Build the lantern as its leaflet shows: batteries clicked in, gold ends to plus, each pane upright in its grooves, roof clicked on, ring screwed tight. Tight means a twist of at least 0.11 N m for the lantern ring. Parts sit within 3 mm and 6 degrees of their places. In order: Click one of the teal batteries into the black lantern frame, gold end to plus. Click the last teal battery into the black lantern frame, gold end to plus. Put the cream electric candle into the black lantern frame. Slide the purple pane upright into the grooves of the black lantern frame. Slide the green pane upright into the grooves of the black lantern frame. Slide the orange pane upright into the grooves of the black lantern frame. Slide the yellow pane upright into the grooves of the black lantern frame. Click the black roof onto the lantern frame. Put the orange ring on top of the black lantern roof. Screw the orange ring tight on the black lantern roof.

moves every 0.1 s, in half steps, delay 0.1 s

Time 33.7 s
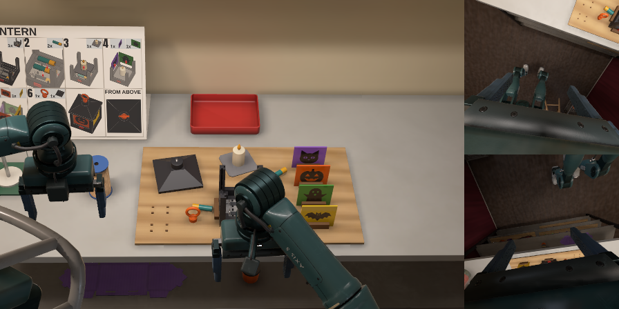C545 R520748426500600500400500492110e563727375 L438738449500600500600500508110e368691420

hold
B503499499
B510495496
B521489493
B531483490
B540478486
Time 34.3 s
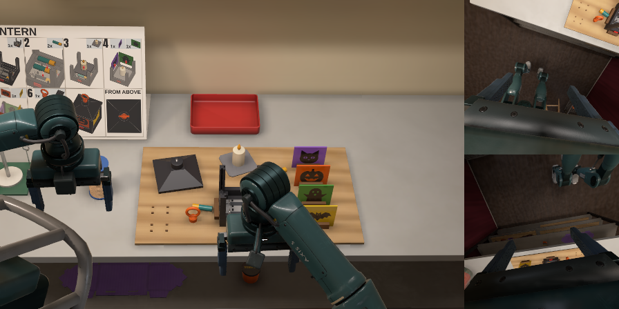C545 R523748431500600500400500493110e565727378 L441738454500600500600500507110e370691426

B547475483
B553472482
B556470481
B558469480
B558469480
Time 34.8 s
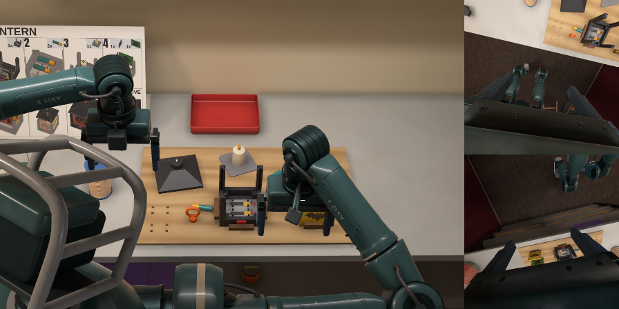C545 R542748453500600500400500500110e579727396 L462738482500600500600500500110e387691456

B555470481
B551472482
B545476484
B537480487
B528485490
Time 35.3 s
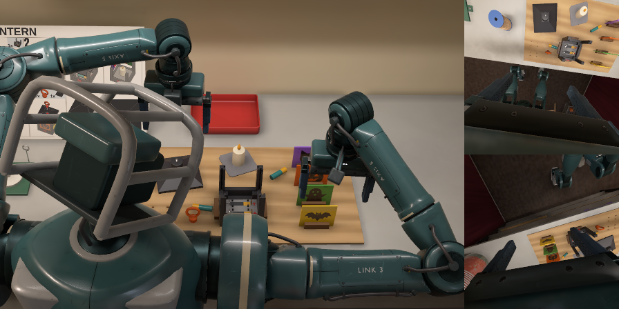C545 R562748474500600500400500506110e596727416 L484738509500600499600500493110e409691489

B519490493
B509496497
hold
hold
hold
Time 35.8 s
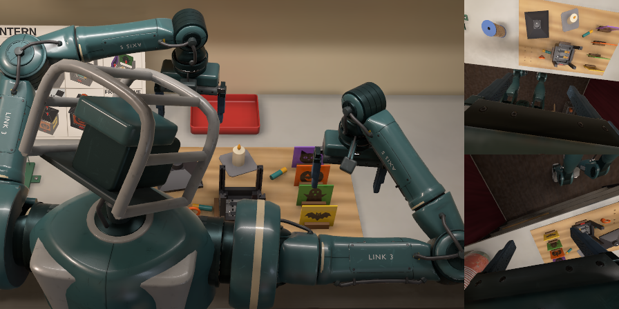C545 R566748479500600500400500508110e601727422 L489738515500600500600500492110e416691499

hold
hold
hold
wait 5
Re500498500
hold
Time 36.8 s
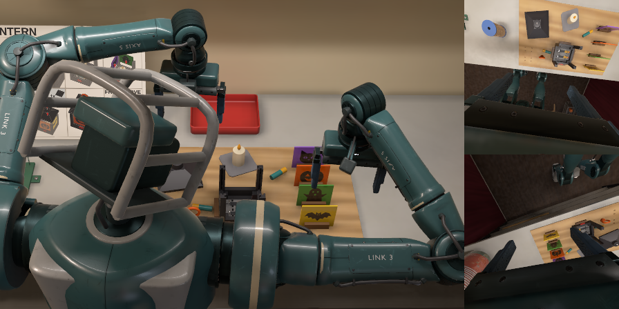C545 R567748479500600500400500508110e601727422 L489738515500600500600500492110e416691498

Re500498500
Re500498500
Re500498500
R500498500e500498500
Re500498500
hold
R500500500500500498500e500498500
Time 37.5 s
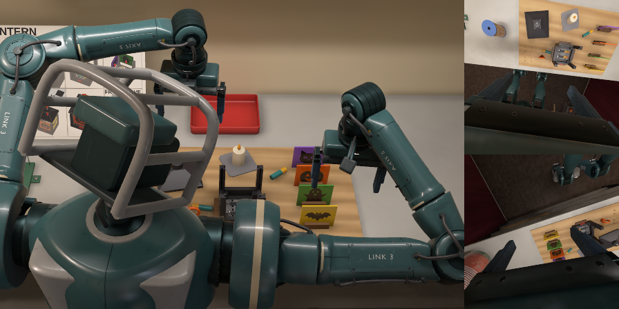C545 R567748479500600500400500508110e601726421 L489738515500600500600500492110e416691499

Re500498500
hold
hold
hold
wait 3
R500488504500502500500 L488500497
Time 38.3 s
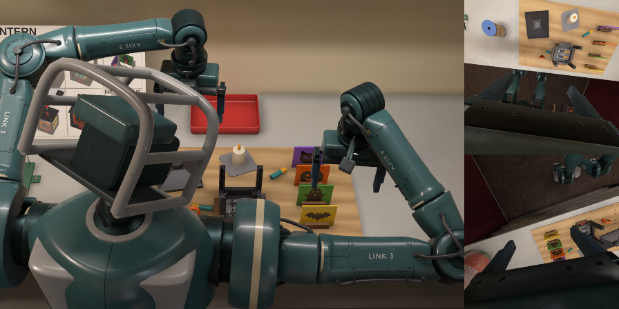C545 R567748479501600500400501508110e601726422 L489738515500600500600500492110e416691499

R499482510500506500460 L472500491
R490498533500518500460e497460518 L445500483e442500497
R481526557500532498460e495446526 L421502474e417506492
R475540587500552498460e491430551 L398500467e397508485
R468554622500572498460e484400575 L386496464e385502478
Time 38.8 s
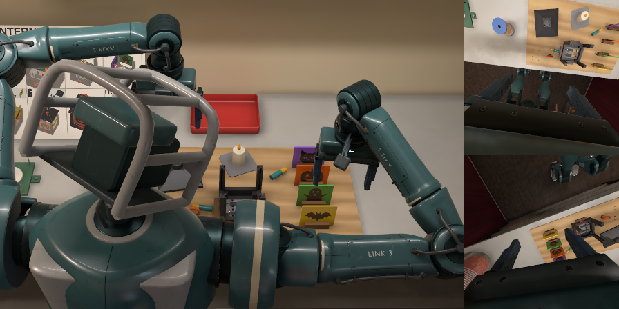C545 R565749483499600500401499512085e601727425 L475738510501600500600499492110e404691498

R466578646500592496462e475386595 L378500462e380506470
R469596664500606492500 L380500462e384512462
R475610672499614488500 L386500464e392518456
R481616671499614486500 L396500465e403522453
R484610657501604488500 L412500473e422522456
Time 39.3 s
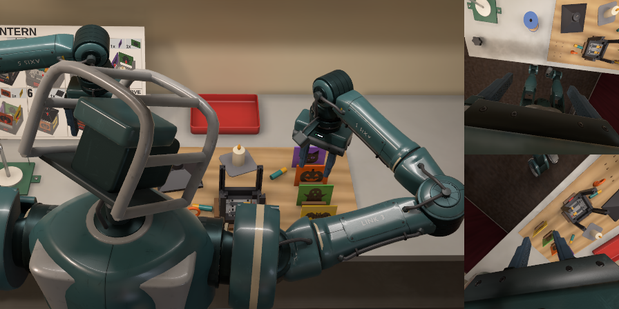C545 R554764507496600498417497555043e598717442 L444738500501600500600499492110e373693489

R478588621504574494500 L431500480e440520463
R471574596504556500500 L455500484e461514474
R469570592504552500500 L473498489
R469576590502550502500 L488500497
R468582584502548502500
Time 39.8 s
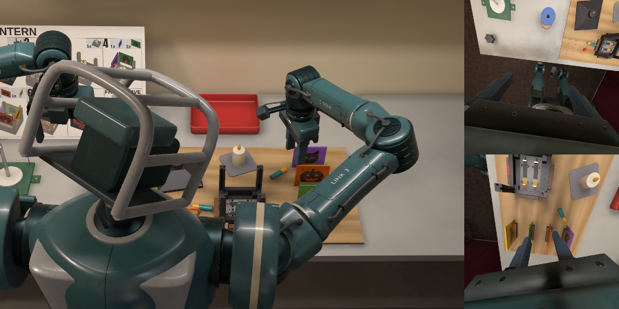C545 R548786539501600499469501595043e580711472 L430738496500600500600500492110e358698480

R475588565502538502500
R482590545502526502500
R489580525500516500500
R493566512500508500500
R496546504
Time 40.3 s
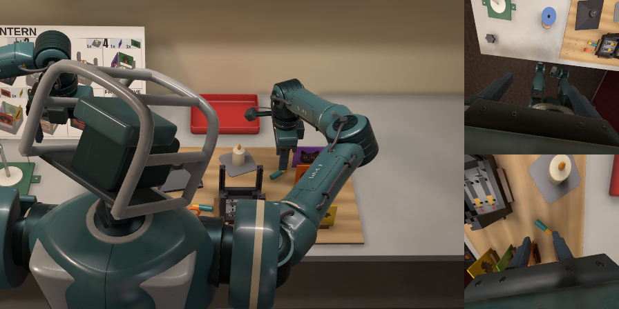C545 R544807552500600499495501600043e567723486 L430738496500600500600500492110e358698480

R498528500
R498514498
hold
hold
hold
hold
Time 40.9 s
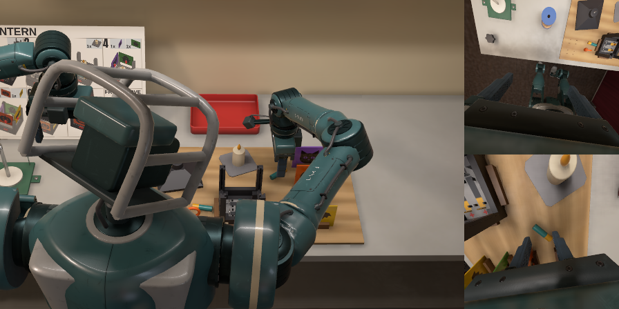C545 R544812553500600500496500600043e565728488 L430738496500600500600500492110e358698480

R498508502
R498516504502500502500
R498524504
R500528502
R498524500
R498516500
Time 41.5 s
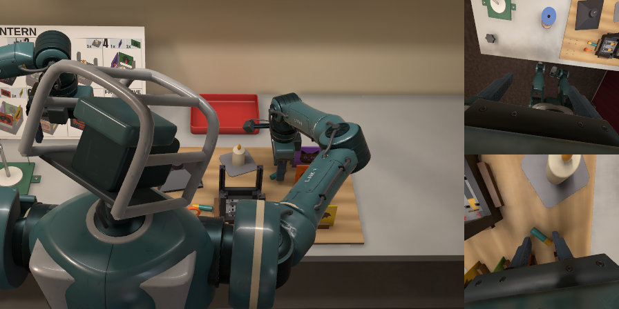C545 R543817553499600501496499600043e564731488 L430738496500600500600500492110e358698480

hold
hold
R500500500500500500460
R500500500500500500460
R500500500500500500460
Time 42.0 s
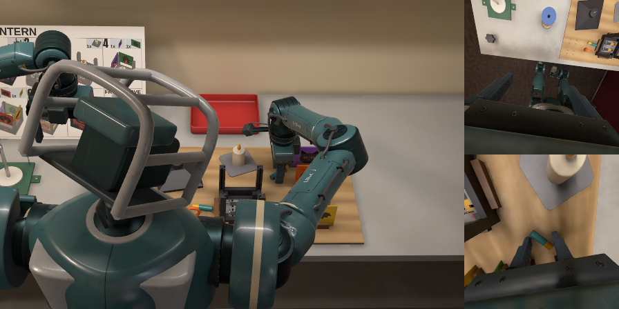C545 R543819553499600501496499600037e563732488 L430738496500600500600500492110e358698480

R500500500500500500468
hold
hold
hold
hold
hold
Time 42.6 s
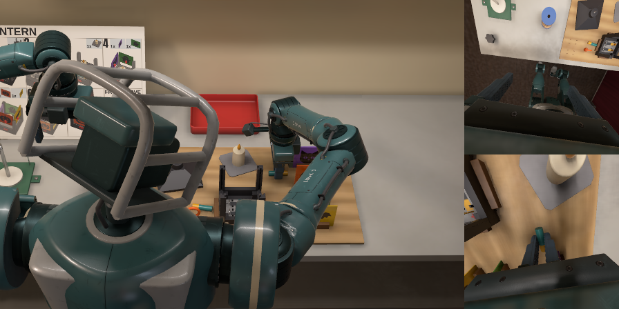C545 R543819553499600501496499600013e563732488 L430738496500600500600500492110e358698480

hold
R500490500
R500474500
R500448500e508464496 Le502500500
R498426498
R496404494
R491392488
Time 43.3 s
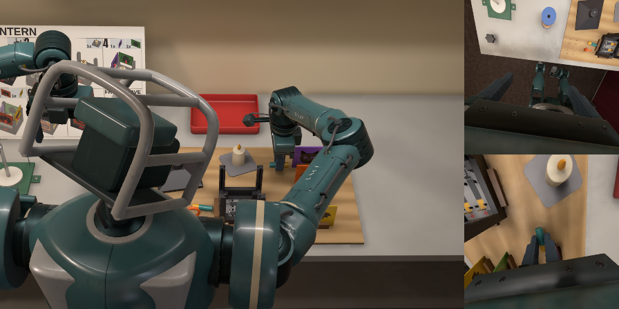C545 R543809553499600501496499600013e565725487 L430738496500600500600500492110e358698480

R481388481498502500500
R470394470
R451414450
R439444435500502500500e511450475
R430488428
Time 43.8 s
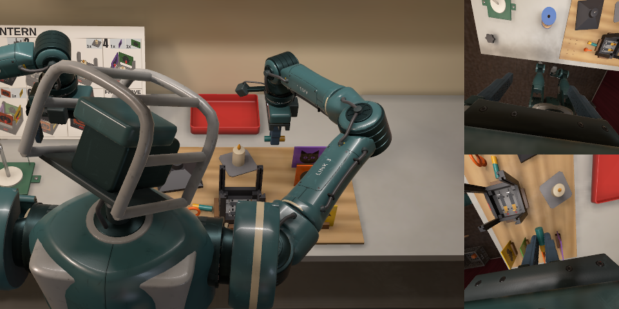C545 R536781546499600501496499600013e570710481 L430738496500600500600500492110e358698480

R430530428
R443572441
R460596458 L500500500
R475602475
R485594487
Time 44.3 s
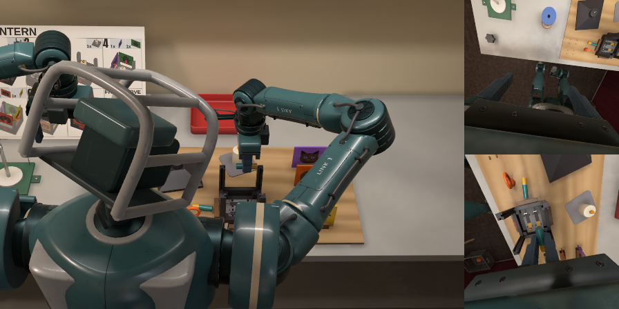C545 R520791529500600501497499600013e570710481 L430738496500600500600500492110e358698480

R494578492e489534517
R498560496e487524515
R498540498
R498524500
R500510500
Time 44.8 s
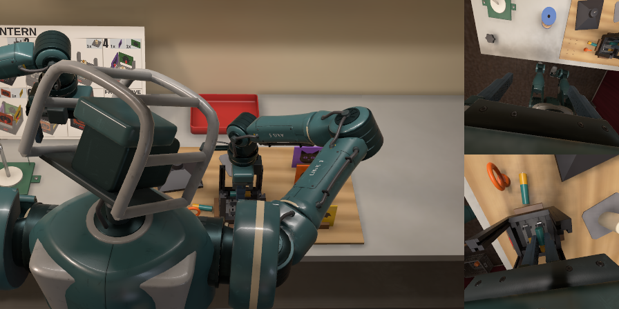C545 R518811527500600501497499600013e567718485 L430738496500600500600500492110e358698480

hold
hold
hold
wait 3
R502512502498502500500
R502522502
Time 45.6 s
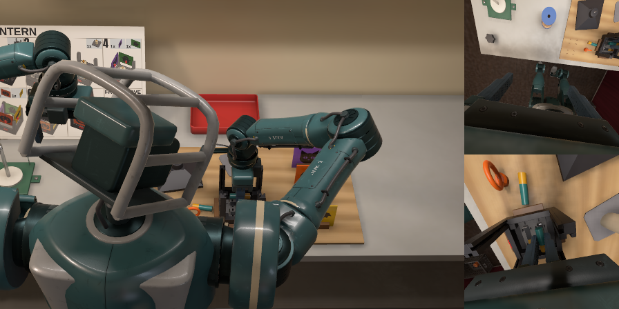C545 R518812527500600501497499600013e567719486 L430738496500600500600500492110e358698480

R500524500
R500520500e500520502
R500518500e504526500
R500516500e506524498
Re504512498
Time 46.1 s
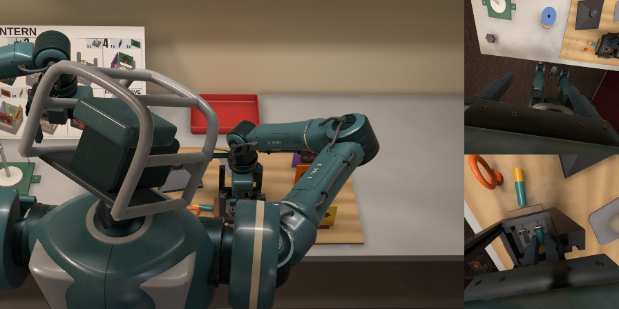C545 R518817528500600500498500600013e567723486 L430738496500600500600500492110e358698480

R500504500500502500500
R500502500
R500498500
hold
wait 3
R500498500500500500515
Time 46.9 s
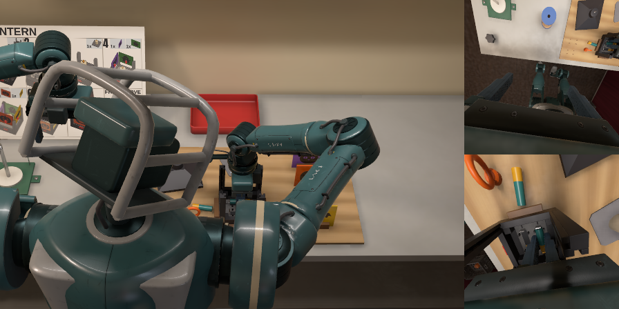C545 R518818528500600500499500600013e567725486 L430738496500600500600500492110e358698480

R500498500500500500508
hold
hold
hold
R500490500
R500474500
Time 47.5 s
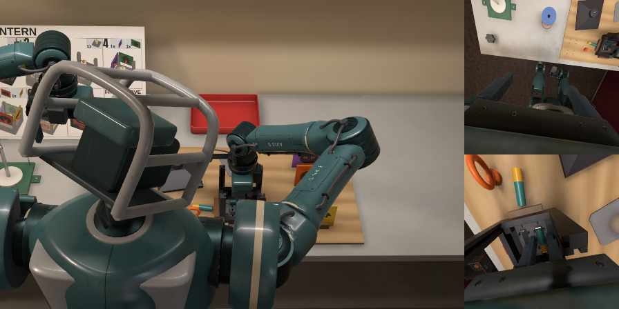C545 R518817528500600500499500600021e567724486 L430738496500600500600500492110e358698480

R500448500
R498426500
R492406500500502500500
R478394497500506500500
R452406493500512500500e476448505
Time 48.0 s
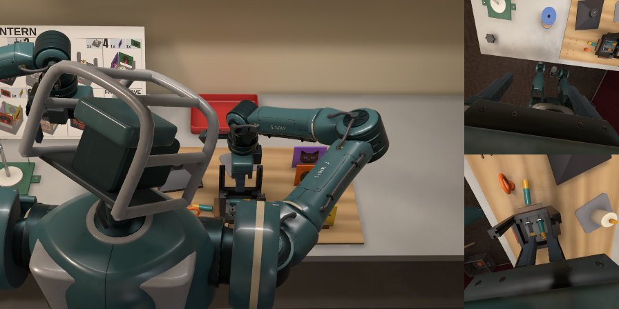C545 R517798528499600501500500600021e570717483 L430738496500600500600500492110e358698480

R425436488498516500500
R415496488498518500500
R421552488498518500500
R445584491500512500500
R472590495500506500500
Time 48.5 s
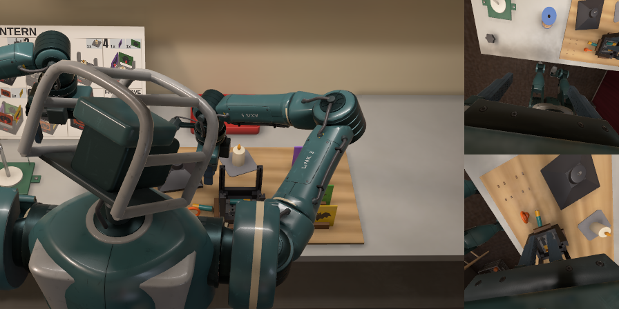C545 R498795525500600499515501599021e559711489 L430738496500600500600500492110e358698480

R488580497
R494562498e485528511
R498542500
R500524500
R500512500
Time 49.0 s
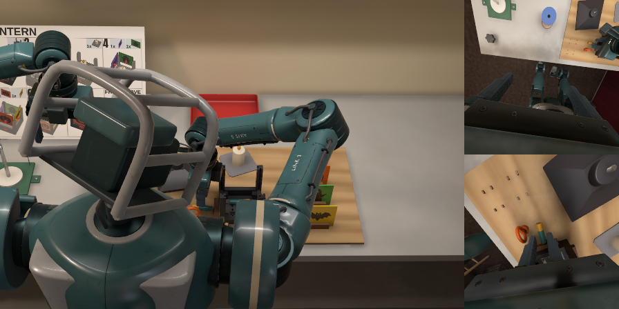C545 R495812524500600499516501599021e553721494 L430738496500600500600500492110e358698480

hold
R500500500
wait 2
R500514500502500500500
R500528500
R500532498
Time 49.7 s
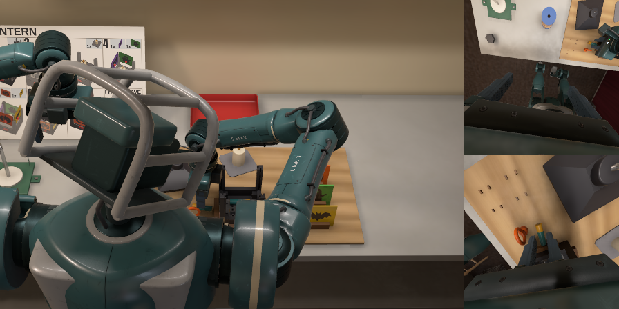C545 R495814524500600500516500599021e552722494 L430738496500600500600500492110e358698480

R500524500
R500514500
hold
hold
R500500500500500500479
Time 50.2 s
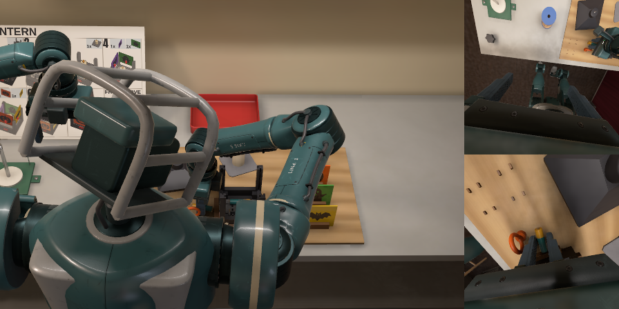C545 R495819524500600500516500599021e551725494 L430738496500600500600500492110e358698480

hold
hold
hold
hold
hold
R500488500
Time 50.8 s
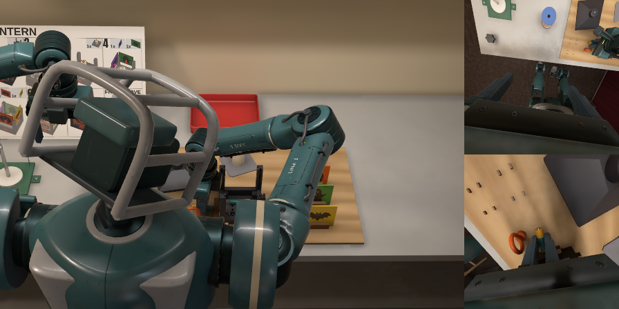C545 R495819524500600500516500599013e551725494 L430738496500600500600500492110e358698480

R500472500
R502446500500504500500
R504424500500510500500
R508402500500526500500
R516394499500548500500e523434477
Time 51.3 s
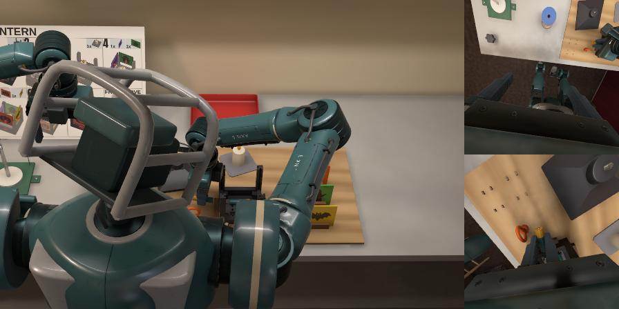C545 R495808524500600501520499598014e554719493 L430738496500600500600500492110e358698480

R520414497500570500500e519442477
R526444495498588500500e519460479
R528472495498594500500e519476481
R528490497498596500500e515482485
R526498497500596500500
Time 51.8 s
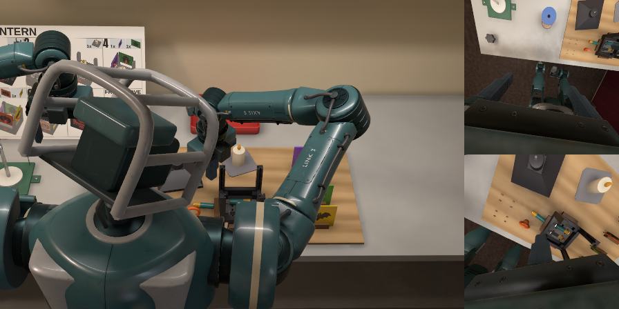C545 R501789523500600501576500565000e560706487 L430738496500600500600500492110e358698480

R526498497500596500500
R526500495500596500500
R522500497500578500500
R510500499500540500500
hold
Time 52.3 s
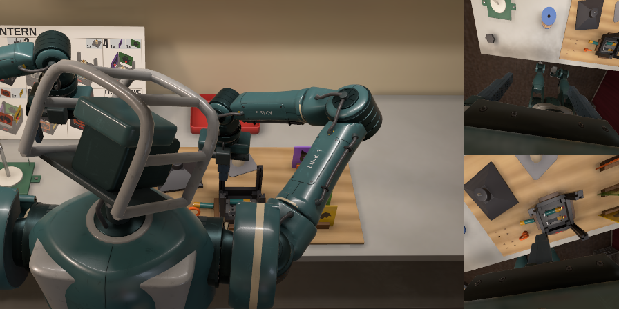C545 R508788522500600501599500485000e564703483 L430738496500600500600500492110e358698480

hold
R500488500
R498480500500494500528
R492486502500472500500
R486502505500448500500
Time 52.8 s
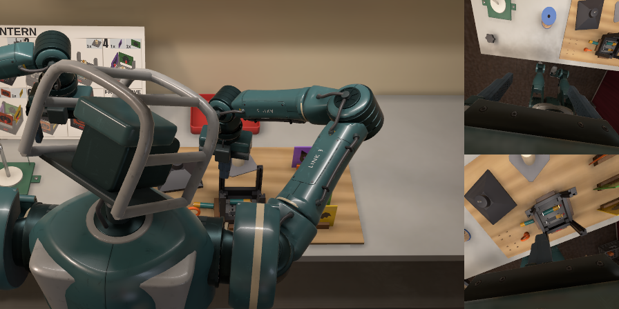C545 R508786522500600501598500482000e564702483 L430738496500600500600500492110e358698480

R482520507500428500500
R478534507500414500500
R476540509500408500500
R476542509500408500500e479528521
R476542507500408500500e479526519
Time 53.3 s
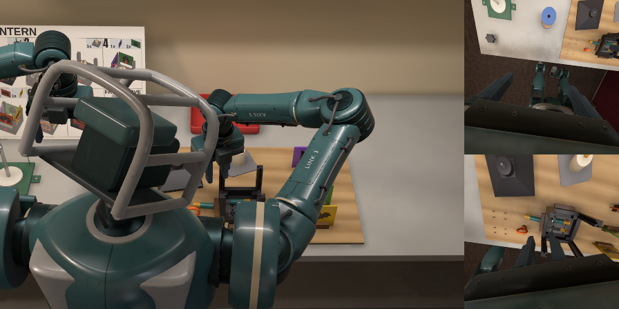C545 R503792524500600500588500548028e561709487 L430738496500600500600500492110e358698480

R476542507502408500500e477530519
R478544507500416500500e479532517
R482548507500426500500
R488550505500448500500
R492550500500472500500
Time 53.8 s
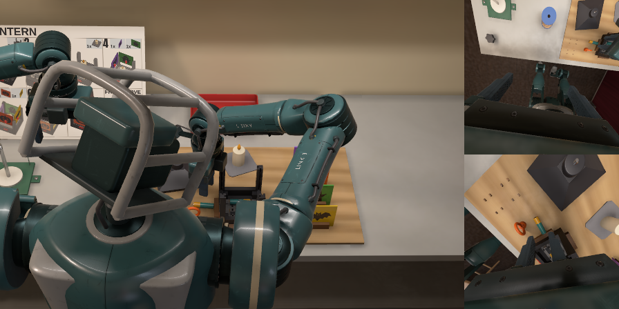C545 R497804526500600500527500596028e555717492 L430738496500600500600500492110e358698480

R496540500500488500500
R498524500
R500510500
hold
hold
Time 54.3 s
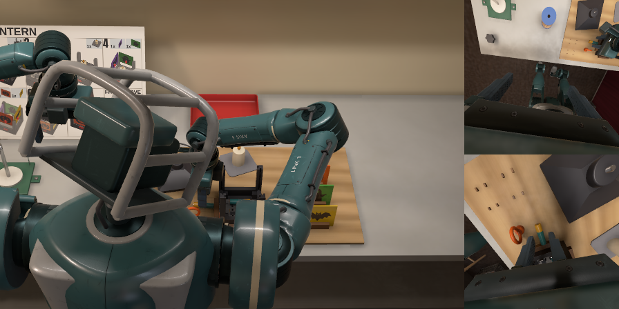C545 R496813526500600500514500599028e553723494 L430738496500600500600500492110e358698480

R500500500
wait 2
R500514498502494502500
R500526496502488502500
R500530496
R498526498500496500500
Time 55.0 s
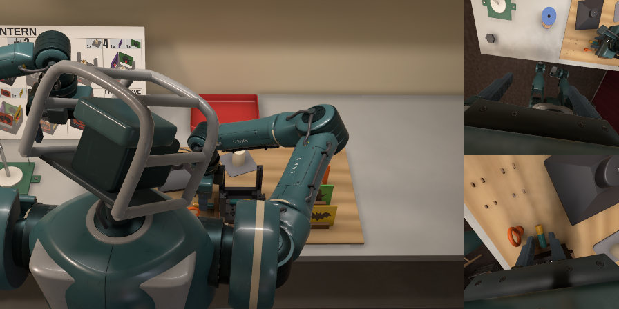C545 R496817526499600501509499600028e553724494 L430738496500600500600500492110e358698480

R500514500
R500504500
hold
R500500500500502500472
hold
R500500500500500500500
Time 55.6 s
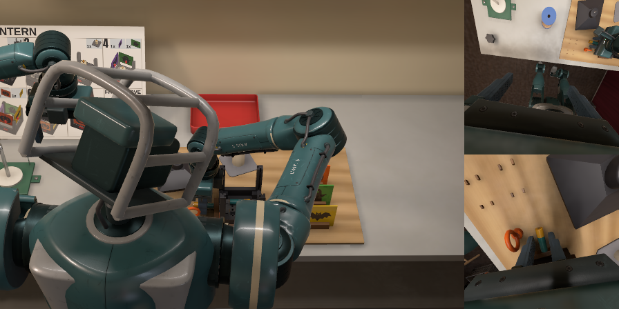C545 R496819526500600501508499600023e552726494 L430738496500600500600500492110e358698480

hold
hold
hold
R500488500
R500472500
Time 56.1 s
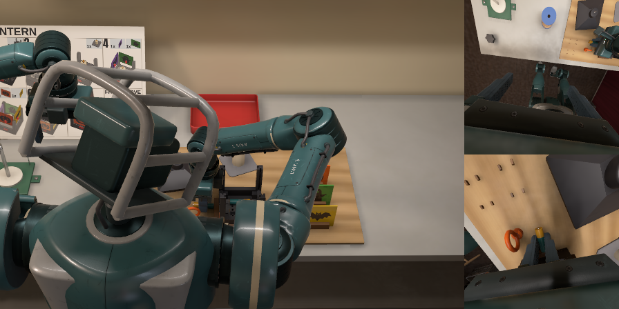C545 R496819526500600501508499600013e552726494 L430738496500600500600500492110e358698480

R502446500500504500500
R504424500500510500500e513450489
R510406499500534500500
R516400497498558500500
R520424495498578500500
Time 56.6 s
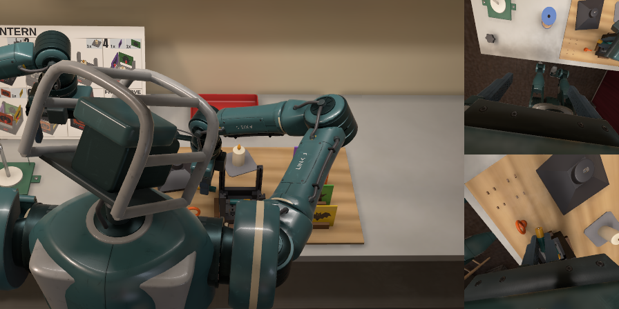C545 R497800525499600501526499597013e556716491 L430738496500600500600500492110e358698480

R524458493498590500500
R526482495498594500500e515476485
R526492495500596500500
R526496495500596500500
R524496495500596500500
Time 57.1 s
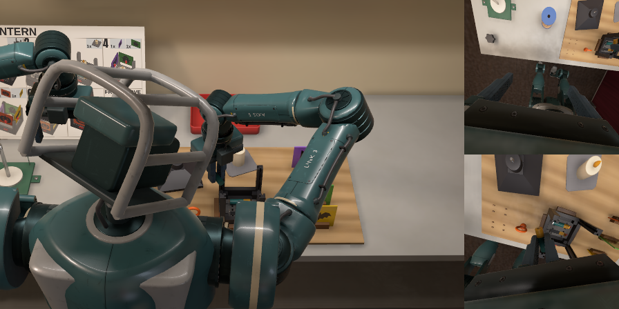C545 R504791524500600501590500544013e561707487 L430738496500600500600500492110e358698480

R524496493500596500500e511484487
R526496493500596500500e509484487
R526496495498596500500e511482485
R524496495498598500500e515496487
R524496495500598500500e523506485
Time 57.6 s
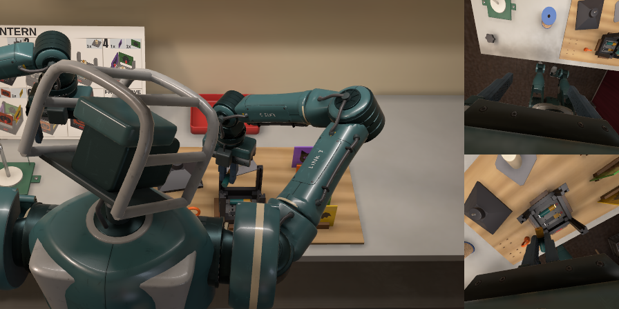C545 R510790522500600500590501457013e565704483 L430738496500600500600500492110e358698480

R526500493500596500500
R524512495500596500500e521512489
R522530495500594500500e520526495
R520560495500578500500e512536503
R514582497500556500500e507556512
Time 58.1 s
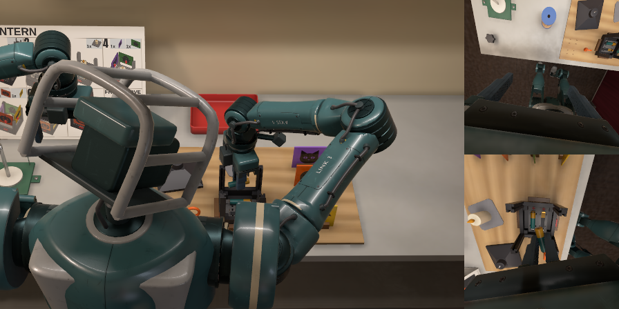C545 R517794521500600501524501403013e571707480 L430738496500600500600500492110e358698480

R508580498500534500500e505558512
R504564498500516502500e499542510
R500542500
R498526500
R500512500
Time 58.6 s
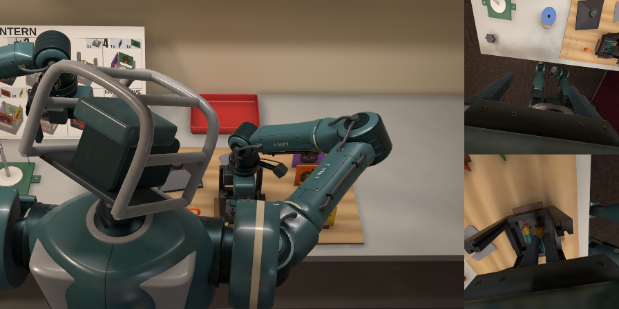C545 R518812520499600500502500400013e571718482 L430738496500600500600500492110e358698480

hold
hold
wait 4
R500510500500502498500
R500520500
R500524500
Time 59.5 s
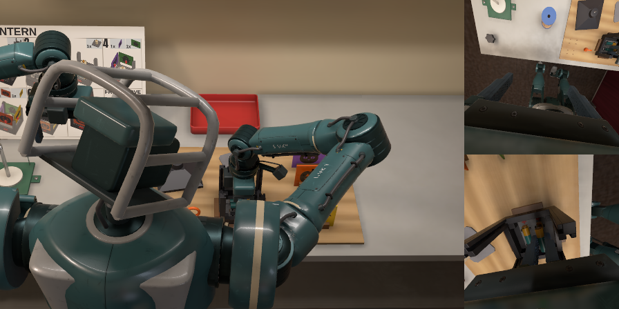C545 R519813520500600500502500400013e571719483 L430738496500600500600500492110e358698480

R500520500e500522502
R500516500e506524498
R500514500e502522500
Re504514498
hold
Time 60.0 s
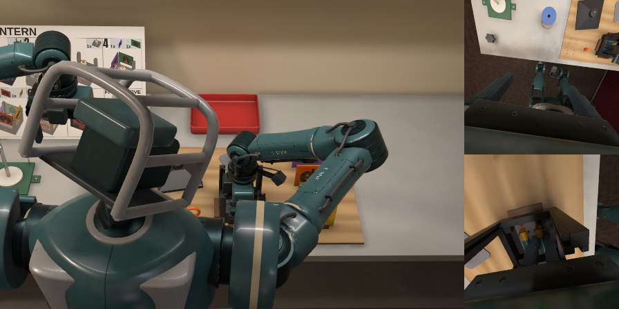C545 R519818520500600500502500400013e571724484 L430738496500600500600500492110e358698480

R500502500
R500498500
hold
hold
hold
R500498500500502500514
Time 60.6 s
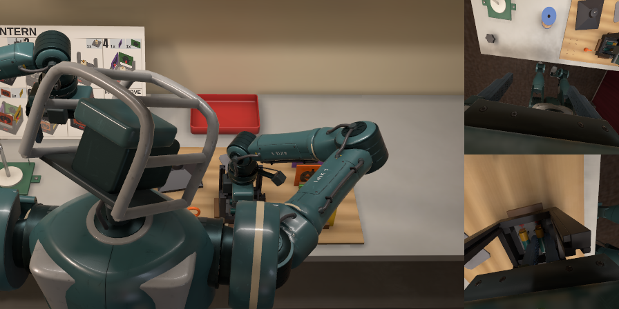C545 R519818520500600500502500400013e571725483 L430738496500600500600500492110e358698480

R500498500500502500508
R500500500500500500500
hold
R500494500
R500482500
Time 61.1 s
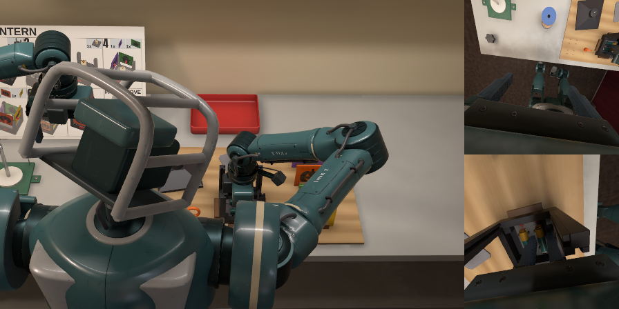C545 R519818520500600500501500400021e571725483 L430738496500600500600500492110e358698480

R500460504
R501438510500498500500
R500434536500494500529
R498450578500486500500
R498466608500482498500
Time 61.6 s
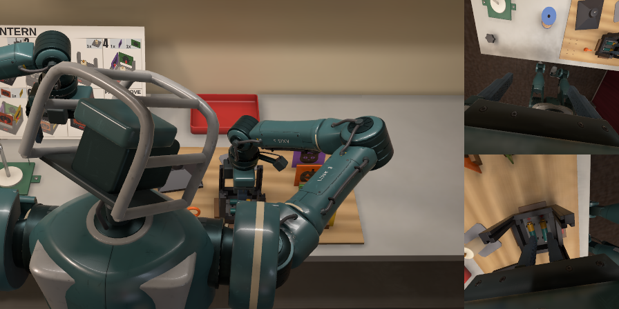C545 R519806524500600500503500400025e572720482 L430738496500600500600500492110e358698480

R498474618498480498500
R498476616500480500500e430508544
R500478606502482500500e430514540
R501486590502484500500e434524534
R500504570500488500500e435528527
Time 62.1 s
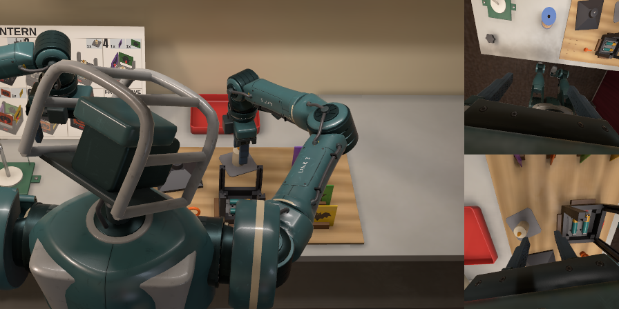C545 R518798553500600500521500402050e556722492 L430738496500600500600500492110e358697480

R500516546502492500500
R501518520
R502516506
R500508502
hold
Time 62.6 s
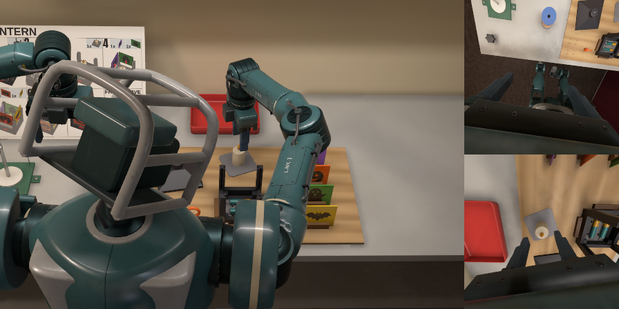C545 R518800564500600500527500404050e545727496 L430738496500600500600500492110e358698480

hold
hold
hold
R500514500
R498532498
R498552496
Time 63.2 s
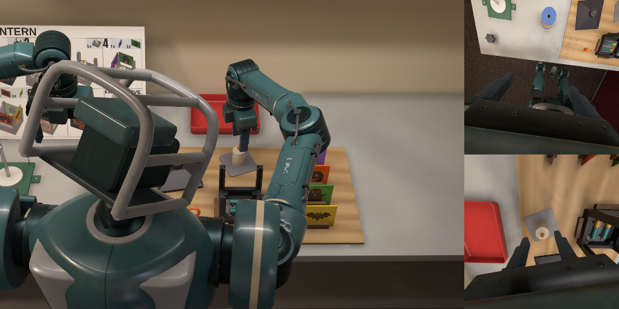C545 R518801564500600500527500404050e545728497 L430738496500600500600500492110e358698480

R498558498
R500550500
R500532500
R500514500
R500504500
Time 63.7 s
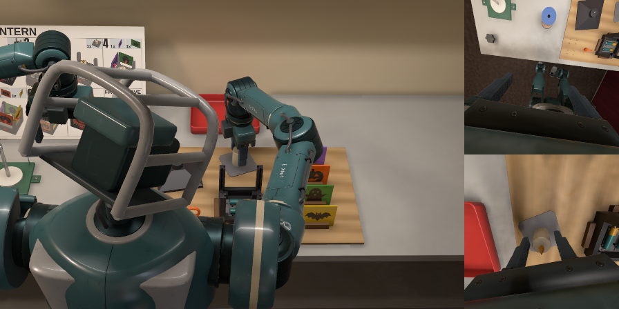C545 R518814563500600500527500404050e543735497 L430738496500600500600500492110e358698480

hold
R500500500500500500470
hold
hold
hold
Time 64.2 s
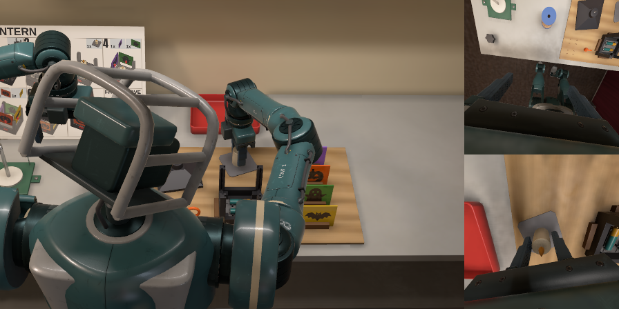C545 R518815563500600500527500404036e543736497 L430738496500600500600500492110e358698480

hold
hold
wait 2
R500488500
R500474500
R500452496
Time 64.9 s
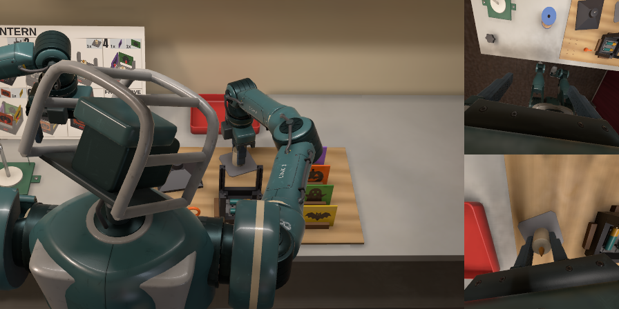C545 R518814563500600500527500404031e543735497 L430738496500600500600500492110e358698480

R499432490500502500500
R501412476500506500500
R502402460500512500500
R503408440498518500500
R502420420498522500500
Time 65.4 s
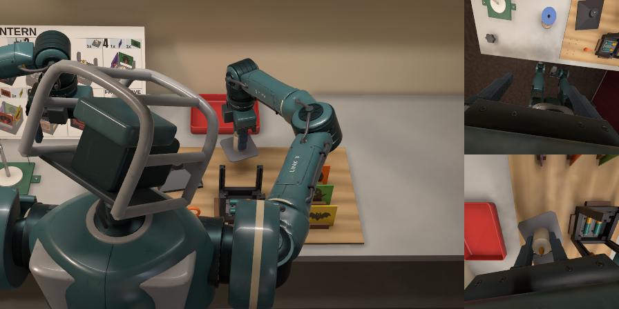C545 R518794558500600501522501403031e552722494 L430738496500600500600500492110e358698480

R501438404498526500500
R503454396498530500500
R503474400498528500500
R501490410498526500500e542476460
R501514434496518500500e527490475
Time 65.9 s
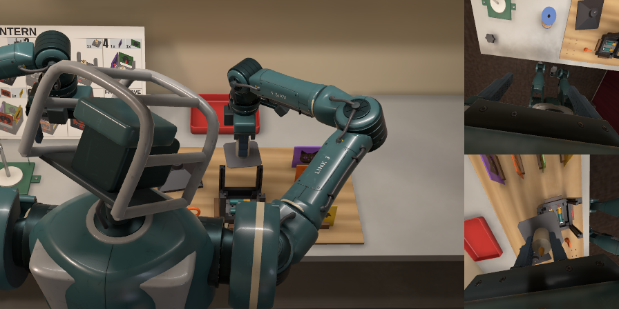C545 R518779534501600501499501400031e569709481 L430738496500600500600500492110e358698480

R500532460498512500500
R501534482498506500500
R500524494
R500512498
hold
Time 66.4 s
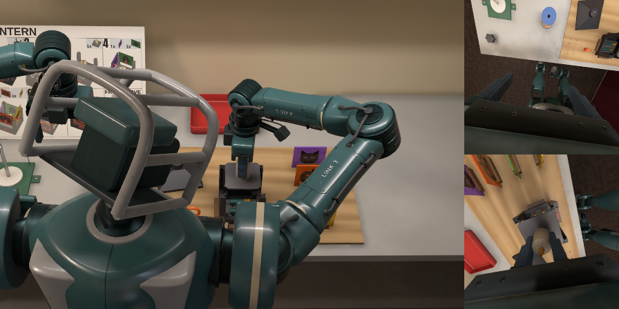C545 R518785524501600500489500401031e573709478 L430738496500600500600500492110e358698480

hold
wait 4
R500508500
R498518500
R498520500
R500516500
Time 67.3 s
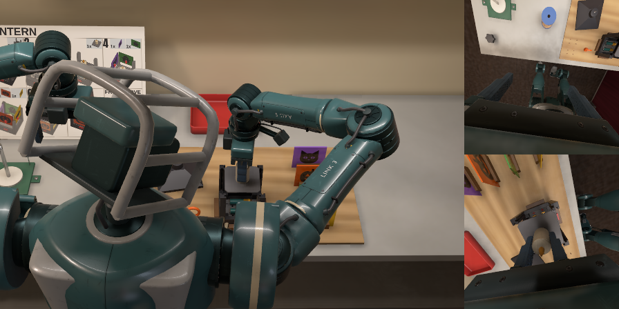C545 R518788524501600500489500401031e573710479 L430738496500600500600500492110e358698480

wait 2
R500500500
hold
R500502500
R500508500
R500518500
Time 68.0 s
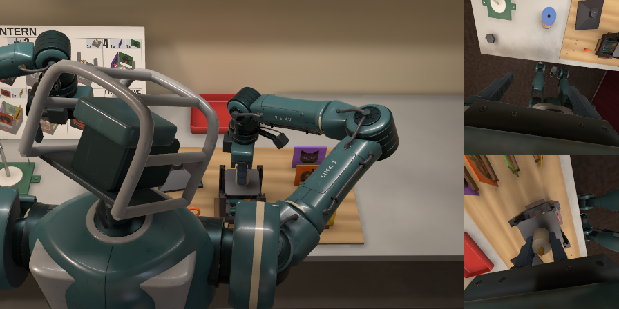C545 R518790524501600500489500401031e573711479 L430738496500600500600500492110e358698480

R500536500
R498550500
R500556500
R500552500500498502500
R500540498
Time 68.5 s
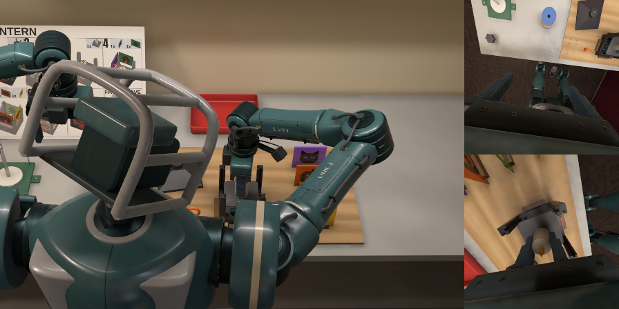C545 R518801524501600500489500401031e572716481 L430738496500600500600500492110e358698480

R500530498
R498520500
R498512498
R500506498
R500504500
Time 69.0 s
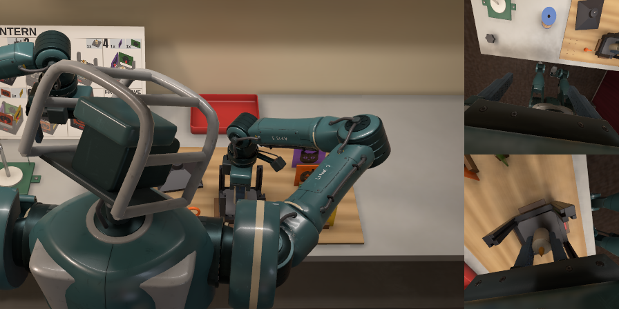C545 R518808524500600500490500401031e571720483 L430738496500600500600500492110e358698480

R502502502
R504502504
R502506502e494498504
R498508498e494496504
hold
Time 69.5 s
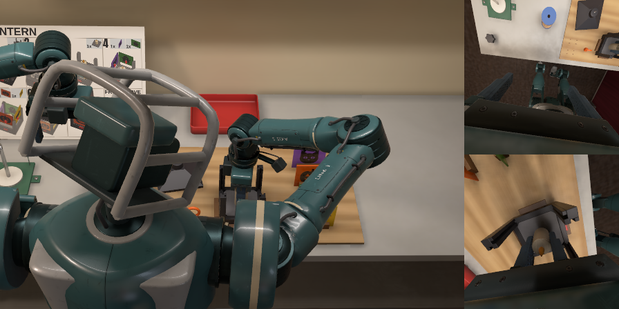C545 R519809524500600499490500401031e571720483 L430738496500600500600500492110e358698480

hold
hold
R500502500500500500515
R500502500500500500513
hold
hold
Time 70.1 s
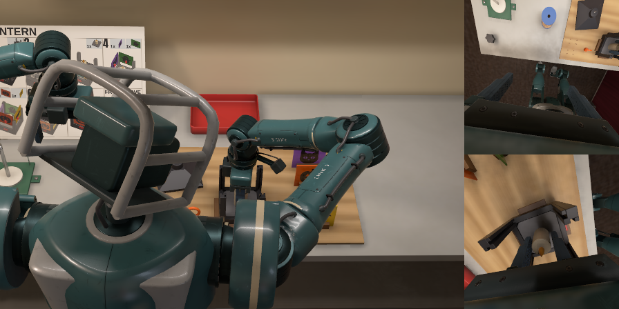C545 R518809524500600500489500401043e571720483 L430738496500600500600500492110e358698480

R500498500
R500488500
R500474500
R500450500
R502428504
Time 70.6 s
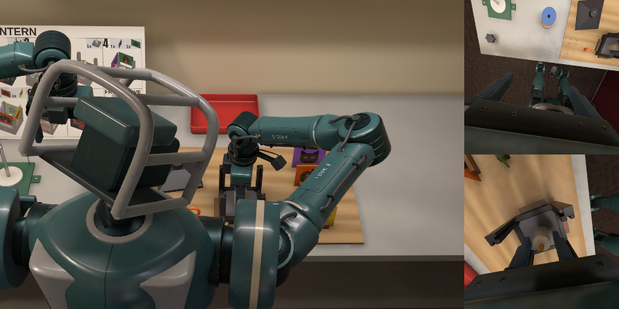C545 R518805524500600500490500401044e571719483 L430738496500600500600500492110e358698480

R519416517
R538420532500498498478
R565450553500496498500
R582484568500492500500
R590502575500492500500
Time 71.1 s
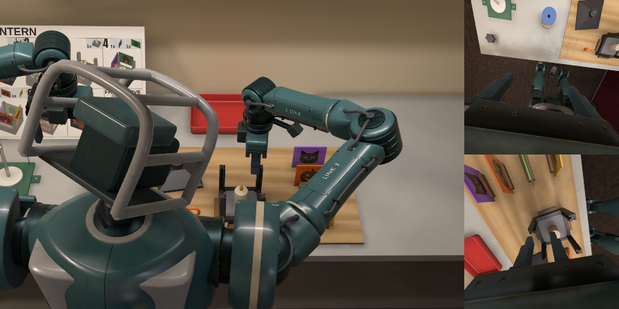C545 R529787532501600500492500400028e575712478 L430738496500600500600500492110e358698480

R592504575500492500500
R590502575500492500500
R590504575500494498500
R584510570502494498500
R571516560502494500500
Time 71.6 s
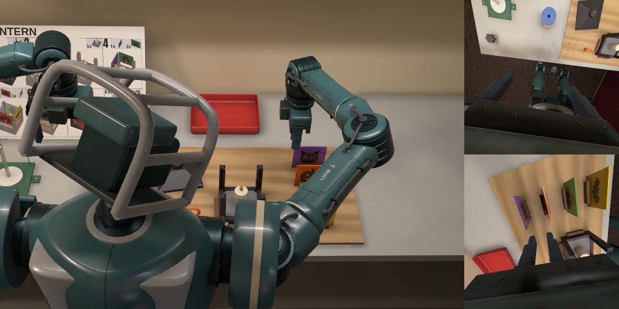C545 R553788552500600499499499400022e573718481 L430738496500600500600500492110e358698480

R548530544
R527542527502498498500
R513538513
R504524506
R500512500
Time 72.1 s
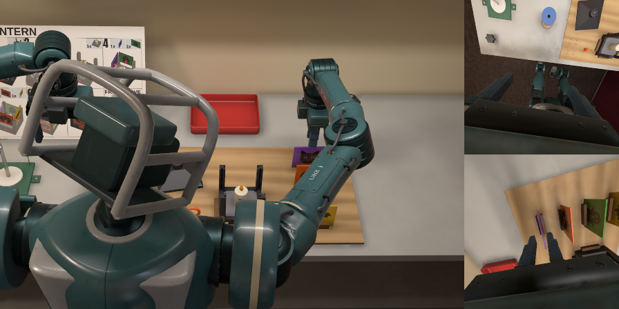C545 R563796561500600500501500400022e566726487 L430738496500600500600500492110e358698480

R500504500
hold
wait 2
R500510500
R500520500500498502500
R500532500
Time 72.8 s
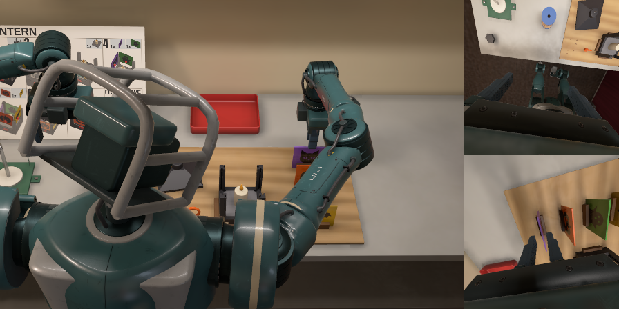C545 R563798560500600500501500400022e566727487 L430738496500600500600500492110e358698480

R498538500
R498532500
R500520500
R500510500
hold
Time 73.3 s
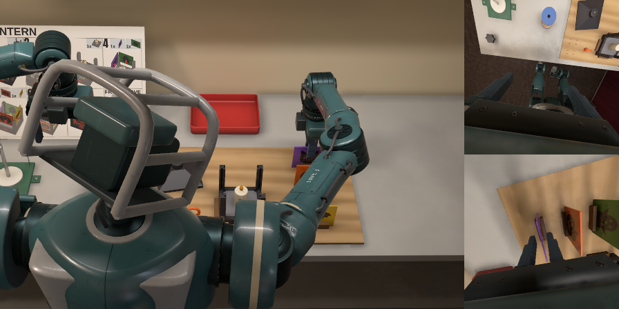C545 R563806561500600500502500400022e564731488 L430738496500600500600500492110e358698480

hold
R500500500500500500478
hold
hold
hold
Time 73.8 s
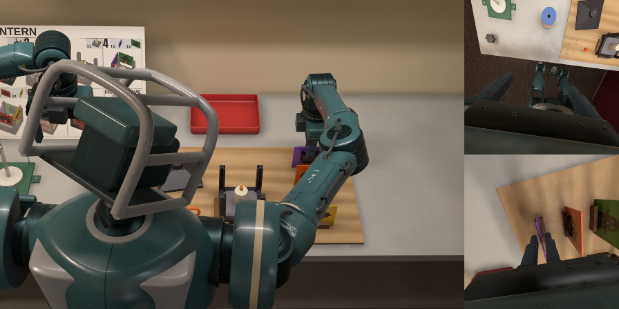C545 R563806561500600500502500400010e564732488 L430738496500600500600500492110e358698480

hold
hold
hold
hold
R500486500
R500468500
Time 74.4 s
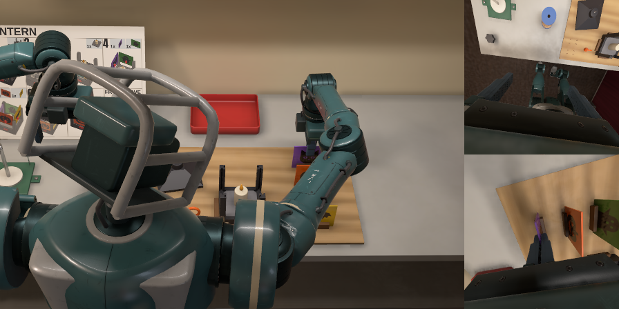C545 R563806561500600500502500400002e564732488 L430738496500600500600500492110e358698480

R498440498500498500500
R492418494500494500500e515448487
R473404481500478500500
R450404467500460498500
R425426450500440498500
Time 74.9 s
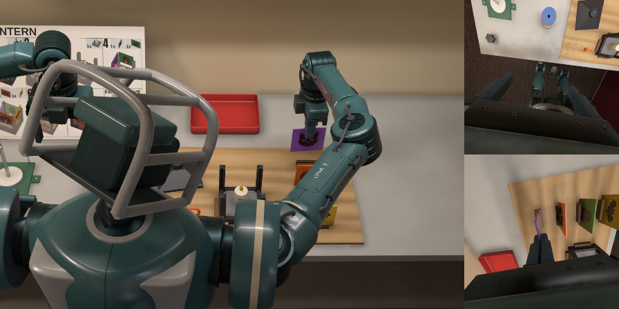C545 R558786558500600501514501401002e568721485 L430738496500600500600500492110e358698480

R407452437498424500500
R398472431498418500500
R396482431498416500500
R394486429496414500500e496478496
R394486429496414500500e486478505
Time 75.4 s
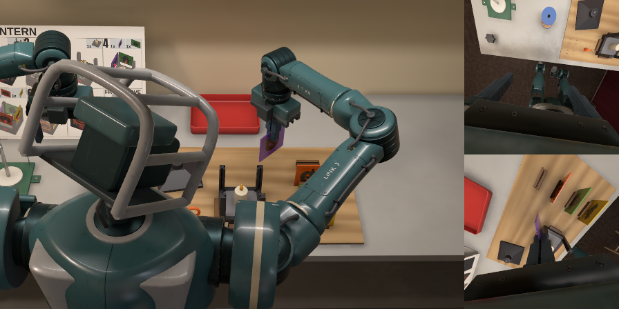C545 R533776541501600501575500434002e574712479 L430738496500600500600500492110e358698480

R398486433498420500500e483486511
R409490439498426500500
R425502452498440502500
R446514465498456502500
R469520482498476500500
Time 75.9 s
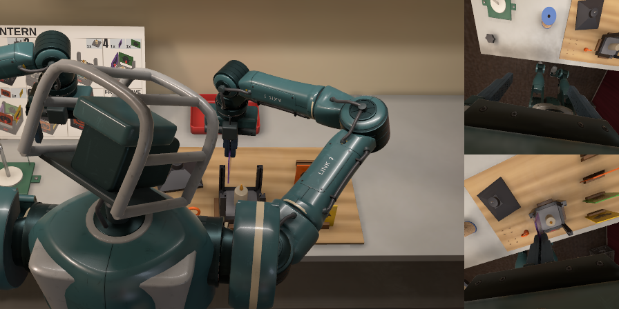C545 R509774525500600500600500495002e569708481 L430738496500600500600500492110e358697480

R488520493500492500500
hold
R500504500
hold
hold
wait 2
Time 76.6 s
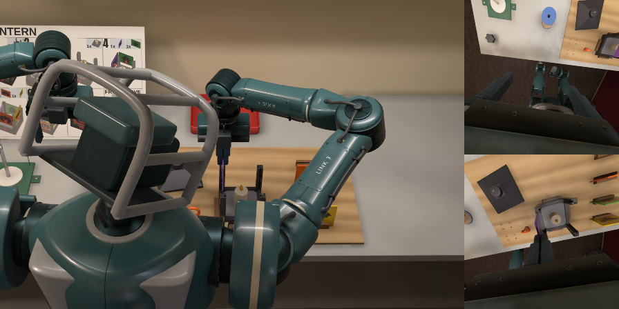C545 R507777523500600500600500502002e568710483 L430738496500600500600500492110e358697480

hold
R500506500500498500500
R498510500500498502500
R498512502
R500510502
hold
R502502498
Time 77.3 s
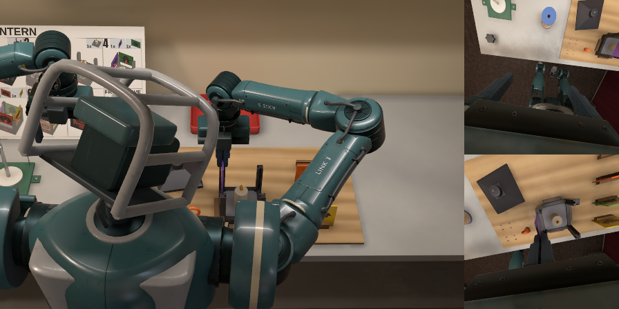C545 R507779524500600500600500502002e568711483 L430738496500600500600500492110e358697480

R504502496
R504502496
R502504498
R498506502
hold
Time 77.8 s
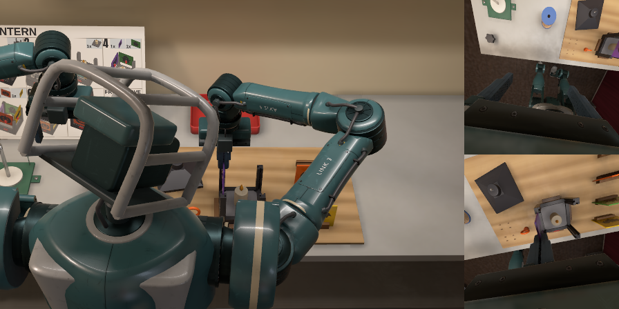C545 R507780523499600500600501502002e569711483 L430738496500600500600500492110e358697480

hold
hold
R500512500
R500528500
R500546500
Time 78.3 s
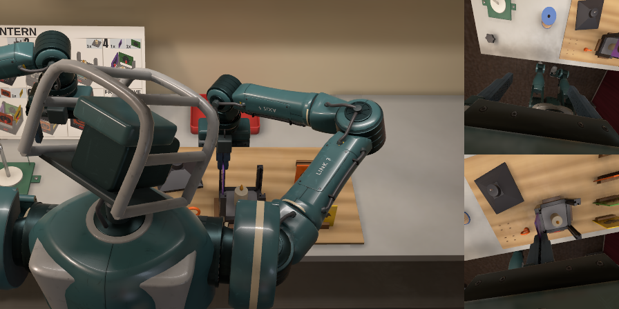C545 R507782523500600500600500502002e568712483 L430738496500600500600500492110e358697480

R498558500
R500560500
R500554498e492520508
R500538498
R500522500
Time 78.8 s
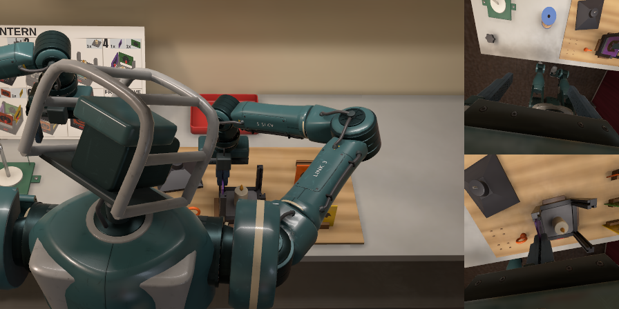C545 R507796523500600500600500502002e567718485 L430738496500600500600500492110e358698480

R500510500
hold
hold
hold
R500500500498500500514
hold
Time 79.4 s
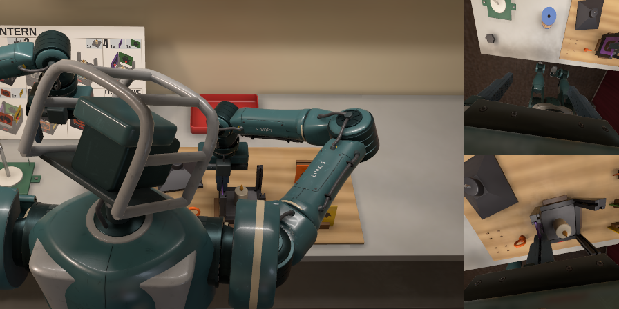C545 R507799523500600500600500502002e567719486 L430738496500600500600500492110e358698480

R500500500500500500500
hold
R500492500
R500480500
R502456502500498500500
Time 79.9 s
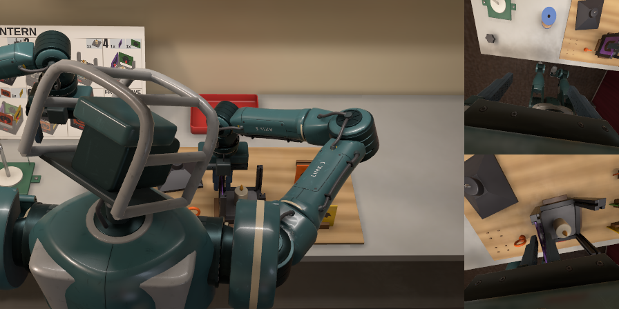C545 R507798523500600500600500502016e567719486 L430738496500600500600500492110e358698480

R506428502500496500500
R530418502500476500506
R568432506500444500500
R601464509500420500500
R617502510500408500500
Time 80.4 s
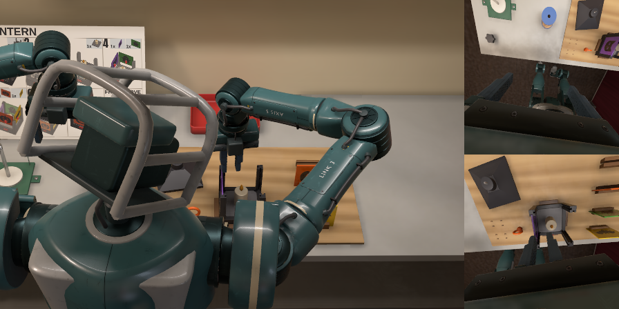C545 R514782524500600500597500523022e573713480 L430738496500600500600500492110e358698480

R623528512500402498500e553520445
R625538511500400498500
R619534512500404500500
R613532508500408500500
R594534507500422498500
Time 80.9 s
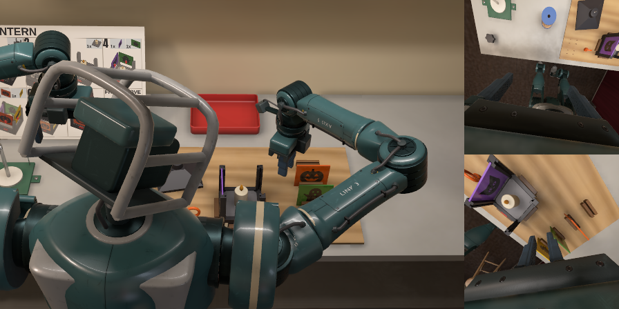C545 R547787527499600500544500590022e587719465 L430738496500600500600500492110e358698480

R570536506500442498500
R544534506500462500500
R520528503500482500500
R506518500
R500508500
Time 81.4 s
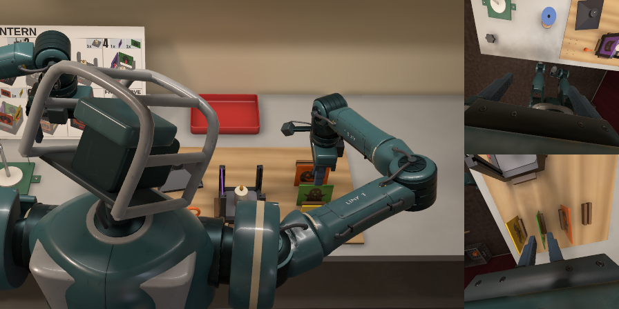C545 R563796528499600500498500600022e590724461 L430738496500600500600500492110e358698480

hold
hold
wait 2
R500508500502498500500
R498520500
R498534500
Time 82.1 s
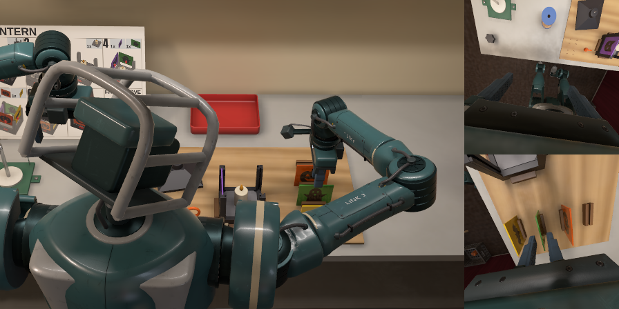C545 R563798528500600500498500600022e591724461 L430738496500600500600500492110e358698480

R500542500e495508510
R500534500
R500522500
R500510500
hold
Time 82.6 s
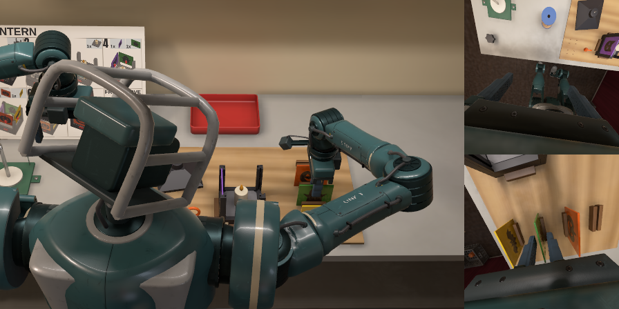C545 R563806528500600501498499600022e590727463 L430738496500600500600500492110e358698480

hold
R500500500500500500478
hold
hold
hold
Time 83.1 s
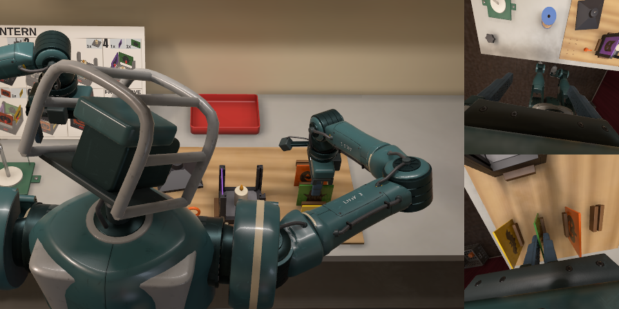C545 R563807528500600501498499600004e590727463 L430738496500600500600500492110e358698480

hold
hold
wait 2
R500488500
R500472500
R498448500
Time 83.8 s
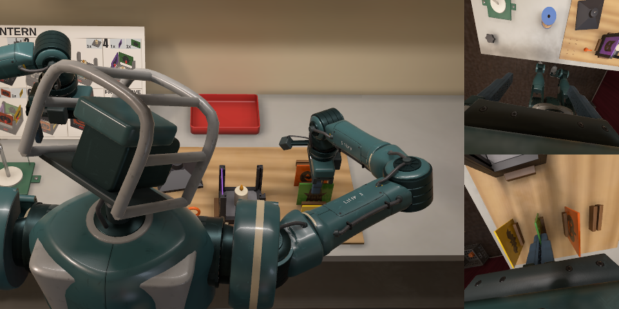C545 R563805528500600501497499600002e590726462 L430738496500600500600500492110e358698480

R494426500
R476408505
R454404506
R427418512e478462529
R407438515e466466544
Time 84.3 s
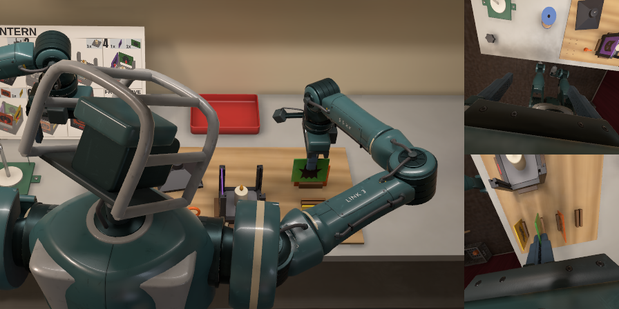C545 R556783529499600501498499600002e590720462 L430738496500600500600500492110e358698480

R393460516e455474556
R389474518e449480559
R395480518e447482555
R407484515e448486549
R424498510e456490538
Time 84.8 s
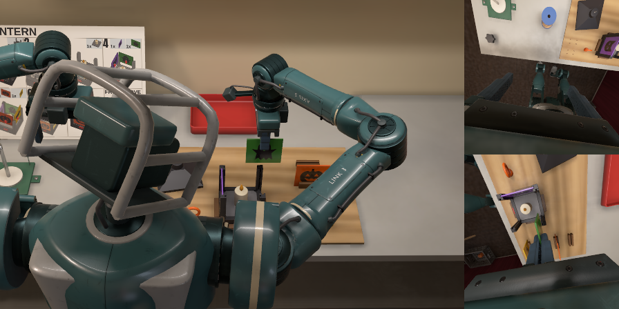C545 R528774534500600500497500600002e577713476 L430738496500600500600500492110e358698480

R446512507e467498528
R470518504e483510517
R490518503e492508508
Re498502502
R500502500
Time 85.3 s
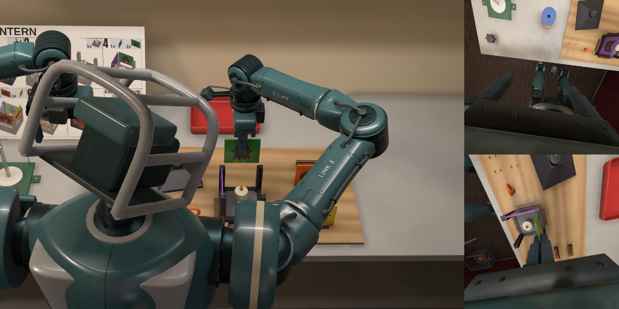C545 R518777535500600500498500600002e570713482 L430738496500600500600500492110e358698480

hold
R500500500
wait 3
R502510500
R502516500
R502516500
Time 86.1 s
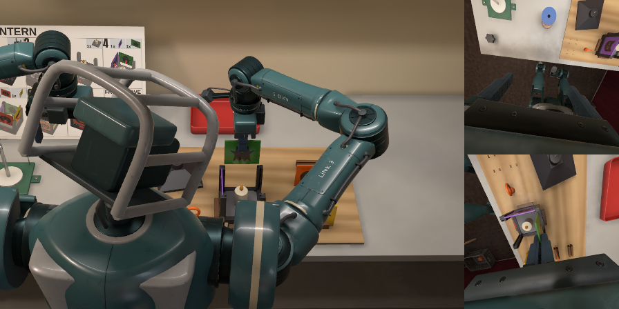C545 R518778535500600501497499600002e570713482 L430738496500600500600500492110e358698480

R500510500
R500506500
R498504498
R498502496
R498502496
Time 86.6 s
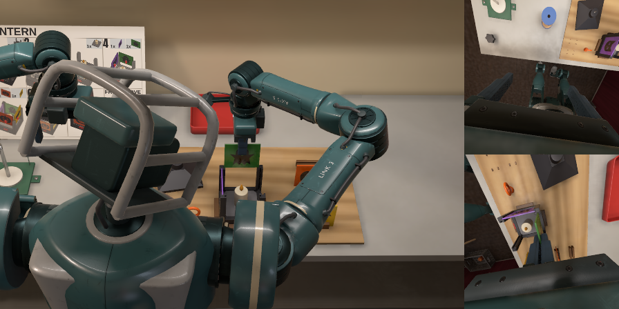C545 R518781535500600500497500600002e570714482 L430738496500600500600500492110e358698480

R500502500
R500506502498500500500
hold
hold
hold
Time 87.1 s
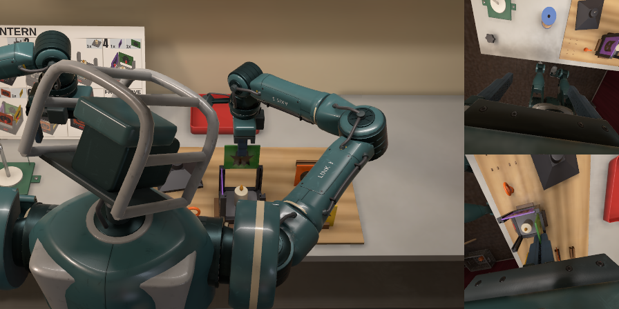C545 R518781535500600500497500600002e570715483 L430738496500600500600500492110e358698480

R500512500
R500526500
R502546500
R502558500
R500562498
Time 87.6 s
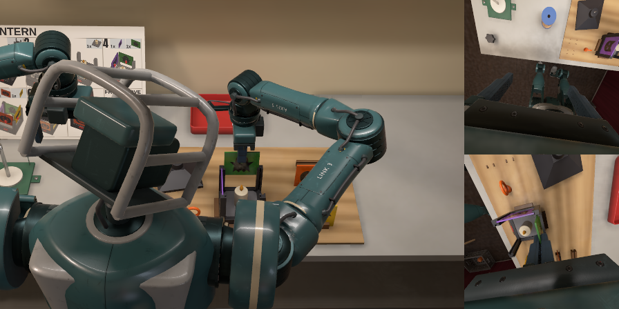C545 R518789535500600500497500600002e570717483 L430738496500600500600500492110e358698480

R500554498
R500538500
R500524500
R500510500
hold
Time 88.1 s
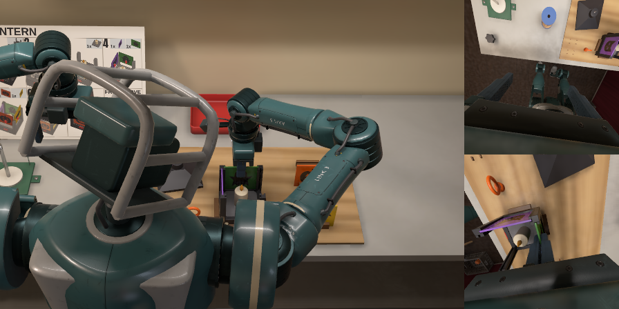C545 R518800535500600500497500600002e569723485 L430738496500600500600500492110e358698480

hold
R500500500500500500515
R500500500500500500514
hold
hold
R500494500
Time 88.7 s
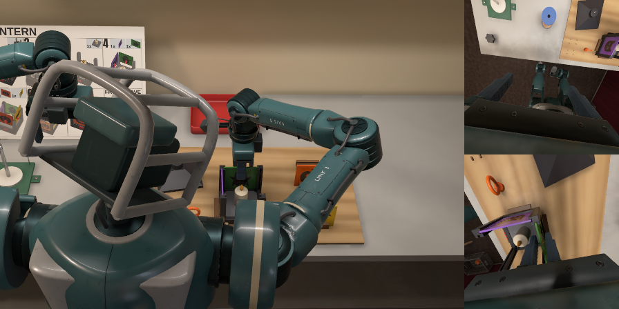C545 R518800535500600500497500600016e569723485 L430738496500600500600500492110e358698480

R500482500
R504458502
R512432503
R538434508500500500506
R581466516
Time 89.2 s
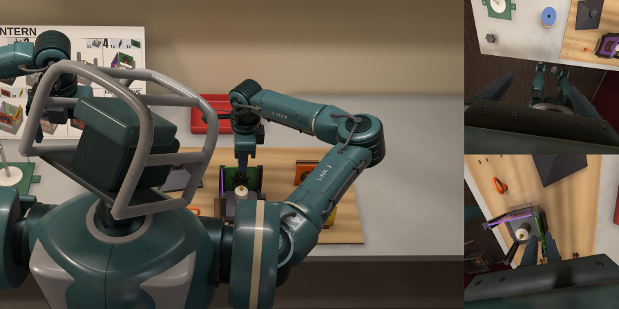C545 R519791535500600500498500600016e570720483 L430738496500600500600500492110e358698480

R611498524e538500466
R622516526
R618520526
R611522522
R593522519
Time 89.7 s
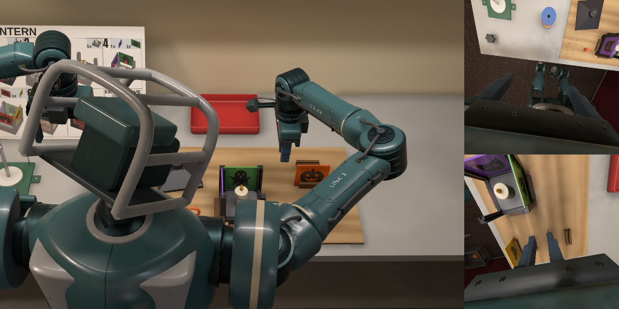C545 R547789541499600500497500600022e579720475 L430738496500600500600500492110e358698480

R571528514
R543530510
R520528505
R506518502
hold
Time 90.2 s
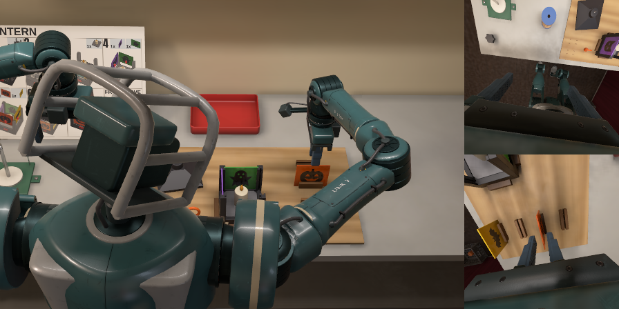C545 R563796544499600500497500600022e581725474 L430738496500600500600500492110e358698480

hold
R498500500
hold
hold
R498510500
R498520500500502500500
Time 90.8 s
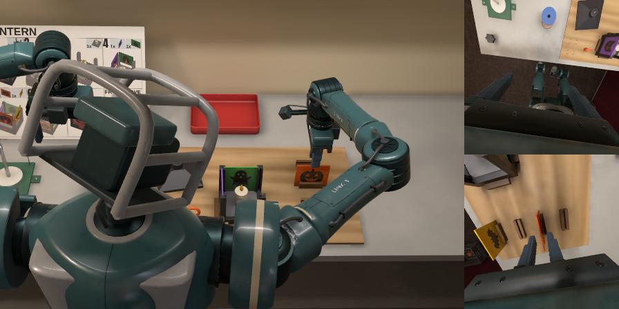C545 R563797544500600500497500600022e581725474 L430738496500600500600500492110e358698480

R500534500
R500540498
R500532500
R500520500
hold
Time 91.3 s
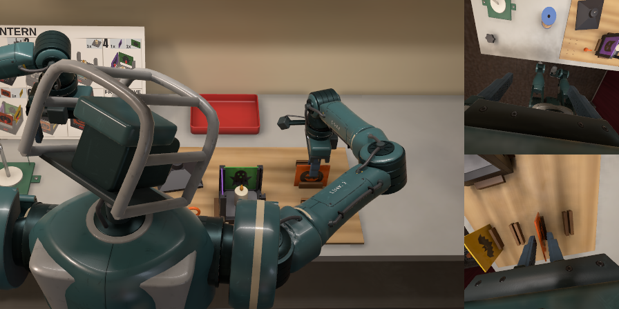C545 R563806544500600500498500600022e580729475 L430738496500600500600500492110e358698480

R500504500
R500500500502500500478
hold
R500500500
hold
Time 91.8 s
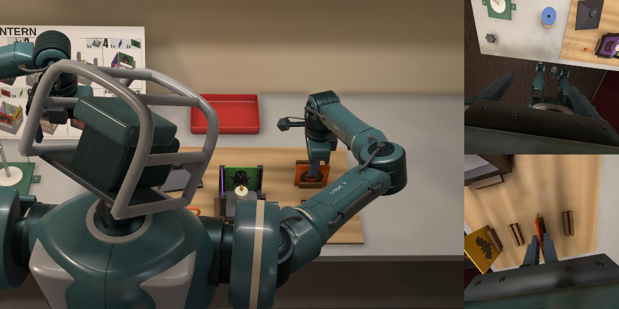C545 R563806544500600501498499600006e581729475 L430738496500600500600500492110e358698480

hold
hold
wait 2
R500488500
R498474498
R494448494e506472494
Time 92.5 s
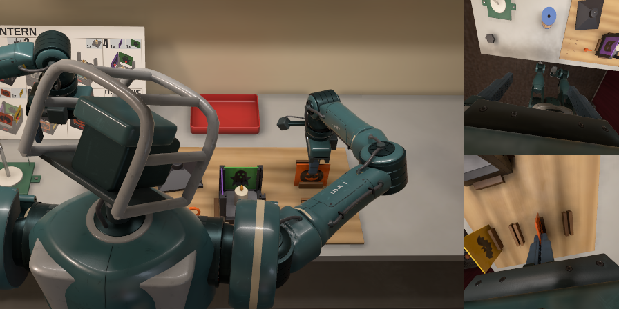C545 R563805544500600501498499600002e581729474 L430738496500600500600500492110e358698480

R481432487e509462487
R452432464
R425444446
R412452435
R410452433498498502500
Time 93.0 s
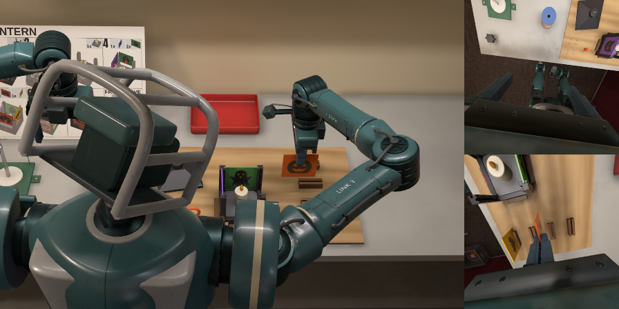C545 R551789535500600501498499600002e584721470 L430738496500600500600500492110e358697480

R410452435
R410452435
R415456438498500500500e486470509
R423462444e483470513
R438478455
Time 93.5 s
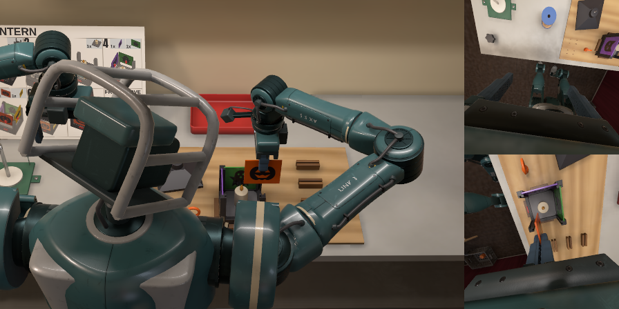C545 R527776518500600501497499600002e584714469 L430738496500600500600500492110e358698480

R452496466
R473510481
R490516493
R498512498
hold
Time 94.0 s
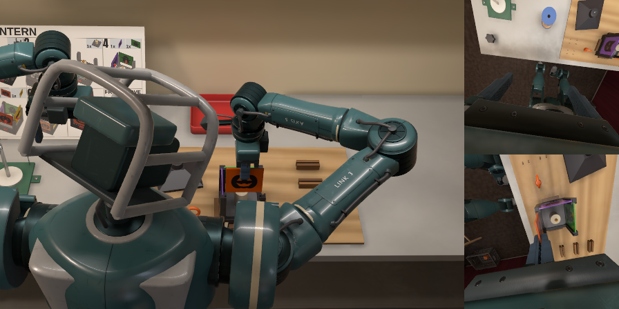C545 R519777512500600500497500600002e581712471 L430738496500600500600500492110e358698480

hold
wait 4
R500508500
R498516498
R498516498
R500510500
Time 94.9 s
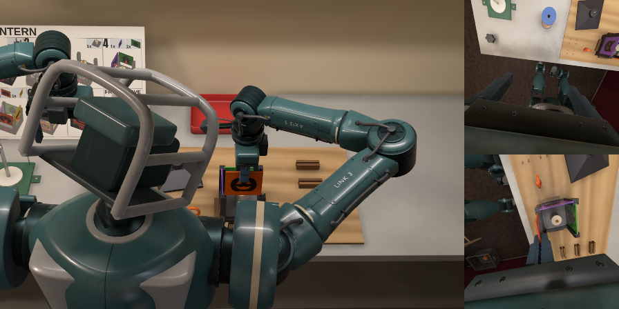C545 R518779512499600500497500600002e581713472 L430738496500600500600500492110e358698480

R500506500
R502502502
R502502504
R504502504498500500500
R500504500
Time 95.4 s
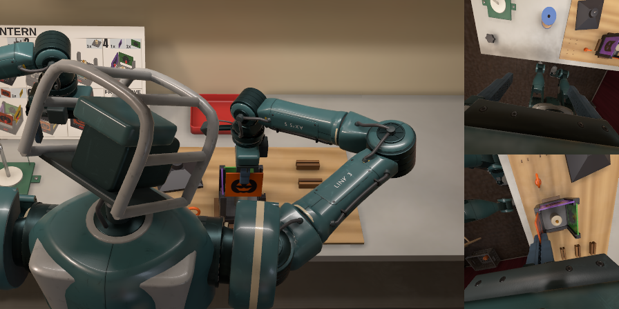C545 R519780512499600500497500600002e581714472 L430738496500600500600500492110e358698480

R498506498
hold
hold
hold
R500512500
R500526500
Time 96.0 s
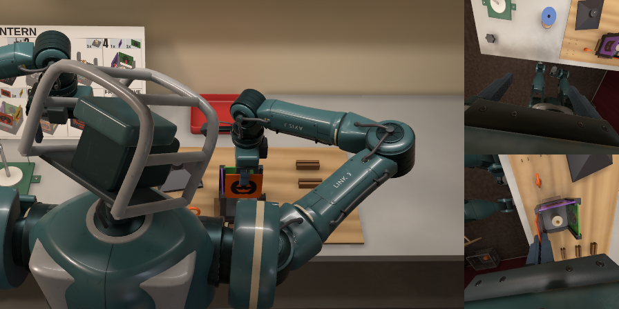C545 R519781512500600499497500600002e581714472 L430738496500600500600500492110e358698480

R500546500
R500558498
R500560498e496522508
R500554500e493516510
R500540500
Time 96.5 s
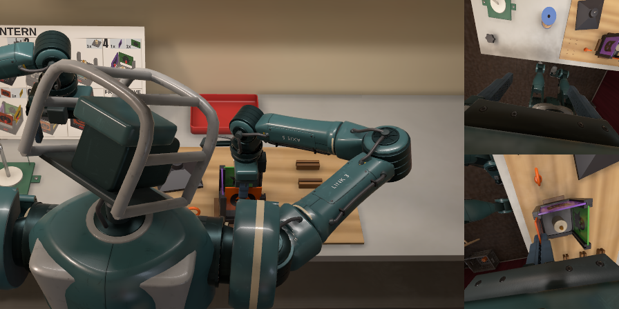C545 R519793512500600500497500600002e580719474 L430738496500600500600500492110e358698480

R500522500
R500510500
hold
hold
R500500500500500500515
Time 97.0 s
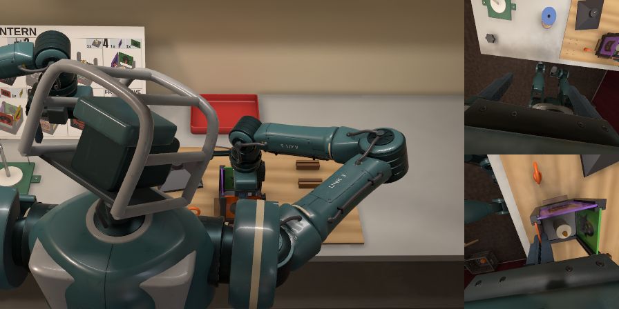C545 R519799512500600500498500600002e579722475 L430738496500600500600500492110e358697480

R500500500500500500514
hold
hold
hold
hold
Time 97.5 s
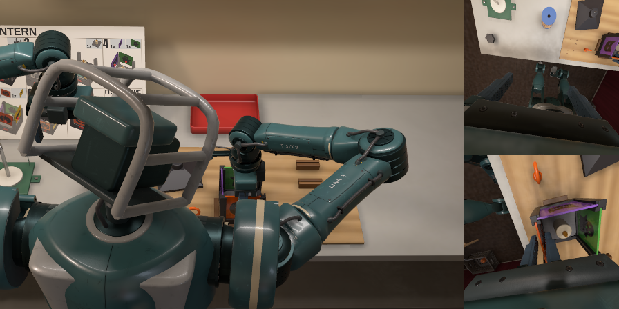C545 R519799512500600500498500600016e579722475 L430738496500600500600500492110e358697480

R500494500
R500482500
R504458500
R510432501
R540438500500500500506
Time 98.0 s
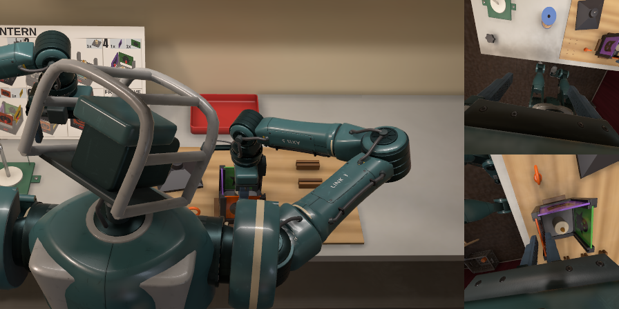C545 R519793512500600500497500600016e580720474 L430738496500600500600500492110e358697480

R582468500
R612498500
R622514502
R620522500e538516430
R612522500e531512436
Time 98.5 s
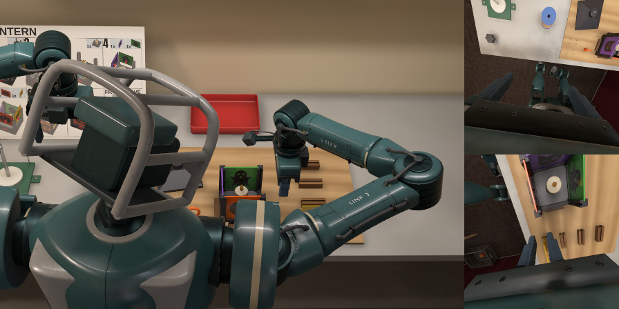C545 R544788512499600500497500600022e591720458 L430738496500600500600500492110e358697480

R594524501e521512451
R570530500
R542530500
R518526501
R506518500
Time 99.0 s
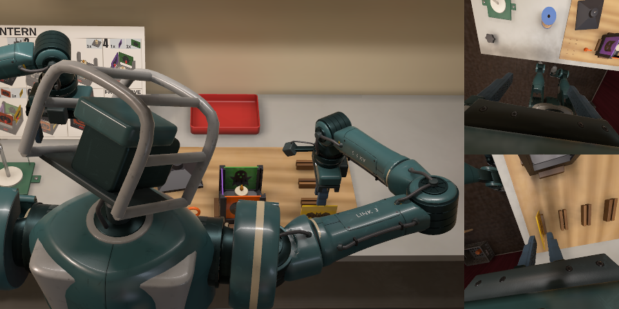C545 R564796512499600500497500600022e597723447 L430738496500600500600500492110e358698480

R500508500
hold
hold
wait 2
R498510500
R498520498502502500500
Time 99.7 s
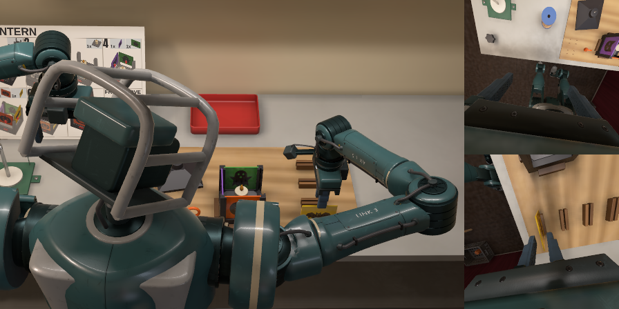C545 R564797512499600500497500600022e597724448 L430738496500600500600500492110e358698480

R500534498
R500540498
R500534500
R500522500
R500510500
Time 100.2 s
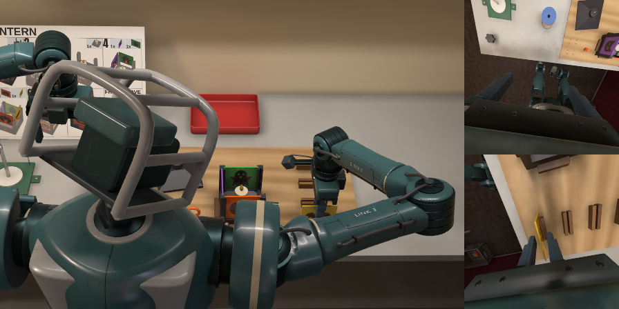C545 R564805512500600500498500600022e596726449 L430738496500600500600500492110e358698480

hold
hold
R500500500500500502478
hold
R500500500500500500500
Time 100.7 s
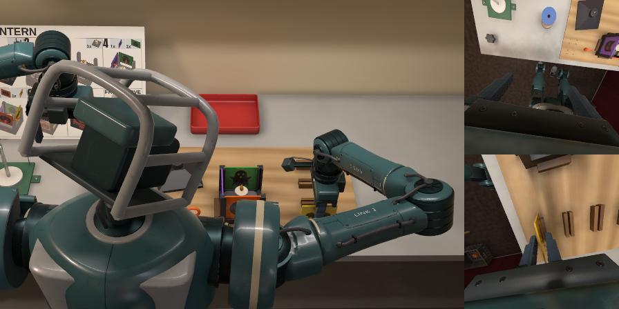C545 R564807512499600501498499600013e596727449 L430738496500600500600500492110e358698480

hold
hold
hold
R500488500
R500472500
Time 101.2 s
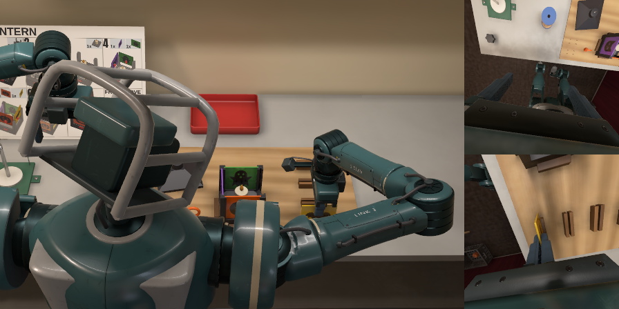C545 R564807512499600501498499600002e596727449 L430738496500600500600500492110e358698480

R496450502500506500500
R486434505498520500500
R463434514498548500500e491474520
R441442521498576500500e482472541
R431450526500590500500e475472551
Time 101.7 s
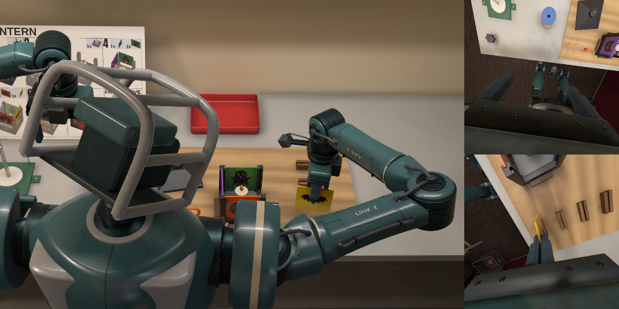C545 R558792514499600500524500597002e596723449 L430738496500600500600500492110e358698480

R431452526500594500500
R431452524500594500500
R431452526500594500500
R435456523498586500500
R443462521500576500500e466470540
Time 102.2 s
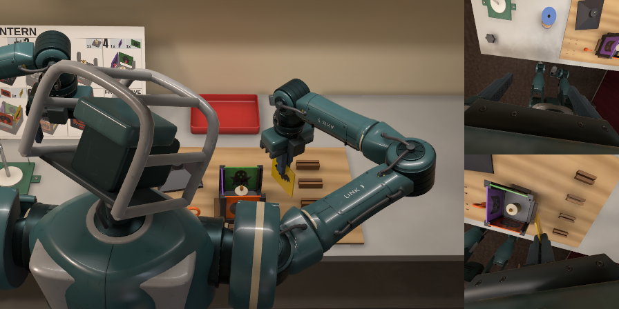C545 R539779521499600500589500545002e588716463 L430738496500600500600500492110e358698480

R455480516500562500500
R467498512500548502500
R480512507500528502500
R494516502
R500510500
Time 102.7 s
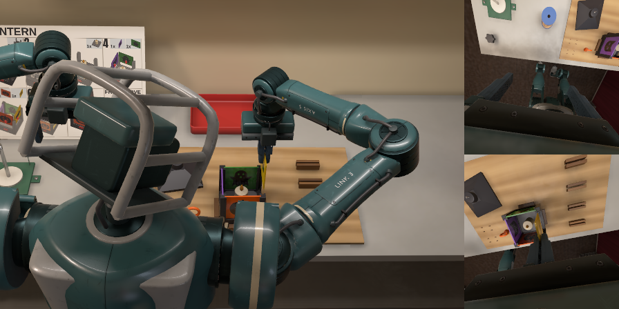C545 R530776524499600500600501503002e582712471 L430738496500600500600500492110e358698480

R500504500500500500500
hold
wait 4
R502506500
R504510500500500498500
R502512498
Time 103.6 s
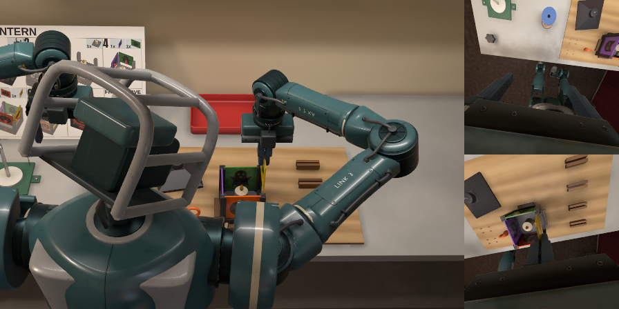C545 R530778524499600500600501503002e582712471 L430738496500600500600500492110e358698480

R500510498
R500506500
R498502502
R496502504
R496502504
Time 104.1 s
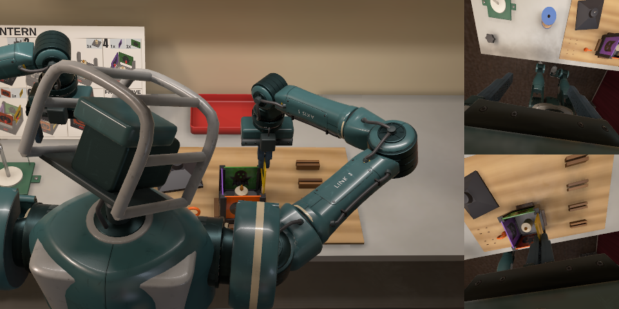C545 R530780524500600500600500503002e582713471 L430738496500600500600500492110e358698480

R500504502
R502504498
R502504498
hold
hold
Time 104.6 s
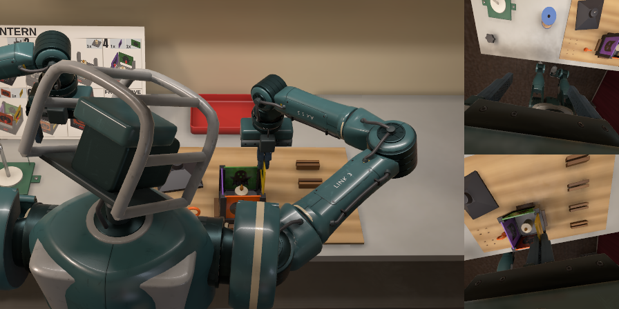C545 R530781524500600500600500503002e581714471 L430738496500600500600500492110e358698480

hold
R500512500
R500528500
R500546500
R500558500
R500560498
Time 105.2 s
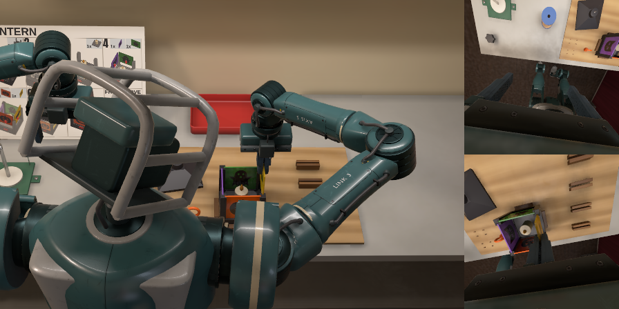C545 R530787524500600500600500503002e581716472 L430738496500600500600500492110e358698480

R500554500
R500538500e496510506
R500524500e496500504
R500510500e498500502
hold
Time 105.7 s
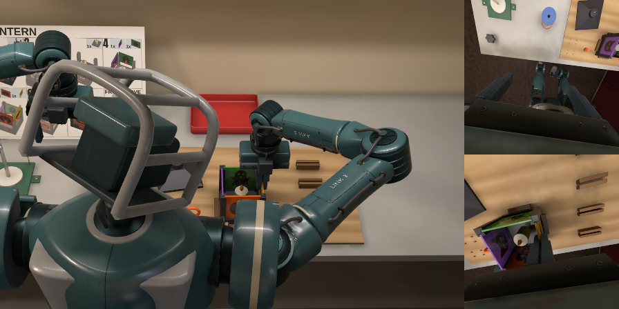C545 R530799524500600500600500503002e580720474 L430738496500600500600500492110e358698480

hold
hold
R500500500500500500514
hold
hold
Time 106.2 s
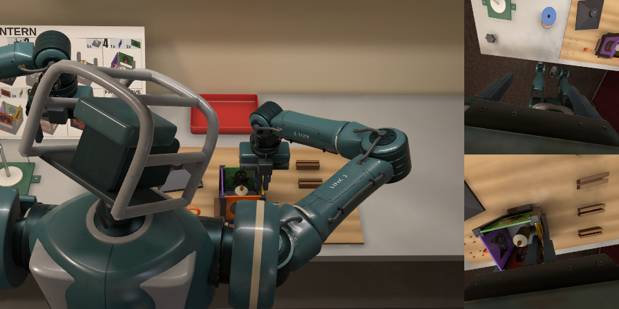C545 R530799524500600500600500503013e580720474 L430738496500600500600500492110e358698480

hold
R500492500
R500480500
R498456502
R492428504
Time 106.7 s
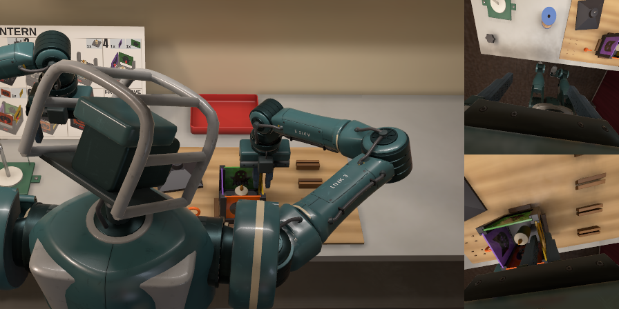C545 R530796524500600500600500503016e580720474 L430738496500600500600500492110e358698480

R469428518500504500534
R430458538500508500500
R403494553498510500500
R393520560500510500500e406508575
R391534560500510500500e396514570
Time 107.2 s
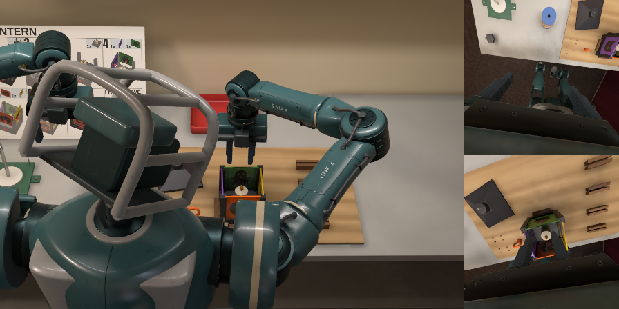C545 R514785533500600499600500497041e571715482 L430738496500600500600500492110e358698480

R391538560500510500500
R395538558502510500500
R401536555502510502500
R416536548502508502500
R436538537502506500500
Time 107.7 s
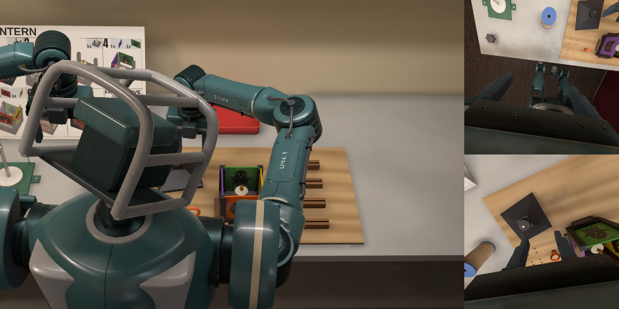C545 R486795548500600499599500488050e541722497 L430738496500600500600500492110e358698480

R461536522502504500500
R485530511
R498520504
hold
R500502502
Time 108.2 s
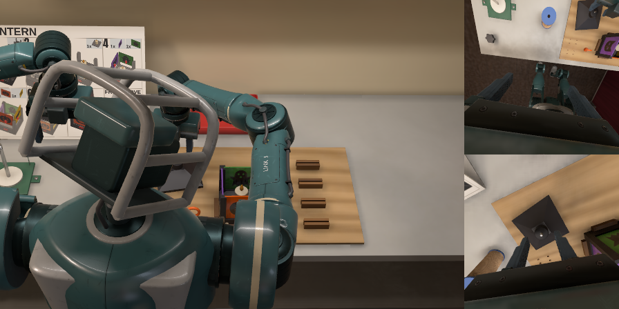C545 R479802552500600499599500486050e528729500 L430738496500600500600500492110e358698480

hold
hold
hold
R500508500
R500518502
R500530502
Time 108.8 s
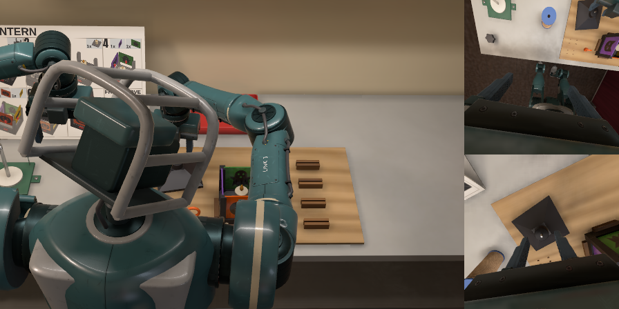C545 R479803552500600500599500486050e528729500 L430738496500600500600500492110e358698480

R500536502
R500528500
R500518498
R500508500
hold
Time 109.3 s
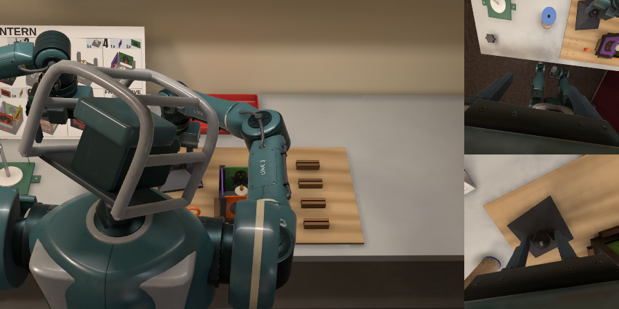C545 R479810553500600500599500486050e527734499 L430738496500600500600500492110e358698480

hold
R500500500500500500469
hold
hold
hold
hold
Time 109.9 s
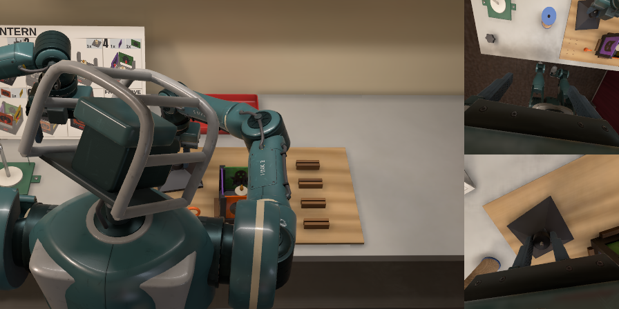C545 R479810553500600500599500486032e527734499 L430738496500600500600500492110e358698480

hold
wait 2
R500488500
R500472500
R504448498
R508426494
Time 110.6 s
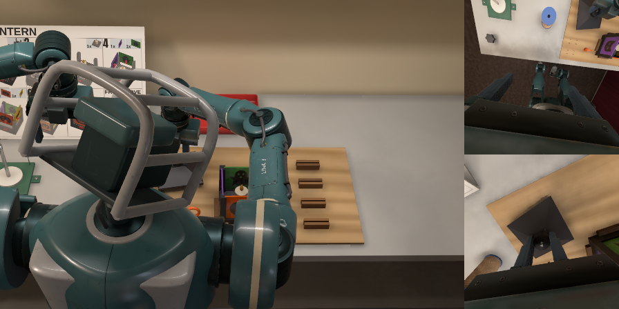C545 R479806553500600500599500486030e527732500 L430738496500600500600500492110e358698480

R517406485500504500500
R529398474500506498500
R548404459500508500500
R563420445498510500500
R579446432498512500500e598450459
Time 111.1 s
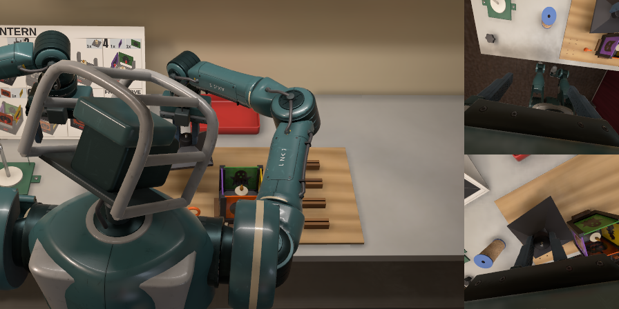C545 R487782546500600501598500481030e540717497 L430738496500600500600500492110e358698480

R584468425498512500500
R582486426498512500500
R575500434498512500500
R559516449496510500500
R540526464498506500500
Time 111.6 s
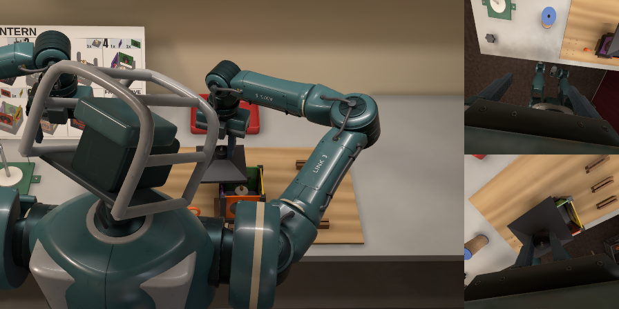C545 R508776527499600501596501470030e565709484 L430738496500600500600500492110e358698480

R521526481
R508520492
R502512498
hold
hold
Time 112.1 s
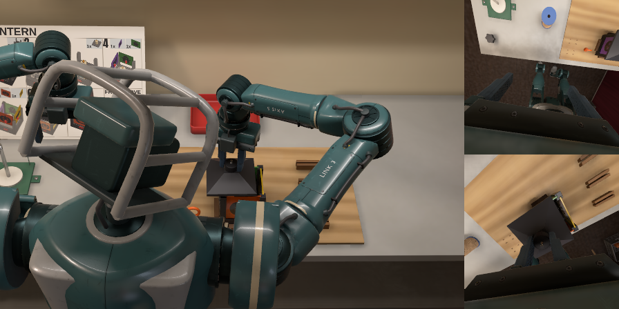C545 R512781524499600500595501469030e571711481 L430738496500600500600500492110e358698480

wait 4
R512502501
R524504503498500500500
R530506500
R526508499
R516508499
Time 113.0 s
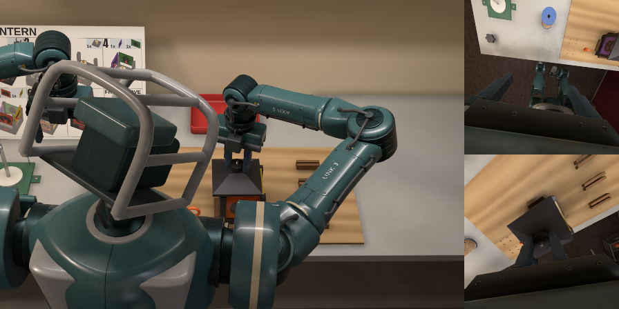C545 R516782524499600499595500469030e574712479 L430738496500600500600500492110e358698480

R508506500
R504506500
R500506500
R500504502
hold
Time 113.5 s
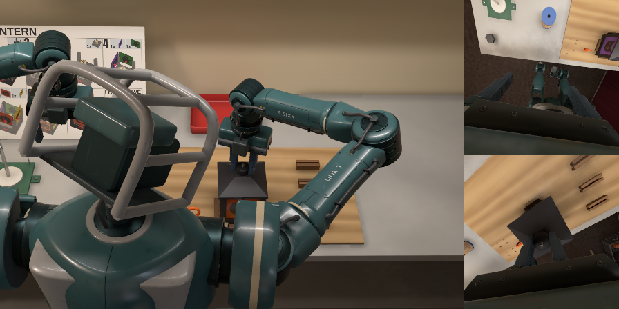C545 R518784524499600499595500469030e575713478 L430738496500600500600500492110e358698480

R504502504
R504504504
R502504502
R498504498
R498508498
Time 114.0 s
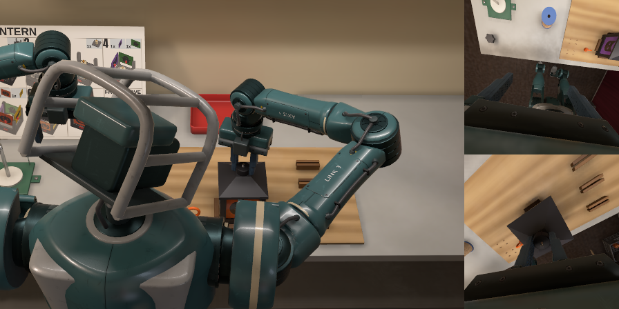C545 R519785524499600499595501469030e575714478 L430738496500600500600500492110e358698480

R498510500
R500508500
hold
R500504500
R500500500
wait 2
R500500500500500500514
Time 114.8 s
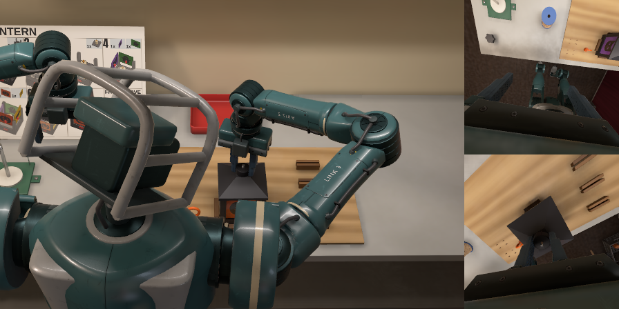C545 R519785524499600499595500469030e575714478 L430738496500600500600500492110e358698480

hold
hold
hold
R500498500
R500488500
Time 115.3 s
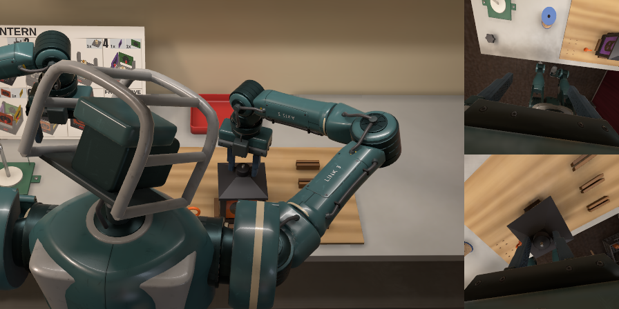C545 R519785524499600499595500469044e575714478 L430738496500600500600500492110e358698480

R498472500
R494446498500490500500
R488432497500476500480e492464496
R472460491500446500500
R455502486500416500500
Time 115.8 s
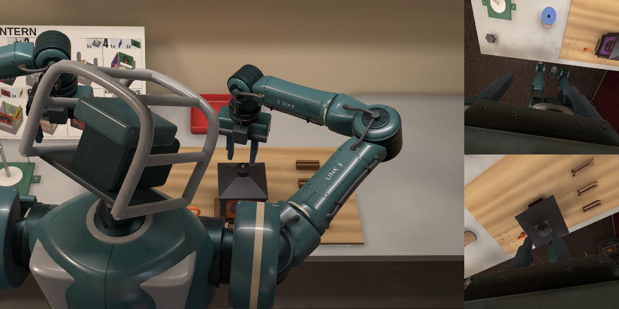C545 R516773523499600499598501482035e575709477 L430738496500600500600500492110e358698480

R449528485500402500500
R447532485500400500500
R447532485500400502500
R447534485500402502500e471518526
R447536485500402502500e467516526
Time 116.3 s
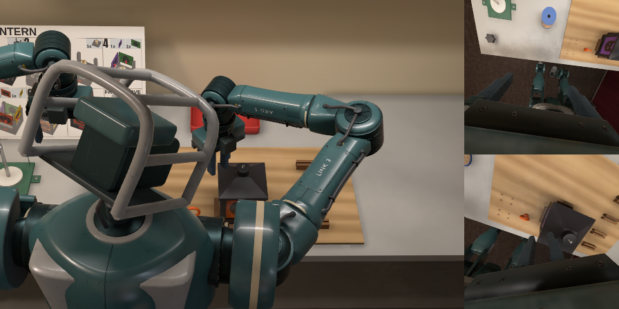C545 R503780519500600499575501566024e568713484 L430738496500600500600500492110e358698480

R449540485500402500500e467520526
R455558486502412500500e467532526
R461576488500428502500e467538524
R476578491500454502500e475538517
R488564497500478502500e485538511
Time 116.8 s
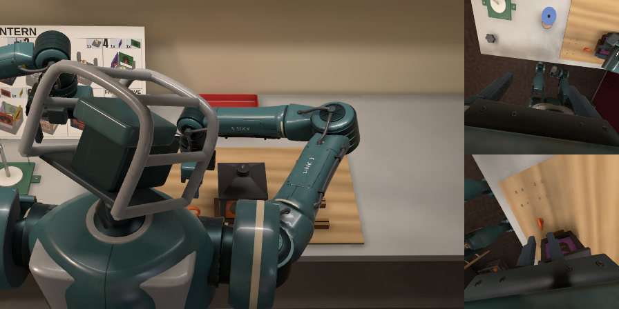C545 R491796516500600499506501600024e559720491 L430738496500600500600500492110e358698480

R498544498500492500500
R500528498
R500514500
hold
hold
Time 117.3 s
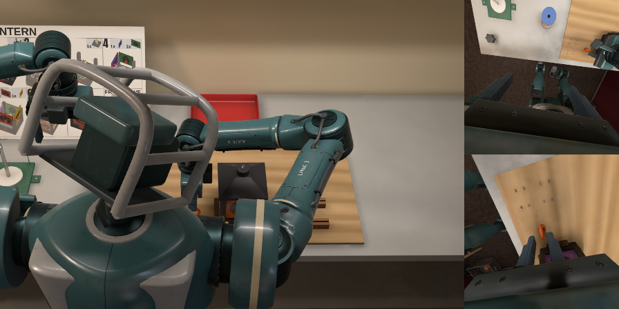C545 R490805516500600499500501600024e556726492 L430738496500600500600500492110e358697480

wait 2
R500510500502496500500
R502524500502494500500
R502538500
R500546500
R498538500
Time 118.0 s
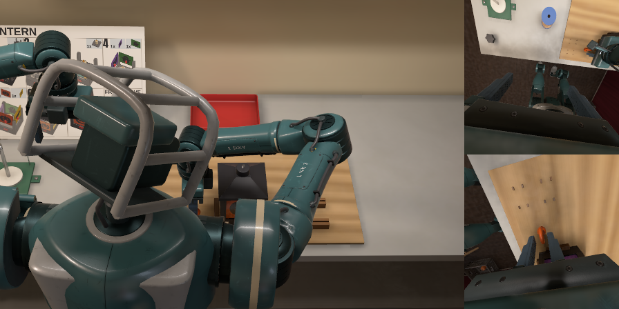C545 R490811516500600500497500600024e556729493 L430738496500600500600500492110e358697480

R498524500
R500510500
hold
R500500500
R500500500500500500476
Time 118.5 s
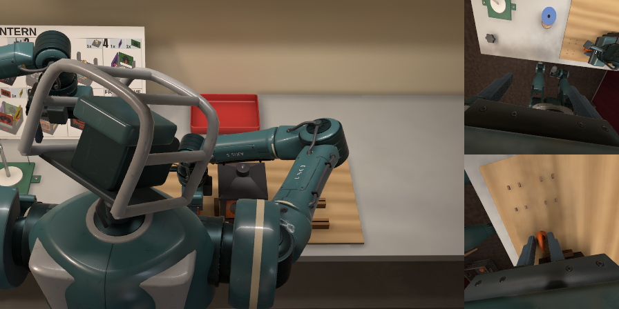C545 R490816516500600500497500600024e555732493 L430738496500600500600500492110e358697480

hold
R500500500
hold
hold
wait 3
R500486500
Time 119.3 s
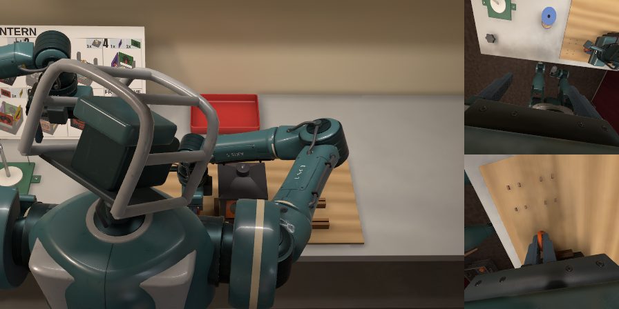C545 R490816516500600500497500600007e555732493 L430738496500600500600500492110e358697480

R500470500
R504442502
R510416503
R520396507500502500500e529438482
R535388510498504500500
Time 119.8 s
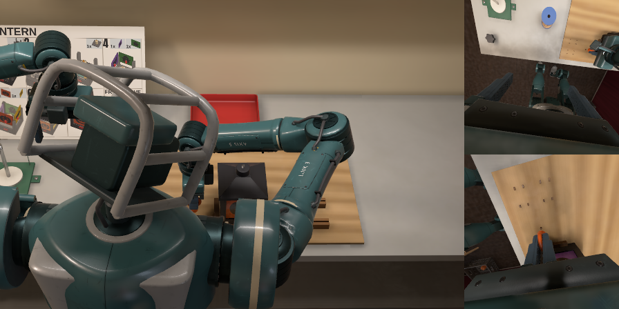C545 R491804516500600501497499600007e558726492 L430738496500600500600500492110e358697480

R553388515498506500500
R567398519500508498500
R577416522500508498500
R581434524498508500500
R573462522498508500500
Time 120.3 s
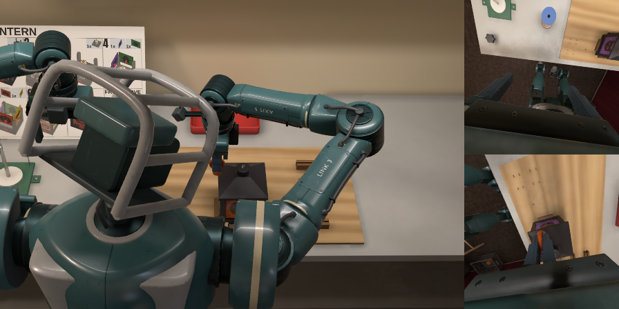C545 R506776520500600500503500600007e570713482 L430738496500600500600500492110e358698480

R559486517500506498500
R535506510500504498500
R512516503
R502514500
hold
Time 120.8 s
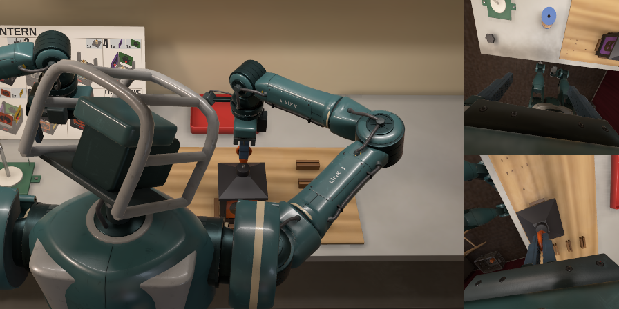C545 R518772524500600499508501600007e576713477 L430738496500600500600500492110e358698480

hold
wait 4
R500508502
R500514502500500502500
R498514500
R500512500
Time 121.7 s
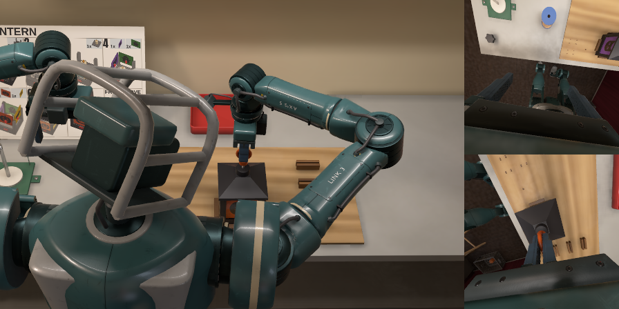C545 R518774524499600499508501600007e576714477 L430738496500600500600500492110e358698480

R500510500
R500508500
hold
R500502500
hold
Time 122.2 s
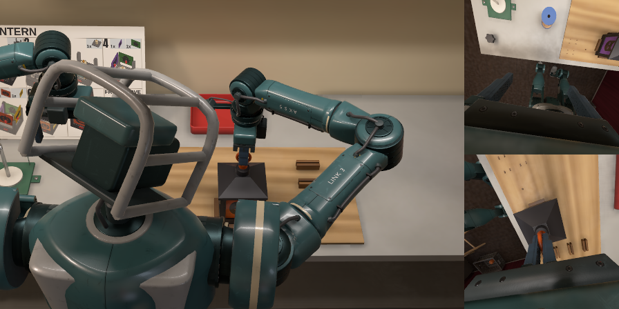C545 R518777524499600500508500600007e576715477 L430738496500600500600500492110e358698480

hold
R500500500500548500500e500492498
R500500500500596500500
R500500500500612500500e498486498
R500500500500614500500
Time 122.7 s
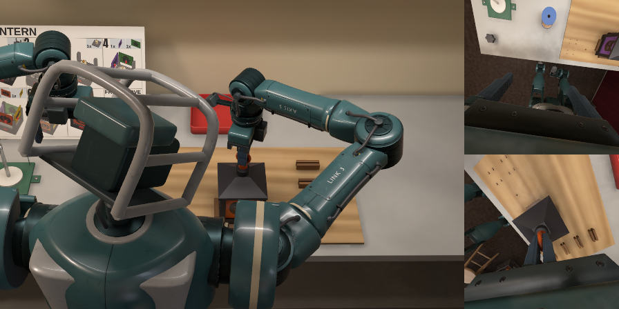C545 R518777524499600500541501591007e576714477 L430738496500600500600500492110e358698480

R500500500500616500500
R500500500500616500500
R500500500500616500500e498488498
R502500500500616500500
R502500500500614500500
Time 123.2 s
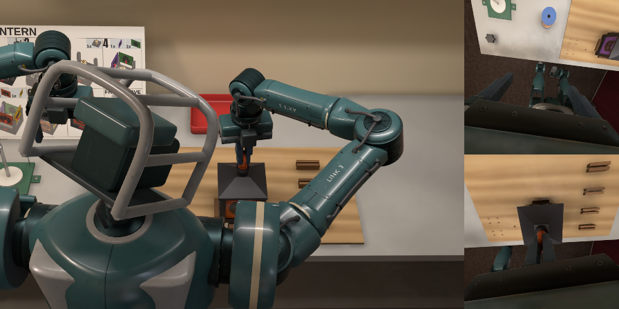C545 R518777524499600500600501507007e576711477 L430738496500600500600500492110e358698480

R502500500500614500500
R500500500500616500500e494484500
R500500500500616500500
R500500500500616500500
R500500500500616500500
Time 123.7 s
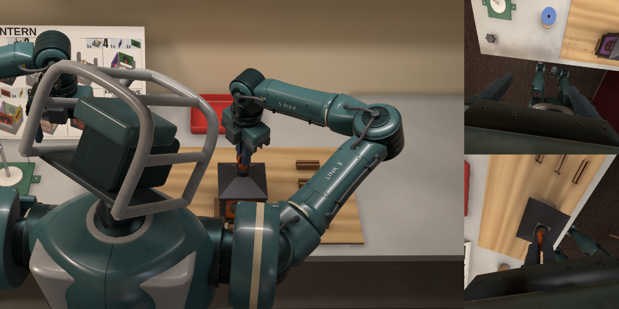C545 R518777524499600500554501416007e575708476 L430738496500600500600500492110e358698480

R500500500500616500500e496484498
R502500500500608500500
R502500500500568500500
hold
hold
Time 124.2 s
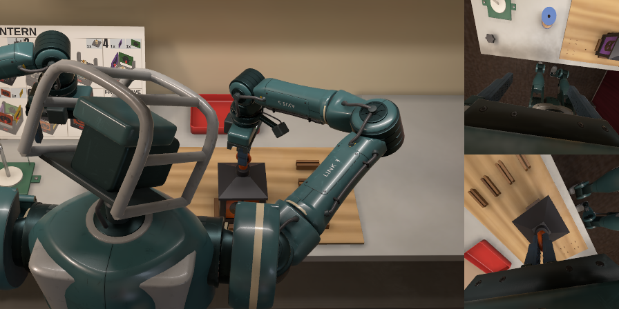C545 R518777524499600500464500407007e574705476 L430738496500600500600500492110e358698480

R500500500500500500500
R500500500500500500514
R500500500500500500511
hold
hold
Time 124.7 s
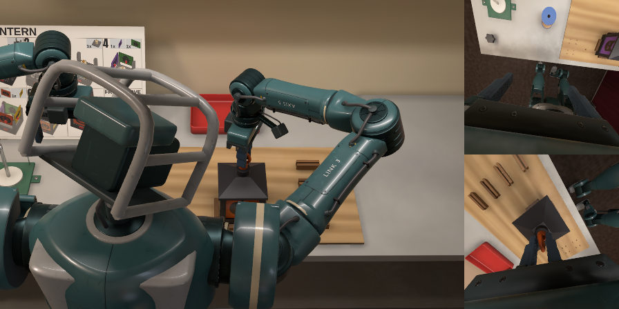C545 R519777524499600500462500407018e574705476 L430738496500600500600500492110e358698480

R500500500500492500526
R500500500500454500500
R500500500500414500500
R500500500500394500500
R500500500500390500500e504510500
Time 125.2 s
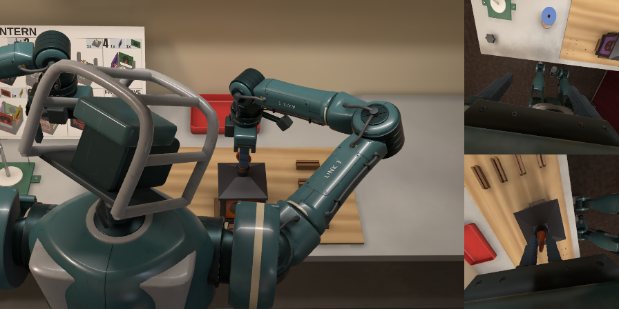C545 R518777524499600500505500400018e574707476 L430738496500600500600500492110e358698480

R500500500500390500500
R498500502500390500500
R500500502500390500500e502504500
R500500500500388500500
R498498500502388500500
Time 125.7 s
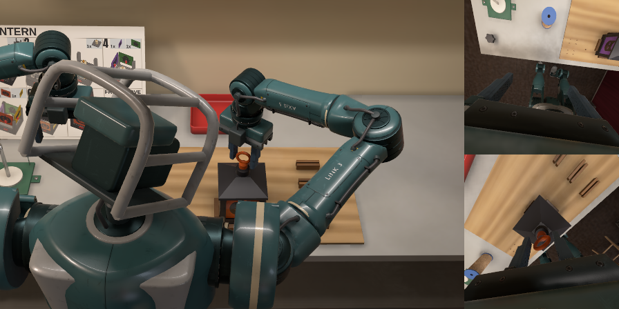C545 R519777524499600500588500453044e575709477 L430738496500600500600500492110e358698480

R500500498500390500500
R500500500500390500500
R500500500500390500500
R500500500500390500500e502504500
R500502500500390502500
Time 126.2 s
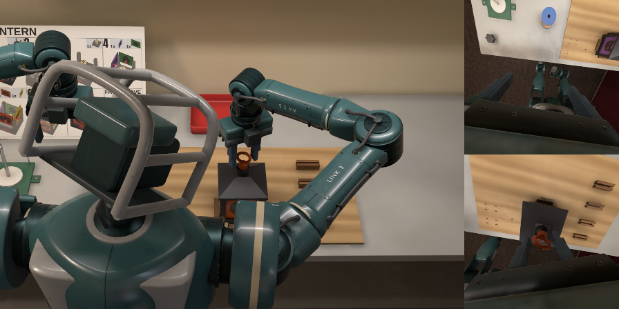C545 R518777524500600500586500552044e576712477 L430738496500600500600500492110e358698480

R500500500500388502500
R500500500500388500500
R500500500502390500500e500502500
R500500500502390500500
R500500500500390500500
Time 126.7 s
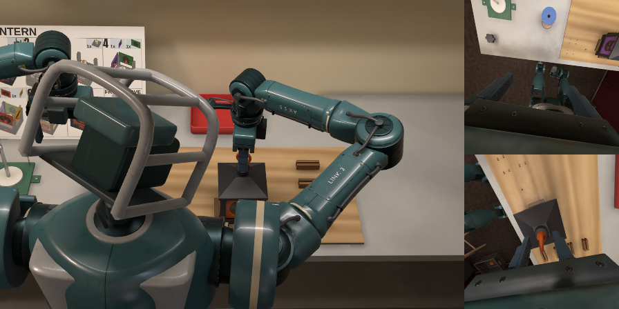C545 R518777524499600500499500600044e576714477 L430738496500600500600500492110e358698480

R500500500500390500500
R500500502500390500500
R500500500500388500500e498502502
R500500500500388500500
R500500500502390500500
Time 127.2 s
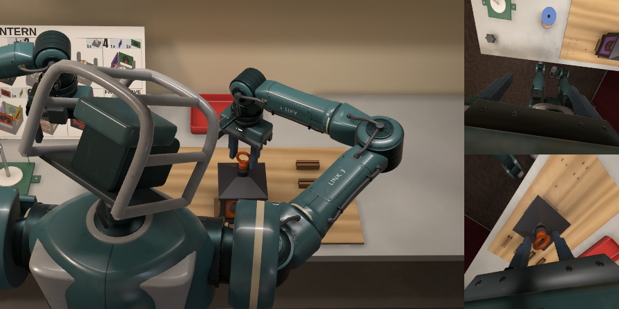C545 R518777524499600500413499550044e577716477 L430738496500600500600500492110e358698480

R500500500502390500500
R500500500500390500486
R500500500500390500500e500502500
R500500500500396500460
R500500500500434500466
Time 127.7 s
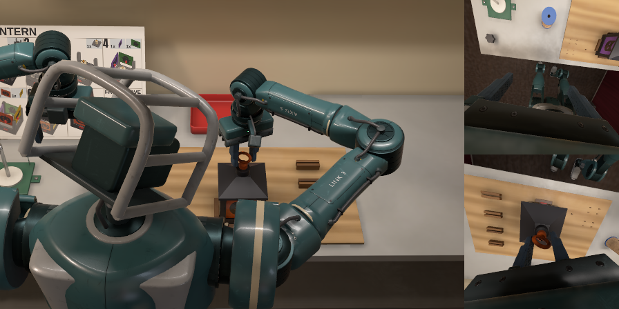C545 R518777524499600500412499452030e577718477 L430738496500600500600500492110e358698480

hold
hold
R500500500
R500500500500500500500
hold
hold
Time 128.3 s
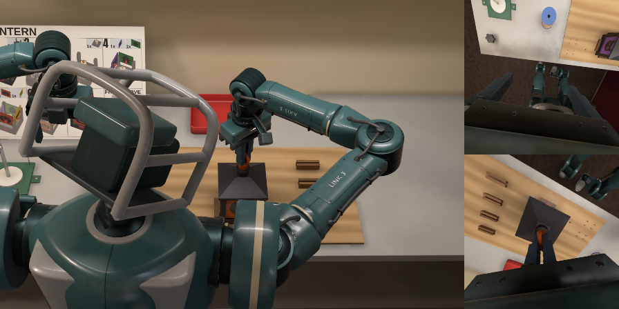C545 R518777524499600500423499436007e577718477 L430738496500600500600500492110e358698480

R500500500500546500500
R500500500500592500500
R500500500500610500500e498490500
R500500500500610500500
R500500498500610500500
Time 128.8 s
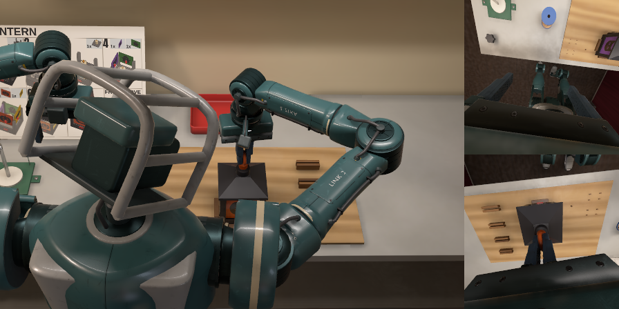C545 R519777524500600500400500495007e577718477 L430738496500600500600500492110e358698480

R500500498500610502500
R500500500498610502500e498490500
R498500500498612500500
R498500500500612500500
R500500500500610502500
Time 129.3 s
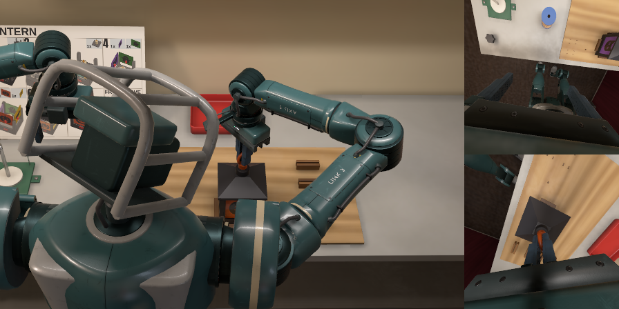C545 R518777524500600500445500583007e576715477 L430738496500600500600500492110e358697480

R500500500500610502500e500492498
R498500500500612502500
R498500500500612502500
R498500502500610502500e498488498
R498500502500610502500
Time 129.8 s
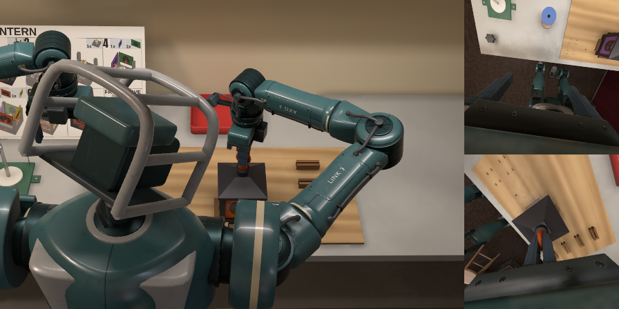C545 R519777523500600500543500590007e576714477 L430738496500600500600500492110e358698480

R498500502500610502500
R500502502500610502500
R500502502502612500500
R500502502502612500500e498488498
R500502502500610500500
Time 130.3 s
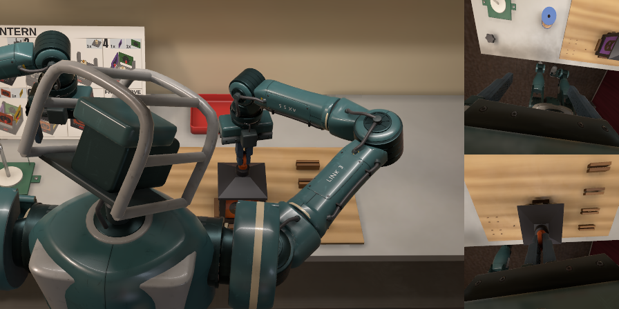C545 R518777523500600500600500509007e576712477 L430738496500600500600500492110e358698480

R500502502500610500500
R502502502500612500500
R502502502500612500500e498486498
R502502502500610500500
R500502502500610500500
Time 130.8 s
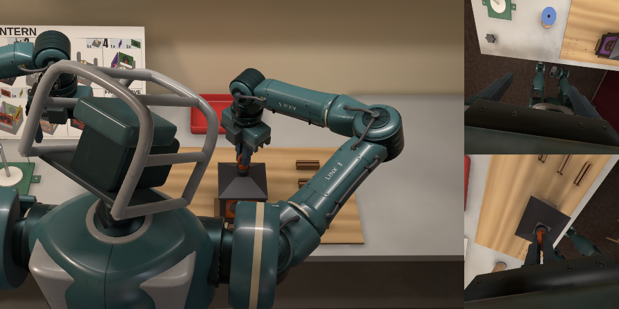C545 R518777524499600500559500419007e575709477 L430738496500600500600500492110e358698480

R500502500500610500500
R502502500500610500500
R502502500500604500500e494484498
R502502500500566500500
R502502500500524500500
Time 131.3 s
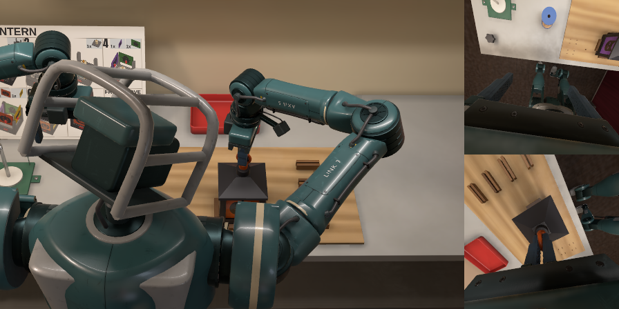C545 R518777524499600500466500406007e574706476 L430738496500600500600500492110e358698480

hold
hold
R500502500500500500515
R500502500500500500511
hold
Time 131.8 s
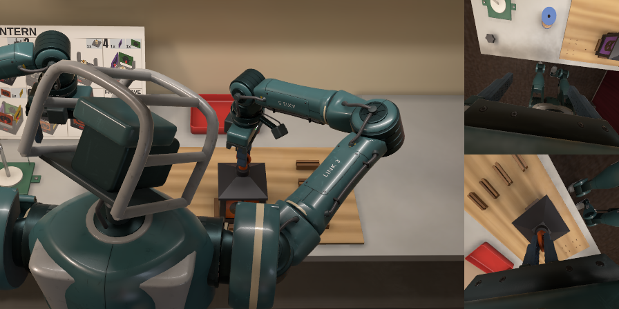C545 R518777524499600500462500408015e574705476 L430738496500600500600500492110e358698480

hold
R500500500500474500526
R500500500500430500500
R500500500500400500500
R500500500500392500500
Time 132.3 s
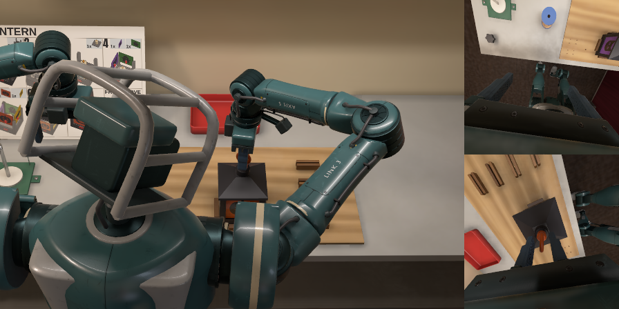C545 R518777524499600500495500400034e574706476 L430738496500600500600500492110e358698480

R500500500500390500500
R500500502502390500500e502506500
R500500502502390500500
R500500500500388500500
R500500498500388500500
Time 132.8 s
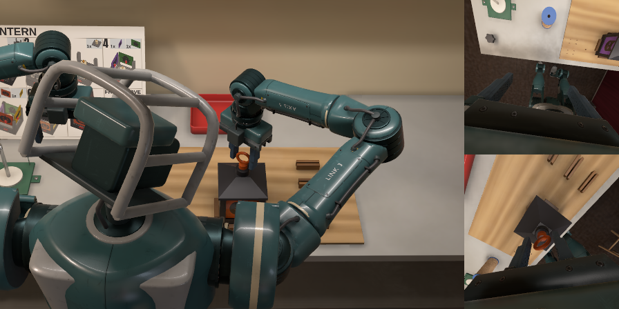C545 R518777524499600500583501444044e575709477 L430738496500600500600500492110e358698480

R500498500502390500500
R500500500502390500500e502504500
R500500500500390500500
R500500500500390500500
R500500500500390500500
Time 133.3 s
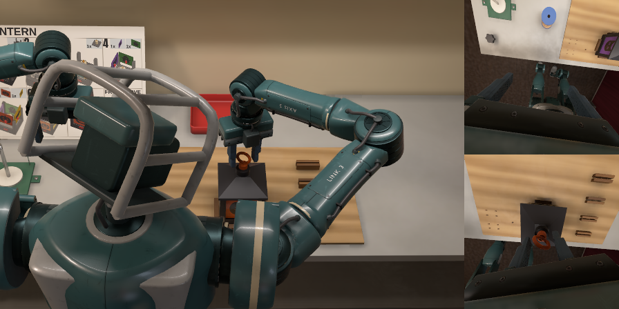C545 R518777524499600500590501543044e576712477 L430738496500600500600500492110e358698480

R500500500500390500500
R500500500502390500500e500502500
R500500500500388500500
R500500500500388500500
R500500500500390500500
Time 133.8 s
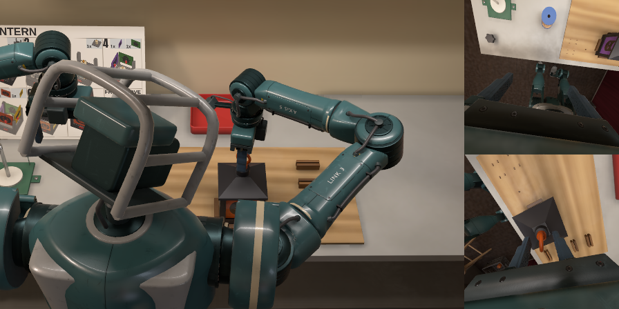C545 R518777524499600500509500600044e576714477 L430738496500600500600500492110e358698480

R500500500500390500500
R500500500500390500500e500500500
R500500500500390500500
R498500500500390500500
R500502500500388500500
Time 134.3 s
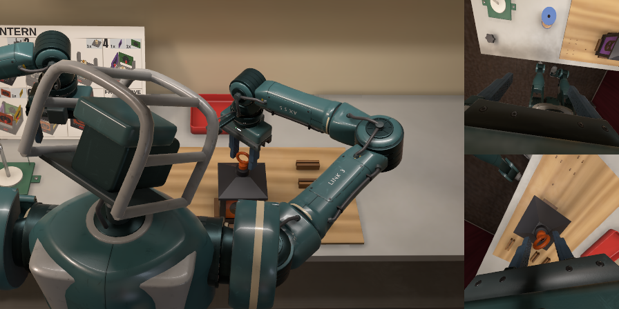C545 R518777524499600500419500559044e577716477 L430738496500600500600500492110e358698480

R500500500502388500500
R500500500502390500500e500502500
R500500500500390500486
R500500500500390500500
R500500500500414500460
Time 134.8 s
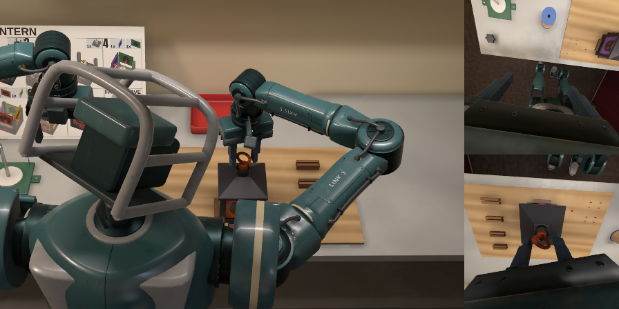C545 R518777524499600500408499461036e577718477 L430738496500600500600500492110e358698480

R500500500500458500500
hold
hold
hold
R500500500500500500500
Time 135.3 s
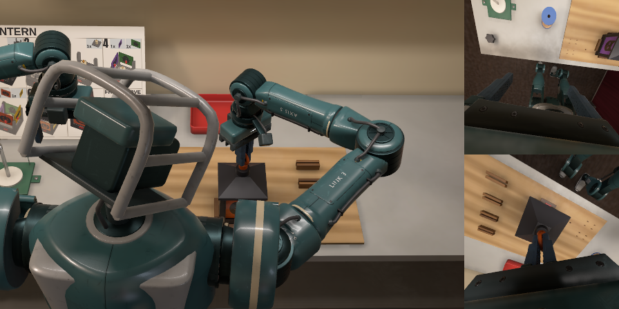C545 R518777524499600500423499436007e577719477 L430738496500600500600500492110e358698480

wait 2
R500500500500546500500
R500500500500592500500e498490500
R500500500498610500500
R500500500498610500500
R500500500500610500500
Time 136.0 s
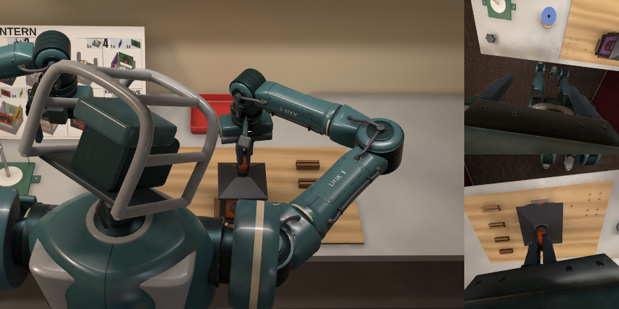C545 R518777524499600500400499495007e577718477 L430738496500600500600500492110e358698480

R500500500500610500500e498490500
R500500500498610502500
R500500500498610502500
R500500500500612502500
R498500500500612502500e496488500
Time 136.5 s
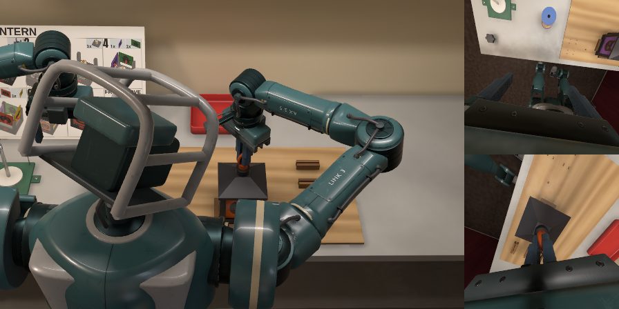C545 R519777524500600500444500583007e577716477 L430738496500600500600500492110e358698480

R498500500500610502500
R498500500500610502500
R500502500500612502500
R500502502500610502500
R500500502500610502500e500490498
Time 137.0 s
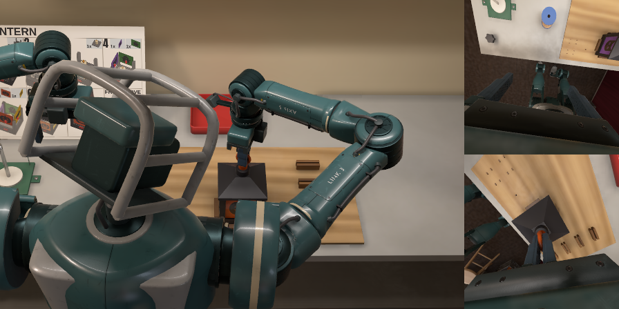C545 R518777523500600500543500590007e576714477 L430738496500600500600500492110e358698480

R500502502500612502500
R500502502500612502500
R500502502500610500500e498488498
R500502502500610500500
R500502502502610500500
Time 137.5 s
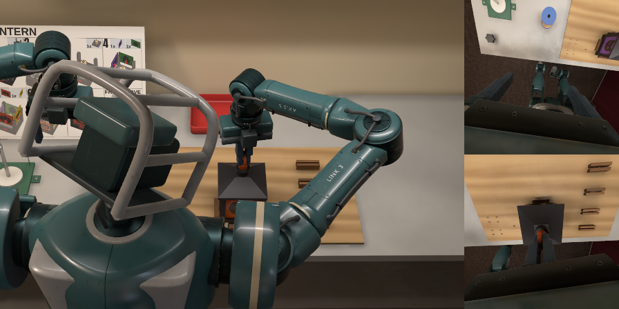C545 R518777524499600499600501509007e576712477 L430738496500600500600500492110e358698480

R500502502502610500500
R500502502500612500500
R500502502500612500500e498488498
R502502502500610500500
R502502500500610500500
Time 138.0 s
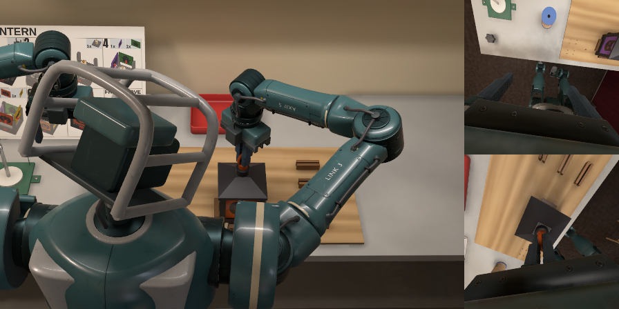C545 R518777524499600500559500419007e575709477 L430738496500600500600500492110e358698480

R502502500500610500500e496486498
R500502500500610500500
R500502500500604500500
R502502500500566500500
hold
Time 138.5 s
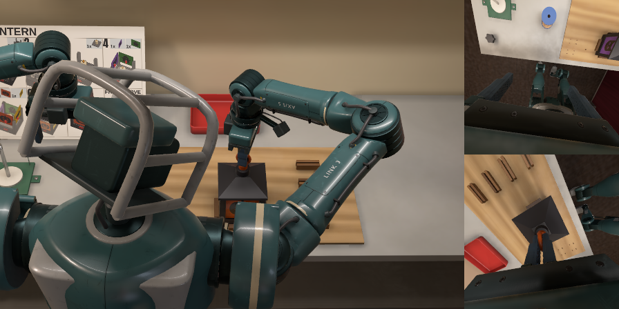C545 R518777524499600500467500406007e574706476 L430738496500600500600500492110e358698480

hold
hold
R500502500500500500514
R500502500500500500511
hold
hold
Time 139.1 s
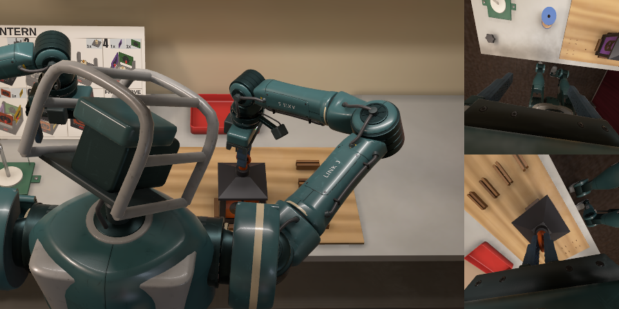C545 R518778524499600500463500407015e574706476 L430738496500600500600500492110e358698480

R500498500500474500526
R500498500500428500500
R500500502500394500500
R500500502500382500500e502508502
R500500500500382500500
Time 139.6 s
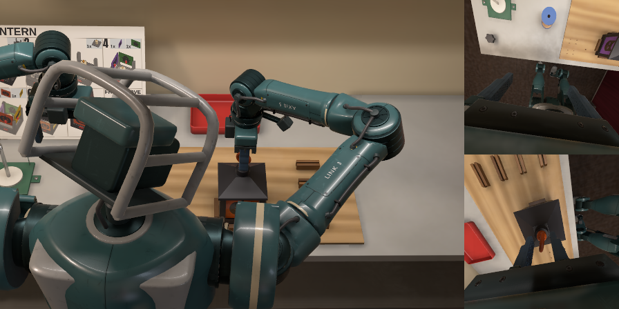C545 R518777524499600500508500400037e575708476 L430738496500600500600500492110e358698480

R500500500502382500500
R500502500502382500500
R500500500500382500500e500508502
R500500500500382500500
R498500500502382500500
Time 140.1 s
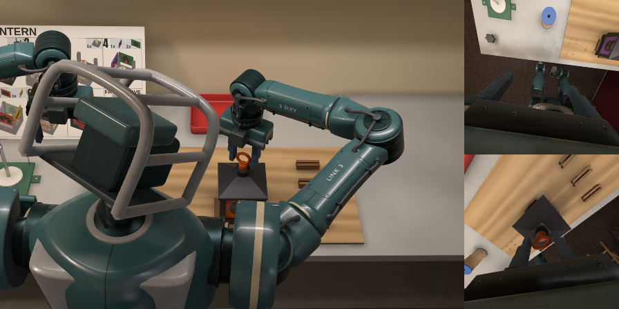C545 R519778524499600500593501462044e576711477 L430738496500600500600500492110e358698480

R500500500502382500486
R500500500500382500500e502504500
R500500500500408500460
R500500500500454500466
hold
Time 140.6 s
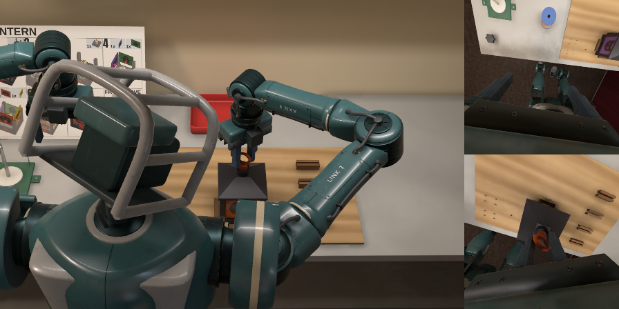C545 R518777524499600500580501560025e576713477 L430738496500600500600500492110e358697480

hold
hold
hold
hold
hold
R500500500500546500500
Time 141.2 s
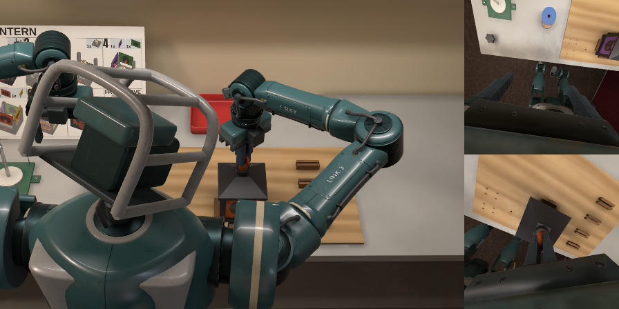C545 R518777524499600500577501564007e576713477 L430738496500600500600500492110e358698480

R500500500500592500500
R500500500500610500500
R500500500500612500500e496488500
R500500500500612500500
R500500500500612500500
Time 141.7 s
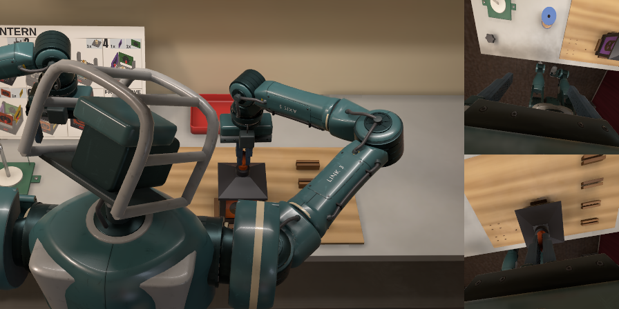C545 R518778524499600500600501495007e576711477 L430738496500600500600500492110e358698480

R500500500498612500500e496488500
R500500500498612500500
R500500500500610500500
R500500500500606500500
R500500500500584500500e496488498
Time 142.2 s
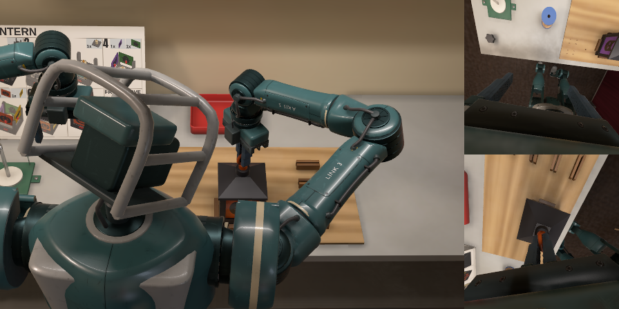C545 R518778524500600500546500411007e575709477 L430738496500600500600500492110e358697480

R500500500500554502500
R500500500500528502500
hold
hold
R500500502500500500514
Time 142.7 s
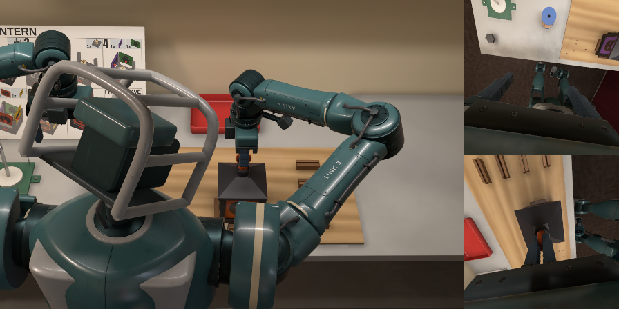C545 R518778524499600500503500400007e574707476 L430738496500600500600500492110e358698480

hold
hold
hold
R500500498500500500509
R500492500
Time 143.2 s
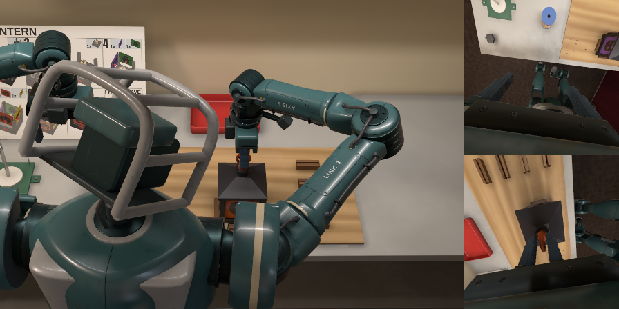C545 R518778524500600500503500400021e574707477 L430738496500600500600500492110e358698480

R500480500
R500458500
R504440498
R531440488
R563452477
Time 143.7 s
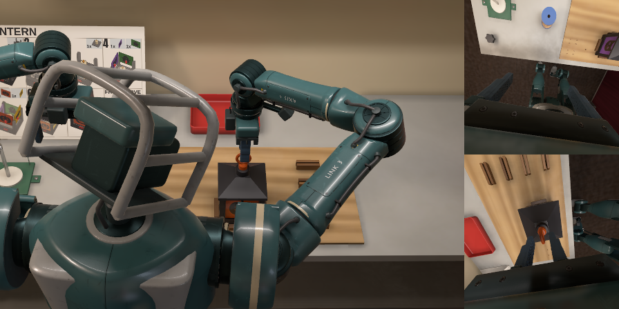C545 R519769523500600500503500400030e575704475 L430738496500600500600500492110e358698480

R581474470
R578492468
R567500474
R553500479e528508458
R535500486
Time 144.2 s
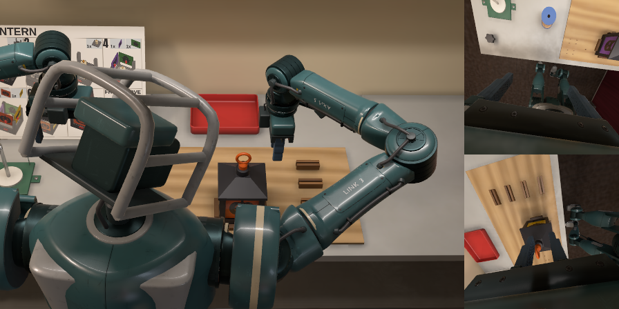C545 R537763516499600500503500400030e587706460 L430738496500600500600500492110e358698480

R522500491
hold
R504500500
hold
hold
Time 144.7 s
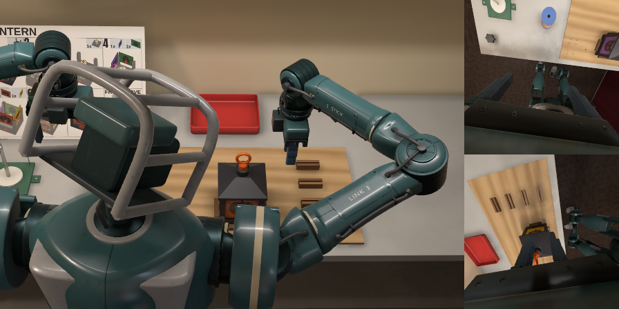C545 R543763514499600500503500400030e590707456 L430738496500600500600500492110e358698480

hold
hold
hold
hold
hold
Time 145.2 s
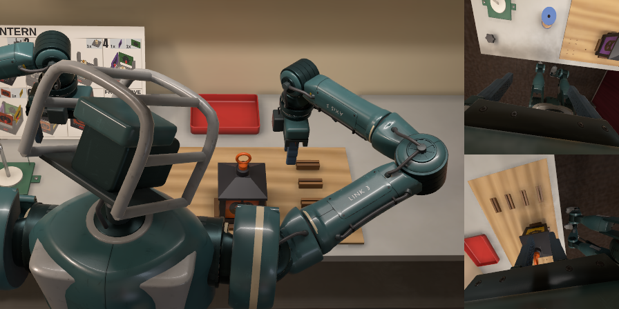C545 R543763514499600500503500400030e590707456 L430738496500600500600500492110e358698480

hold
hold
hold
hold
hold
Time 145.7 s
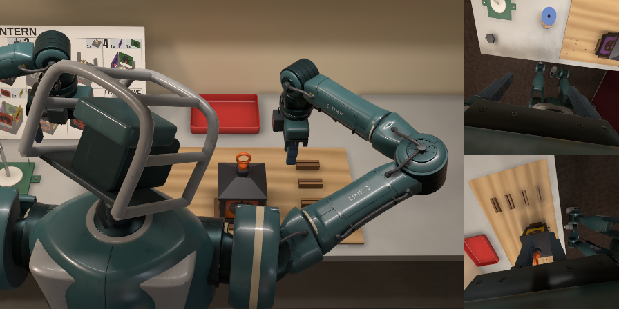C545 R543763514499600500503500400030e590707456 L430738496500600500600500492110e358698480

done
